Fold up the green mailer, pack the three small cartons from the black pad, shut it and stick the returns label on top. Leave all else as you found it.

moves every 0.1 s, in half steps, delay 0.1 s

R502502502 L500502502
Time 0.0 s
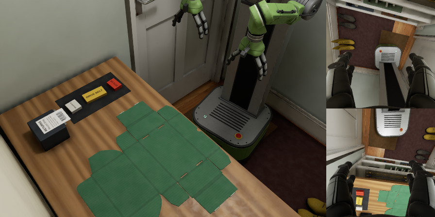C550 R539702535500600500576500436126t518426647i518574647m482574647r482426647e580669595 L594715483500600500424500564126t518574647i518426647m482426647r482574647e654673528

B501503499
B505511496
B511522491
B516533487
B521543483
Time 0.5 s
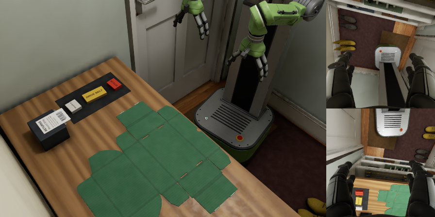C550 R541702533500600499575499434126t518426647i518574647m482574647r482426647e582669591 L595715480500600499425501566126t518574647i518426647m482426647r482574647e655673524

R505504487 B524551481
B528556478
B529560478
B529561477
B528560477
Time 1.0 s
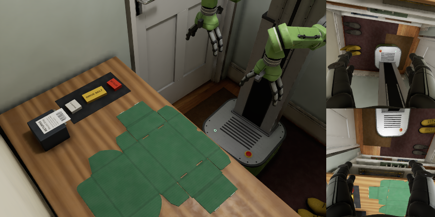C550 R553702506499600501570501429126t518426647i518574647m482574647r482426647e595669568 L604716449499600501430499571126t518574647i518426647m482426647r482574647e663672495

B528556477
B526550479
B522543482
L502504496 B517535486
B512526490
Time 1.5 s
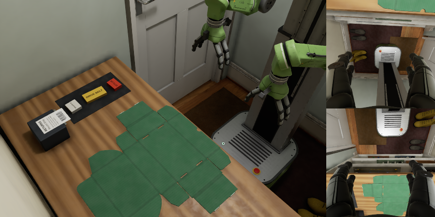C550 R556703486500600500565500424126t518426647i518574647m482574647r482426647e607669541 L602716426500600500435500576126t518574647i518426647m482426647r482574647e667672463

B506515495
hold
hold
hold
hold
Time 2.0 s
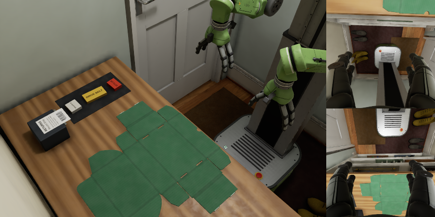C550 R559702484500600500564500423126t518426647i518574647m482574647r482426647e610669535 L604715423500600500436500577126t518574647i518426647m482426647r482574647e669672455

hold
hold
hold
hold
R495504509
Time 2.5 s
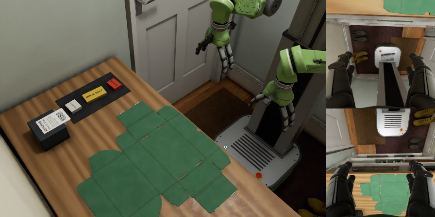C550 R559702482500600500564500423126t518426647i518574647m482574647r482426647e610669534 L604716421500600500436500577126t518574647i518426647m482426647r482574647e669672455

hold
R499504506 L498502504
R500510504e496502500 L500510502e513508507
R500524502e494516501 L500524502e513522507
R498542502e494532499 L498540502e511538505
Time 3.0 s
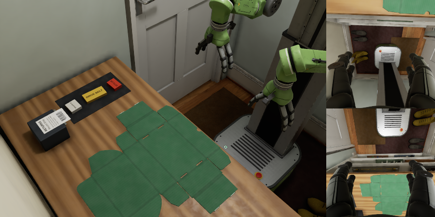C550 R559703483500600500564500423126t518426647i518574647m482574647r482426647e610669535 L604717422500600500436500577126t518574647i518426647m482426647r482574647e669673455

R496554502e494544501 L496552504e511548505
R496560504e494550501 L496558504e511554507
R496558504e494548501 L496556502e511552507
R498552504e494542501 L498552502e511548505
R498548502e494538501 L498550502e511546505
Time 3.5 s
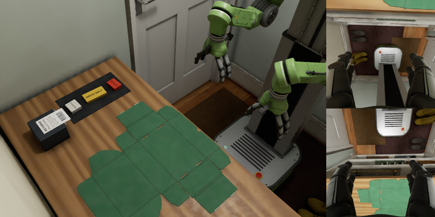C550 R559717483500600500564500423126t518426647i518574647m482574647r482426647e610682535 L604730422500600500436500577126t518574647i518426647m482426647r482574647e669685455

R498546502e494536501 L498544502e511544505
R498544504e494534499 L498540502e511542505
R496534504e494526499 L498532502e509536505
R496520504e494512499 L498518502e508522503
Re494498501 Le509506505
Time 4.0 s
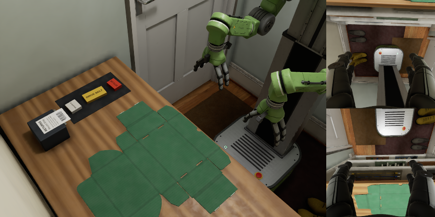C550 R559726483500600500564500423126t518426647i518574647m482574647r482426647e610693535 L604740422500600500436500577126t518574647i518426647m482426647r482574647e669696455

Re494494499 Le509500505
hold
hold
R469512513509470509500 L489510469486516501500
R438522524520440518500e481510486 L477518432470532501500e504510502
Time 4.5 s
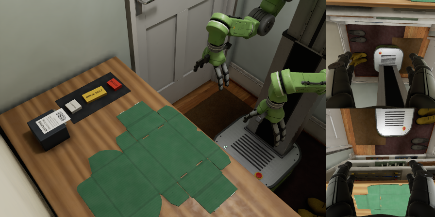C550 R559727483499600501565501424126t518426647i518574647m482574647r482426647e610693535 L604740422500600499437500578126t518574647i518426647m482426647r482574647e669697455

R416528528526424524500 L460520401456546500500
R408526527530420523500 L445516387448554499500
R404520521534418523500 L434504378441556498500
R399514518537418525500 L430492376436554498500
R397508512541420526500 L424476383432548501500
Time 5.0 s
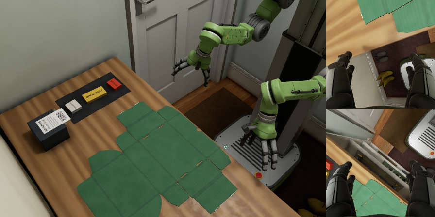C550 R536732490474595517595528486126t518426647i518574647m482574647r482426647e605698531 L591743393492591460475537589126t518574647i518426647m482426647r482574647e663701453

R396502508545424528500 L423462391430544501500
R396494502547426528500 L420444401428540501500
R393486498551428529500e493500491 L415430412426538503500e489534489
R393476492555430531500 L409418431424540503500
R396468486557434533500 L405414451426542503500
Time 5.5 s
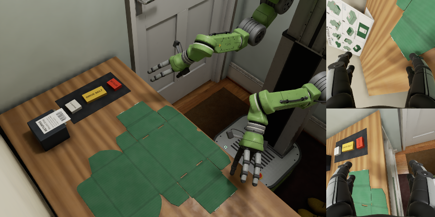C550 R508729491440576525571537560126t518426647i518574647m482574647r482426647e601701527 L570728365469553421503584555126t518574647i518426647m482426647r482574647e656707450

R399456478560438536500 L396412480428546503500
R405452473564442538500 L388420509430552501500
R414446462566446540500 L381440540435560496500
R425444455564448538500 L383466562445562491500
R445454455553458533500 L404498568461556488500
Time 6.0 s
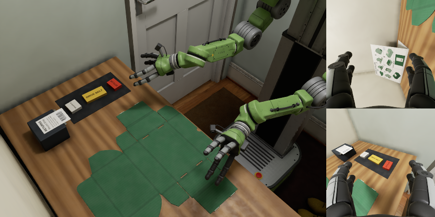C550 R483715483410539519523504597126t518426647i518574647m482574647r482426647e596703523 L541707365433505426514599494126t518574647i518426647m482426647r482574647e650711447

R462466460543468528500e493520487 L428518565474546484500
R472470463537472525500e495520486 L444528560480540484500e505462491
R476472464534472521500 L447526555480536484500
R480482464532476519500 L450522545480532484500
R486486463530478517500 L452520547482530482500e471370475
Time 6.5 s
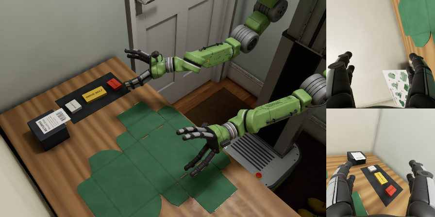C550 R474705472401514503499469595126t518426647i518574647m482574647r482426647e593706521 L524710378411502454520592467126t518574647i518426647m482426647r482574647e647705445

R488488463528478515500 L454522549484530479500
R489486465528480515500 L454522547484532479500e469424471
R490490463528480515500 L459520534486530477500e475456470
R494494456530476515500 L466528521485528471500e479476468
R497496452534474517500 L471536513483526466500e479482466
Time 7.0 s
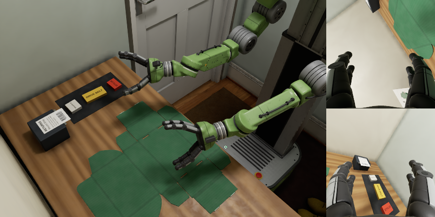C550 R471701461401502488489445583126t518426647i518574647m482574647r482426647e591706520 L514714388404513476524582448126t518574647i518426647m482426647r482574647e638685440

R499498452534474517500 L475540508482526464500e479488466
R503504445538472516500 L480542502482524458500e476490464
R507518427550464519500 L496554478478522440500e470486457
R515532410560456522500 L517566450473518424500e461482450
R523548405569450523500e492480485 L545560421470506419500e463480447
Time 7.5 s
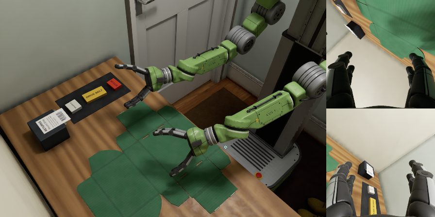C550 R472703443408497461481416551126t518426647i518574647m482574647r482426647e589705518 L510727387413548491539557428126t518574647i518426647m482426647r482574647e629681434

R525552407571448523500e493490487 L561542408472496422500e467484449
R521544408575444529500e488492479 L564520415478490436500e476492456
R519532402586434538500e483480466 L552502437483490453500e484496463
R513532408594426541500 L531498469490494475500
R504542435594418533500e423368453 Le504502482
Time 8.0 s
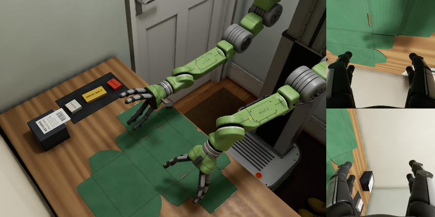C550 R477713421422509438494400494126t518426647i518574647m482574647r482426647e583699513 L525735366450583475562514423126t518574647i518426647m482426647r482574647e619678426

R509574453607410524500e422404461
R522626462634408517500e426434459 L499506508500500498500e511514487
R511642493656416517500 Le508496483
R492662543666430516500
R467638594657444521500
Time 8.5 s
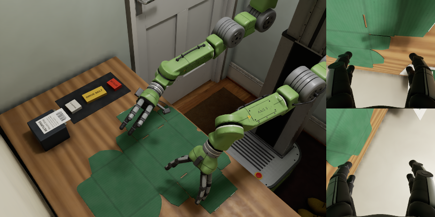C550 R479714409447521418529413459126t518426647i518574647m482574647r482426647e571687508 L525735366452584474562512423126t518574647i518426647m482426647r482574647e618678425

R455588613624458518500
R463532590584470512500
R474512567557478509500
R486506540533486505500
R495502515
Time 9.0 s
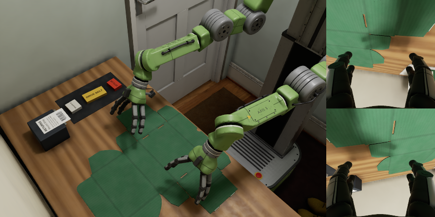C550 R471735432464583457561486422126t518426647i518574647m482574647r482426647e557675503 L525735366452584474562512423126t518574647i518426647m482426647r482574647e618677426

hold
hold
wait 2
R498504502 L499502506
R498506502
L498502504
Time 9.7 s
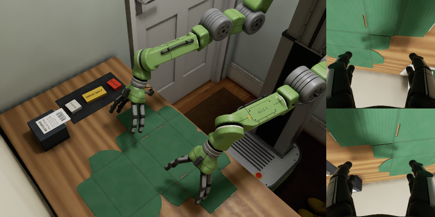C550 R471735433465584458562488423126t518426647i518574647m482574647r482426647e556674502 L525736366452584474562512423126t518574647i518426647m482426647r482574647e618677426

hold
hold
R498506502 L498504502
R496524496e508498483 L496522498e504514480
R491542489e506500479 L493542493500498500500e500528476
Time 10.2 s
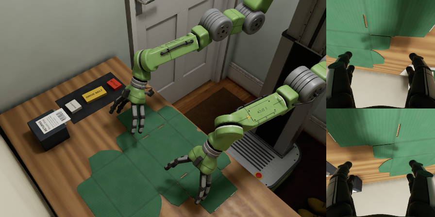C550 R471736432465584458562488423126t518426647i518574647m482574647r482426647e556674502 L525736366452584474562512423126t518574647i518426647m482426647r482574647e618677426

R487554485502498500500e502502476 L491552491e499534474
R487558487e499504474 L493554491500498500500e502534476
R491550493500498500500 L496546496
R496538498 L500534502
R498528504 L503526506
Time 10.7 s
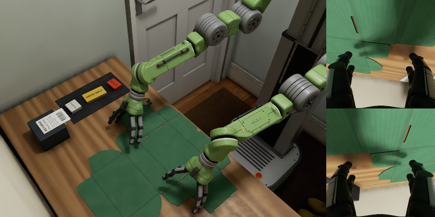C550 R469749429466584458563488424126t518426647i518574647m482574647r482426647e551676498 L523749363453584474563512424126t518574647i518426647m482426647r482574647e616684423

R503520506 L503518506
R509514511 L507512509
R516514517 L516508517
R531512529e556578517 L531508529e523512494
R546510540e571584529 L546506540e560532520
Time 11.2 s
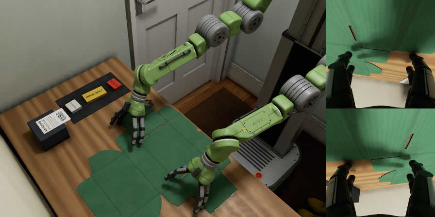C550 R471751431465584458564489424126t517425646i518574647m482574647r482426647e553679499 L526751365452584474563512423126t517574646i518426647m482426647r482574647e617686424

R566510554t502502501e582564538 L564506554e580552532
R574510561t503502501 L574506563t502499500
R581510566t503502501 L579506565
R579510565t503502501 L577508565
R568510556t503503501 L566508556
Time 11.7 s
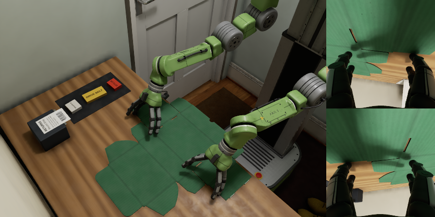C550 R488751444464583458564489424126t518425646i518574647m482574647r482426647e572695512 L543751378452584473563512423126t518574646i518426647m482426647r482574647e635696436

R551512545 L551508545
R529512527 L529508527t502499501
hold
hold
L498508504
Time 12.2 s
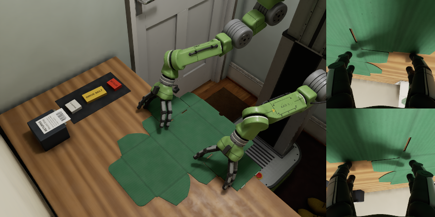C550 R497751451464584458564490424126t519426647i518574647m482574647r482426647e584698519 L552751385452584473563512423126t519574647i518426647m482426647r482574647e646698443

R503510506t501504500i500497500m500497500r500503500 L498506504504500498500t500496500i500503500m500503500r500497500
R507494509502500498500t500509500i500492500m500492500r500508500 L495490507507500491500t500491500i500508500m500508500r500492500
R513474513504498500500t500513500i500488500m500488500r500512500 L487474509512504481500t500491501i500504501m500504501r500496501
R529452513511488505500t500511500i500489500m500489500r500511500 L478464518509522473500t500490503i500515504m500515504r500485504
R552448513519476510500t500507500i500489500m500489500r500511500e541490508 L474468527505542469500t500481504i500530504m500530504r500470504
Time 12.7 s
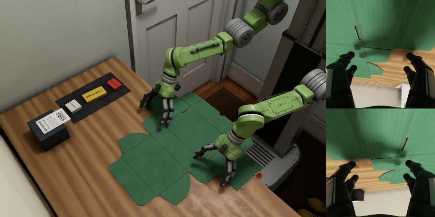C550 R500748452464585461565492424111t519437647i518563647m482563647r482437647e585697520 L551748386460589479562509422118t519566647i518432647m482432647r482568647e642695441

R575466509528460515500t500505500i500489500m500489500r500511500e549500511 L475484533499556474500t500503499i500498498m500498498r500502498
R591490505532446519500t500505500i500489500m500489500r500511500 L477496534496562478500t500505497i500492496m500492496r500508496
R597504503532438519500t500506500i500489500m500489500r500511500 L477504534496564480500t500507497i500492497m500492497r500508497
R597506503532438519500t500507500i500489500m500489500r500511500 L475504535496564480500t500489501i500517501m500517501r500483501
R595510511532438521500t500508500i500489500m500489500r500511500 L475506535494564482500t500500499i500498499m500498499r500502499
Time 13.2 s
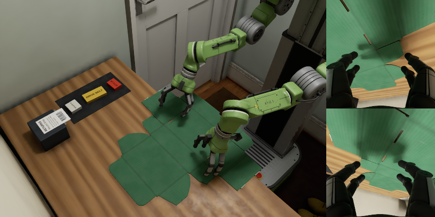C550 R521742453465588468589520459084t519447647i518547647m482547647r482453647e598697525 L545745395473596494515498401106t519563647i518440648m482440648r482560648e629688436

R594512521531438525500t500509500i500488500m500488500r500512500 L477506534494566482500
R592514535525438528500t500509500i500495500m500495500r500505500 L477506534494566482500t500506499
R589518548521436530500t500509500i500495500m500495500r500505500 L475504535494564482500
R588522558521436532500t500510500 L475506535494564482500
R582524560519438534500t500503500i500493499m500493499r500507499 L475510535494564482500
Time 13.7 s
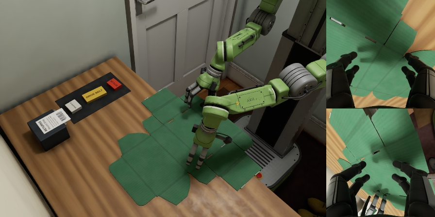C550 R543744459461587469589544511061t519459647i518536647m482536647r482464647e614698541 L540747403486599500462495408109t519563647i518438647m482438647r482562647e617683435

R569538552515446531500t500510498i500482496m500482496r500518496 L477524532494560484500
R550554541512458525500t500501500i500499500m500499500r500501500 L478536526497550486500
R528562523508474515500t500501500i500505501m500505501r500494501 L485544515497530492500
R509556511503488508500 L492544505
R500534504 L498538502
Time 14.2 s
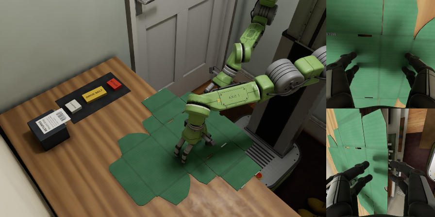C550 R560755469454580462562560551048t519467646i518530646m482530647r482470647e624701563 L536754410500600500423500436110t519563647i518437647m482437647r482563647e605680436

R498514504500498500500i500502500m500502500 L498528500500500500500
L500530502
Li500502501m500502501
hold
Li500503501m500503501
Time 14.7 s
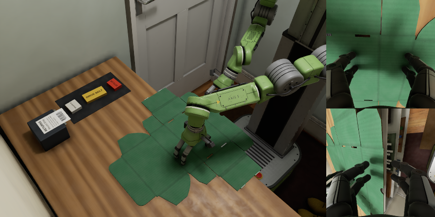C550 R561757469453580462561560551050t519467646i518533647m482533647r482467647e624701563 L535755409499600500423500436112t519563647i518435646m482435646r482562646e604680436

R490504501 Li500504502r500502501
R479504492500500500500
R470502481498500500500 Lm500504502
R468502479498500500500 Li500504502r500502500
R472500483 Li500505502m500504502
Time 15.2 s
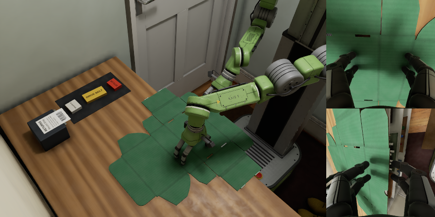C550 R558757466452579461561561550050t519467646i518533647m482533647r482467647e623703561 L535755409499600500423499436112t519563647i518435646m482436646r482562647e604680436

R481490490502500496500 Lr500503500
R485476495505500489500 Lm500505501
R483464496510500479500 Lt500499500i500504501m500503501r500501500
R477454490515498470500 Lt500495501i500508502m500508502r500493501
R468450479519498466500 Lt500493501i500512502m500511502r500489501
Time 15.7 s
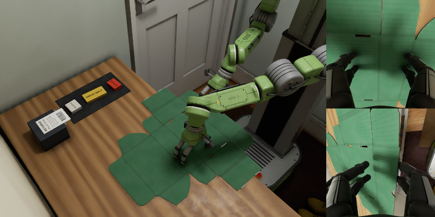C550 R555751463460585465566553552052t519467646i518534647m482535647r482467647e621704553 L535755409500600500423500436111t519563647i518436647m482436647r482562647e604680435

R459452472521498464500 Li500511502
R448460463521496464500i500497500m500495499 Li500511502m500510502r500491502
R442470457519496464500i500495499m500493499 Lt500496501i500509502m500509502r500494502
R439482454515496468500i500494499m500492499 Lt500498500i500507501m500506501r500497501
R439496454510498477500m500491499 Lt499500500i500505501m500505501r500498501
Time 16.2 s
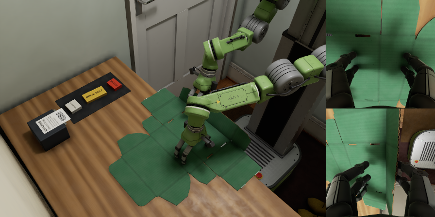C550 R545741455489597479576522561054t519467646i518536647m482537647r482467647e603699528 L535755409499600500423499436107t519560647i518436647m482436647r482560647e604680436

R441510455509498485500i500493499m500491499 Lt500501500i500504501m500504501r500499500
R450522461511500491500 Lm500504501r500501500
R461524470510500495500i500493499m500492499 Lt500502500i500503501m500503501
R472524481506500497500i500492499
R483520490504500500500m500495499 Lr500502500
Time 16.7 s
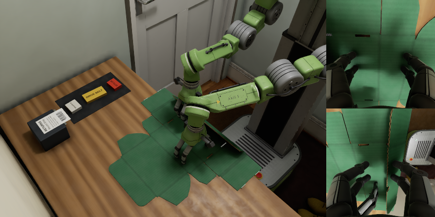C550 R534744446501599488577507563052t519467646i518535646m482532647r482467647e585694511 L535755409499600500423499436108t518560647i518436646m482436646r482560647e604680436

R489516495502500500500 Lm500502501
R492514497i500491499 Li500502501
Rm500495499
Ri500489499 Lm500501500
hold
Ri500488499
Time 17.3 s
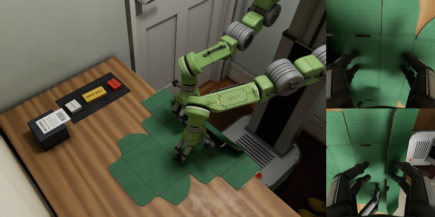C550 R532745445501599490577505563054t519467646i518536646m482533646r482467647e582693508 L535755410499600500423500436108t518561647i518437646m482437646r482560647e604680436

Ri500487499
R496510500i500486499
R505498510494500503500m500494500
R518486522488500505500i500486499
R531480533487500507500i500487499m500498500 Lr500502500
R540482540489500509500i500492499m500503500
R542492540491502511500i500496499m500505500
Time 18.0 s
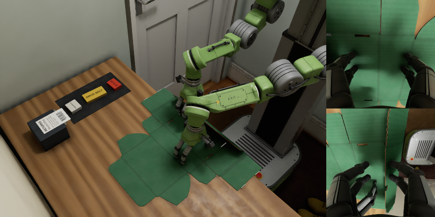C550 R535743447499599486577510562046t519467646i518528647m482528646r482467647e589694515 L535755409499600500423499436110t518561647i518435646m482435646r482559647e604680436

R540502538493502515500i500499499
R533510531493502515500i500502500
R525506526493500513500i500504500 L502528504
R512486521495500507500i500506501e520514516 L502512504e523518490
R498464518498500500500i500507501e497504494 L502496504e527510489
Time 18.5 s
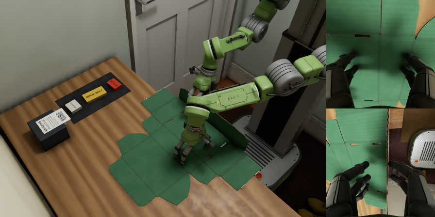C550 R546740456485596478576526560043t519467646i518526646m482533646r482467647e603698529 L535755409499600500423499436110t518561647i518436646m482436646r482560647e604680436

R459454514499502488500e462492461 L500482502
R421456514498506476500i500503500e428480437 L500470504
R396472504489520467500 L512478523t500501499i500499499r500501500
R389484493480534462500 L522490540t500498499i500501499m500503500r500497500
R396494486474546460500 L524500544t500492500i500507500m500509500r500492500
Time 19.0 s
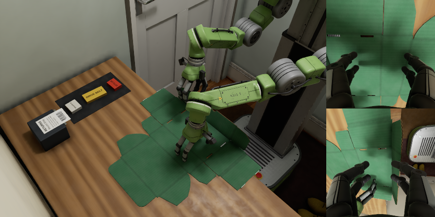C550 R534731458497596474582518554050t519467646i518533647m482533646r482467647e592697522 L537750411499600500423499436108t518562647i518438647m482437647r482562647e607680437

R406498481472550461500 L520500538t500488500i500512500m500512500r500488500
R411504478470552463500 L515502535i500512500m500511500r500489500
R411506476470554463500 L515504531t500494500i500505500m500505500r500495500
R411508476470554463500 L515504531t500502500i500502500
R411508474472554463500 L515504531t500499501i500512500m500512500r500488500
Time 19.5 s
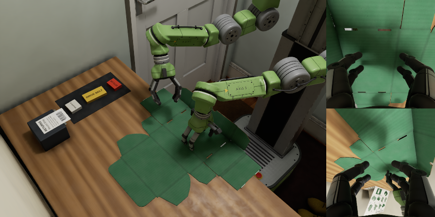C550 R509729453513585448599492512051t519467646i518533647m482533646r482467647e569690517 L542750420499600500423499436084t518550647i518450646m482450646r482550647e615683443

R413510476472554463500 L515506531t500503500i500502500m500502500r500498500
R417514474470554463500 L513512529t500497500
R423532471470554463500 L510520525
R431552469470552461500 L506528518
R439568468470550461500 L503532510
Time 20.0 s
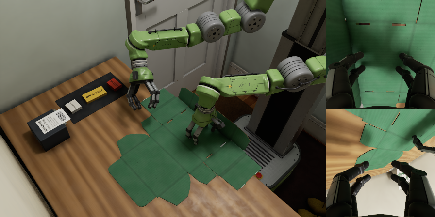C550 R487731445509563423586457474051t519467646i518533647m482533646r482467647e553688517 L546751428499600500423499436080t518549647i518453647m482453647r482547647e619686446

R442572465472548463500 L501528506m500499500
R451566471477542468500 L501522506
R461556476484532475500 L501528506r500501500
R477538486491518487500e510518481 L501528506
R487522493498508496500e521518486
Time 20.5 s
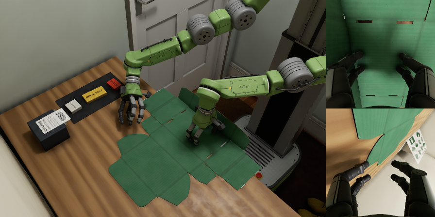C550 R474744437495543410555426461051t519467646i518533647m482533646r482467647e543690515 L547755429499600500423500436081t518548647i518452646m482452646r482547646e619687446

Re527516487 Lr500501501
R492510499 Li500500501
R492512499 L501528506498500500500m500499501
R487512493500498500500 L503526508494500505500i500501502
R485512487e502502480 L503526508489500511500i500501502r500502501e538522498
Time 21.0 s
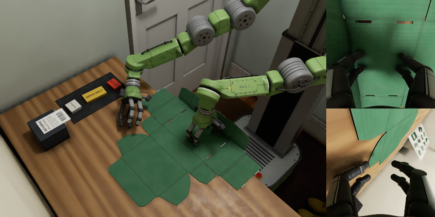C550 R474746436492542410553425460051t519467646i518533647m482533646r482467647e543691515 L547755428499600500423499436081t518548647i518452646m482452646r482547646e619688446

Re506504481 L503526508487500513500m500499502e561540508
R489510495 L503526510485500515500
R495512492e523512484 L503526508487500513500
R501514486500498498500e529520483 L503528508489500511500e542524500
R511512473 L501528506i500501501r500503501e540520498
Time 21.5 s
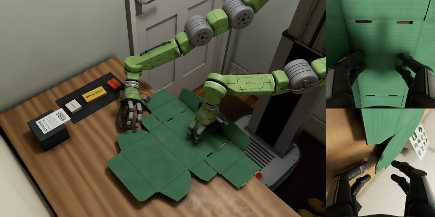C550 R473746434493542410554425461051t519467646i518533647m482533646r482467647e541690513 L547754429489599491424485437080t518548647i518452647m482452647r482547647e627692449

R520508460 Le532522495
R524508457
R521506466 Lr500502500
R512504483498498500500
R502500496496496502500
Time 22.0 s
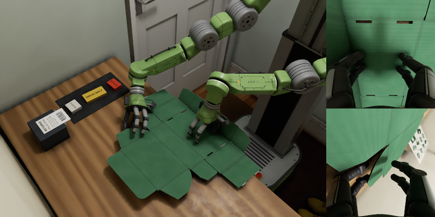C550 R480747426494542410553425461051t519467646i518533647m482533646r482467647e547694510 L548754429486598489424482437080t518548647i518452647m482453647r482548647e629693450

R496494504493494507500 L496530502503500494500m500498500
R497488506491492507500 L496532500509500487500
R501484510489490509500r500501500 L496534500512498483500r500502500
R503478512487488513500 L496534502514498483500i500501500m500498500
R508470517484484518500 L498534502515500485500m500498500
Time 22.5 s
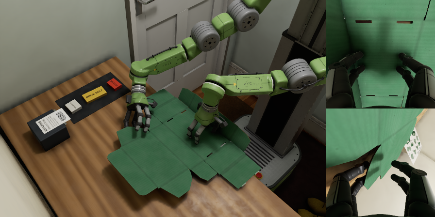C550 R482743426497537407559426469051t519467646i518533647m482533646r482465647e549695512 L547754429493600494423491437080t518548647i518452647m482452647r482548646e623690448

R510462521480480522500r500503499 L500534504511500487500r500503501
R519460526478478526500r500505499
R523462532479476530500r500506499
R530464537479474534500t500501500i500498500m500499500r500504499
R534466541479474536500t500505500i500493499m500494500r500508499 Li500501501m500500501
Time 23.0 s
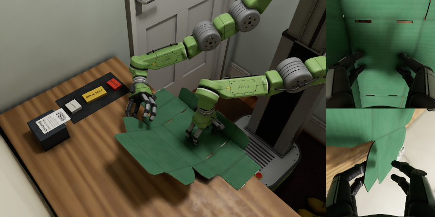C550 R487732432506522403578437491051t519467646i518533647m482533646r482464647e551699516 L547755429500600501423501436080t518548647i518452646m482452646r482548646e618687446

R540472542482476540500t500507499i500490498m500490499r500510498
R542478544486480542500t500506499i500493499m500493499r500508499 Lr500504502
R544482544492484537500t500505499m500496499
R542486542499488530500m500499500r500502500
R538492539502492524500t500503500i500501501m500501501
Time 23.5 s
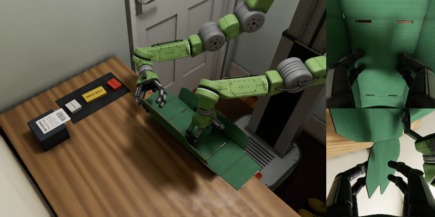C550 R498724442518514403593466512038t519471646i518524645m482525645r482470646e559704522 L547755429500600501423501436080t518548647i518452647m482452647r482547646e618687446

R531502531506490520500t500498500i500507501m500507501r500497501 L503532506m500500499
R523528514510480523500t500495500i500509501m500508501r500495501
R518554494513470529500
R514570483515464531500
R514572481517462530500
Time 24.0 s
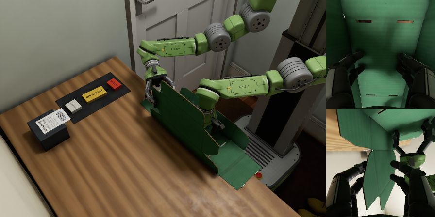C550 R509727448527526407596490525051t519464647i518532646m482531646r482468647e563706523 L547755429500600501423500436080t518548647i518453646m482452646r482548646e618687446

R514570481519462532500m500501500 Lm500500501r500504502
R516570480519464532500t500502500r500502500 L503532506503500494500
R518570480519464534500r500503500 Lr500505502
R516568480517466532500
R509554485512478521500r500504500
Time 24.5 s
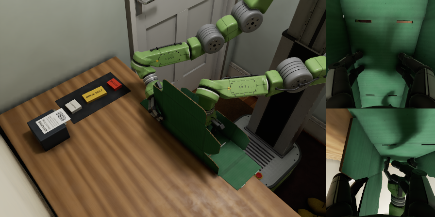C550 R514744443544549425582510556051t519466646i518533646m482533646r482465647e555702516 L547755429500600501423500436081t518548647i518452647m482452647r482547647e618687446

R501540492507492509500 Lm500501500
R498530498 Lr500506502
R498532500r500502499 Lr500506501
R496534500
Rt500501500
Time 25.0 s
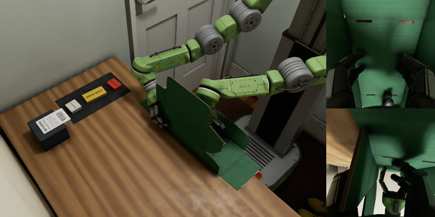C550 R515750442547556432575514564051t519467646i518533646m482533646r482468647e553701513 L547755429499600501423500436078t518548647i518454647m482452647r482549647e618687446

Rr500501500 Li500498501
Ri500499502 Li500497501r500503501
Rr500501500
Rr500499500 L498522502i500496501r500502501
Ri500499502 L498502502
Ri500499503 L503472492502496496500t500505500i500489500m500494500r500507500
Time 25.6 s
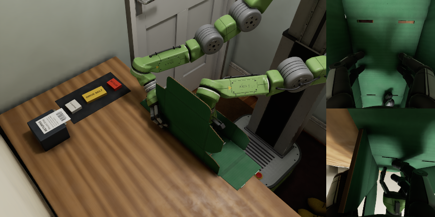C550 R515751442547557432576513564050t519467646i518533646m482533646r482468646e552701512 L547755429500600501423501436078t518548647i518455647m482452647r482550647e618687446

L511432469498488500500t500510500i500488499m500490500r500511499
L529414445496474502500i500492499r500506499
R502534504 L549428427498454500500r500502499
Ri500497502 L564450413500440498500r500498500
L568462411500436498500e563494466
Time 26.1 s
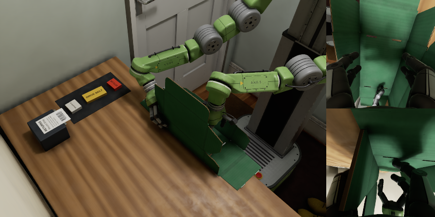C550 R515750441548557433576512564051t519467646i518534647m482533646r482467646e552700512 L554739419499600500437499423100t518558647i518442647m482443647r482559647e625682444

Ri500497501e534524495 L564472413500434500500e557514468
Re534522495 L556488418500432504500e553532471
Rt500499500e532520495 L551504423499432506500e552530475
L549514427497432506500
L545516429497434508500
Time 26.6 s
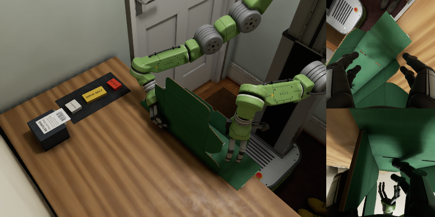C550 R515750442548557433576512564051t519467646i518534647m482533646r482467646e552700512 L570733399495600499485498401100t518558647i518442647m482443647r482558647e637685438

L542516432497434510500
Rr500499500 L527522427497436512500
Rr500499501 L500530418496442517500
Ri500497502 L463540413492454521500
Rt499501501 L434544416490466525500
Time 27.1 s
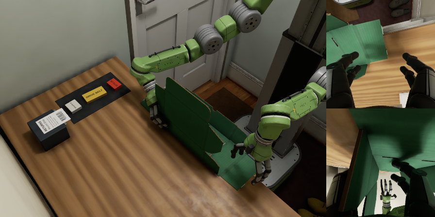C550 R515750442548557433576512564051t519466646i518533646m482533646r482467647e552700512 L580738378486599492547499412100t518558647i518442647m482443647r482558647e643688435

L417546432490478525500
Rt500501500r500501500 L414544460490484525500
Ri500496501 L423538493492488521500
L444528524495494513500
Rr500501499 L465518534
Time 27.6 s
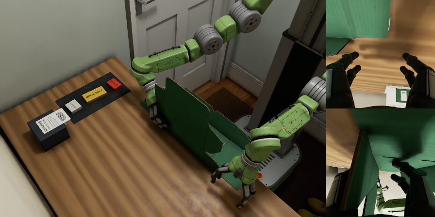C550 R515750442548557433576512564051t518468647i518534647m482533646r482467647e552700512 L561748364470593481565506424100t518558647i518442647m482443647r482558647e636693428

Rt500499500 L480510524498502502500
hold
hold
Ri500495501
Rr500499500
hold
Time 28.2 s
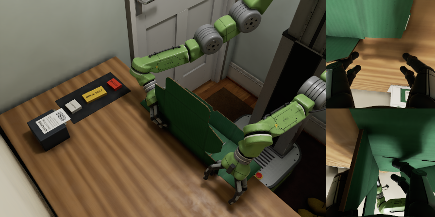C550 R515750442548557433576512564051t518467647i518534647m482533646r482467646e552700512 L557749368467592480565507424100t518558647i518442647m482443647r482558647e636694430

L492506501
L492508499
hold
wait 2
L515506527
L533506555
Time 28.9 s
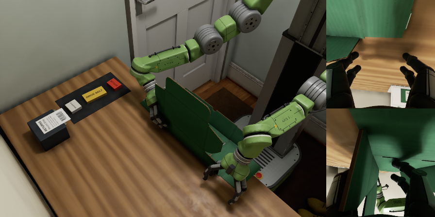C550 R515750442548557433576512564051t518467647i518534646m482533646r482467646e552700512 L557750368467592480565507424100t518558647i518442647m482443647r482558647e635694430

Rr500500501 L539506573502500496500
Ri500494501 L529504576503500490500
L510502579506502481500
L488500584508502477500
L466502582510502477500
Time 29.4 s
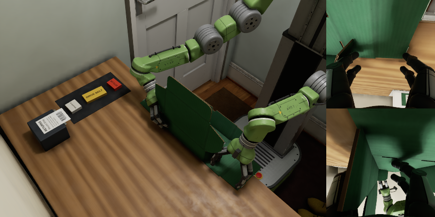C550 R515750442548557433576512564050t518467647i518533646m482533646r482467647e552700512 L566750385472594482565504424100t518558647i518442647m482443647r482558647e644697440

L447502575510500479500
Rr500500499 L436502565509500485500m500497499
L443504550
L491506507506500495500m500497499
L544504462506500495500
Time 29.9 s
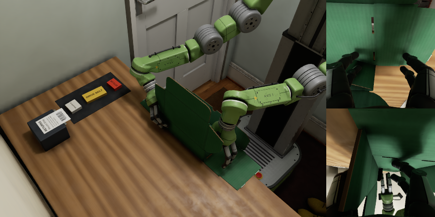C550 R515750442548557433576512564051t518467647i518533646m482533646r482467647e552700512 L556749402486598487565499424100t518558647i518442647m482443647r482558647e632691442

L578504430507500493500m500498500
L587506423509500491500
L596504432509500489500m500500501
L606506452509500487500m500501500
L613510489509500487500m500502500
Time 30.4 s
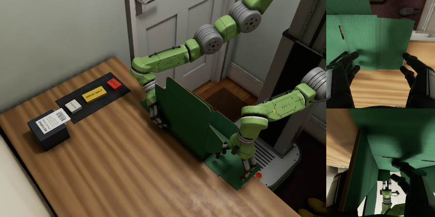C550 R515750442548557433576512564051t518467647i518533646m482533646r482467646e552700512 L572749390491599493565501424100t518558647i518442647m482440646r482558647e640691437

L615512525509500487500
L606512558511500485500
L592508573511500485500
L572508575509500487500
L549506568507500489500
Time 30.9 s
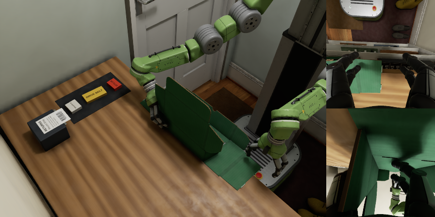C550 R515750442548557433576512564050t518467647i518533646m482533646r482467646e552700512 L604750395501600502565501424100t518558647i518442647m482442647r482558647e658691446

Rr500500501 L504506564
L459506556502500498500
L427506517496502502500
Ri500496502 L413504474495500507500
L405502455495500509500
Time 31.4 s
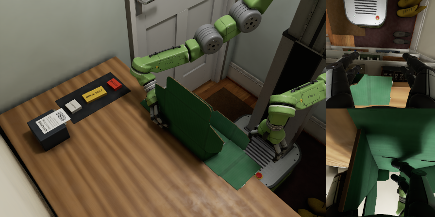C550 R515750442548557433576512564050t518467647i518532646m482533646r482467647e552700512 L604751409504600503565500424100t518558647i518442647m482442647r482558647e662693451

Rr500500499 L404502463497500506500
L406504487m500499500
L409506513
Ri500496501 L417508536
L427508551m500498500
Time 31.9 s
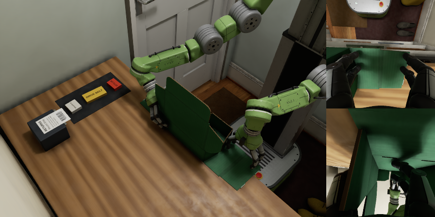C550 R515750442548557433576512564050t518467647i518533647m482533646r482467646e552700512 L581751403500600500565500424100t518558647i518442647m482443647r482558647e645692443

L438508564m500499500
Ri500496501 L453506559
L490504505i500496499
L527504445500500500500
L556502412
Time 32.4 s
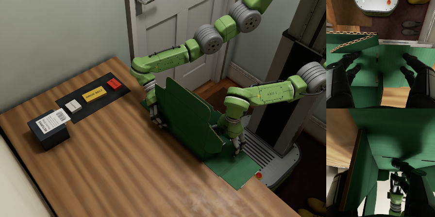C550 R515750442548557433576512564051t518467647i518533647m482533646r482467646e552700512 L569751414500600500565500424100t518558647i518442647m482442647r482558647e638691444

L568498409
L581496424i500501500
Rr500500501 L589498445496498500500t500497500i500504501m500502500r500497500
Ri500496501 L584510492485492512500t500491500i500510501m500508500r500492500
L572524533474486523500t500489500i500513500m500511500r500488500
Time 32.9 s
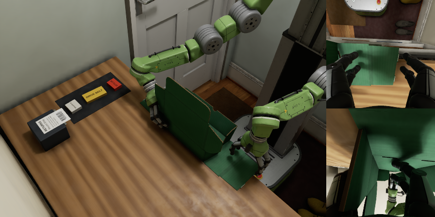C550 R515750442548557433576512564051t518467647i518533647m482533646r482467647e552700512 L589750394498600500565501424100t518558647i518442646m482442647r482557647e649693441

L566536556465480530500t500491500i500511500m500511500r500488500
L564542562459478534500i500511500m500511500r500488500
Rr500500499 L551548553457476534500t500496500i500505500m500505500r500495500
L526554536455476535500t500495500i500505500m500505500r500495500
L504558520457480530500t500498500i500501500m500501500r500499500
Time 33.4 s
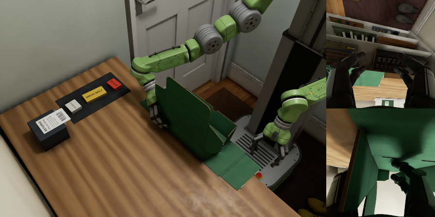C550 R515750442548557433576512564050t518467647i518532646m482533646r482467647e552700512 L607758404475591468578500437071t518545647i518458647m482457647r482541647e686699464

Ri500498501 L493556513462484526500t500497500i500512499m500512499r500488499
L489542509474490519500i500502500m500502500r500499500
Ri500498501 L489524509487496509500t500494499i500507499m500507499r500494499
Lt500498499i500496500m500497500r500504500
L491508507500500500500t500499500
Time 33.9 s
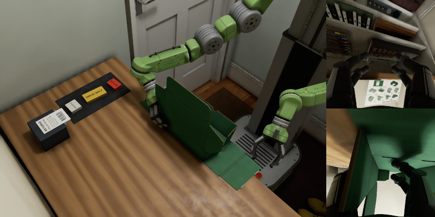C550 R515750442547557433576513564050t518467647i518533646m482533646r482467646e552700512 L608767405464573442585500447060t518541647i518464646m482463647r482536646e699704462

hold
hold
Ri500498501e531520493 L464508477494500503500e482524524
Ri500498502r500500501 L437508454488500505500
Ri500499502 L444492457488502505500
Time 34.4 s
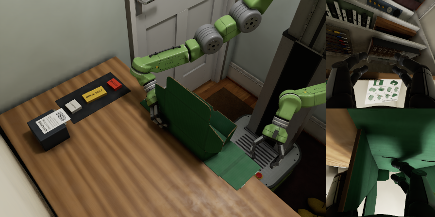C550 R515750442547557433576512564050t518467647i518533646m482533646r482467646e552700512 L607768405463572441585501448061t518539647i518461646m482461646r482538646e698706462

L470472479494506503500
Rr500501500 L485448493498512500500
L486432501504520496500
L480420506515528488500m500498500
Ri500500502 L471414511524534480500
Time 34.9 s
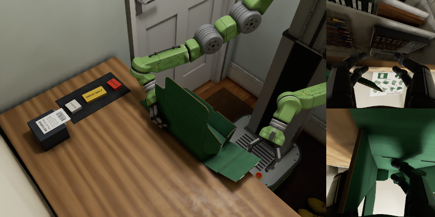C550 R515750442547557432576513564050t518467647i518532646m482533646r482467647e552700512 L598758396456567440580500440061t518539647i518461646m482462646r482538646e694707464

Rr500501499 L458416518534542477500
L446428523540548476500
Ri500501502r500502499 L436442524544552480500
L428454525545554486500
L423466518542552498500m500498500
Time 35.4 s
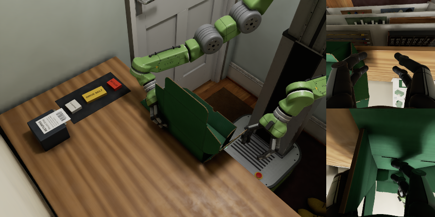C550 R515750442547557432576513564049t518467647i518532646m482533646r482466646e552700512 L589739402455587479554508416061t518539647i518461646m482462646r482539646e677699460

Ri500502502 L420476508537544510500
L421488494522526516500
L424494485506502516500m500498501
Rr500501500 L442500506509464509500
L467504533518432500500
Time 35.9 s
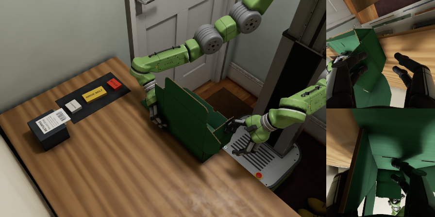C550 R515750442547557432576513564050t518467647i518533646m482533646r482467646e552700513 L572732404449585514525531408061t518539647i518461646m482461646r482539646e658695446

L493514555527414491500
L513520567535408485500i500495501m500500499
L528524582540408478500i500490502m500501499
L537524587544414476500i500489502
L529522570547434485500i500491501
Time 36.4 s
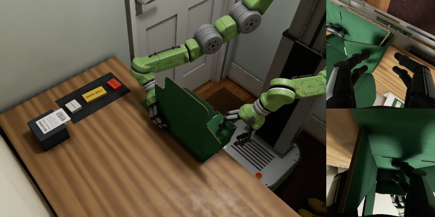C550 R515750442548557433576513564050t518467647i518533646m482533646r482467646e552700512 L571734416451587497580543458057t518539647i518466646m482460647r482539646e666694454

Ri500502502r500500501 L516520545544454500500i500494501
L500518524527468505500
L487514509511476505500i500500501
Rr500501500 L471514495500488504500i500501500
Rt500501500i500503502 L462516480495498507500
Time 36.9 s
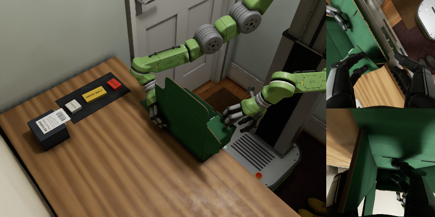C550 R515750442547557433576513564050t518467647i518532646m482533646r482467647e552700512 L576736426452588503588548507064t518539647i518458647m482461646r482539646e672694456

L462518478495502507500i500501500
Rr500501499 L466516481494500505500i500502500
L472514485496500502500
Rt500499500i500504502 L477510488i500503500
L483508494i500503500
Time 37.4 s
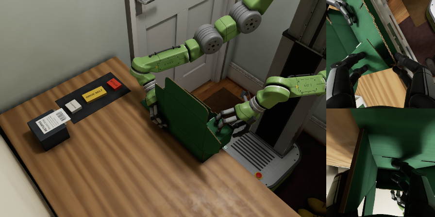C550 R515750442547557432576513564049t518468647i518532646m482533646r482467647e552700512 L568738422447585500584553506065t518540647i518458647m482461646r482539646e667696455

Rr500501500 Li500503500
Li500503500
hold
L492508499502500496500i500503500
Ri500504502 L485512495502506484500e472502485
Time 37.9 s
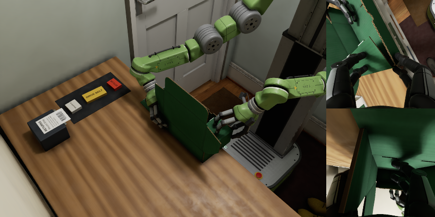C550 R515750442547557432576513564050t518467647i518533646m482533646r482467647e552700512 L567738421447585500584553506064t518540647i518460647m482461646r482539646e666697454

Re534524495 L479518494505512469500t500498499i500503500e441504470
Ri500505502e531520493 L477520494504510461500i500503500e426504463
L480518496504504459500e426494465
L485522495504496457500t500498500i500499500e430482467
L489522493506490457500i500498500e435474468
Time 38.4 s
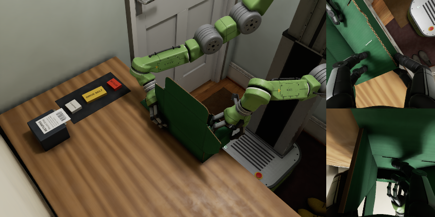C550 R515750442547556432576513564051t518467647i518533646m482533646r482467647e552700512 L564741420471596505596529502060t519539646i518463647m482460646r482539646e651697448

L493524489504484459500m500502501e445472471
Ri500505502e532526495 L497524486503478466500
L501522486499474472500t499498501
L503520486498478478500t499500501i500498500m500502501r500502500
L507518485491494491500t499501500
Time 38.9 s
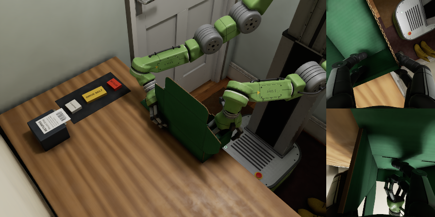C550 R515750442547556432576513564051t518467647i518533646m482533646r482467647e552700512 L565744418498600505598501518062t518540647i518461647m482458647r482539646e635690444

L512522481484514502500i500498500
L513524473477534512500m500505500
L509524465472550519500t501501500
Ri500506502 L502520460464560522500m500508500
L494516456454564525500i500502500m500502500r500498500
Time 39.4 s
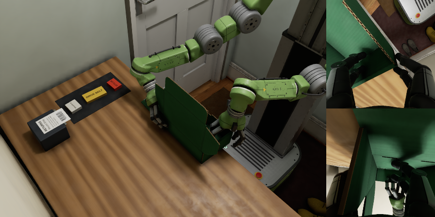C550 R515750441547556432576513563050t518467647i518532646m482533646r482467647e552700512 L566746414486598490598513489066t518541647i518459647m482454646r482540646e642696447

L484508455446564523500t500491499i500512499m500513499r500488499
L478504458440560522500t500484497i500522496m500524497r500478496
Ri500506502 L472502463436554520500t500479496i500529493m500534494r500471493
L474504464435546518500t500487497i500522494m500527495r500481495
Ri500507502 L481508470447530515500t500507503i500499502m500504501r500513504
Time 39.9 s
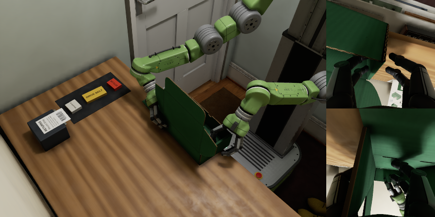C550 R515750441547556432576513563049t518467647i518532647m482533646r482466647e552700512 L560746404452580463573511432037t519522643i518470645m482467646r482516642e658709452

Ri500508502 L486512477461518514500t500509504i500500503m500501502r500517506
Ri500509502 L489516487479508508500
Rr500504500 L490514497t500498500i500501500m500501500r500501501
Ri500510502 L490512503t500494499i500511498m500510498r500490498
Rr500505500 L493512507t500487496i500522495m500520495r500480494
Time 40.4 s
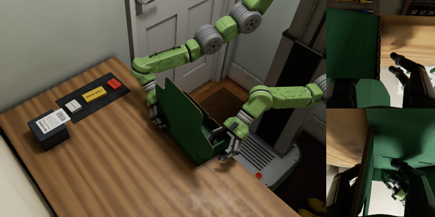C550 R515750441547556432576514563049t518467647i518531647m482533646r482465647e552700512 L558746401441566453563501422051t519529647i518462648m482467647r482529647e664714454

Ri500510502r500505499 L493514507t500482494i500531491m500529491r500473490
Ri500510502 L495514507i500529491m500527490r500479491
Ri500510502r500505499 L498514504t500491496i500526491m500524490
Ri500510502 L500514504t500501500i500518494m500515494r500497499
L501514506498500496500t500496498i500525491m500522491r500488495
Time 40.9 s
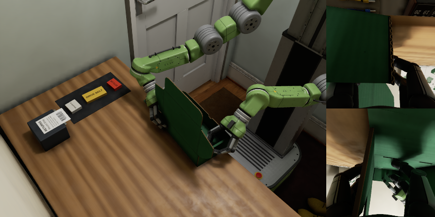C550 R515750441547556432576513563050t518467647i518532647m482533646r482466647e552700512 L555746403440565453563502423019t519510641i518475645m482481644r482507640e664714454

Ri500511502 L499516510i500524491m500521491r500487494
L497516512t500494498i500522492m500519492r500486493
Rr500505500 L497518512i500520492m500517492r500484492
L495518515t500492497i500519493m500515494
L495520515t500492496i500518493
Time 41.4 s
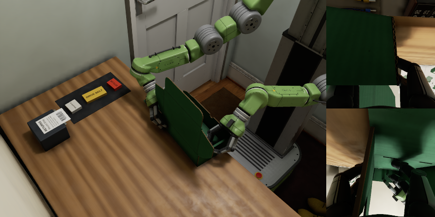C550 R515750441547557432576513564050t518467647i518532646m482533646r482466647e552700512 L555746404441564452564501423018t518513642i518479644m482484643r482510641e663714454

Rr500505499 L495520515t500491496
Ri500512502 Lr500482491
Li500516494
L495522511t500491496i500519492m500517492r500484493
L495530513
L495540513
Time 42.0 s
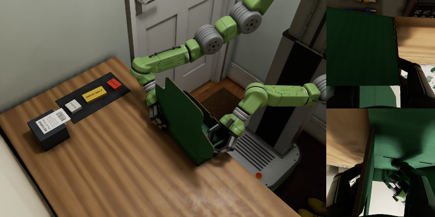C550 R515750441547557432576514564050t518467647i518532646m482533646r482467647e552700512 L555746405441564451564501423018t518515642i518481644m482486643r482511641e663714454

Ri500513502r500506499 L497550510
L499560510
L499566508
Ri500515501 L499568506
L501566506i500515495m500513495r500479491
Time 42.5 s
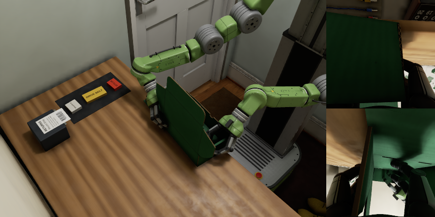C550 R515750441546557432576514563048t518467647i518530646m482533646r482466647e552700512 L554748405439563451564502423019t518519644i518483642m482488641r482515643e663715454

Ri500516502
Ri500517502r500507499
Ri500517502
Ri500518502r500508499 L501560506
L501544506
Ri500519502 L501528506
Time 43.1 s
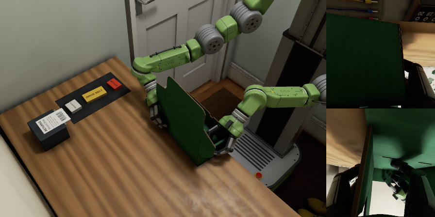C550 R515750441546557432576515563048t518467647i518531646m482533646r482466647e552701512 L554749406439564452564502423020t518519644i518483642m482488641r482515643e663715454

L501514506
Ri500518502 L501504506
L499502506
Li500516494m500513494r500478490
Rr500504500
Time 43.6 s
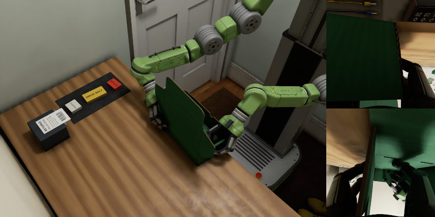C550 R514750441546557432576514563051t518467647i518534646m482533646r482469646e552701512 L555749406441565452563501423018t518517644i518483643m482488641r482515643e663715454

Lr500479490
Rr500503499 L495514507m500513494
Rr500503499 L495522507
L497532506
Ri500516503r500503500 L496544504i500514494
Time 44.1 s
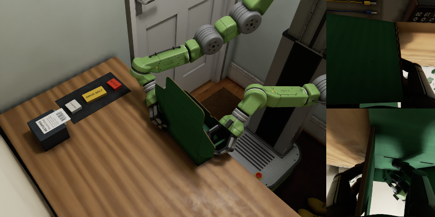C550 R515750441546557432576514564051t518467647i518533646m482533646r482468646e552700512 L555749406441564452564501423017t518517644i518484642m482489641r482514643e663715454

L496556504
Rr500503500 L496568504m500512495
Ri500519502r500504499 L496570504
Ri500520502
Ri500521502
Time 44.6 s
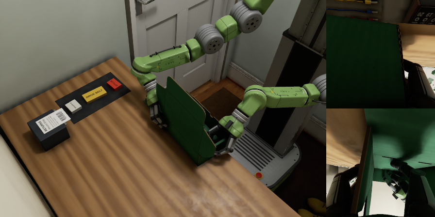C550 R515750441546557432576515564048t518467647i518530647m482533646r482466647e552700512 L554750406440564452564502423017t518518644i518485641m482489640r482515643e663715454

hold
Ri500522501 L498562504
Rr500506499 L498550504
Ri500523501 L496534502
L494520503
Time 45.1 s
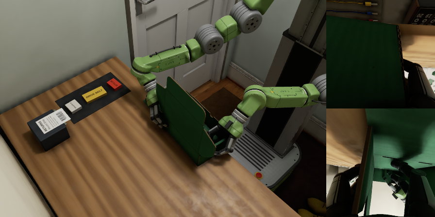C550 R515750441546557432576515564049t518467647i518532646m482533646r482467647e552700512 L554750406441565453564502423017t518518644i518485641m482488640r482515643e662715454

L492506501t501490496i500510498m500509498r500482493
Ri500521501r500504499 L492502503498506498500t501495498i500503500m500502500r500489496
L492502503500512498500t500499500i500498502m500497503r500494499
Rr500503499 L495500509503514492500t500502501i500494502m500494503r500498500
L495500513511514485500t500504501i500493502m500492503r500501500
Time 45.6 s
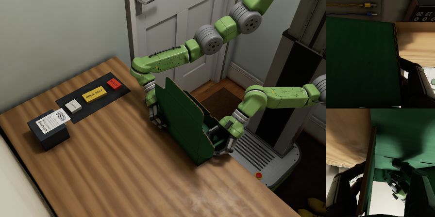C550 R514750441546557432576514564052t518467647i518534646m482533646r482468646e552700512 L554749405440567456560500420019t518518644i518483643m482486642r482516644e663714454

Rr500502499 L491506511514508479500t500505501i500491502m500491502r500502500
L488514505518504474500t500504501m500492502r500501501
Rr500502500 L488520501517502472500t500492499i500507499m500506499r500488498
Ri500519502 L488518497518502474500t500485496i500518495m500517495r500479494
Rr500502500 L492512499512500483500t500479493i500528490m500527489r500469487
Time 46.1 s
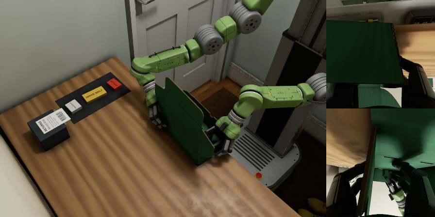C550 R514750441546557432576514564052t518467647i518534646m482533646r482468646e552700512 L554751406453582468556500417028t518520645i518476645m482481644r482519645e654711451

L492510503t500480491i500524490m500523489r500469484
Rr500501500 L494510505t500482492i500519492m500520491
L494508505i500514493m500514493r500474487
L494506505t500487494i500510496m500513494
Ri500518502 L496506502i500511495r500477489
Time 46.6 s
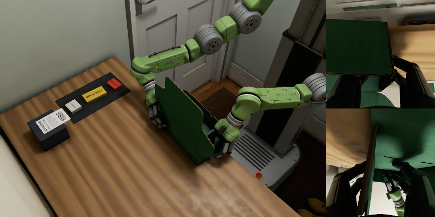C550 R514750441547557432576514564052t518467647i518534646m482533646r482468646e552700512 L554752405457585471556500417004t518512643i518492640m482492641r482511643e650709450

L496506502
Rr500501500 L496506502i500512494m500515493
L496506502
Rr500500501
Li500513493
hold
Ri500517503
Rr500500499 Li500514493
Lt500489495i500513493m500515493r500479489
Lt500490495i500512494m500514494r500480490
L494504501498502500500m500513494r500480491
L492502499493502509500t500491496i500511494r500481491
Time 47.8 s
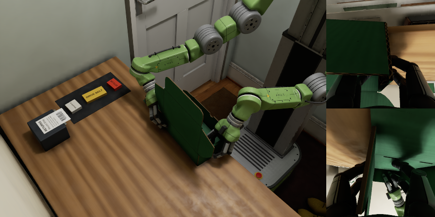C550 R514750441547557432576514564051t518467647i518533647m482533646r482467646e552700512 L555752404457585471556500417004t518511643i518491641m482491642r482510643e650709450

L488496497488500517500m500512495
L485492495484500522500
Ri500518502 L483488496484500526500t500492496i500510495r500482491
L485488495482500526500t500498499i500503499m500506497r500491496
L485492495484500524500m500507496
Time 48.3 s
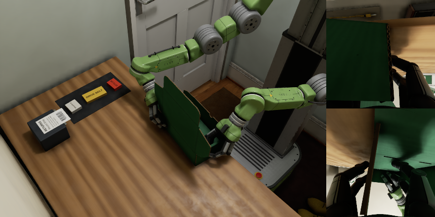C550 R514750441547557432576514564051t518467647i518533647m482533646r482466646e552700512 L553750403445575463556500417004t518511643i518491640m482489644r482509643e656712452

L488496497490500517500t500496499i500506498m500511494r500489495
Rr500502501 Lt500496499i500505498m500510495r500491496
Rr500503501 Li500506498
L496504500498500500500t500493497i500510496m500514493r500487494
Ri500518501r500504500 Lt500490495i500514493m500519490r500483491
Lt500489495i500516492m500521489r500481490
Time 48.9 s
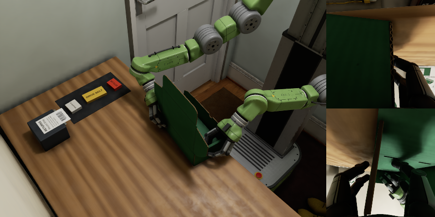C550 R514750441546557432576514564051t518467647i518533647m482533646r482465647e552700512 L551748402437566458555500417005t518512643i518490641m482488643r482509643e660714453

Rr500504499
Ri500518502 L496504502t500492496i500512494m500516492r500485492
Rr500505499 L496512502t500496498i500507497m500511495r500490495
L496522502t500499500i500503499m500507497r500495498
L494530503t500505502i500496502m500499500r500502501
Rr500505499 L494532503t500505502i500495502r500502501
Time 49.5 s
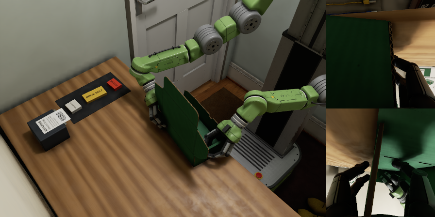C550 R514750441546558433576514564051t518467647i518533646m482533646r482466647e552700512 L551750402437566458555500417006t519512644i518490641m482488643r482510644e661714453

L496542502t500503501i500496501
Rr500506499 L498548502t500492498i500503500m500507498r500489496
Ri500520503r500507499 L500550502t500488496i500508498m500511496r500485494
Lm500510497
Rr500508498 L498546504t500495498i500502500m500507498r500490496
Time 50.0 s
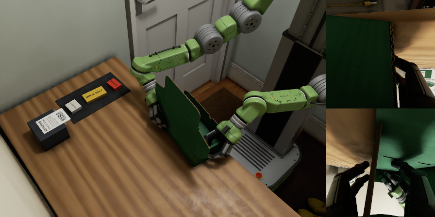C550 R514750441546558433575514564049t518467647i518532646m482533646r482465647e552700512 L551751402438568460555501417005t519511644i518490642m482488643r482509644e659714452

Ri500521503 Lt500498500i500497502m500503500r500495499
R492508499r500509498 L494504501500500500500t500499500i500495502m500501500r500497499
Ri500522502 Lm500501500
Ri500519501 Li500498501
Ri500513500 Lt500497499i500501500m500505499r500495499
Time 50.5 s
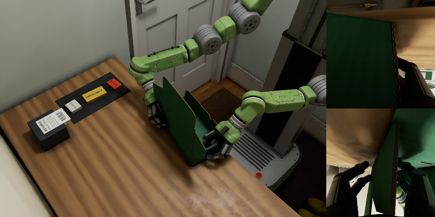C550 R513750441547557433576514564059t518467647i518541648m482533646r482472645e552700512 L550751401440569461556501417010t519512645i518486644m482487644r482509644e658714452

Ri500509500r500501500 Li500502500
R504514504500500500500i500508500r500499501 L499506506t500498500i500500501m500503500r500497500
R506522503i500506500 L499520506496500502500t500500501i500497501m500501500r500499500
R510534503i500505500r500498501 L501540506494500505500i500496501m500500501r500501500
R512538503i500504500r500498500 L503546508494500505500t500501500i500496501m500499500r500501500
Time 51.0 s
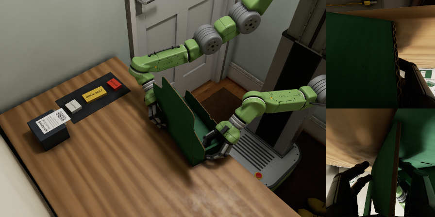C550 R514750441546557432576514564057t518467647i518540648m482533646r482470646e552700513 L550751402438567460555501417012t519513646i518485645m482486645r482510646e659714452

R508538501i500504500r500499500 Li500496501m500498500
Ri500506501 Lm500498500
Ri500506502
Rr500503500 Lr500500501
Ri500505503 Lt500501500i500499500
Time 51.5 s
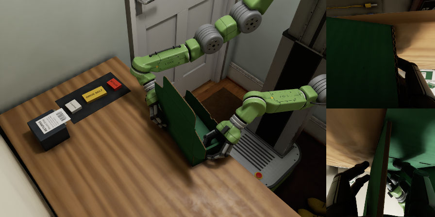C550 R515750442547558433576513564053t518467647i518535645m482533646r482466647e552700512 L551751402439569461555501416017t519514646i518481646m482484646r482512646e658714452

Ri500505503 L496530500
Ri500505503r500504500 L494510501m500499500
Ri500504503 L494496501491504509500i500499500m500498500r500501499
L492484503493510509500t500503501m500497501r500505500
Ri500502503 L492482503495512507500t500506501i500499501m500496501r500509500
Ri500501503 L492488501496510502500t500506500m500496501
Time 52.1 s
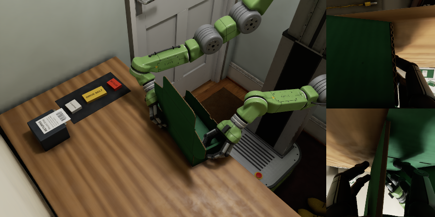C550 R514750442547558433576512564054t518467647i518536646m482533646r482467647e552700512 L551749402436567462552501415020t519516646i518480646m482482646r482513646e660714452

Ri500501503 L488498497498508502500
Ri500501503r500503499 L479502492
Ri500500503 L477508490r500501500
L479512492500500498500t500499500i500502500m500502500r500498500
Ri500499502 L483512496t500495500i500506500m500505500r500494500
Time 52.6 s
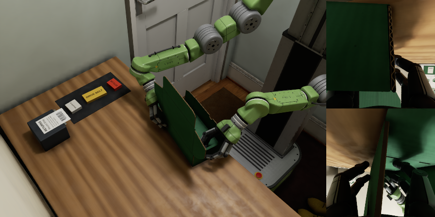C550 R515750442547558433576512564053t518467647i518536647m482533646r482467647e552700512 L548747402433565465547501412027t519522646i518479647m482479647r482521647e659714452

L490512499m500505500
Ri500498502 Lt500495500i500506500m500506500r500494500
Lt500495500i500506500m500506500r500494500
Ri500498502 Lt500496500i500506500m500506500r500494500
Ri500497502 Lt500495500i500506499m500506499r500499499
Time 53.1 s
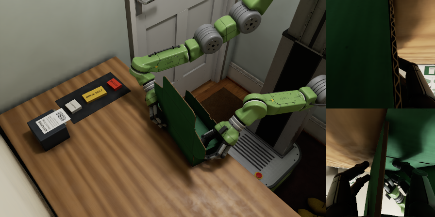C550 R515750442547558433576512564053t518467647i518535647m482533646r482467647e552700512 L547748401433565464547500412013t519515646i518486647m482486647r482514647e657714451

L499506506500496500500t500501500i500506500m500506500r500500499
L505506510500492500500t500499499i500503499m500502499r500496498
Ri500496502 L513506515500488498500t500489495i500514493m500514493r500482493
L518506516500486498500t500479490i500525485m500525485r500471485
Ri500495502 L520506520500484498500t500475487i500530481m500531481r500465480
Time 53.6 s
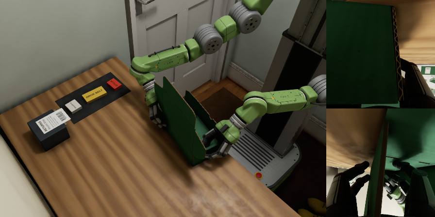C550 R515750442547558434576512564053t518467647i518535647m482533646r482467646e552700512 L549748402435565461552500414006t518514646i518492646m482491646r482512647e659714452

L520506522500484500500
Ri500494501 L516506523502484500500m500531481r500467481
Rr500499500 L512506521502488498500r500468481
Ri500493501 L506506516500492498500
Rr500498500 Lt500479489i500527484m500528483r500471483
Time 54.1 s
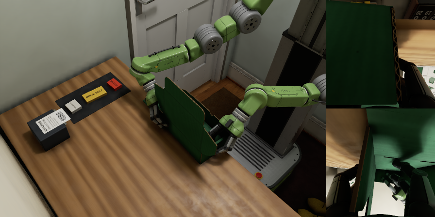C550 R515750442548558434576512565053t518467647i518535647m482533646r482469646e552700512 L555748406441565453562500422003t518512646i518493646m482491646r482510646e663714454

L496512504t500490496i500513494m500514494r500486494
Ri500493501 L494520505t500501500i500500501m500500501r500500501
Ri500492501 L494532505502500498500i500499500m500499500r500501500
L496544502t500501500i500498500m500498500r500501500
L494546501t500501499i500498499m500498499r500500498
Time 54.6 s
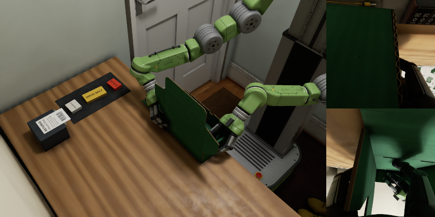C550 R515750442548558434576512564052t518467647i518534646m482533646r482467646e552700512 L556749407441565452564500423007t518515647i518492647m482490647r482513648e664714454

L494556499t500502499i500496500m500496500r500502499
L494556499t500505499i500491500m500492500r500505499
Rr500500501 L496554496t500505500i500491501r500506500
Lt500504500m500495500
Lt500500501r500501500
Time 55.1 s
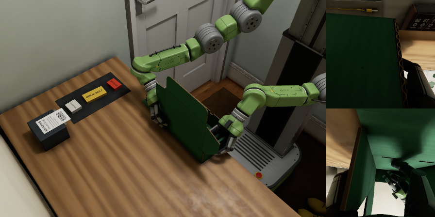C550 R516750442547558433575512564050t518467647i518532646m482533646r482467646e552700512 L555751408443569455563501422021t518520646i518484646m482483646r482519646e662714454

Ri500495501 Lt500498501
Ri500495501 Lt500498499i500500501m500503499r500496499
R498530496 L501540494t500493497i500509497m500511496r500488496
R496514502 L503526494491506507500t500486494i500520492m500522491r500478491
R497498506i500496501 L503512494491510507500t500478490i500531484m500529485r500469484
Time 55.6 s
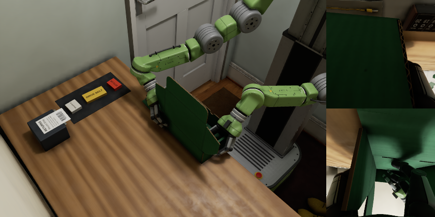C550 R515750442547557433576512564050t518467647i518532647m482533646r482467647e552700512 L555752408444569454564501423021t518520646i518484645m482485645r482519646e661714454

R494496505 L504504496i500523488m500521489r500470484
R496498502t500497500i500501500m500503500r500497500 L504498498i500516491r500472485
R497496506t500492500i500511500m500509500r500492500 L515496488495502507500i500516492m500519490r500473486
R493494513500500500500t500487500i500519499m500514500r500486500 L526498477494496503500
R482490518502500498500t500484500i500522499m500517500r500483500 L535500466494494499500
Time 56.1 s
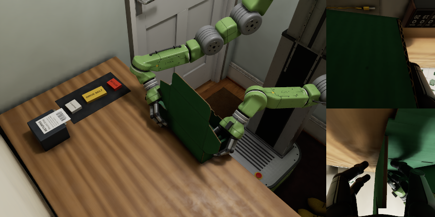C550 R515749443547558433575513564054t518463647i518533648m482536646r482464647e555702514 L557751405442567453562499421003t518516645i518496640m482494641r482514645e665715454

R474488523504504498500t500483500i500519499m500518500r500482499 L542504456494492497500
R470486521510520495500m500512500 L549504447496490496500
R473484513515536492500 L555504442496490496500
R485488493519548492500 L557504442494490497500
R497496474523556490500 L555504444494490497500
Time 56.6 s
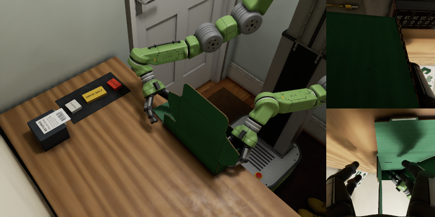C550 R509745447540561431584506554099t518442647i518557647m482557647r482443646e555700516 L568751392447566447567494426003t518515645i518496641m482495641r482514645e671714456

R504502461523560490500 L553504447496492496500t500484492i500518490
R504504457523560492500 L546502451
R500508464523560492500 L536504460
R495508470523562490500 L527506471498498500500
R488510481523562490500 L515512487
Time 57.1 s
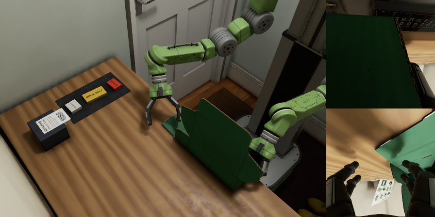C550 R509744439512572432599493510100t518442647i518558647m482558647r482442646e570706516 L581751378450566443570492429003t518515645i518496641m482495641r482514645e674714459

R483508488525562492500 L504518498
R483510488525562492500 L498524504
R486512483525562492500 L498530504
R490514475525562490500 L498532504
R493516469523558492500
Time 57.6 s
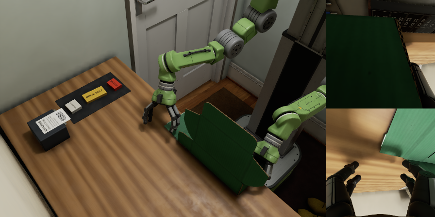C550 R505747435483587453585489448100t518442647i518558647m482558647r482442646e575704510 L583752375450565442571492430003t518515644i518496641m482495641r482514645e674714459

R506518461516542494500
R517520464510522497500
R514514479
R505508493502502500500
R500504498
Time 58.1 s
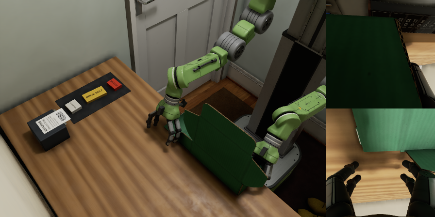C550 R506750427475593471564493423100t518442647i518558647m482558647r482442646e574701501 L583752375451566443571492430003t518515644i518496640m482495641r482514645e674714459

hold
R504504502
R527504507500498500500
R552502513500496500500
R568502519504496498500
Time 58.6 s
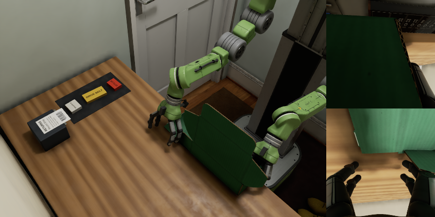C550 R509750427475592471564493423100t518442647i518558647m482558647r482442646e576702502 L583752375451566443571492430003t518515644i518496640m482495641r482514645e674714458

R576502517510496495500
R579500502517498490500
R579500482521498488500
R572500459521498488500
R563500444517500488500i500502500
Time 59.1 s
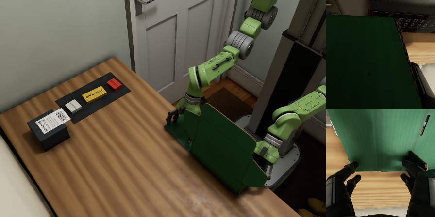C550 R529749429480596480565498424099t518442647i518557647m482558647r482442646e585702505 L583752375451566443571492430003t518515644i518496640m482495641r482514645e674714458

R554500434511500491500i500501500
R539502448507500493500m500504499
R500502502
R462502560503500494500
R439504594505500491500
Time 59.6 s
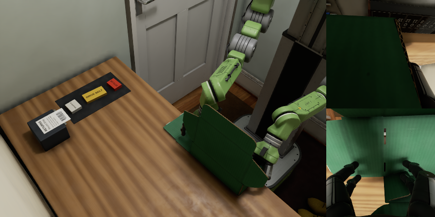C550 R540749418486599489565501424101t518442647i518558647m482558647r482442646e584696495 L583752375452566442572492431003t518514644i518496640m482495641r482514645e674714458

R436504603507500489500m500501500
R445506612511500489500m500499500
R463506616511500489500
R499510615511500489500
R533512611511500489500
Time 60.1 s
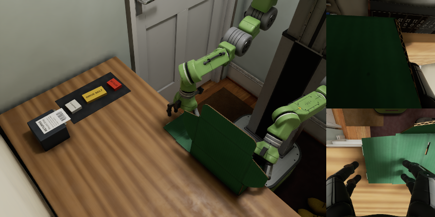C550 R527749445495600495565500424101t518442647i518558647m482559646r482442646e581697506 L583752375452566442571492431003t518515644i518496640m482495641r482514645e674714458

R564512598513500489500
R580508583513500489500
R579506565511500489500e556494539
R568506542509500491500e543500528
R558508496503500494500e525500506
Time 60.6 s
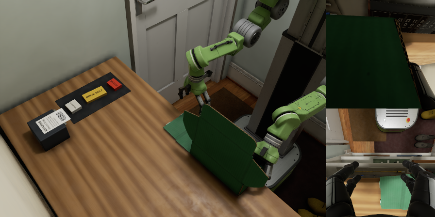C550 R544750469503600503565500424101t518442647i518558647m482558646r482442646e595698521 L584752375451566442572492431003t518515644i518496640m482495641r482514645e673714458

R542506454500500498500e504496483 Le507506509
R499506432496500504500e482494458 Le507502509
R458506424493500507500e464492441 Le507500509
R444504419493500507500
R452504416494500505500
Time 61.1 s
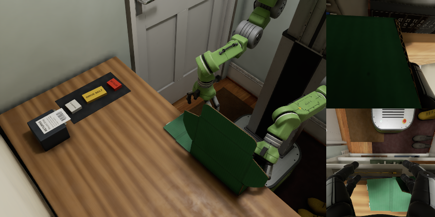C550 R548750459502600503565500424101t518442647i518558647m482558646r482442646e594699518 L584752375451566442572492431003t518515644i518496640m482495641r482514645e674714458

R476506414
R502510415
R528514421m500501500
R543514429
R554512436
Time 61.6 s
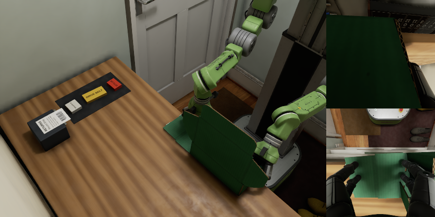C550 R544752439500600501565500424099t518442647i518557647m482557646r482442646e586697503 L584752375452566442572492431003t518515644i518496640m482496641r482515645e674714458

R544508456
R496502500i500503499
R446500545
R419494574
R418490586
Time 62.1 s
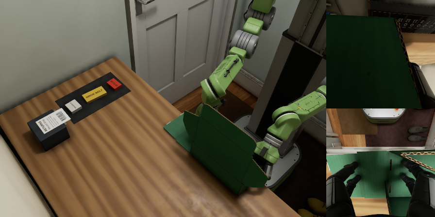C550 R548753432500600500565500424101t518442647i518559646m482558647r482442646e586696500 L584752375451566442571492430003t518515644i518496640m482495641r482514645e674714458

R433490597i500499500
R458494601498500504500t500503500i500496500m500496500r500504500
R502508586491508515500t500509500i500490500m500491500r500510500
R541524570483514528500t500511500i500487500m500488500r500513500
R562534562475518537500t500509500i500487500m500488500r500513500
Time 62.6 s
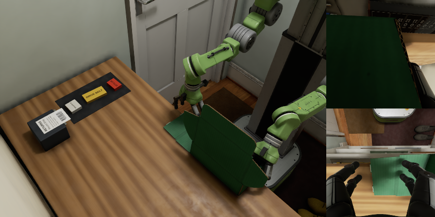C550 R535750453498600498565500424098t518444647i518557646m482556646r482444646e589700515 L583752375452566443571492430003t518515644i518496640m482496641r482514645e674714458

R569540566470522543500i500487500m500488500r500513500
R556548559470524545500t500504499i500487500m500488500r500513500
R534556539471524549500t500505499i500488500m500488500r500512500
R512560515473520549500t500507500i500489500m500489500r500510500
R502556502476516543500t500510500i500495500m500495500r500505500
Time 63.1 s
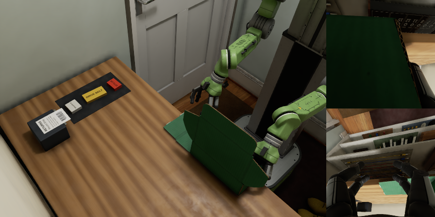C550 R550760469457588479547502412063t518457646i518535646m482536647r482466646e618707548 L584752375451565442571492430003t518515644i518496640m482495641r482514645e673714458

R498542498483512532500t500512500i500496500m500496500r500503500
R496524496t500502500i500496500m500496500r500504500
R496510496496500504500t500507499i500484497m500484497r500515497
R494506501t500503500i500500501m500499500r500500501
Rt500506500i500495499m500495499r500505499
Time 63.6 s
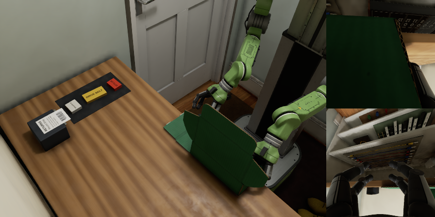C550 R550767468436572474539501408041t518468646i518524646m482525646r482476646e617710558 L584752375451566442571492430003t518515644i518496640m482495641r482514645e674714458

R494506501500500500500t500501501i500507501m500507501r500493501
hold
hold
R465508469497498506500 L497532506502502496500
R442506441493498513500 L496532504503502492500
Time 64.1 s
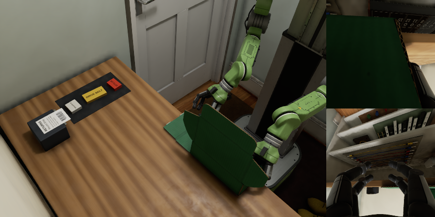C550 R550767468436572473539501408039t518472647i518527646m482527646r482473646e618710558 L584752375451566442571492430003t518515644i518496640m482496641r482514645e674714458

R449492447495496511500 L496534504505502491500
R471472473499494506500 L498532504505500493500
R485448491500486500500
R492430497501480494500 L499530508500502498500
R497420492508472483500e496488480
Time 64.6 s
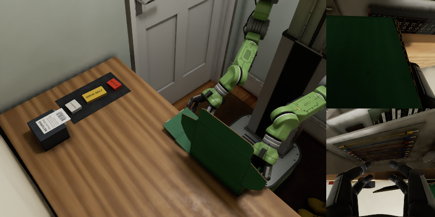C550 R542761459432566468544501410040t518472647i518527646m482527646r482472646e616712551 L583752374455570445571491431003t518514644i518496640m482496640r482515645e671713457

R502416482517464472500m500502501e479492454
R507420467521456464500
R512428455518452458500m500503501
R513442447514450454500
R512450439509448453500
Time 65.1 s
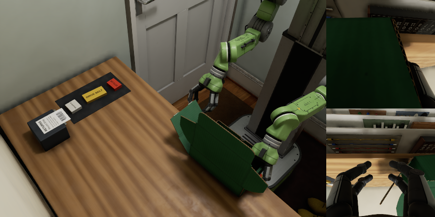C550 R545741453463583459570497429040t518472647i518528646m482527647r482472646e613708540 L584752374456570445572491431003t518515644i518496640m482497640r482516645e671713456

R504464433498450458500
R493472428485456465500m500502500 Lt500484492i500518491m500515492r500470485
R477486426482474480500
R467492427481496494500
R481498433482520500500
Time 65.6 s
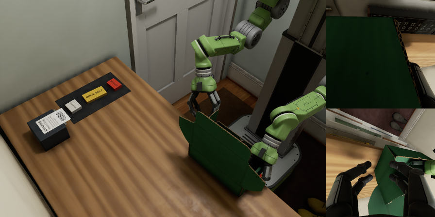C550 R547731435507586449587470461040t518472647i518528646m482529647r482472646e594701520 L583753374456570444572490431003t518515644i518496640m482497640r482516645e671713457

R503502447482536498500 L499530508
R518512460482544496500
R521520470483544496500m500499500
R522528478488540503500i500507502
R521528484493536511500i500510504
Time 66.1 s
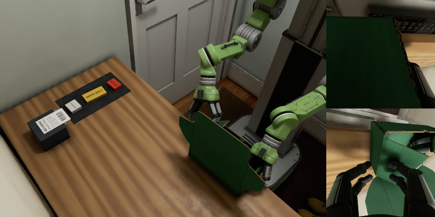C550 R547731422492577437573461444033t518472647i518520644m482529647r482472646e597705521 L583753374456570444571490431003t518515644i518496640m482497640r482516645e671713457

R512520497497528510500i500511504
R501508506501520506500i500509503
R493504509502512502500i500506501
R493508507502506502500
R498516500505502510500
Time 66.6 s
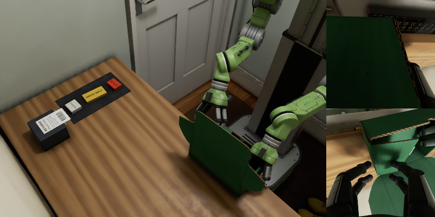C550 R549733420474575438562464430044t518472647i518531648m482528647r482472646e602707525 L583753374456570444571490431003t518515644i518496640m482497640r482516645e671713457

R502524496508502515500i500500499
R501526494510502521500i500498500
R501524494510502521500i500498500
R500518496507502513500i500497500
Ri500497500
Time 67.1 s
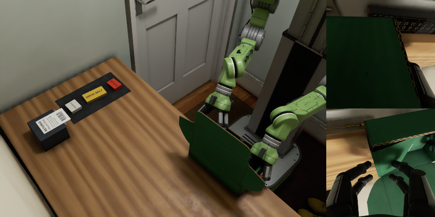C550 R550737419463574444565477427045t518472647i518532647m482528647r482472646e603708526 L583753374456570444571490431003t518515644i518496640m482497640r482516645e671713457

Ri500496500
Ri500496499
R494510499502500502500t500503500i500498499m500497500r500502500
R491518489509498509500t500504499i500494498m500494498r500504499
R490530479516494519500t500506498i500489498m500491497r500508498
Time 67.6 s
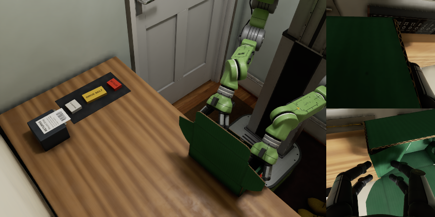C550 R550738419461574445565479427043t518472647i518531647m482528647r482472646e603708525 L583752374456570444571490431003t518515644i518496640m482497640r482516645e671713457

R488544479518496518500m500493498
R488556485515498515500i500493499
R489556489511500511500t500506499i500494499m500495499r500506499
R491548491509500507500t500507499i500494499m500495499r500508498
R491532495504500504500i500493499m500495499r500510498
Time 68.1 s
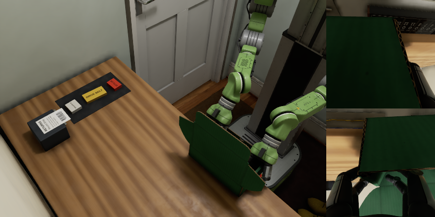C550 R547747415452574453568497427031t518476645i518523645m482518644r482477645e601710519 L583753374456570444571490431003t518515644i518496640m482497640r482516645e671713457

R492518499t500507498i500493499m500495499r500511497
R492510501t500510497i500492498m500493498r500515496
R492508503t500510497i500491498m500492498r500515496
R492508503t500510498i500489497m500492498r500515496
R492508505t500510497i500487496m500491497r500516495
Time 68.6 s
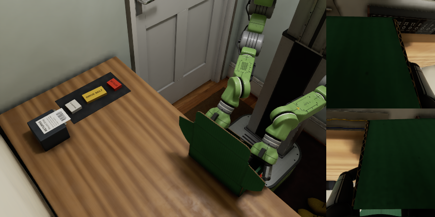C550 R546750415451574455568500427023t518481645i518520645m482512643r482481644e601711519 L583753374456570444571490431003t518515644i518496640m482497640r482516645e671713457

R490508505i500485495m500489495r500516494
R490508505t500510496i500484494m500488494r500517493
R490508505i500482494m500486494r500517493
Rt500510496i500481493m500485493r500518493
R492508505t500510496m500484493r500518493
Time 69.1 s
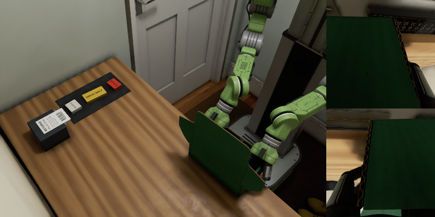C550 R545750416451574454568500427018t518484644i518518644m482512643r482484644e601711519 L583753374456570444572490431003t518515644i518496640m482497640r482516645e671713457

Rt500510496i500482493m500483492r500519492
Rt500510496m500483492r500519492
Rt500512495i500481491m500480491r500521490
Rt500510496i500488495m500485493r500516493
R498504502496500504500t500503499i500496498m500495498r500506498
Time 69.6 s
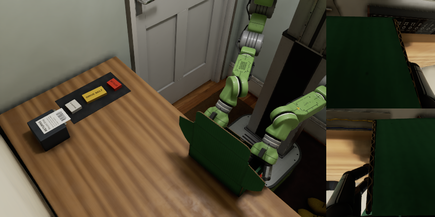C550 R545750416451574454568500427005t518488643i518509642m482508642r482488643e601711520 L583753374456570444571490431003t518515644i518496640m482497640r482516645e671713457

R498502502493500509500t500499500i500501500m500501500r500499500
R494504501489500511500r500500499
R492508497487498511500i500499500r500501500
R494520497491498509500
R494532499495500507500m500498499
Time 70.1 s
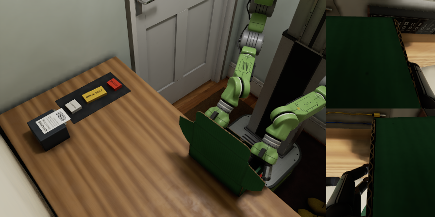C550 R544750416446567450568500427008t518487644i518510642m482510642r482486644e603712523 L583752374455570444571490431003t518515644i518496640m482497640r482516645e671713457

R494546501t500502499r500503499
R492556503
R492556503t500503499r500504498
Rt500504499r500505498
Rt500505498r500506497
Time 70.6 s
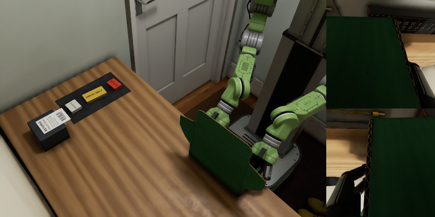C550 R545750415446567449569500427008t518485644i518509642m482509642r482485644e602712522 L584752375455570444571490431003t518515644i518496640m482497640r482516645e671713456

R490552503t500505498r500507497
R490548503t501496502i500506504m500507505r500497502 L497530506
R492534505i500508504m500508504r500496502 L500524500
R495518507t500504499i500495499m500495499r500508498 L501516494
R493510507t500516494i500479490m500479490r500523490 L501512494
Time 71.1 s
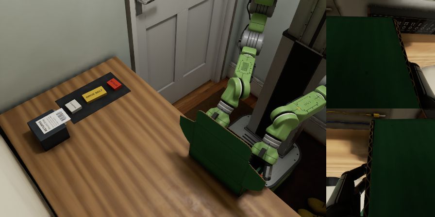C550 R545751415447568450569500427015t519483645i518513645m482514645r482483645e602712522 L584752374455570445571491431003t518515644i518496640m482496640r482515645e670713456

R493506507t500521490i500471484m500471484r500530485 L500508496
R495498507493500509500t500517492i500477487m500477487 L500500498
R493490507 L496492500i500520490m500518491r500473486
R482488518r500525486 L483492510500502498500
R467492531496502504500i500476486 L466494521500504498500i500521488m500519490
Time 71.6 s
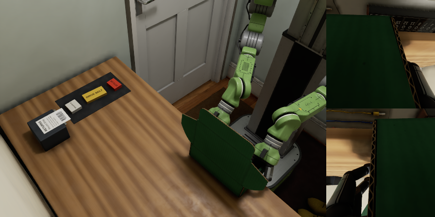C550 R545749415445566449568500427004t519489644i518508643m482508643r482489644e603713523 L584751373455570445571491430003t518514644i518494642m482495641r482514645e671712457

R454494543496504502500 L453496533500504498500
R444494548496504502500 L443496538500506498500
R440496548498504502500 L439498538
R442496548500504502500 L439498536502506498500
R450496543500504502500 L447498531
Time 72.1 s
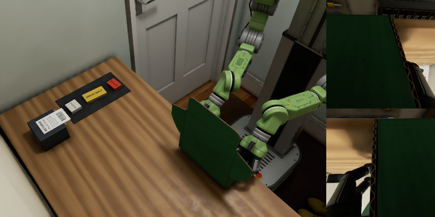C550 R534747424443565450566500425004t519489644i518508643m482508643r482489644e604713527 L572749380453570446568491428003t518513644i518494642m482495641r482514645e666712454

R459496536500504502500 L458500526502504498500
R474498525 L476502518
Lt500486493i500522487
hold
hold
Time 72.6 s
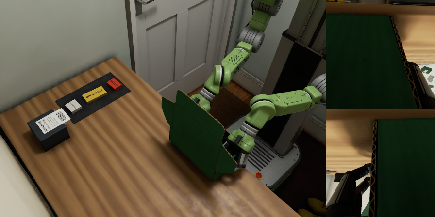C550 R526746430441565452564500423004t519489644i518508643m482508643r482489644e604712528 L563748386451570448567491426003t518513644i518494642m482495641r482514645e661712452

B502498500
R495502507498500500500 B507491500
B515481500
B523470499
B530462499
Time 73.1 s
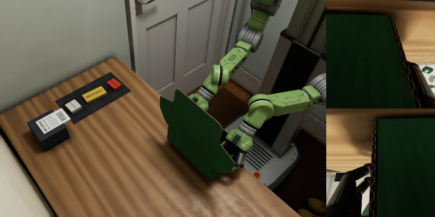C550 R523745431441565452563500423004t519489644i518508643m482508643r482489644e599712529 L560747386451570448567492426003t518513644i518494642m482495641r482514645e656712453

B536455499
Li500523486r500474487 B539450499
B541448499
B541448499
B539450499
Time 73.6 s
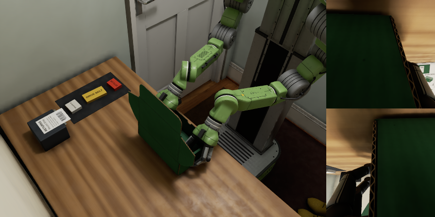C550 R492746438441565452563500422004t519489644i518508643m482508643r482489644e570712536 L529748393451570448566491426003t518514644i518494642m482495641r482514645e627712459

B535455499
B531461499
B525469499
B517478499
B509487499
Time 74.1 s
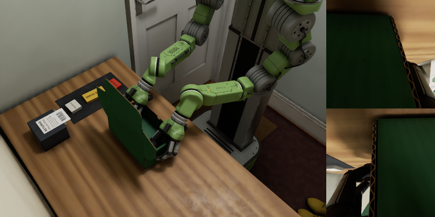C550 R464746444441565452563499422004t519489644i518508643m482508643r482489644e543712541 L501748400451570448566491425003t518514644i518494642m482495641r482514645e600712465

hold
hold
hold
Lt500487494i500523485
hold
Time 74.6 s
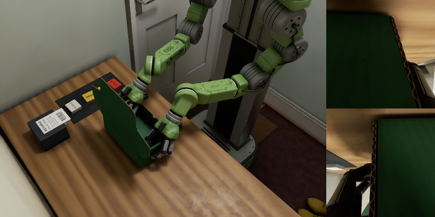C550 R461746446441565452563500422004t519489644i518508643m482508643r482489644e539712542 L498747401451570448566491425003t518514644i518494642m482495641r482514645e597712466

hold
hold
hold
hold
R500500504
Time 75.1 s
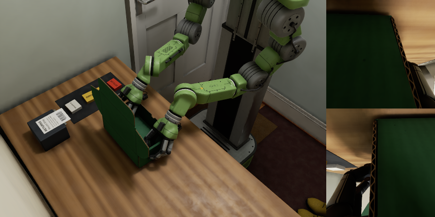C550 R461746446441565452563500422004t519489644i518508643m482508643r482489644e538712542 L497748401451570448566491425003t518514644i518494642m482495641r482514645e597712466

R500504502500500500500 L500504502500500500500 B500500500
R498514504 L498514504
R496522504 L498524504
R498526504 L498526504
R498520504t500511495i500482491m500483492r500518491 L498520502t500490496i500517490m500513493r500481492
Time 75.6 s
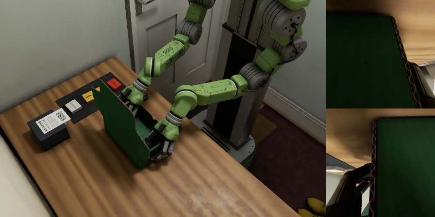C550 R461749445441566453563500422004t519489644i518508643m482508643r482489644e539713541 L497750401450570448566491425003t518514644i518495641m482495641r482514645e597713466

R500514504t500503499i500495498m500495498r500506498 L500514504t500497499i500505498m500504498r500494498
Rt500499500i500501500m500501500r500499500 Lt500501500i500499500m500499500r500501500
Rt500499500i500501500r500499500 Li500498500m500499500
Rt500499500i500502500m500501500r500499500 Lt500501499i500498500m500498500r500501499
Rt500498500i500502500m500502500r500498500 Lt500502499i500498500m500498500r500501499
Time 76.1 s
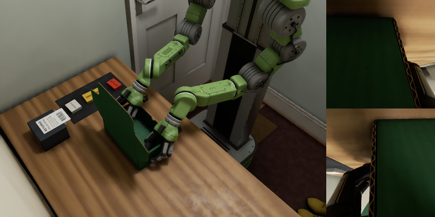C550 R461750445442567453563500422008t519487645i518510644m482510644r482486645e538713541 L497752401451570449566491425007t518516645i518493641m482494641r482517646e596713466

Rt500494500i500508500m500508500r500494500 Lt500503500i500496501m500497500r500503500
Rt500492501i500509502m500510502r500493501
Ri500508502m500509502 Lt500500501i500496501r500501500
Rt500497501i500506502m500506502r500496501 Lt500499500i500496501
Rt500498501 Li500496502
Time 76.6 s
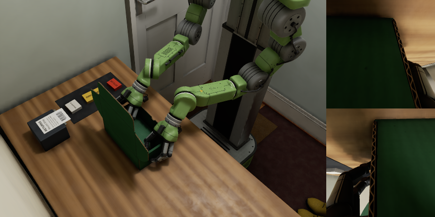C550 R461750445442567453563500422024t519479645i518519645m482519645r482480645e538713541 L497752401451571449566491425011t518519645i518492641m482491641r482519645e596713466

Rm500502501r500498501 Li500496502
R501508506t500495501i500505501m500505501r500495501 L500502502i500495502
R501486506t500490500i500510500m500510500r500490500 L502480502
R499460508t500486500i500515500m500515500r500485500 L502448500
R499424510t500484500i500517500m500517500r500483500 L504410496498502500500m500498501
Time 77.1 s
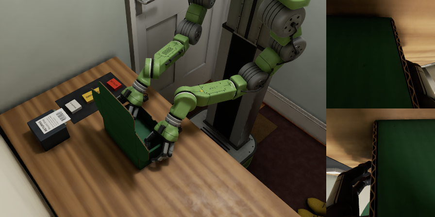C550 R461749446442567453563500422038t519473647i518526647m482526647r482474646e538713541 L497751401451571449566491425014t518518644i518488642m482490641r482519645e597713466

R494410523500500500500t500487500i500514500m500514500r500486500 L509390493500506496500t500501501i500497501m500495502r500501501
R474416547507502489500 L521380486502520482500m500494502
R451438573516502478500t500497500 L530386479505536467500t500502501i500497502m500494502r500501501
R432466591521502472500 L534402473508548457500t500503501i500495503m500494503r500502501
R423488598525502469500 L533422471509554453500t500503501i500495502m500494502
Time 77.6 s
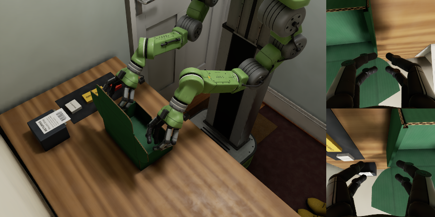C550 R456730455446572456562499422073t519455647i518544647m482544647r482456646e537707540 L502724397453577456554485417019t518519645i518484644m482485643r482520646e592704462

R419500598527504465500e464476477 L529430471505558451500i500495501m500495502r500502500e437434430
R421508596530504461500 L525432469502560454500t500502500i500497501
R423524580536504454500 L515432468494562460500t500501500i500498501m500498501r500501500
R432534563540504452500 L503434468489566469500
R446538547536506456500 L491436469484568475500
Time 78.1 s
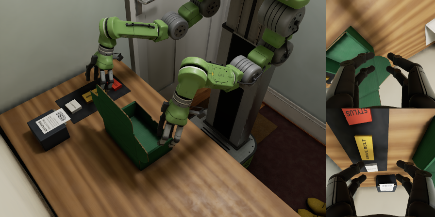C550 R438731479472593478560498420074t519455647i518545647m482545647r482455646e517696532 L509705389470593477498476403029t518523646i518478647m482478646r482522646e577688447

R461530534527504467500 L483440468480568482500m500499500
R482516520516502482500 L475442466479568486500
L466448465479564488500
L459460470483550490500
L458476478489534493500
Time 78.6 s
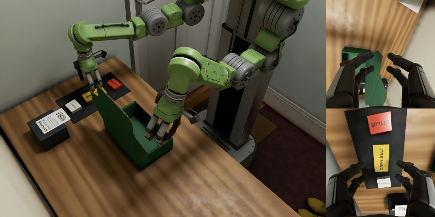C550 R430737486497600498558500418074t519455647i518545647m482545647r482455646e500686524 L503690380473594479439466428029t518523646i518477647m482477647r482523646e567676437

L471490489494518497500
L488498497496506500500
hold
hold
hold
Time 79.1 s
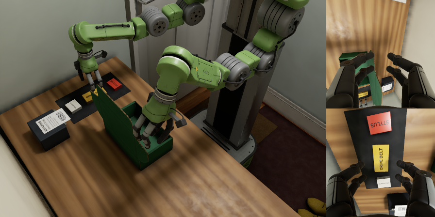C550 R430737486496600498558500418074t519455647i518545647m482545647r482455646e500686524 L497687376473594479427465441029t518523646i518477647m482477647r482523646e561673433

hold
L500502504
R498502504 L503500506
hold
L503498506
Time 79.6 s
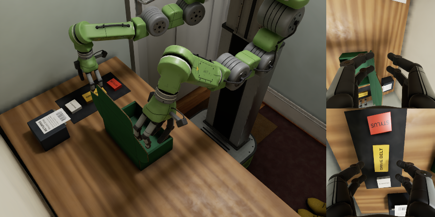C550 R430737487496600498558500418074t519455647i518545647m482545647r482455646e500686524 L497687376473594478428465441029t518523646i518477647m482477647r482523646e561673433

hold
hold
R500522502e502494496
R502544504
R504560504
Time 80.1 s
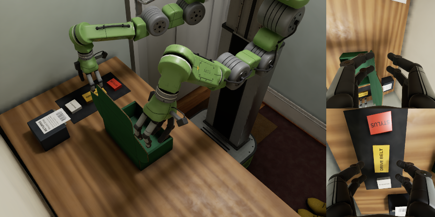C550 R430739487496600498558500418074t519455647i518545647m482545647r482455646e500686525 L498686377473594478428465440029t518523646i518477647m482477647r482523646e562673433

R504562504498502500500
R504554502
R502544502
R500532502500500500500
R500524502
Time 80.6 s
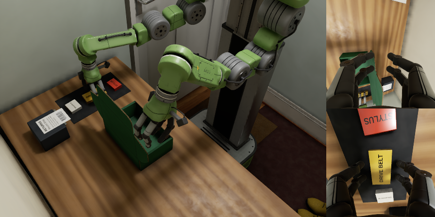C550 R431753487497600497557500418074t519455647i518545647m482545647r482455646e501692525 L498686377473594478428465440029t518523646i518477647m482477647r482523646e562673433

R500514502
R500506502
hold
Rt500503500i500497500m500497500r500503500
Rt500505500i500495500m500495500r500505500
Rt500505500m500495500r500505500
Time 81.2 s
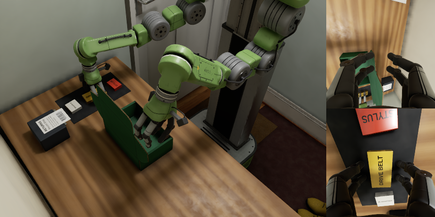C550 R431755487497600497557499418073t519456647i518544646m482544647r482456646e501693525 L498686377472594478428465440029t518523646i518477647m482477647r482523646e562673433

Rt500505500i500495500m500495500r500505500
Rt500505500i500495500m500495500r500505500
Rt500505500i500495500m500495500r500505500
Rt500505500i500495500m500495500r500505500
Rt500505500i500495500m500495500r500505500
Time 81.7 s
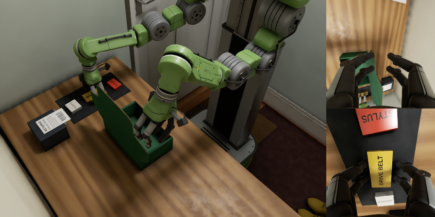C550 R431755487497600497557500418062t519462647i518540646m482537647r482463646e501693525 L498686377472594478428465440029t518523646i518477647m482477647r482523646e562673433

Rt500505500i500495500m500495500r500505500
Rt500505500i500495500m500495500r500505500
Rt500505500i500495500m500500499r500499500
Rt500505500i500495500m500501500r500499500
Rt500500499i500495501
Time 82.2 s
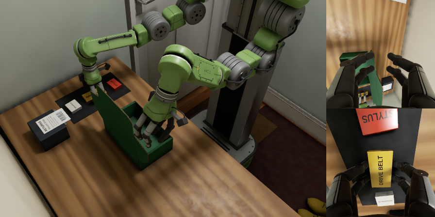C550 R431755487497600498557500418052t519467647i518535646m482533647r482467647e501693525 L498686377472594478428465440029t518523646i518477647m482477647r482523646e562673433

Rt500502499i500499500m500498500r500502500
Rt500507499i500493499m500491499r500509499
Rt500512498i500487497m500485497r500515497
R500502504t500513497i500483496m500482496r500517496
R500492504
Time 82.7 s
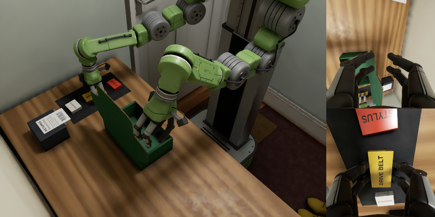C550 R431755487497600497557500418047t519469647i518532646m482532647r482469646e501693525 L498686377473594478428465440029t518523646i518477647m482477647r482523646e562673433

R500476502
R498454502
R500444502
R500462504
R500488502
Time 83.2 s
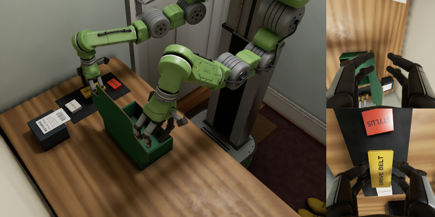C550 R431745487496600497557500418047t519470646i518532646m482532647r482469646e501689525 L498686377473594478428465440029t518523646i518477647m482477647r482523646e562673433

hold
R498502502
R502494502
R515452488
R533412471500498500500
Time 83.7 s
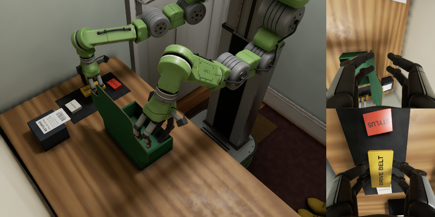C550 R431743486497600498557500418047t519470646i518532646m482532647r482469646e501688525 L497686377473594478428465440029t518523646i518477647m482477647r482523646e562673433

R560408452500496500500
R582430438500494500500
R589462421500494498500e535484468 Le501494492
R586484409e526490459
R581498400e521488452
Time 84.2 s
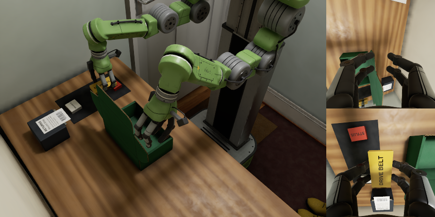C550 R449725470496600497560500420047t519470646i518532646m482532647r482469646e509681521 L498686377472594478428465440029t518523646i518477647m482477647r482523646e562673433

R578500396500498498500e519482448
R580504396e518484442
R580502398
R578502398
R578502398498498500500
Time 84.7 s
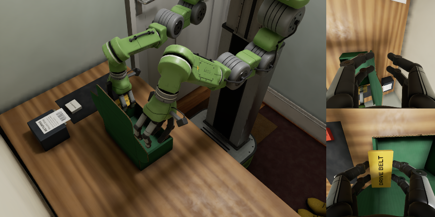C550 R469725442497600498561501420047t519470646i518532646m482532647r482469646e514679509 L498686377473594478428465440029t518523646i518477647m482477647r482523646e562672433

R578504398
R575514402
R559550424
R540590452
R522604480
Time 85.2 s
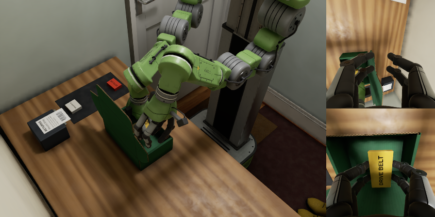C550 R487732418497600499561501421047t519470646i518532646m482532647r482469646e518675493 L498686376472594478428465440029t518523646i518477647m482477647r482523646e562672433

R508594495496498500500
R502574504
R500556504
R500540504
R498528504t500509498i500488497m500487497r500512497
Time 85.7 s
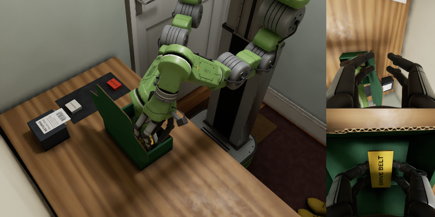C550 R489752416497600498562500421047t519470646i518532646m482532647r482469646e519684491 L498686377473594478428465440029t518523646i518477647m482477647r482523646e562672433

R498514504t500503499i500496499m500496499r500504499
Rt500499500i500501500m500501500r500499500
Rt500499500i500501500m500501500r500499500
Rt500498500i500502500m500501500r500498500
Rt500498500i500502500m500502500r500498500
Rt500494500i500506500m500505500r500494500
Rt500492500i500507501m500505500
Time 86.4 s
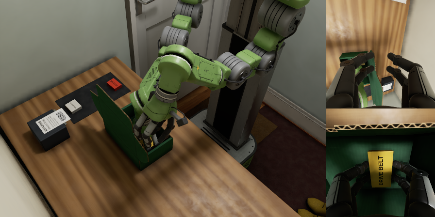C550 R488754416497600497562500421052t519467646i518534646m482534647r482467646e519686491 L498686377473594478428465440029t518523646i518477647m482477647r482523646e562672433

Rt500493500i500508501
Rt500497500i500507501
R502500504t500501500
R502482502
R500460502t500498500i500507500m500504500r500496500
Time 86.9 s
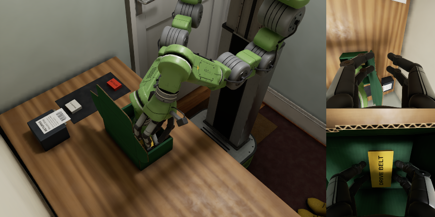C550 R488754416497600497562500421066t519460646i518542647m482539647r482462646e519686491 L498686377473594478428465440029t518523646i518477647m482477647r482523646e562672433

R498442504t500492500i500507500m500508500r500491500
R497434508i500503500
R490416517
R477404530i500499500
R452428563e484474526
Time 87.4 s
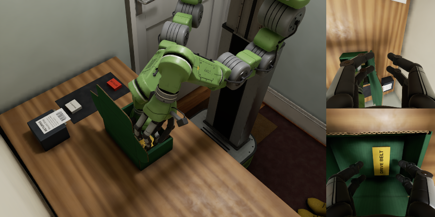C550 R488739417496600497562500421080t519453646i518548647m482546647r482453647e519680492 L498686377472594478428465440029t518523646i518477647m482477647r482523646e562672433

R429462593e478498544
R416488611502498498500e477512552
R415496613
R413502615
R413504613
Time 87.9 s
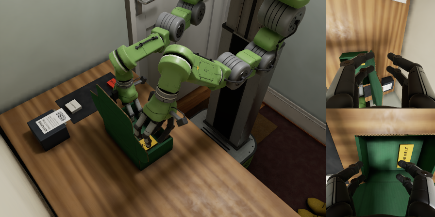C550 R471728439497600496563499422080t519453646i518548647m482547647r482453646e514680506 L498686377473594478428465440029t518523646i518477647m482477647r482523646e562672433

R415502613502498500500 L502502502
R415502613
R412504609
R405508600502498502500
R392518563
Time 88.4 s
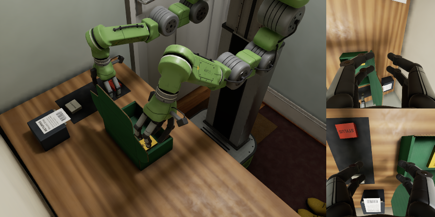C550 R449728468498600496563499423080t519453646i518548647m482547647r482453646e508682519 L498686377472594478428465440029t518523646i518477647m482477647r482523646e562672433

R379528518500498502500
R374534484500498502500
R380534467500498502500
R402528467500498504500
R429520475
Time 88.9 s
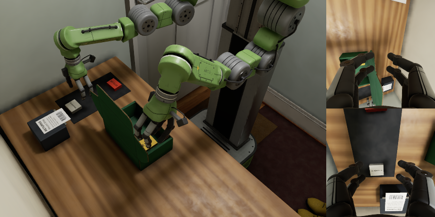C550 R419735472499600497565499424080t519453646i518548647m482547647r482453646e485677514 L498687377472594478428465440029t518523646i518477647m482477647r482523646e562673433

R463512488
R486504497
hold
R500500500498498502500
hold
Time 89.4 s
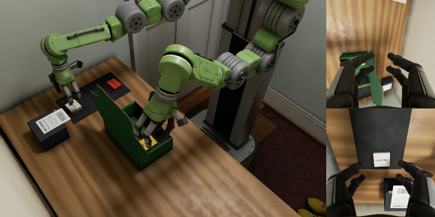C550 R409737469497600497566500424080t519453646i518548647m482547647r482453646e477672510 L498686377472594478428465440029t518523646i518477647m482477647r482523646e562672433

hold
hold
hold
R502522504
R504544504
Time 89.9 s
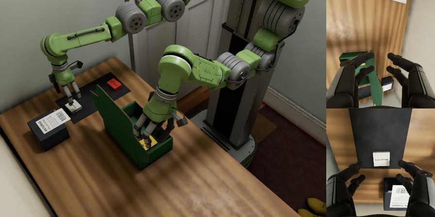C550 R409737469497600497566500425080t519453646i518548647m482547647r482453646e477672510 L498686377473594478428465440029t518523646i518477647m482477647r482523646e562672433

R504560504
R502560502500498500500
R502554502
R502542502
R502532502
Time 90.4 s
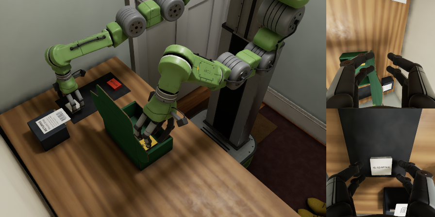C550 R410750469498600497567500426080t519453646i518548647m482547647r482453646e477677509 L498686377473594478428465440029t518523646i518477647m482477647r482523646e562672433

R502524504
R500512502
hold
Ri500499500
Rt500503500i500497500m500497500r500503500
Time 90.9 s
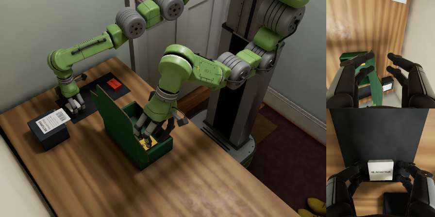C550 R410755469497600497567500426080t519453646i518548647m482547647r482453646e477678509 L498686377472594478428465440029t518523646i518477647m482477647r482523646e562672433

Rt500505500i500495500m500495500r500505500
Rm500495500r500505500
Rt500505500i500495500m500495500r500505500
Rt500505500i500494500m500495500r500505500
Rt500505500m500495500r500505500
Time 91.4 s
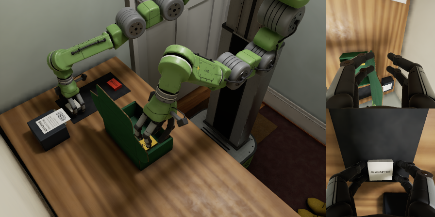C550 R410755468497600497567499426072t519459646i518546646m482541647r482459646e476678509 L498686377472594478428465440029t518523646i518477647m482477647r482523646e562672433

Rt500505500i500494500m500495500r500505500
Rt500505500m500495500r500505500
R500506504t500505500i500495500m500495500r500505500
Rt500505500i500495500m500495500r500505500
Rt500505500m500500499r500500501
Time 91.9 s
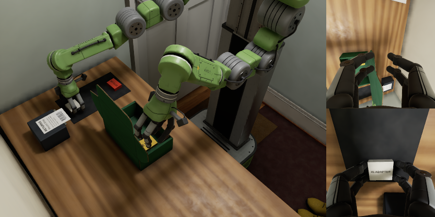C550 R410755469497600497567500426061t519465646i518541646m482535647r482465647e477678509 L498686377472594478428465440029t518523646i518477647m482477647r482523646e562672433

Rt500499500i500495501m500501500r500499500
Rt500499500i500495501
hold
Ri500495500
Ri500495500
hold
Ri500495500
hold
Ri500495500
hold
Rt500502500i500497500m500497500r500503500
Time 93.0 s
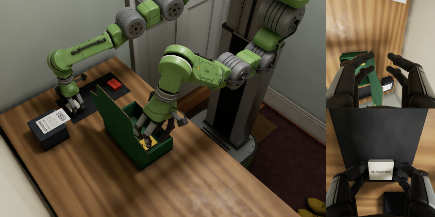C550 R410755468497600497567499426055t519466647i518537647m482535647r482465647e476678509 L498686377472594478428465440029t518523646i518477647m482477647r482523646e562672433

Rt500507499i500491499m500490499r500510499
Rt500511498i500484497m500484497r500516497
R500504504t500512497i500481496m500482496r500517496
R500492504
R500476504i500483497
R498454502
R500446502
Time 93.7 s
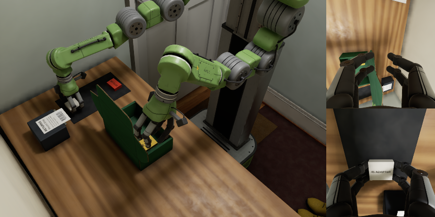C550 R409751469497600497567500426051t519468646i518535646m482534646r482467646e477678510 L497686377473594478428465440029t518523646i518477647m482477647r482523646e562672433

R500460502
R502486504
hold
hold
R535460509e535524507 Le501498492
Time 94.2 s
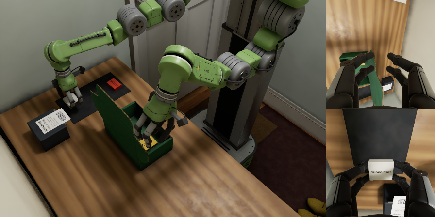C550 R410745469497600497567500426051t519468646i518535646m482534646r482467646e478676510 L498686377473594478428465440029t518523646i518477647m482477647r482523646e562672433

R574420517
R605414524500502500500
R619434525500504498500
R628456518500504498500
R629472502502504496500
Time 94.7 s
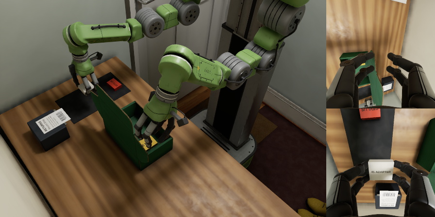C550 R432727472495600496565500424051t519468646i518535646m482534646r482467646e495683516 L498686377473594478428465440029t518523646i518477647m482477647r482523646e562673433

R615488463502504496500
R599498422502504496500
R586504397
R582504390500502496500
R582504390500502496500
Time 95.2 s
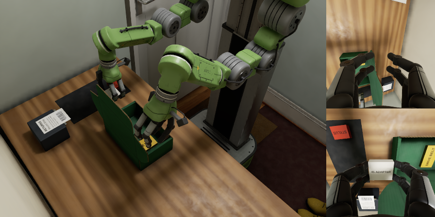C550 R459725456496600497563501422051t519468646i518535646m482534646r482467646e511682515 L498686377473594478428465440029t518523646i518477647m482477647r482523646e562673433

R578510394
R555544406498502500500
R527582423
R503602451
R494600477
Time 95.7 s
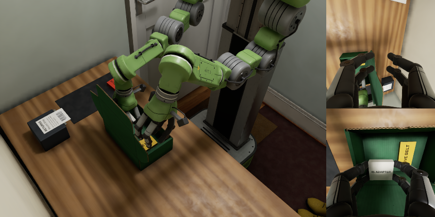C550 R472736431497600499562501421051t519468646i518535646m482534646r482467646e513681500 L498686377472594478428465440029t518523646i518477647m482477647r482523646e562673433

R493582495
R498560502e501526494
R500542504e502520496
R503532506t500508498i500487498m500487497r500512497e501514494 Le501496490
R500516504t500503500i500496500m500496500r500504500
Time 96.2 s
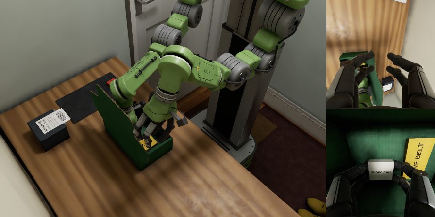C550 R471753429497600497562500421051t519468646i518535646m482534646r482467646e512689498 L498686377473594478428465440029t518523646i518477647m482477647r482523646e562673433

Rt500499500i500501500m500501500r500499500
Rt500499500i500501500m500501500r500499500
Rt500499500i500502500m500502500r500499500
R500502502t500498500i500503500m500502500r500498500
Rt500494500i500506500m500505500r500494500
Rt500494500i500507500r500495500
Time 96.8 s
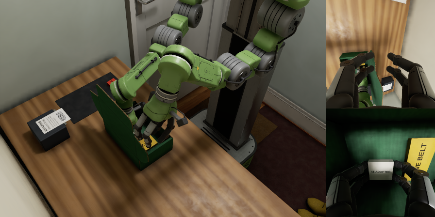C550 R471754429497600497562500421057t519465647i518537646m482537647r482464647e513690498 L498686377473594478428465440029t518523646i518477647m482477647r482523646e562673433

Ri500507500
Ri500506501
R500498504
R500480504
R500460504t500497500i500503500m500504500r500496500
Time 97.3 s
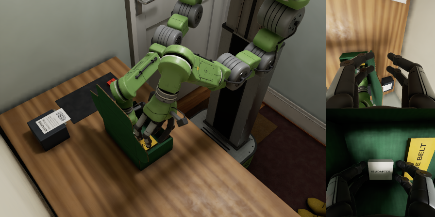C550 R471754429497600497562500421070t519459647i518545647m482540647r482460647e513690498 L498686377473594478428465440029t518523646i518477647m482477647r482523646e562673433

R503444506t500491500i500506500m500509500r500491500
R505438514t500492500i500504500
R506420525i500501500
R506408542
R493424575
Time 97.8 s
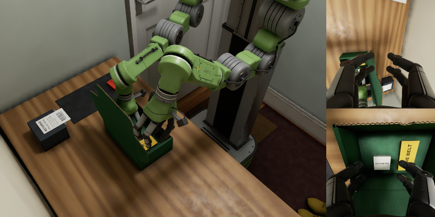C550 R472736432496600496562500421083t519451647i518550647m482549647r482451647e514685501 L498686377473594478428465440029t518523646i518477647m482477647r482523646e562673433

R478456609502498498500
R468484630
R463496634502498498500
R463502634502498498500
R463502632
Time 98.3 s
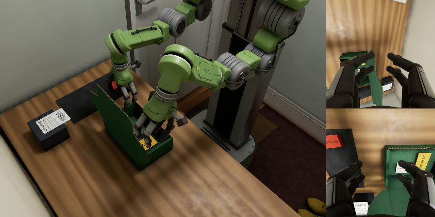C550 R467727457496600496563499422083t519451647i518549647m482549647r482451647e518684518 L498686377473594478428465440029t518523646i518477647m482477647r482523646e562673433

R463502634504498500500
R463506632502496500500
R457522619502496500500
R454540601502494500500
R459548576
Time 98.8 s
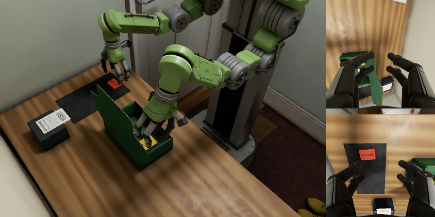C550 R457729493497600496565499424083t519451647i518549647m482549647r482451647e522689534 L498686377472594478428465440029t518523646i518477647m482477647r482523646e562673433

R467544551502496500500
R481528528
hold
hold
hold
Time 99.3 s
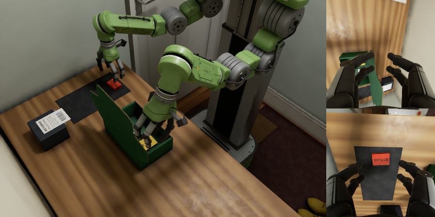C550 R451736501497600497567499426083t519451647i518549647m482549647r482451647e520694536 L498686377473594478428465440029t518523646i518477647m482477647r482523646e562673433

R500524504500498502500
R501546506
R503562506
R503564506498498502500
R503558506
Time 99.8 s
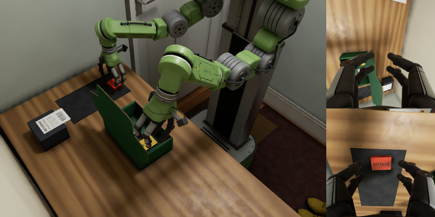C550 R451745502497600497568500427083t519451647i518549647m482549647r482451647e521698537 L498686377473594478428465440029t518523646i518477647m482477647r482523646e562673433

R502544504
R500532502500500500500
R500524502
R500514502
hold
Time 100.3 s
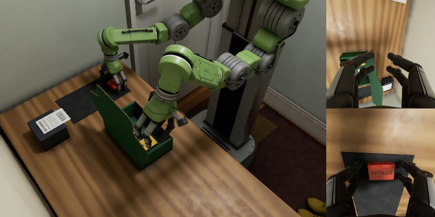C550 R452754502496600497569500427083t519451647i518549647m482549647r482451647e523703537 L498686377473594478428465440029t518523646i518477647m482477647r482523646e562673433

hold
Rt500504500i500498500m500497500r500503500
Rt500506500i500495500m500495500r500505500
Rm500495500
R498504504i500495500m500495500r500505500
Rt500502500i500495500m500495500r500505500
Rt500504500i500495500m500495500r500505500
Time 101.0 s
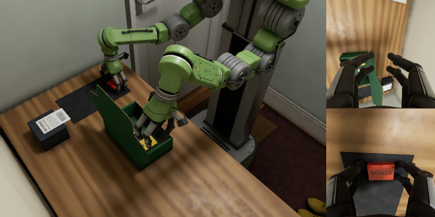C550 R452755502497600496569500427076t519456647i518548646m482545647r482455647e523703537 L498686377472594478428465440029t518523646i518477647m482477647r482523646e562673433

Rt500505500i500495500m500495500r500505500
Rt500505500i500495500m500495500r500505500
Rt500505500i500494500m500495500r500505500
Rt500505500m500495500r500505500
Rt500505500i500495501m500499500r500501500
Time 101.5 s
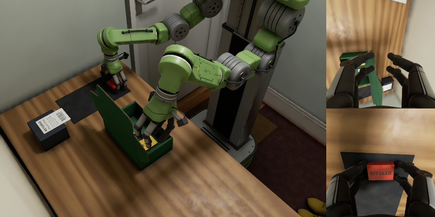C550 R452755502497600496569500427065t519463647i518544646m482537647r482463647e523703537 L498686377473594478428465440029t518523646i518477647m482477647r482523646e562673433

R500504502t499500500i500495501
Rt500499500i500495500
Ri500495500m500499500
Ri500495500
Ri500495500
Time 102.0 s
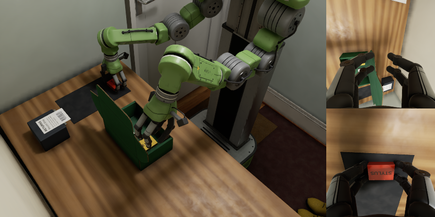C550 R452755502497600496569500427061t518464647i518540646m482538647r482463647e523703537 L498686377472594478428465440029t518523646i518477647m482477647r482523646e562673433

hold
Ri500495500
hold
Ri500495500
Rt500502500i500497500m500497500r500503500
Rt500507499i500491499m500490499r500510499
Rt500511498i500484498m500484497r500516497
Rt500512498i500481497m500482496r500518496
Rt500511498m500482496
R500492504
R500476504i500483497
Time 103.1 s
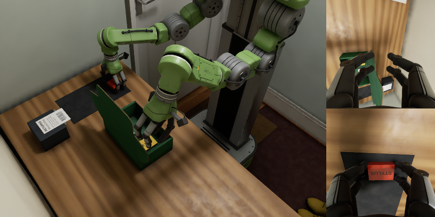C550 R452754502497600496569500427055t519466646i518536646m482536646r482466646e523703537 L498686377472594478428465440029t518523646i518477647m482477647r482523646e562673433

R498454502
R500446502
R500462502
R500488502
hold
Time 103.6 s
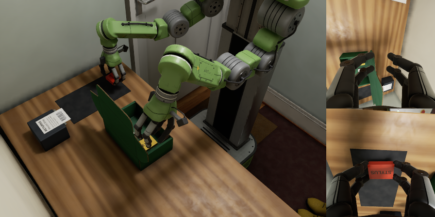C550 R452744502496600497569500427055t519466646i518536646m482536646r482466646e522698537 L498686377472594478428465440029t518523646i518477647m482477647r482523646e562673433

R498502502
hold
Rm500492498r500503499
R495480486
R486440455
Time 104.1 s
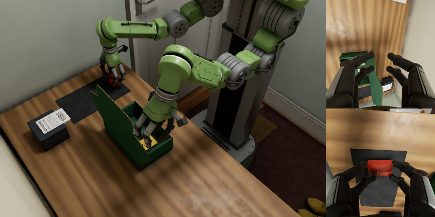C550 R452744502496600497569500427055t519464647i518534646m482528645r482482643e522698537 L498686377473594478428465440029t518523646i518477647m482477647r482523646e562673433

R479418426500502500500e451450453
R477422406500504500500e442452441
R492444394500506500500e456454438
R515466388498508500500
R548482393498506500500
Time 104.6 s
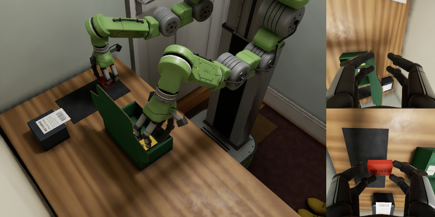C550 R448727479496600497566501425055t519464647i518534646m482529645r482482643e511688526 L497686376473594478428465440029t518523646i518477647m482477647r482523646e562673433

R575496404498504500500
R592500411498504500500
R596504414
R594506416
R592510417498502498500
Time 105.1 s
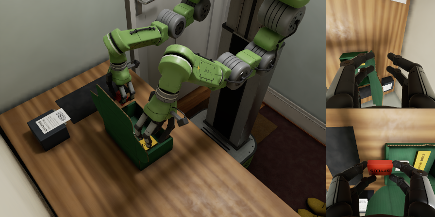C550 R468725454496600497563501423055t519464647i518534646m482529645r482482643e516684516 L498686377472594478428465440029t518523646i518477647m482477647r482523646e562673433

R579536428
R553578449
R530602473
R511600491498500500500
R502582502
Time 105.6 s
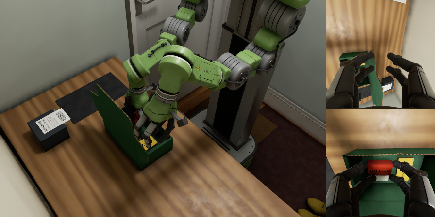C550 R483741439496600497563500422055t519464647i518534646m482529645r482482643e521688509 L498686376473594478428465440029t518523646i518477647m482477647r482523646e562673433

R501564506
R498546504
R498534504
R499530506t500507499i500493499m500496500
R499530506t500501500i500501500m500500501
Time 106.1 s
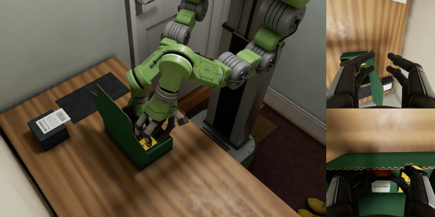C550 R484751439495600496563500422055t519463647i518534646m482528644r482482642e522694510 L498686377472594478428465441029t518523646i518477647m482477647r482523646e562673433

Rt500499500i500501500m500501501r500499501
Rt500499500i500502500m500502501r500498501
Rt500499500i500502500m500503502r500497502
Rt500498500i500503500m500504502r500495502
Rt499492500i500507500m500515503r500481505
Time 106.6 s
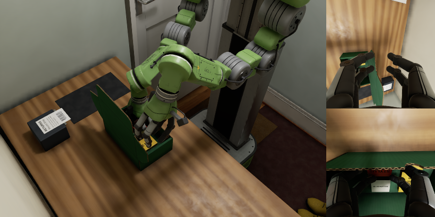C550 R483752438495600495563499422060t519461647i518537646m482529643r482482641e522695510 L498686377472594478428465440029t518523646i518477647m482477647r482523646e561673433

Ri500505500m500518504r500472506
Rt499497500m500518503r500466507
Rt500502500m500504501r500463507
R497512512t500503500m500498500r500459506
R497484508i500501500m500496499r500480501
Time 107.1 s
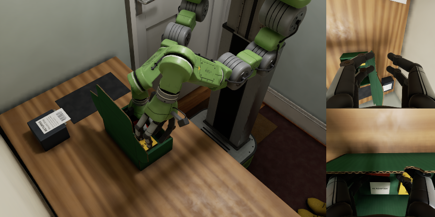C550 R484754438495600497563501422071t518456647i518542646m482546647r482453647e522695510 L498687376472594478428465440029t518523646i518477647m482477647r482523646e562673433

R492438503495500507500t500504500i500494501r500506500
R486400497484500520500t500510500i500488501m500493500r500510500
R473388515475500531500t500512500i500488500m500489500r500511500
R461400552469500535500t500512500i500488500m500488500r500511500
R451448573469500537500t500512500i500487500m500488500r500511500
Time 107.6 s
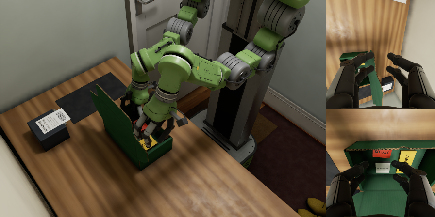C550 R479733440480597484563500422048t518467647i518531647m482536647r482453647e525693515 L498686377472594478428465440029t518523646i518477647m482477647r482523646e562673433

R446510570470502539500t500511500i500495500m500488500r500512500
R454556547475502533500t500506500i500494500m500489500r500512500
R468572517486500521500t500503500m500495500r500512500
R480566498493500511500m500496500r500513500
R489556493497500506500t500502499i500497499m500497499r500502499
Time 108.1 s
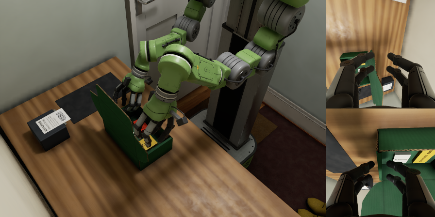C550 R468738451457583466562500422026t518479647i518521647m482522647r482471647e535705536 L498686377473594478428465440029t518523646i518477647m482477647r482523646e562673433

R494538497t500506498i500492497m500491497r500505498
R498518500498500502500t500500499i500500499m500499500r500505500
R500506504t500498501i500502501m500502501
hold
hold
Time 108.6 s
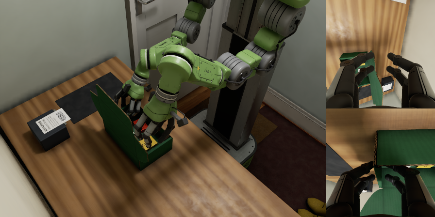C550 R467744449455582465562500422023t518480646i518519646m482519646r482479647e535707537 L498686377472594478428465440029t518523646i518477647m482477647r482523646e562673433

Rt500505500i500495500m500495500r500505500 L480502524502500498500
Rm500495500r500505500 L460504548
Rt500506500i500495500m500495500r500506500 L444504570502502496500
Rt500505500i500495500m500495500r500506500 L437504578504502496500
Rt500505500i500495500m500495500r500506500 L435504579504502496500
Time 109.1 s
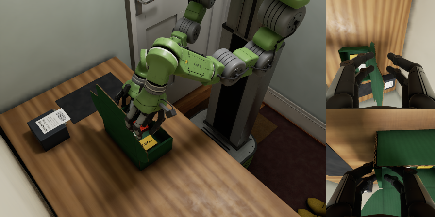C550 R467744449455582465562500422013t518486647i518514647m482515647r482485647e536707537 L489687387475595480426468440029t518523646i518477647m482477647r482523646e558671437

Rt500500499i500495500m500495500r500506500 L441504572504502498500
Rt500498500i500498500m500495500r500501500 L451504559504500498500
Rt500506498i500493497m500493497r500508497 L464504546504500498500t500498500i500503500m500503500r500498500
Rt500516494i500480490m500481490r500521489 L480502526t500496500i500505500m500505500r500495500
Rt500523489i500470482m500471482r500532481 L493502511t500496500i500505500
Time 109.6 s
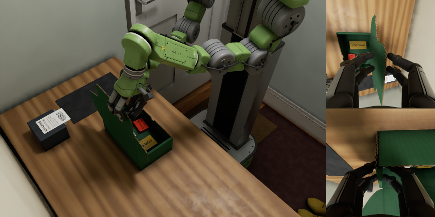C550 R466744450455582465562500422006t518489646i518510647m482510647r482488647e535707537 L477688402478596483425472440027t518522646i518479647m482478647r482522646e550667443

Rt500523487i500468480m500468480r500533479 Lt500496500i500506500m500505500r500495500
Rr500532480 Lt500496500i500506500m500505500r500495500
Rt500522488 Lt500496500i500506500m500505500r500495500
Rr500532481 Lt500496500i500506500m500505500r500495500
Lt500496500i500506500m500505500r500495500
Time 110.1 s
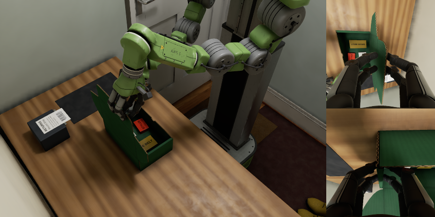C550 R467745449455582465562500422003t518491646i518510646m482509646r482490646e535707537 L476688402477596483425472440012t518515646i518487647m482486647r482514647e550667443

Lt500496500i500506499m500505500r500495500
Lt500496500i500506499m500505500r500495500
Lt500496500i500504500m500505500r500495500
Lt500501500i500501500m500505500r500499500
Lt500493497i500513494m500512495r500487494
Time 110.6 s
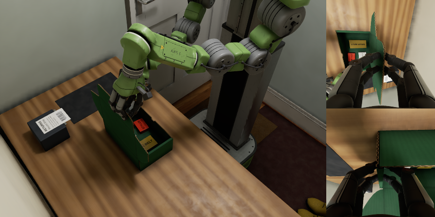C550 R467745449455582465562500422003t518491646i518510646m482509646r482490646e536707537 L476688402477596483425472440002t518510647i518493647m482492647r482510647e550667443

Lt500484491i500525485m500523486r500475485
L500502504498500502500t500477487i500532478m500530479r500467478
L509504511489500511500i500530480m500529481r500468479
L518508518478500524500m500528482
Re497496494 L529514527471500535500i500529481e562610536
L533520531466500542500
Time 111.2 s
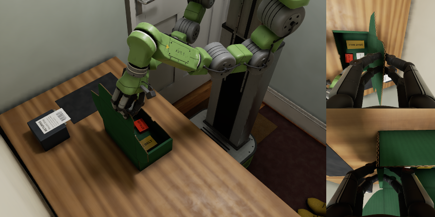C550 R466745449455582465562500422003t518491646i518510646m482509646r482490646e535707537 L478688403469592476428461442000t518509646i518496645m482495645r482508646e554675447

L535532531464500544500
L533542529464500544500
L527554526468500539500
L520564520471498535500
L511570513475498529500
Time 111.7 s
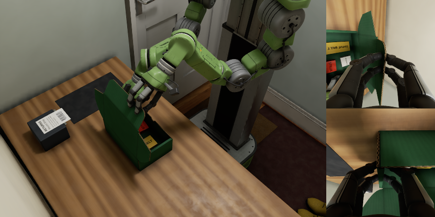C550 R467745450455582465562500422003t518491646i518510646m482509646r482490646e535707537 L485691410440566454449425458000t518509646i518497645m482496645r482508646e577705460

Rt500517492i500475487m500476487r500525487 L507566509478500524500i500529481m500528481r500469481
Rt500506497i500491496m500491496r500509496 L505548508484500518500t500480489i500530479m500530480r500470482
Rt500499500i500501500m500501500r500499500 L503526506t500485493i500525485m500524486r500477488
Rt500499500i500501500m500501500r500499500e497506494 L500500504503500494500t500495498i500509496m500509496r500491497e508500501
Rt500499500i500501500m500501500r500499500 L496478500514500481500t500501500i500500499m500500499r500500501e452472483
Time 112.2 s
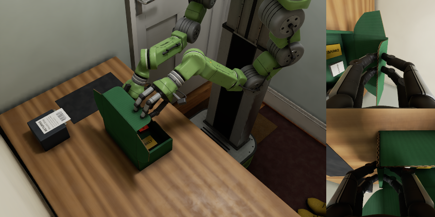C550 R467744450455582465562500422006t518489646i518511646m482511646r482489647e535707537 L489701412428540444469408474000t518507644i518495646m482494646r482507645e596717467

Rt500498500i500501500m500502500r500499500 L489464495521500472500t500502500i500499499m500499499r500501500
R498498502t500495500i500505500m500506500r500495500 L485460489523500470500t500502500i500499499m500499499r500502500
R503480506502500498500t500489500i500511500m500511500r500489500 L489466489521500470500t500502500i500499500m500499500r500502500
R505456510504498498500t500491500i500509500r500491500 L499468486518500474500t500506500i500493500m500493500r500505500
R506430516506492495500 L516478476512500483500t500513501i500485500m500486500r500512500
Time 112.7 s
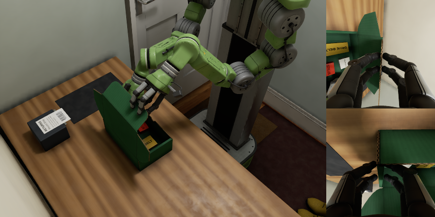C550 R467743450455582465562500422019t518482646i518517647m482517647r482483647e535707537 L487694410439563452451422460003t518511645i518492646m482491646r482510646e579707461

R498418524512482495500 L533490465509500491500t500511501
R481430534518464496500 L547496449507500491500t500505501m500492501r500508501
R464452540522446498500 L554496434509500491500t500501501m500496501
R452472543524438500500 L545500425525504486500
R448480541524436502500 L531506425540510482500r500501500
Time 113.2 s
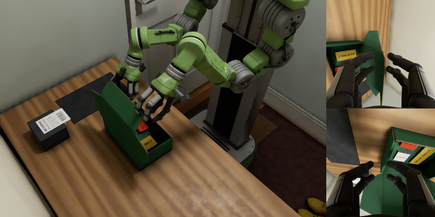C550 R464726456466587465579507440030t518477646i518523647m482523647r482477647e531700534 L496690399446573459443432454029t518522646i518478646m482478647r482522646e576699454

R447484535520436500500 L514508434552514481500
R449484529516436498500 L501512446557514482500
R450482521508434497500 L494512454559514484500
R451482513501434494500 L490518459559514484500
R452484503495434490500 L487528467555512487500
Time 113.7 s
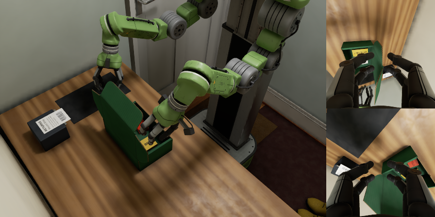C550 R452721464487593465599512495030t518477646i518523647m482523647r482477647e517694528 L499693383458591502428468438029t518523647i518477646m482477647r482523646e569677432

R453484495491436489500 L484536477547510487500
R453484489489436487500 L489528491529506493500
R452484483487440487500 L496512500
R459486474489460491500
R469492469494482497500
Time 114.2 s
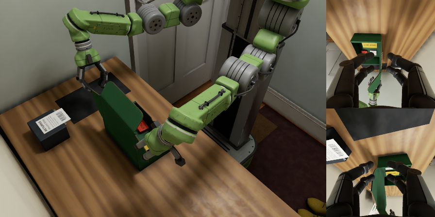C550 R440717461520590460586503551030t518477646i518523647m482523647r482477647e494681522 L497699377467588536422496438029t518523647i518477646m482477647r482523646e563662417

R484498477
R495500490500500502500
hold
hold
R511504489 L493524509
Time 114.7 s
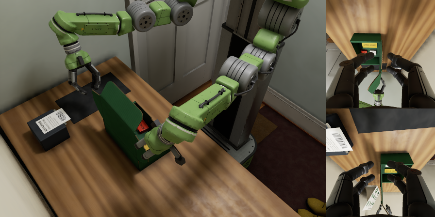C550 R436715456525588460581503558030t518477646i518523647m482523647r482477647e486676518 L497699378467588535422495438029t518523647i518477646m482477647r482523646e563662417

R524506474498500502500 L487546515498502500500
R533508463 L484566520
R534508460498500502500 L484566520
R531506465498500502500 L488562519498500500500
R525504471t500502500i500497500m500497500r500504500 L489548515t500497500i500502500m500503500r500498500
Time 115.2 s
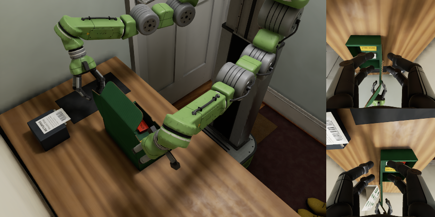C550 R441716449524588460581505558030t518477646i518523647m482523647r482477647e490679515 L494710381468588535421495439029t518523647i518477646m482477647r482523646e562671419

R515504485498500500500t500504500i500495500m500495500r500506500 L493528511498500502500t500494500i500504500m500505500r500495500
Rt500504500i500495500m500495500r500506500 Lm500505500
Rt500504500i500495500m500495500r500506499 L500500504t500494500i500504500m500506500r500495500
R500500504t500504500i500495500m500495500r500506499 Lt500494500i500504500m500506500r500495500
Rt500504500i500495500m500495500r500506500 Lt500494500i500504500m500506500r500495500
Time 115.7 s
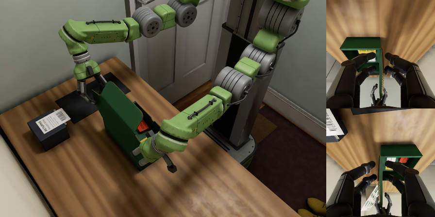C550 R445717445523588459581506558020t518482646i518517647m482518647r482483647e492680514 L492717382467588534421494439019t518516647i518481646m482482647r482518646e562676420

Rt500504500i500495500m500495500 Lt500494500i500504500m500506500r500495500
Rt500504500i500495500m500495500r500505500 Lt500494500i500504501m500506500r500495500
Rt500504500i500495500m500495500r500505500 Lt500499499i500504500m500506499r500495500
Rt500504501i500495500m500495500r500506500 Li500505500m500506500r500495500
Rt500504501i500495500m500495500r500500499 Li500505500r500495500
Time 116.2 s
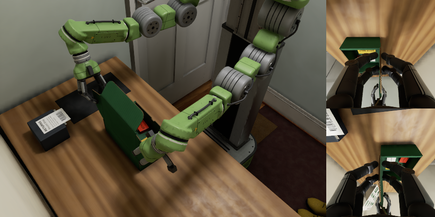C550 R445717445523588459581506558006t518488646i518510647m482511647r482490647e492680514 L492717382467588534421494439005t518508647i518487647m482491647r482511647e562676420

Rt500505500i500495500m500495500r500499499 Li500505500m500500499r500499500
Rt500502499i500497499m500498499r500504499 Lt500501500i500505500m500499499
Rt500510495i500486493m500486493r500517493 Lt500497499i500505498m500508497r500493497
Rt500518490i500475485m500475485r500529485 Lt500488495i500517491m500521491r500480490
Rt500523486i500468478m500468478r500534478 Lt500480490i500527483m500531482r500469482
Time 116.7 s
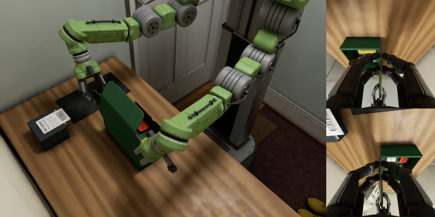C550 R445717445523588459581506558000t518492647i518507647m482507647r482492647e492680514 L492717382467588534421494439001t518510646i518493647m482493646r482509647e562676420

R500500504500502500500m500468479r500533479 L502500504500498500500t500479488i500530480m500533478r500466478
R505502510498514502500e515516505 L505502510500486500500
R510502515496530502500t500521488e532532517 L510502517498470502500i500529481r500467479e511508505
R518504520494544501500e523518510 L517502527498454504500e544548544
R522504522494556501500e563544532 L519504534499440508500e531536529
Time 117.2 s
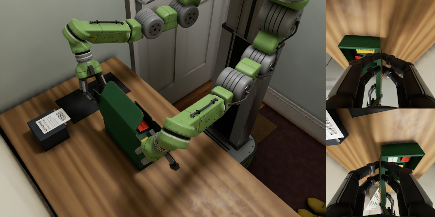C550 R445717445518588456587507549000t518493646i518506646m482506646r482494646e496684516 L493717383463588531428494431000t518507645i518495645m482495646r482507646e564678423

R528508521492564501500 L518508540501432508500
R528508517490570501500 L512508545501426510500
R527510511490570499500i500470481 L507510548503424510500
R525510508490570499500 L498510546505426510500i500528482m500533478
R524512502488570497500 L495510547505426512500
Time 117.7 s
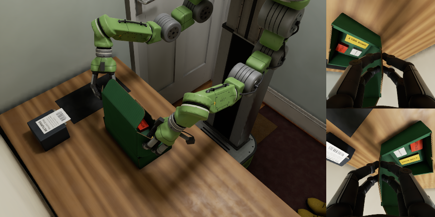C550 R451718449489584447599509495000t518493646i518505646m482507646r482494646e514696526 L496718392446584503480491402000t518508645i518495645m482495646r482507646e579692444

R524512498488572497500 L491510547505426512500
R525512494488570497500 L486510546505426512500
R523512490486570497500 L484510544505428514500
R521510488486566497500 L482510540505432514500
R519512488486560499500 L481512534503438514500
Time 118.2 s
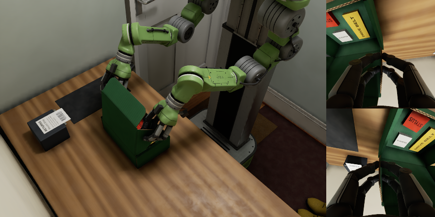C550 R456719449462580454581505442000t518493646i518505646m482507646r482494646e528702531 L495719401447580473540495408000t518508645i518495645m482495646r482507646e588699459

R520524500477538512500 L495524531492462525500
R523536514469514529500 L515536529477486534500i500527483
R527546526466500540500 L527544526468500539500
R525548526468496541500 L526548522464504540500
R516550523470492543500 L524548516463508538500
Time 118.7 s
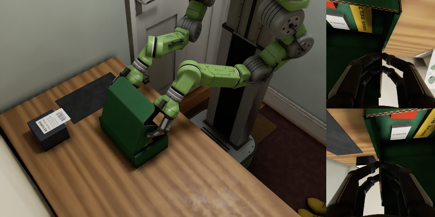C550 R462724449435560453556497417000t518493646i518505646m482507646r482494646e539709543 L495724408441561447569503428000t518508645i518495645m482495646r482507646e601706468

R510548519476488541500 L519546512465510532500
R507536513484490526500 L511532509476508518500
R503520506495496511500 L503516506
L498506502498500502500m500534477
hold
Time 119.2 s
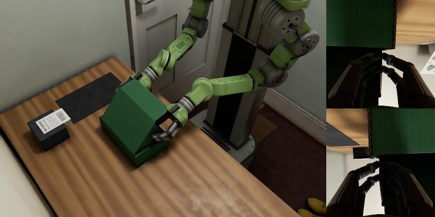C550 R465730452426532441562499422000t518493646i518505646m482507646r482494646e548716557 L499731410427533440564501423000t518507645i518495645m482495646r482507646e617714474

R498508502
hold
hold
L496504502
hold
L496504502
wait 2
Rt500511495i500484492m500482491r500517492 L496504502i500526484m500534476
R500508502t500499500i500499500m500499500r500501500
Ri500501500m500501500r500499500
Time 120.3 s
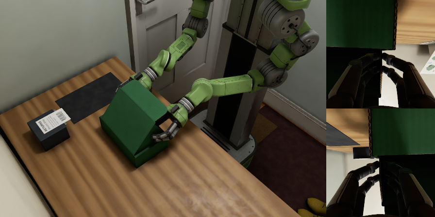C550 R465731452426532441562499422000t518493646i518506646m482507646r482494646e548716557 L499731410427532439564501423000t518507645i518495645m482495646r482507646e616714473

Rt500499500i500501500m500501500r500499500
R498506502t500499499i500502499m500502499r500499499
Rt500498499i500502499m500502499r500499499
Rt500492500i500510500m500509500r500491499 L498504502
Rt500491501i500510501m500509501r500489500
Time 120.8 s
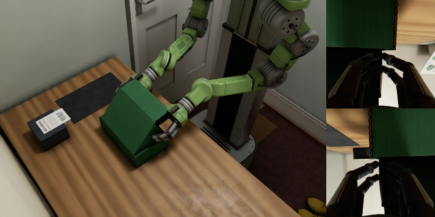C550 R465731452426533441562499422003t518489646i518508646m482509646r482491647e548716558 L499731410427532439564501423000t518507645i518495645m482495646r482507646e616714473

Rt500494500r500492500
Rt500498500i500504500m500504500
hold
hold
hold
R500504504
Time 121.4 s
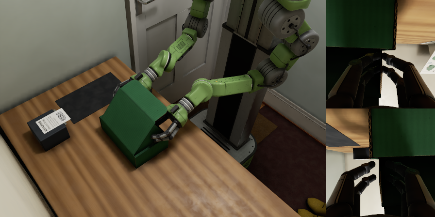C550 R465731452426533441562499422022t518481646i518518646m482519647r482481646e548716557 L499731410427532440564501423000t518507645i518495645m482495646r482507646e616714473

R512502515
R531500529
R545498550502500500500
R553496573510500501500 Li500525485m500535475
R525486594526498503500t500494500i500506500m500506500r500494500e530470565
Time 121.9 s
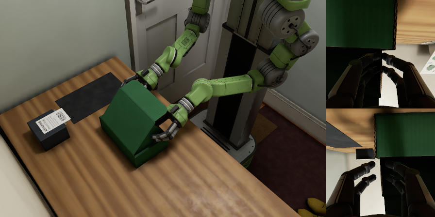C550 R473731460426534441562500422022t518481646i518519646m482519647r482481646e551714565 L499731410427532440564501423000t518507645i518495645m482495646r482507646e616714473

R473476611551496505500t500489500i500512500m500511500r500488500 Le502510502
R449456591567488506500t500484500i500516500m500516500r500484500
R462432548573474503500t500489500m500512500
R486414505570462501500
R502400480566454498500
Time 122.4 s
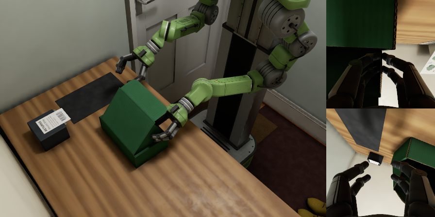C550 R469719479431557455571538440053t518465647i518534646m482534647r482466646e559705568 L499731410427532440564501423000t518507645i518495645m482495646r482507646e616716473

R512404459562448500500
R518418438559444504500
R522440417553440509500
R525456401550436513500
R530470393546436514500
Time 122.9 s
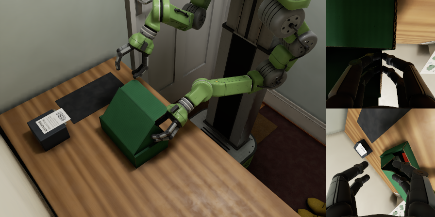C550 R474700464449577462582557505056t518464647i518536646m482536647r482464646e542696546 L499731410427532440564501423000t518507645i518495645m482495646r482507646e616715473

R534478390542438514500
R537498406531452511500
R538524432517472506500
R536542458 Lt500489495i500513494m500520489r500482491
R528540475 Lt500499500i500501500m500501500r500499500
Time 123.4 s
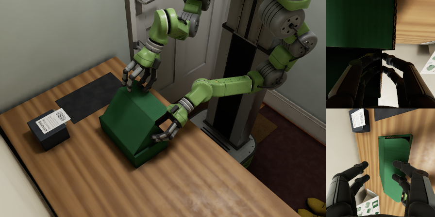C550 R483699440456583466565556552056t518464647i518536646m482536647r482464646e533690524 L499731410427532440564501423000t518508645i518495645m482495646r482507646e616715473

R517532488498498500500 L501504506t500501500i500499500m500499500r500501500
R508524497 L503504508t500501500i500499500m500499500r500501500
R502518502 L512502515t500501499i500498499m500499499r500501499
L529500529t500502499i500498499m500498499r500502499
R500504504 L552496541500500496500t500509499i500490500m500489499r500510499
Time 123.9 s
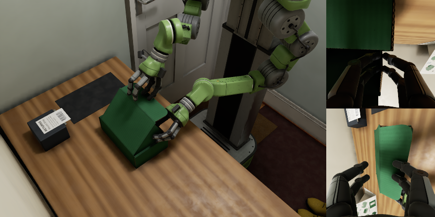C550 R487705437457583465564556553055t518464647i518535646m482535646r482464646e534693524 L501731411427533439564501423003t518511646i518492645m482492646r482510647e618715474

L575494547497502486500t500510500i500490501m500489500r500511499
Rm500502500 L590486519491502467500t500506501i500492501r500507500
L597476464484504437500t501501501i500496501r500502501
L567472423484510417500
L511474406491520410500
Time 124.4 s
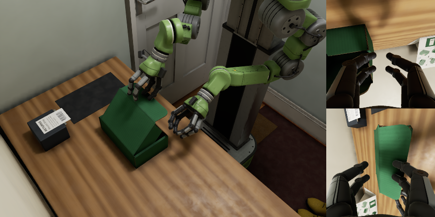C550 R487705437456583465564556553055t518464647i518535646m482535646r482464646e534693524 L523728411439549438559475423021t518520646i518482646m482481646r482520647e631707479

L454476400498528418500i500499500r500499500
Rm500502501e491532465 L416476398506532433500e306516386
Rm500502501 L400480403509534447500
L392484402509538451500
R500506504 L393488414504544457500
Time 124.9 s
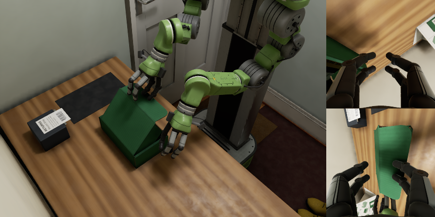C550 R487705437456583465564556552055t518464647i518535646m482536647r482464646e534693524 L508724387464579451513452413022t519519646i518481647m482481646r482519647e593706462

R505514508 L402506441499554466500
R509518511 L402520465495564470500
R511520513 L400526482495568470500
R509520511 L394530506499566474500
R505524510m500503500 L392534545510556481500
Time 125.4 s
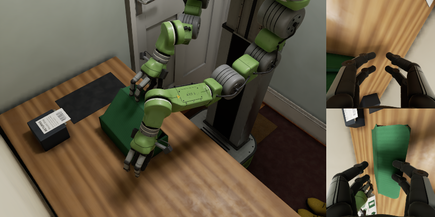C550 R489708439456583464564556552055t518464647i518535646m482535647r482464646e535694526 L481728375470590468453457423022t519519646i518481647m482481646r482519647e563693441

R503520508 L403536574519542488500
R503512508 L428538583521530490500
Rm500503500 L455536577519520492500
L476532563517512492500
Re492534463 L490522543512506495500e488502497
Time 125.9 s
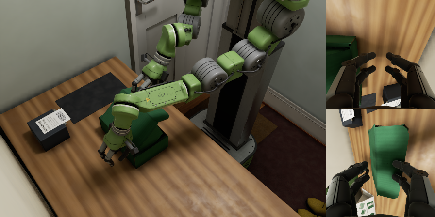C550 R489711440457583465564556552055t518464647i518535646m482536646r482464646e536696529 L463737393475596492427475436022t519519646i518481647m482481646r482519647e546681437

Re492534463 L496512522
L501506506502500500500
Re491534465 L500500502
Re493534465 L500500502
hold
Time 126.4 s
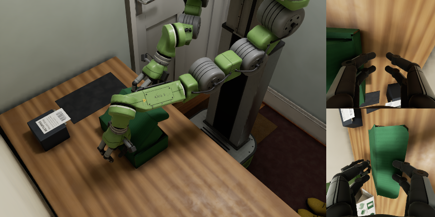C550 R489711440457583465564556553055t518464647i518535646m482536646r482464646e536696528 L462739397477597496425480437022t519519646i518481647m482481646r482519647e544682437

hold
R494508499500502500500 L496504504500502500500e504486496
R487516493500504500500 L495508507500504500500
R483520492500504498500m500502501 L497510508
R483522494502502498500m500501501 L503512508
R485520493504500496500m500500501
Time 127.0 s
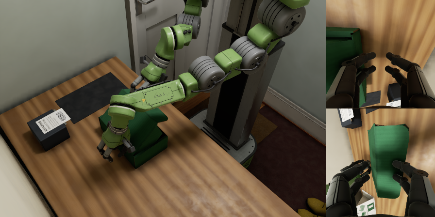C550 R488713438457583466565555552055t518464647i518535646m482538646r482464646e535695527 L461740398477597497424480438021t519519646i518482646m482481646r482519647e543680437

R485522493505500493500m500498500 Li500497501
R483524492507500491500m500497500 Li500496501
R483524490509500487500m500496500 Li500495501m500500501
R483522490511500485500i500500501
R483518492511500485500m500497500 Li500494501
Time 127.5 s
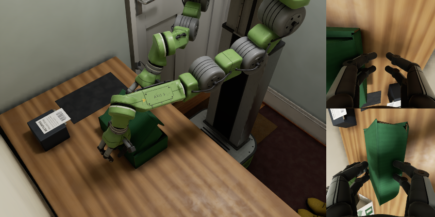C550 R484718436463588471570547555056t518464647i518536646m482538647r482464646e532693521 L462740398477597497424480438019t519519646i518484646m482481646r482519647e543680437

R485520493511500487500m500497500
R489520495511500487500 Li500493502
R494516499i500498500m500497500
R496508500502500498500m500496500
Ri500497500 Li500493501
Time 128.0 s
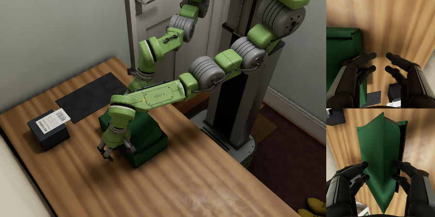C550 R482722434474595480575532558058t518464647i518538647m482537647r482464646e527689514 L461740398477597497424480438021t519519646i518482647m482481647r482519647e543680437

hold
R500504502
R500516502500500500500i500497500
R500528504502500498500 Li500492501
R503530506m500496499
R505526508
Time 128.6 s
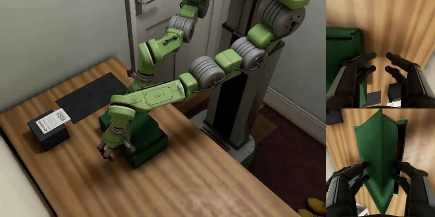C550 R482724434475595481575531559056t518464647i518536647m482536647r482464646e527689514 L461740398477597497424480438021t519519646i518482646m482481647r482519647e543680437

R507526509498500502500
R507526509496500502500 Li500492501
R507528509496500502500r500502501
R507528509498500502500i500497500
R511524511504500496500t500505500i500492499m500492500r500507500
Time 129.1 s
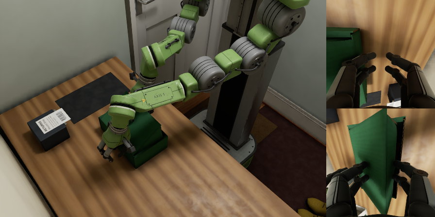C550 R483729435474594480574533558058t518463646i518536647m482536646r482463646e529693517 L461740398477597497424480438021t519519646i518482646m482481647r482519647e543680437

R513518513509500489500t500507499i500490498m500490499r500509499
R515516515513500485500m500491499 Li500492502
R518514516514500483500t500505499i500495499m500494499r500509499
R518516518513500485500t500502500i500499500m500497499r500506499 Li500496501
R520518520511500485500t500502500i500497500m500497499r500507499 Li500498500
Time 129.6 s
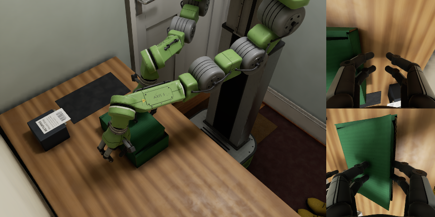C550 R486732437480597484576526559051t518466646i518532646m482533646r482462647e528691517 L462741398477597497424480438026t519519646i518477647m482481647r482519647e543681437

R520520520511500487500i500499500m500498500 Li500501500
R520520518509498489500t500497501i500505501m500506501r500499501 Li500503500
R516526517507498491500i500506501r500499501 Li500505499
R513532515t500498500 Li500505499
Rr500506500
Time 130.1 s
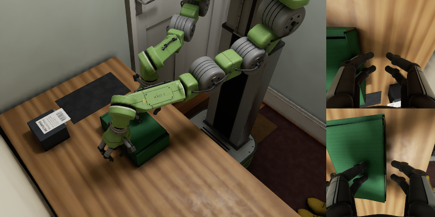C550 R491735441489599491578514561053t518464647i518532646m482532646r482460646e528690517 L462741398477597497424480438027t519519646i518477648m482481647r482519647e544681438

Rr500509500
Rt500505500r500512501
Rr500513501
R505526508t500506501r500515501 L500502498t500502500i500498500m500498500r500502500
R505510510r500516501 L506500481
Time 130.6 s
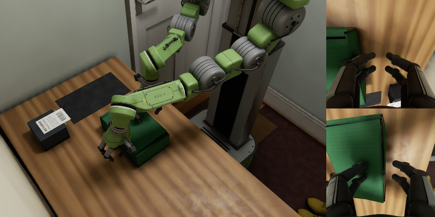C550 R491735441489599490578515561059t518461646i518535647m482536647r482457646e528690517 L462741398477597497424480438023t519519646i518481647m482481647r482519647e544681438

R501488512t500507500r500517500 L516500462500500502500
R492456517504500496500r500517499e491482487 L539498444499500506500e510496481
R476432526498498498500t500500499r500510499e487488493 L564498435497502510500
R447446551488496503500t500497500r500496500 L590498431496504517500
R419480576480494506500r500491500 L606506435496504518500
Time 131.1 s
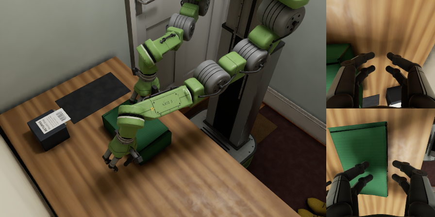C550 R490727444491599491578513561053t518467647i518535647m482536647r482474646e527689518 L469740386473596496425476438027t519521646i518479647m482479647r482521647e550682433

R406500588477494506500 L610514473494504523500
R404510586475494506500r500495500 L612524515493506527500
R403526576473494509500 L608532552493506527500
R407544561469494511500 L595532571495506527500
R425572531465492513500 L569530572496504522500
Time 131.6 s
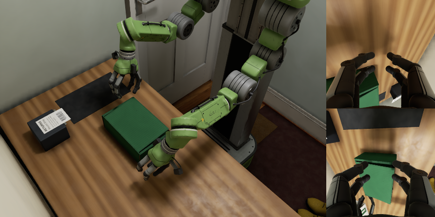C550 R467726463486594470573530561055t518464647i518535647m482536647r482465647e526698532 L497744382453588493430457443027t519521646i518479647m482479647r482521647e578701443

R446592499465492513500 L542524562498504516500
R466590483473494511500 L517520549499504508500
R484570479481496508500 L502516538500502504500
R500550480488498505500 L496508522
R510532481 L499504512
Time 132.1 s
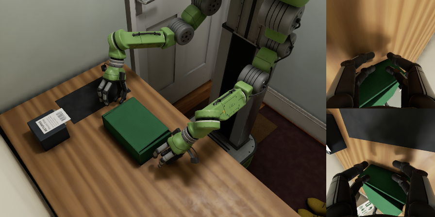C550 R454744464482582446566551555056t518464647i518535647m482536647r482464647e529710538 L506749396442581492434447447027t519521646i518479647m482479647r482521647e594709459

R516516482 L495500513
R517506484 L490502517
R515502487 L486502519
R511502489 L489502515
R505502493 L493502511
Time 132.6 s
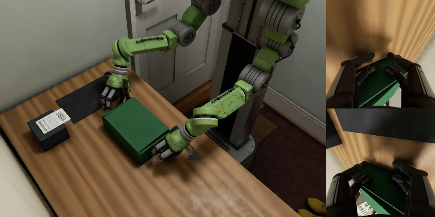C550 R457748459481581445566553554056t518464647i518535647m482536647r482464647e530712538 L505749400441581492434447446027t519521646i518479647m482479647r482521647e594709460

R502502498498500500500
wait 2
Lm500499499
hold
Rr500499500
Rm500499500
Lr500499499
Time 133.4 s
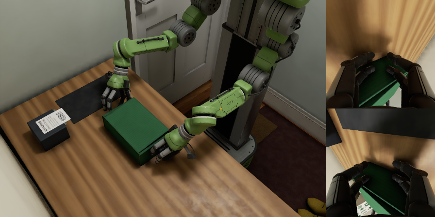C550 R457748458481581444565553554056t518464647i518535647m482536646r482464647e531712538 L504749400442581492435447446027t519521646i518479647m482479646r482522646e594709460

hold
R504502498
R504502498500500498500 L497500508m500499501r500498500
R501494494507500489500m500499501 L493492507509502491500
R497482490516502478500 L490482503518502480500
R492472485525502467500 L484474498527502469500m500500501
R488468481530500461500m500497500 L479472494533500463500
R482466478536500456500 L475468488536500458500
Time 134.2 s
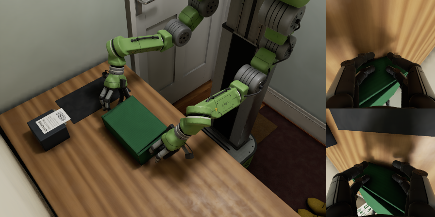C550 R457746458488587451570542558056t518464647i518535647m482537647r482464646e522707532 L504747400449586499430458442027t519521646i518479647m482479647r482521646e587704453

R477468474538502454500 L471470487538500456500
R477472474534502458500 L470474485536500458500
R477478474531500463500r500501501 L471478487535500462500
R480484476527500467500m500497500 L473484489529500469500
R484486479523502472500m500497499r500501500 L475486490524500474500
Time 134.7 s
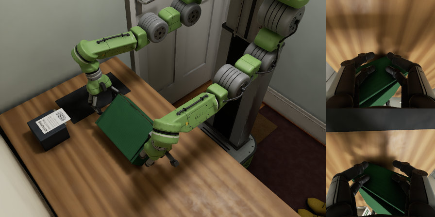C550 R451739453526595483576491564056t518464647i518535647m482536647r482463647e496684512 L498741395487594530423510437027t519521646i518479647m482479647r482521646e562682431

R493490487514502481500r500502500 L484490498516500482500m500499500
hold
Re497500486 Le499510494
R508496499e503506490 Lm500499500
Re503502490
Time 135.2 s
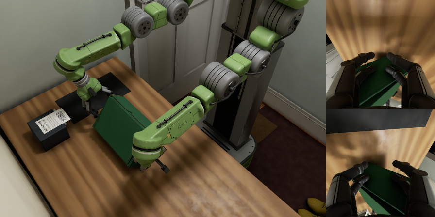C550 R448737451539592494574472561056t518464647i518535647m482536646r482463647e485672503 L495739393500591541426528439027t519521646i518479647m482479647r482521647e551671421

Rm500497500r500503499
hold
R504502496r500504499 L495500507
hold
R506500497500502500500
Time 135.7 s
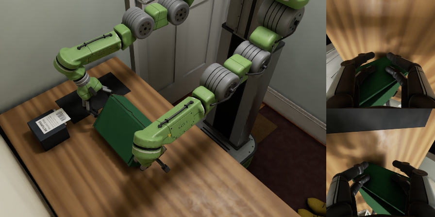C550 R448737451539592494574473561056t518464647i518535647m482536646r482464646e485673503 L495739393500591541426528439027t519521646i518479647m482479647r482521647e551673421

R510502501496502504500 L501500512497500506500
R517504506487500513500 L508504517489500515500e537546529
R525508514478500522500r500501500 L516508525480500524500e563578550
R532512521471502529500 L523510532475500533500
R535518525467502535500r500501500 L527514534469500537500
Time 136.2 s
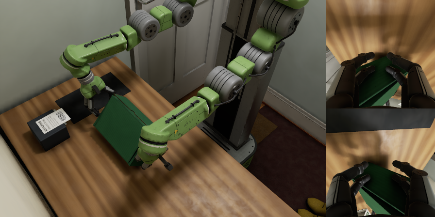C550 R450738452530595488576484563056t518464647i518535647m482536646r482465646e492681509 L497740394492594534424516437027t519521646i518479647m482479646r482521647e558682427

R534524523464500540500 L525522534466500542500
R530530519462500542500r500500501 L521528530464502544500m500498500
R523536514462502540500 L514534525466502543500
R519536510463500538500r500499501 L510534519468502541500
R515532507469500531500m500496500 L506532518471502535500m500499501
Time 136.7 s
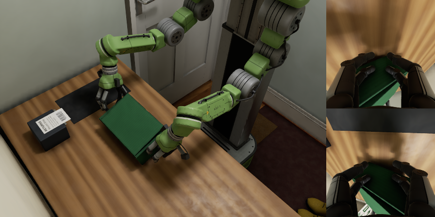C550 R456743457499592462574526562056t518464647i518535647m482536647r482466647e518704529 L502744399462592508425474439027t519521646i518479647m482479646r482521646e582706449

R510526503476500524500r500498500 L503524514478502526500
R506516499485500513500 L501514510487500515500
R502508500 L499508506
R496504504 L502504500
R491496511r500499500 L507498493t500496500i500505499m500504500r500496500
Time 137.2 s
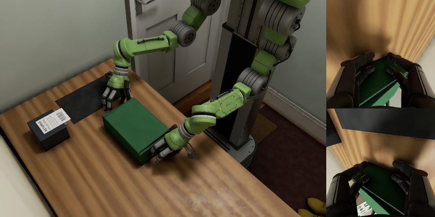C550 R458749458481581445565553555056t518464647i518535647m482534646r482465647e531712538 L504749400442581491435447446027t519521646i518479647m482479647r482521646e594714460

R488482519m500500501 L513484487500502500500t500495500i500506500m500506500r500495500
R492462523502502500500m500502500 L517464484502502500500t500495500r500495500
R506440525508502497500m500503500 L519446484508500495500t500495500i500505500m500506500r500495500
R524420522518504494500r500501500 L517432486517500490500t500497500i500502499m500503499r500498500
R548406513531506491500 L513430493525502488500t500493498i500511496m500511496r500490497
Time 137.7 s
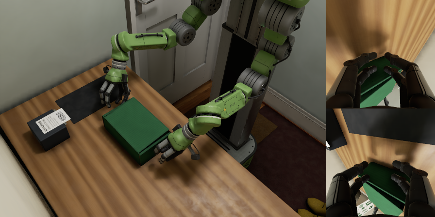C550 R456743462480581445566552554056t518464647i518535647m482534647r482464647e530710538 L507744397442581493434448446016t519516646i518484647m482484647r482516646e593711457

R568408495539506490500 L508436497529502485500t500498500i500502500m500502500r500498500
R587436467541506490500 L506448499525502486500t500495498i500508497m500508497r500492497
R601470444539506490500 L504462500519502488500t500502501i500497502m500497502r500503501
R604496430537506490500 L502480502
R598512430531506491500 Li500496502r500504502
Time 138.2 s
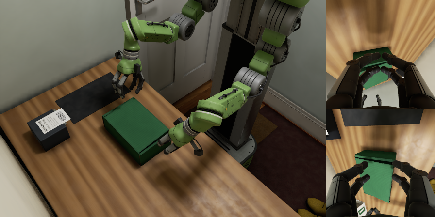C550 R475723458485596475573528563056t518464647i518535647m482536647r482465647e528697530 L510728396452587512428469438002t519510645i518492645m482492645r482508645e585700446

R577528444519504492500
R557538464511500493500
R536538480
R523532490
R512528499500500498500
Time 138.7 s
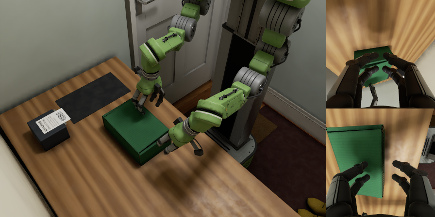C550 R493730445490599493576512564056t518464647i518535647m482536647r482465647e529692518 L510727396453587513428470437008t519512646i518488647m482488647r482512647e584699445

R508526503502500496500
R505526506
R505526506
R503528506
R503522506r500501500
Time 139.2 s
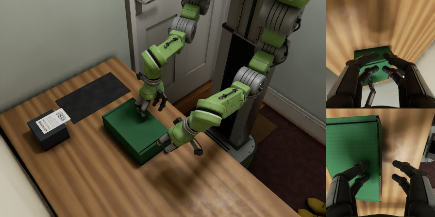C550 R495735445492599493576510564056t518464647i518535647m482536647r482464647e529694519 L510727396453587513428470437008t519512646i518488647m482488647r482512647e584699445

R500514504
hold
R500512504
Rr500502501
R497506506t500504500i500496500m500496500r500504501 L498498502
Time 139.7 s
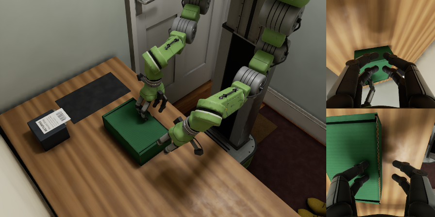C550 R495737445491599492576512564056t518464647i518535647m482536647r482463646e530695520 L510727396453587513428470437008t519512646i518488647m482488647r482512647e584699445

R485488510500504498500t500510500i500490500m500490500r500509501 L498484502
R469464515498510496500t500512500i500488500m500488500r500512500 L494468505502500498500
R452436519489518493500t500512500i500487500m500488500r500512500 L483460514506500497500
R438428520483530488500t500505500i500494500m500494500r500511500 L464464524510502495500
R436444520476544482500t500504500i500495500m500495500r500505500 L433482539515502490500
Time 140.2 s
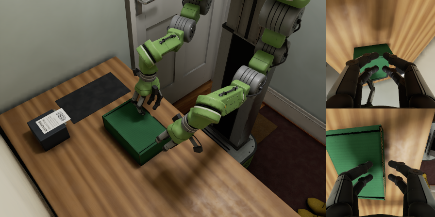C550 R490730447493599489580512558031t518477647i518524647m482524647r482474647e528692520 L509721396453587515428472437008t519512646i518488647m482488647r482512647e583696444

R437466518472554479500t500503499i500496499m500496499r500503499 L412502547521500488500
R441484516470558477500t500511496i500484494m500485495r500513495 L408510549523500488500
R445488511468558477500t500501500i500499500m500499500r500502500 L416510546521500490500
R451492513468558477500i500504501 L433506539517500492500
R453492513468556477500t500495502r500495502 L453506529514500495500
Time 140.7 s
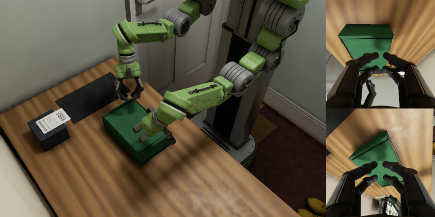C550 R474721450501594466599504513010t518486645i518512644m482513644r482486644e522689526 L489720408463588530425491434008t519512646i518488647m482488647r482512647e568687438

R453496513468556477500 L475502516
R453498511467556475500
R451500513467556475500
R451502513465556475500
R451504513463556475500
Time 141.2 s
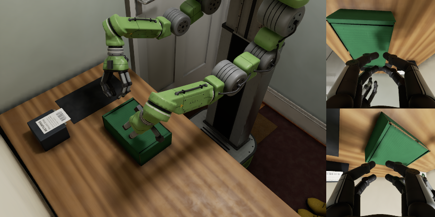C550 R461719452496580441591479465022t518481647i518519646m482519647r482481646e523693533 L482721411465587536425497434008t519512646i518488647m482488647r482512647e562684437

R451506513463556475500
R451508511462554478500
R451510511462554478500
R451514511459554476500
R453514511457552476500
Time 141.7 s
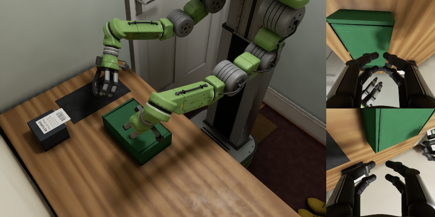C550 R448720453478560423558445440022t518481647i518519646m482519647r482481646e528699539 L482721411465586536425497434008t519512646i518488647m482488647r482512647e563684437

R453516511458552478500
R453518511456550480500
R453522509454550480500
R450524507454550480500
R450530503452550483500
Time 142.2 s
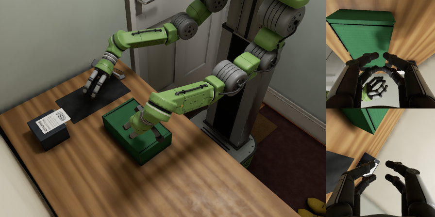C550 R434723456451536421517415450022t518481647i518519646m482519647r482481646e533705541 L482721411465586536425497434008t519512646i518488647m482488647r482512647e563684437

R450540499452546485500
R453560489458540486500
R456570480467532489500
R468566479479520494500
R478552484488512497500
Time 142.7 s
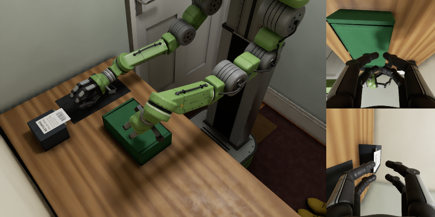C550 R421733454427517434491402485022t518481647i518519646m482519647r482481646e529712538 L482721411465587536425497434008t519512646i518488647m482488647r482512647e563684437

R491528493
R496512500498502500500
hold
hold
hold
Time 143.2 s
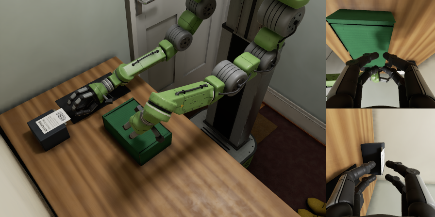C550 R418739452423514437489401491022t518481647i518519646m482519647r482481646e527716536 L482721411465586536425497434008t519512646i518488647m482488647r482512647e563684437

hold
R498508502
R498508502
hold
hold
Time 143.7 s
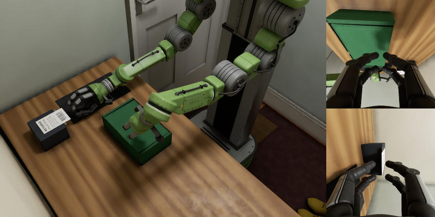C550 R418740451423514437489401491022t518481647i518519646m482519647r482481646e527716535 L482721411465586536425497434008t519512646i518488647m482488647r482512647e563684437

R483506496
R471508487
R466508481
R470510483
R477506486
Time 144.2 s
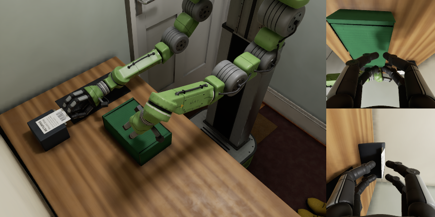C550 R412740448424514437489401491022t518481647i518519646m482519647r482481646e522717533 L482721411465587536425497434008t519512646i518488647m482488647r482512647e563684437

R483504490
hold
hold
hold
Rt500503500i500498500m500497500r500502500
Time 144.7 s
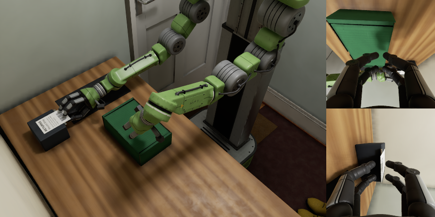C550 R410740446424514437489401491022t518481647i518519646m482519647r482481646e519717530 L482721411465586536425497434008t519512646i518488647m482488647r482512647e563684437

Rt500505500i500496500m500495500r500504500
R496504502t500505500i500496500m500495500r500504500
Rt500505500i500496500m500495500r500505500
Rt500505500i500496500m500495500r500505500
Rt500505500i500496500m500495500r500505500
Rt500505500i500496500m500495500r500505500
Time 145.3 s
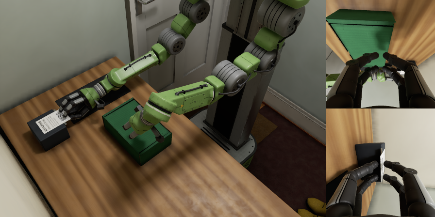C550 R410740446424514437489401491010t518489647i518514646m482512647r482487646e519716530 L482721411465586536425497434008t519512646i518488647m482488647r482512647e563684437

Rt500505500i500496500m500495500r500505500
Rt500504500i500496500m500495500r500505500
Ri500495500m500500499r500505500
Rt500503499i500497499m500494498r500503499
Rt500509495i500488494m500485492r500512493
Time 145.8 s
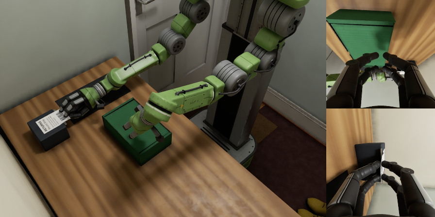C550 R410740446423514437489401491000t518494647i518509647m482508648r482493647e519716530 L482721411465586536425497434008t519512646i518488647m482488647r482512647e563684437

Rt500515492i500480489m500476488r500519489
Rt500516490i500478487m500474485r500522487
R501504506t500516491i500479488m500475486r500521488
R503496508
R507484511
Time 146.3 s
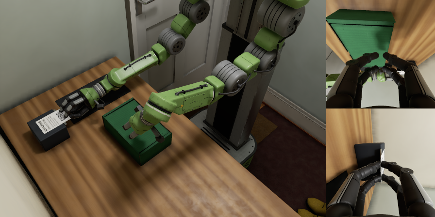C550 R410740445423514437489401491000t518496646i518507645m482506646r482495645e519716530 L482721411465586536425497434008t519512646i518488647m482488647r482512647e563684437

R514470517
R514460517
R516454519
R516452519
R509468513
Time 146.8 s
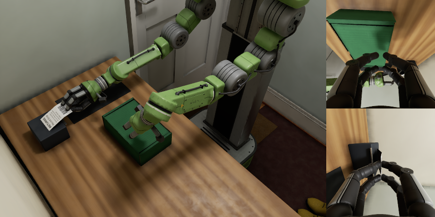C550 R413731448423514437489401491000t518496646i518507645m482506646r482495645e522709532 L482721411465586536425497434008t519512646i518488647m482488647r482512647e563684437

hold
hold
hold
hold
hold
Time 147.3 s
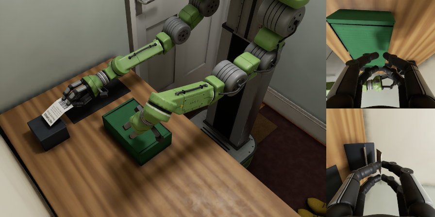C550 R414727450424514437489401491000t518496646i518507645m482506646r482495645e524705534 L482721411465586536425497434008t519512646i518488647m482488647r482512647e563684437

R501502506
R501502506
hold
hold
R527496507502500498500
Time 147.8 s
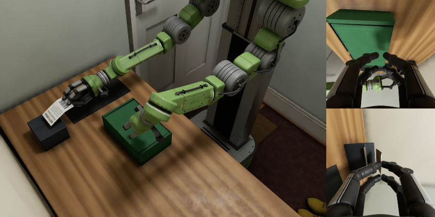C550 R415727450424514437489401491000t518496646i518507645m482506646r482495645e524705534 L482721411465586536425497434008t519512646i518488647m482488647r482512647e563684437

R553490511505500493500
R560488514507498491500e534418517 Le501498494
R547488511505498493500e528456517
R539494510505500493500e528486517
R533496513505500493500e528496519 L498504502
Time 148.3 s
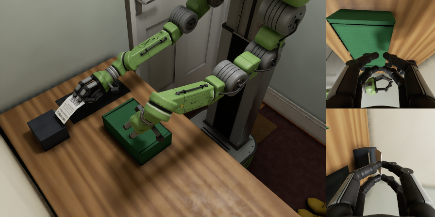C550 R427724451425521438484402486000t518496646i518507645m482506646r482495645e531693538 L483720411465586536425497434008t519512646i518488647m482488647r482512647e563684437

R534492515503500494500e530498521
R538490514503500494500e530500523
R568484521509500491500e546504540
R604476532513500487500
R626472536514500483500
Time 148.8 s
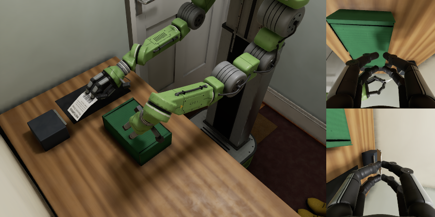C550 R441721454427531439477405480000t518496646i518507645m482506646r482495645e540693545 L482721411465586536425497434008t519512646i518488647m482488647r482512647e562685437

R629474530513500485500
R620486492507500491500
R608504449500500498500
R591516423496498504500
R578520418495498507500
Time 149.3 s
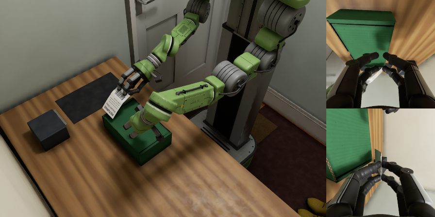C550 R472717451429540442469408474000t518496646i518507645m482506646r482495645e548697559 L482721411465587536425497434008t519512646i518488647m482488647r482512647e562685437

R566516439
R559508464
R539504486
hold
Rr500520489
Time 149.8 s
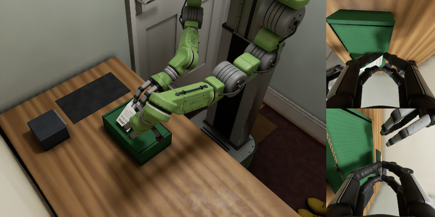C550 R486720439428537441472407476000t518496646i518507645m482506646r482495645e543702554 L482721411465586536425497434008t519512646i518488647m482488647r482512647e562685437

hold
hold
hold
hold
R502500502
hold
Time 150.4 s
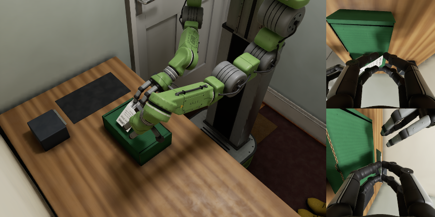C550 R486720439429537441472407476000t518496646i518507645m482506646r482495645e543702554 L482721411465586536425497434008t519512646i518488647m482488647r482512647e562685437

hold
hold
R493514507
R489528509500500498500 L499502506
R493536511504500496500 L488512519504500504500
R501534510509500489500 L475522537509500507500
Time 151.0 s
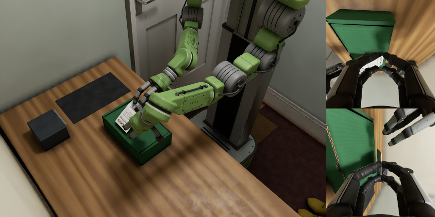C550 R485722440429538441471407476000t518496646i518507645m482506646r482495645e543702554 L482721411465586536425497434008t519512646i518488647m482488647r482512647e562685437

R503530508518500478500e496494476 L467532551511502509500
R503526506525500469500e494498460 L465534556511500511500e500512504
R502522504531500465500e489498447 L468536547511500509500
R500520502531500465500e486488439 L477534534507500507500
R498518498527500467500e484488439 L486532523
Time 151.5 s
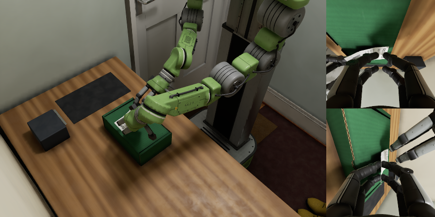C550 R486730441439560449454420461000t518496646i518507645m482506646r482495645e542702548 L474728423459580544425498434008t519512646i518488647m482488647r482512647e562689440

R496514498522500474500e482492443 L491526513e504506502
R496508500513500485500 L497524508
R498504502 L499516506
L499516506
Lt500500501
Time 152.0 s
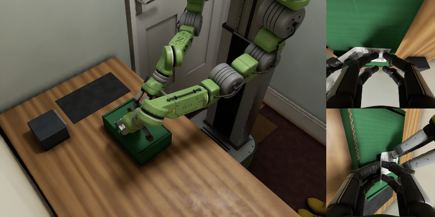C550 R486733440451577460441437450000t518496646i518507645m482506646r482495645e539700539 L472733426457579544425496434008t519512646i518488646m482488647r482512647e562692441

hold
hold
Lt500501501i500500501
Rt500512494i500484492m500482491r500515493
Rt500504498i500494498m500493497r500505498 Lt500502501
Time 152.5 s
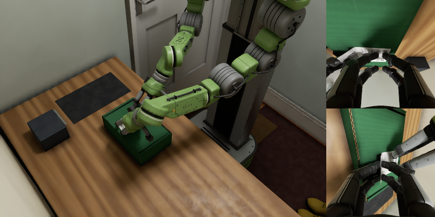C550 R486733441451577460441437450000t518496646i518507645m482506646r482495645e539701539 L472733426457579544425496434007t518511646i518488646m482488647r482512647e561692441

Rt500499500i500501500m500501500r500499500
Rt500499500i500501500m500501500r500499500
Rt500498500i500502500m500502500r500499500
Rt500498500i500502500m500502500r500498500 Lt500502501i500499502
Rt500493500i500506500m500506500r500494500
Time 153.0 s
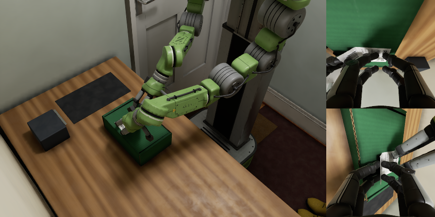C550 R486734441451578460441437450000t518494646i518509646m482508646r482494646e539701539 L472733426457579544425496434007t518511647i518488646m482488647r482512647e561692441

Rt500490500i500506500m500506500r500491500
Rt500491500i500504501m500505500r500490501
Rt500493500r500492501 L498516504502500500500t501502501
hold
Rt500498500i500499500m500499500r500498500 Lt501503501i500498502
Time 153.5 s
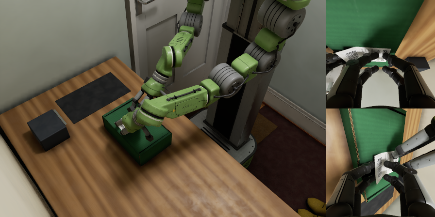C550 R485734440451577460441437450017t518482646i518515647m482514646r482482646e539701539 L472733426457579545425497434007t518511647i518489646m482488647r482512647e561692441

Rt500506498i500493497m500493497r500508497 L501516506
Rt500512496i500486494m500485494r500516494
Rt500516494i500480490m500480490r500522491
Rt500509497i500488495m500488495r500513495
Rt500503500i500495499m500494498r500507498 L500518504i500497502
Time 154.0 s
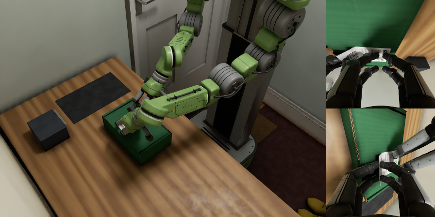C550 R485734441451578460441437450000t518492643i518505642m482505642r482492643e539701539 L472733426457579545425497434006t518512647i518489647m482488647r482512647e562692441

Rt500499501i500498500m500498500r500502500 L500520504t500504501
Rt500498502i500501501m500500501r500500501 L500522504i500496502
Rt500497501i500503501m500502501r500498501
Rt500497501i500504502m500503501r500497501 Li500495502
Ri500505502m500504502
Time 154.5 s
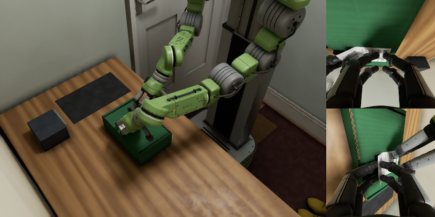C550 R486734441451577460441437450002t518489646i518506644m482506644r482490645e539701539 L472733426457579545425496434007t518512646i518489646m482488647r482512647e561692441

Rt500498500m500504501r500497500
Ri500503501m500503501 Li500495502
Rm500502501r500498501 Lt501503501
Rt500499501i500502501m500502501 Li500495502
L500520504i500494503
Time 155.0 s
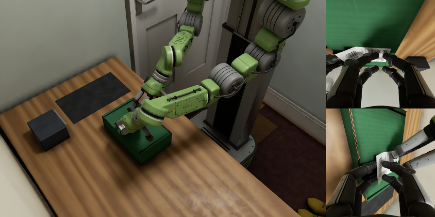C550 R486734441451577460441437450009t518486646i518511646m482510646r482486646e539701539 L472733426457579544425496434007t518512646i518489646m482488647r482512647e562692441

Rr500499500
Ri500501500
hold
R498502502 Lt501504502
R503494506
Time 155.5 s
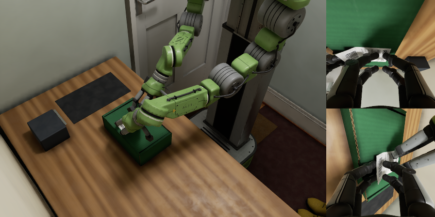C550 R486733441451578460441437450011t518486647i518512646m482511646r482485646e539701539 L472733426457579544425496434007t518512646i518489646m482488647r482512647e561692441

R507486511
R502476524t500499500i500501500m500502500r500499500 Li500494503
R494470537t500498499i500502500m500503500r500498499 L503522508500500498500i500496503
R471466557t500497499i500503500m500503500r500498499 L509520513491498493500t500500501i500500502
R449460571502500498500t500500499i500502500r500501498 L514520521481498488500t499498499i500504501
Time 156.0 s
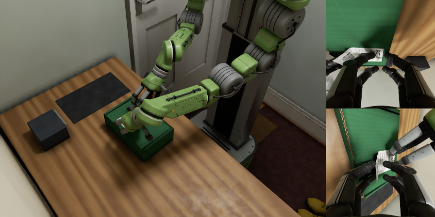C550 R485730445452578459441437450017t519481648i518513646m482513646r482481648e540700542 L472732426457579545425497434020t519515648i518479649m482488647r482512647e561692441

R425452578506500495500t499497498i500508500m500508500r500497497 L521522528472498483500t499497499i500507500
R411446575509500491500t499494497i500513500m500513500r500490499 L527526532466498481500i500507499
R407450561515500487500t499486498i500517500m500517500r500484500e486478479 L527522532464496481500i500503500e518526542
R414456545516500482500t500479499i500518501m500519501r500482501 L527518532464496481500i500496502
R431464531515500485500t500477498i500517500m500517500r500484500 L527516532466498479500t500498499i500492504
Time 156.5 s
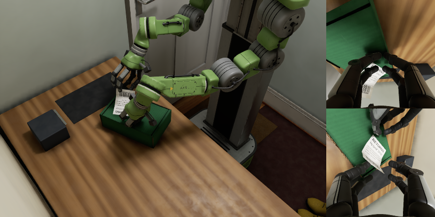C550 R466718463458583464436445446046t518467646i518529646m482528646r482470646e539695543 L477734433468593520427490433003t518514648i518495645m482488647r482512647e564694451

R448472523511500489500t500482498r500490500 L527516532468500477500i500490504
R473486517t500490499 L523518530470500477500t500497499i500489505
Rt500497501 L519520526474498476500t500496499i500487505
R501502506502502500500t500501501m500501500 L512520519482498482500i500486505
Rt500504502 L505520510491500489500t500496498i500484505
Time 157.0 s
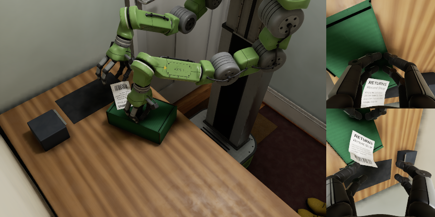C550 R457712467464588470433453443081t518446645i518543646m482542646r482457646e529692535 L483736438485599493425485436002t518513647i518494645m482490646r482512647e564695460

R498504500500500500500t500505501 Li500484505
Rt500506501 L502518502500500496500i500482505m500496502
Rt500506501 Lt500501501i500482505m500495502
Rt500505501 Lt500502501i500481505
R500502504t500504501 Li500481506m500494503
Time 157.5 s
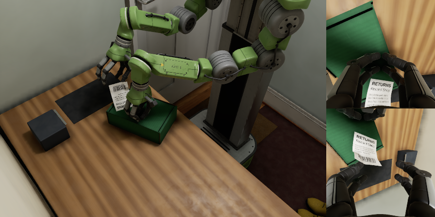C550 R457713466464588470433453443073t518455646i518543646m482543646r482457646e529692534 L483736438488599491424485437003t518511646i518492645m482491645r482512647e562694461

L504516504i500481506m500494503
L504506504i500480506m500493503
L508492499502498500500t500503500i500477505m500489503r500503500
L524466476505498508500t500509500i500471503m500484502r500509500
L541444450510498517500t500514500i500470500m500486499r500514500
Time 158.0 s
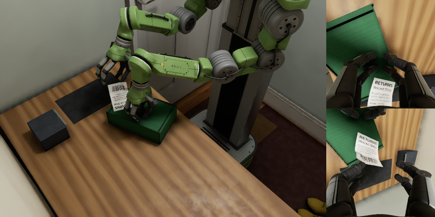C550 R457713466464589470433453443070t518458647i518543646m482543646r482457646e529692534 L484734438488599491424486436021t518514646i518477649m482483648r482513647e562693461

Rt500499499 L559438424513498527500t500513500i500492498r500513500
L570450411515498531500i500507498m500496499
L571458407515496531500t500503500i500513498
L568462411513496529500
L555468426510498525500
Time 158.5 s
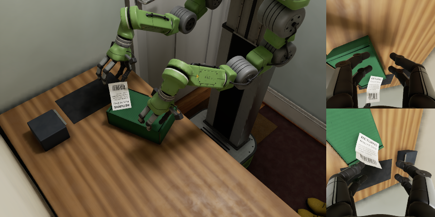C550 R457712466464588470433453443071t518457646i518543646m482543646r482457646e529692534 L499720417464593503431475432043t518528646i518469647m482472647r482528647e578695454

L541476444508498519500
L523488472505500510500
L507498493502500504500
Re480538476 L500502502
Re480538476
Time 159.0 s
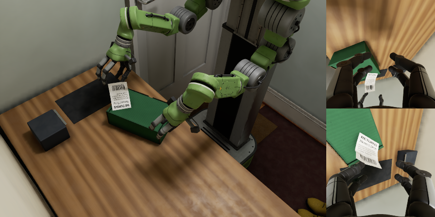C550 R457713466464588470433453443071t518457646i518543646m482543646r482457646e529692534 L506716406453588508435471430041t518528646i518471646m482472647r482528647e584695451

R500502502
hold
hold
Rt500500501 L502500504
hold
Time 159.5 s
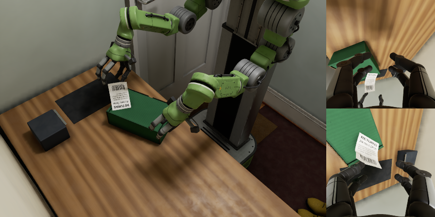C550 R457713466464588470433453443071t518457646i518543646m482543646r482457646e529692534 L506716406453588508435471430041t518528646i518471646m482472647r482528647e584695451

hold
hold
R502504500502488500500t500499499i500497500m500497500r500503500e491506489 Le500494496
R504508498506476497500i500491500m500492500r500509500e482510482 Le502492496
R504510496510466495500i500488500m500488500r500512500
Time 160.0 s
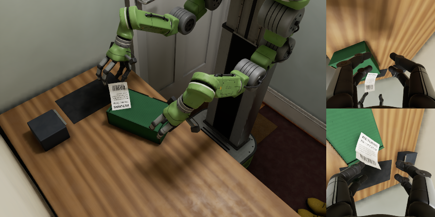C550 R457713466466589469436454439070t518456647i518541646m482541647r482459646e529693534 L506715407453588508435471430041t518528646i518471646m482472647r482528647e584695451

R505508491512458495500i500488500m500488500r500512500
R507508491514450495500i500488500m500488500r500512500
R507508491514446495500i500488500m500488500r500512500
R507508493513444493500i500488500m500488500r500512500
R509510493513446493500t500505500i500497499m500497499r500503499
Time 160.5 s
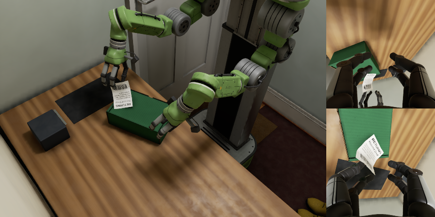C550 R459715463481593469461464415054t518456646i518525647m482525647r482475647e523691530 L506715406453588508435471430041t518528646i518471646m482472647r482528647e585695451

R508510495514450495500t500512499i500492496m500492496r500508496 L500502502
R508510497512454495500t500518498i500485493m500485493r500515493
R506506499510460495500t500515498i500484493m500484493r500516493
R504506504508468497500t500516497i500482494m500482494r500518494
R503506508504482498500t500513497i500486496m500486496r500514496
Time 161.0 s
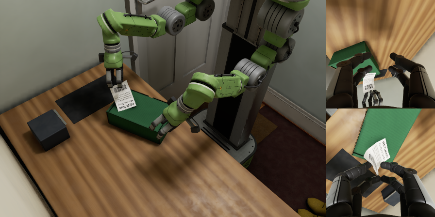C550 R462717462500597476503476403015t518475644i518505640m482506640r482494640e516686525 L506715406453588508435471430041t518528646i518471646m482472647r482528647e585695451

R503506508t500510498i500490498m500486496r500514496
R501504510500500500500i500496501m500487496r500513496
R499504510t500499502i500502504m500492499r500508499
R499506510t500498502i500504504m500494499r500506499
R499506508m500495499r500505499
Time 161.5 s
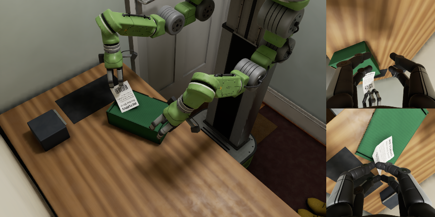C550 R462718463502597478508477403000t518483644i518497641m482506644r482494644e515686525 L506715406453588508435471430041t518528646i518471646m482472647r482528647e585695451

Rt500498501i500504503m500495499r500505499
R499504506i500504503m500496500r500504500
hold
Ri500501501
hold
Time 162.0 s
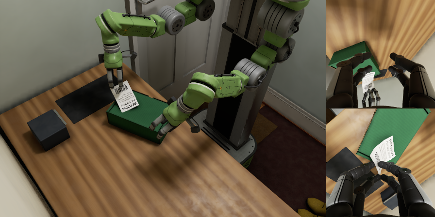C550 R462718464502597478508477403006t518481645i518503645m482507646r482494646e516686525 L506715406453588508435471430041t518528646i518471646m482472647r482528647e585695451

Rt500499501i500501501m500496499r500503499
R502502504500502500500m500497499 Lt500497500i500503500m500503500r500497500
R504500504500506500500i500505501m500501500r500499500 Lt500492500i500508500m500509500r500492500
R510498501500512500500i500511501m500508500r500492500 Lt500488500i500512500m500512500r500488500
R518500502500524500500i500515501m500512500r500487500e514508499 Lt500488500i500512500m500513500r500488500e500494496
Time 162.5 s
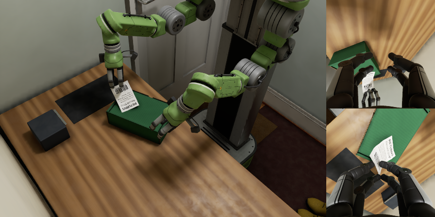C550 R462718464501597478505478403010t518480646i518506646m482507647r482493647e516686525 L506715406453588508435471430030t518523647i518476647m482477647r482523647e585695451

R526502503500534500500m500511500 Lt500498499i500503499m500504499r500496499
R532504503500544500500i500508500m500507500 L497502510502498500500t500491497i500514495m500515495r500486495
R538502498500552500500t500500501 L494502517504496500500t500497500i500504500m500503500r500496500e498502498
R540506494500554500500 L492506523506494497500t500494498i500509497m500509497r500491497e496506498
R539504492500554500500m500501500 L490504525508492497500t500502502i500496502m500497502r500503502e496506500
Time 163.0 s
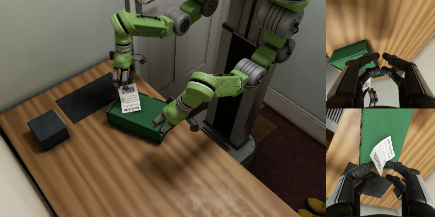C550 R470718464492597479470478407025t518480647i518520646m482519647r482480647e523689528 L505716408453588509436473428005t518511645i518490645m482491645r482510645e585695451

R535504491500550498500t500501500 L489506529508492499500t500498500i500503499m500504499r500497499
R531506487498544500500 L487506533510490499500t500492497i500512496m500512495r500488495
R535514485491536507500 L486510540512488499500t500501501i500498502m500496502r500503502
R539520488481528514500 L482508544514488499500m500494502
R538526500476522518500 L483508548516488496500r500505502
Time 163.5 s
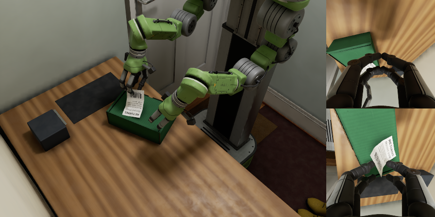C550 R479720459481596480437473427024t518480647i518520646m482520647r482480647e529692530 L502717416454588512443481420001t518509646i518493645m482492645r482508645e584696453

R533528513476518522500t500500499 L482508546516486496500
R526530520476514524500 L484508542512486499500
R518532520476510524500 L485508536510490499500
R514532521478506522500 L489508531510492499500
R510530519480502522500t500499500 L491506527510492499500
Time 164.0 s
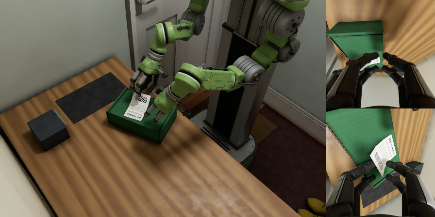C550 R486726462459584464437446445024t518480646i518520646m482520647r482480647e542704547 L498719427454587517451492413008t518512647i518488647m482488646r482512647e584696456

R508526515484500520500 L492506523508494499500
R507520511485500515500 L492504519506496499500
R505512508491500509500t500500501e504502520 L495504513e496510496
hold
L500502502500498500500
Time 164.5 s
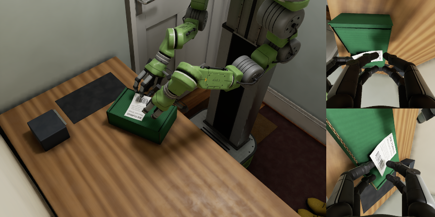C550 R487731464448573456444432452025t518480647i518520646m482520647r482480647e548708561 L496720431454587520455497411008t518512647i518488647m482488646r482512647e584697457

R498502502
hold
hold
Re496484498 L483510514502500504500e502492500
Re496482498 L466518525503500508500e498502502
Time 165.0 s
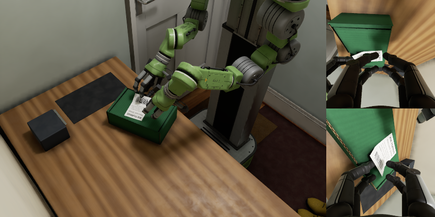C550 R487731464448573456444432452025t518480647i518520646m482520647r482480647e548708561 L496720431454586520456497410008t518512647i518488647m482488646r482512647e584698457

Rt500500499 L453528535505500510500
L446532539505500512500
L447530535505500514500
L453530533505500514500
L466530525
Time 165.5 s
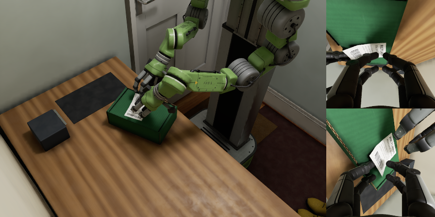C550 R487731464448573456444432452025t518480646i518520646m482520647r482480647e548706561 L484727439446581524456497410008t518512647i518488647m482488646r482512647e582701458

L477530516501500506500
L487528511
L493524507
Rt500500501 L496518504
L498518504
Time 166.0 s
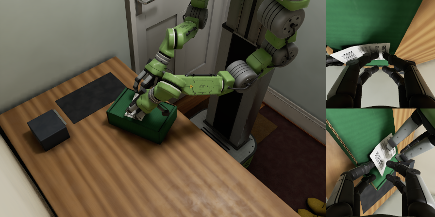C550 R487731464448573456444432452025t518480646i518520646m482520647r482480647e548706561 L479732442444579525456497411008t518512647i518488646m482488646r482512647e581704459

hold
hold
Rt501500500
hold
R501502508 Li500498502
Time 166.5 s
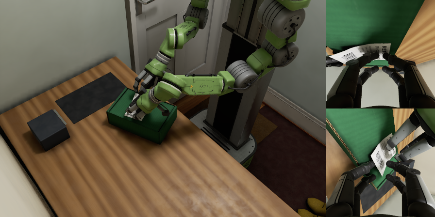C550 R487730464448573456444432452025t519480647i518520646m482520647r482480647e548706561 L479733443443578525456496410007t518512647i518489646m482488646r482512647e581705459

R506502516 Lt501500500
R510504525
R511502527t499500500 Li500497502
R506502520
hold
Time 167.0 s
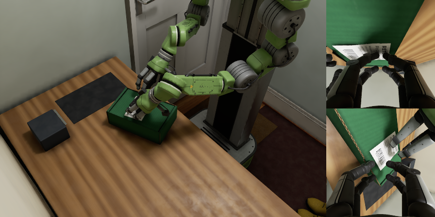C550 R490730469448573456444432452025t519480647i518520646m482520647r482480647e550705566 L479733443443578525456496410007t518512646i518489646m482488646r482512647e581705459

Li500496502
L498514502502500498500
Lt501501500
Li500495502
hold
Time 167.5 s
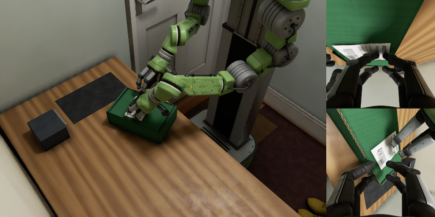C550 R490730469448573456444432452025t518480647i518520646m482520647r482480647e550705567 L479733443444579525456497410007t518512646i518489646m482488646r482512647e581704459

hold
R496504502 Lt501501501
R494504503
Li500494503
hold
L500516502
R498504502
R497498506t500495500i500505500m500505500r500495500
R495490515t500489500i500510500m500511500r500489500e498506498 L500518502e504500500
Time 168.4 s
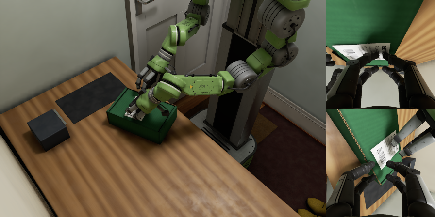C550 R490731469448573456444432452025t518480647i518520646m482520647r482480647e550705567 L479733443443578525456497410007t519511646i518489646m482488646r482512647e581704459

R486480521504500496500t500485499i500515500m500515500r500484500e498508484 L500520502i500494502e506502499
R472474525509500489500t500483499i500517500m500517500r500482500e494508460 Lt500502501i500493502
R452462527516502480500t500487500i500514500m500513500r500486500e481504428
R433458533524502474500t500493500r500492500e456492396 Li500493503
R413454539525504471500m500504500 L498512502500500496500
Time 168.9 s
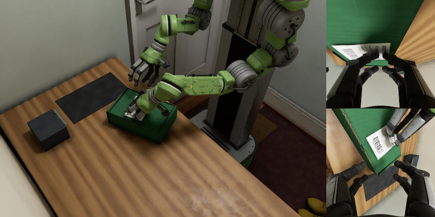C550 R483723475455581462438441448067t518458647i518541647m482540647r482459647e550707560 L479733443443578525456497410007t518511646i518489646m482488646r482512647e581704459

R400458548523510472500e420458403 L498498504497500492500e500498498
R403466554520514474500 L501490510492500479500t500503502i500493503
R411468551518514478500e409464436 L504490522482500460500t500501500
R426476545514512483500e421468451 L507496535472500444500t500499499i500501499e464468500
R439482536511510487500 L514508543466500437500i500505498
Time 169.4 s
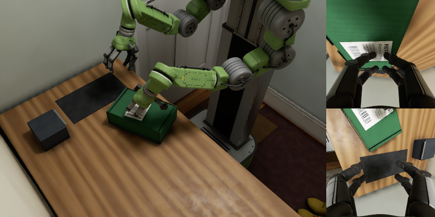C550 R461713487474595481423467446070t518457647i518543647m482543647r482457647e531699539 L480732445460590517455498411015t519514647i518482649m482488646r482512647e575700459

R464490526509508491500 L514516539470500443500i500505498
R485496513 L509522527478500456500
R498500504 L506526516485500473500i500502499
L503520508493500487500
L502518502497500494500
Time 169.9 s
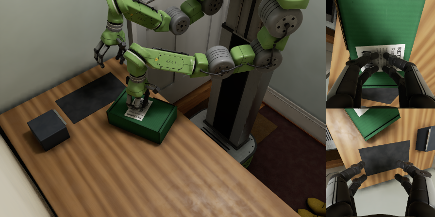C550 R454711492478597486419474448070t518457647i518543647m482543647r482457647e523693535 L483736451497600497454496411008t518513646i518489646m482488646r482512647e560691463

Lt500499500
hold
Li500499501
L502510502m500500501
L502496502
L508488515
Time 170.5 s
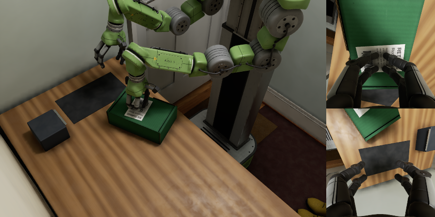C550 R454711491478597486419474448070t518457647i518543647m482543647r482457647e523694535 L483736451498600497454496411007t518512646i518489646m482488646r482512646e558690464

L514488539
L519502548
L514516537
L506524520
L501522508
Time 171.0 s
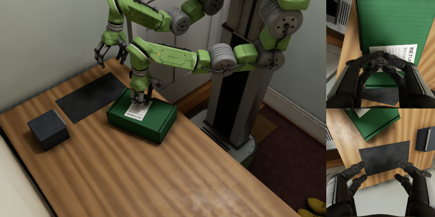C550 R454711491478597486419474448070t518457647i518543647m482543647r482457647e523694535 L487735458498600497454496411008t518512646i518488647m482488647r482512646e562690466

L500518504m500499500
hold
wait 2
L500504502i500498501m500498501
L504488500t500504501i500494501m500494501r500504501
L521458484501504508500t500510501i500487501m500487501r500511501
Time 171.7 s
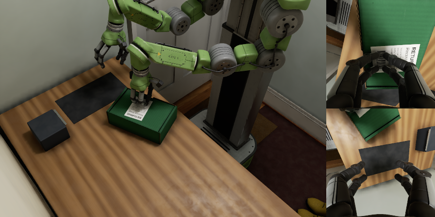C550 R454711491478597486419474448070t518457647i518543647m482543647r482457647e523694535 L487736459498600497454496411007t518512646i518489646m482489646r482512646e562691467

L545436465500508516500t500514500i500485500m500485500r500514500
L571438447498510524500t500516500i500484500m500484500r500516500e589516485
L586452435499512528500t500516499i500484499m500484499r500517499
L592460431499514530500r500513500
L590460429499514530500t500506500i500493500m500493500
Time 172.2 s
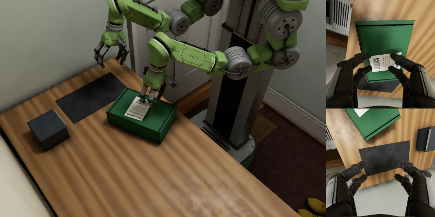C550 R454712492478597486419474448070t518457647i518543647m482543647r482457647e523694535 L497724450484599497450490414042t518529647i518471647m482471647r482528647e579694465

L588464431499514528500i500497500m500497500
L582466436499512526500
L571472445498510522500
L556478456498508518500
L532488477499506510500
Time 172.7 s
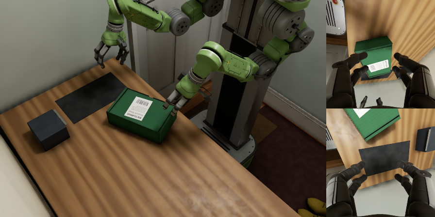C550 R454711491478597486419474448070t518457647i518543647m482543647r482457647e522694535 L519714432458591500445475420060t518538647i518462647m482462647r482538647e600700467

hold
hold
hold
hold
hold
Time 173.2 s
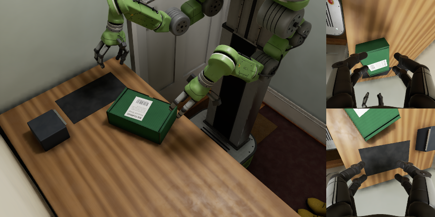C550 R454711492478597486419474448070t518457647i518543647m482543647r482457647e522694535 L524712428453588502444471422060t518538647i518462647m482462647r482538647e602700468

hold
hold
hold
hold
hold
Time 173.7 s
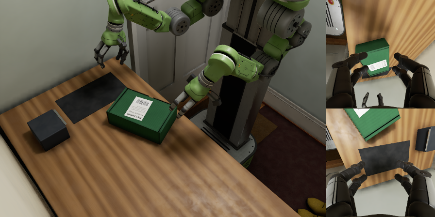C550 R454711491478597486419474448070t518457647i518543647m482543647r482457647e522694535 L524712427453588502444471422060t518538647i518462647m482462647r482538647e602700468

hold
hold
hold
hold
hold
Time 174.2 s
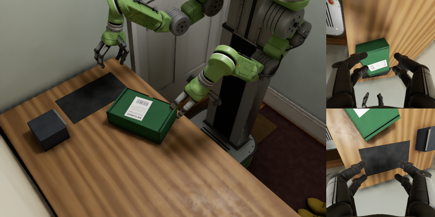C550 R454711491478597486419474448070t518457647i518543647m482543647r482457647e522694535 L524712427453588502444471422060t518538647i518462647m482462647r482538647e602700468

done
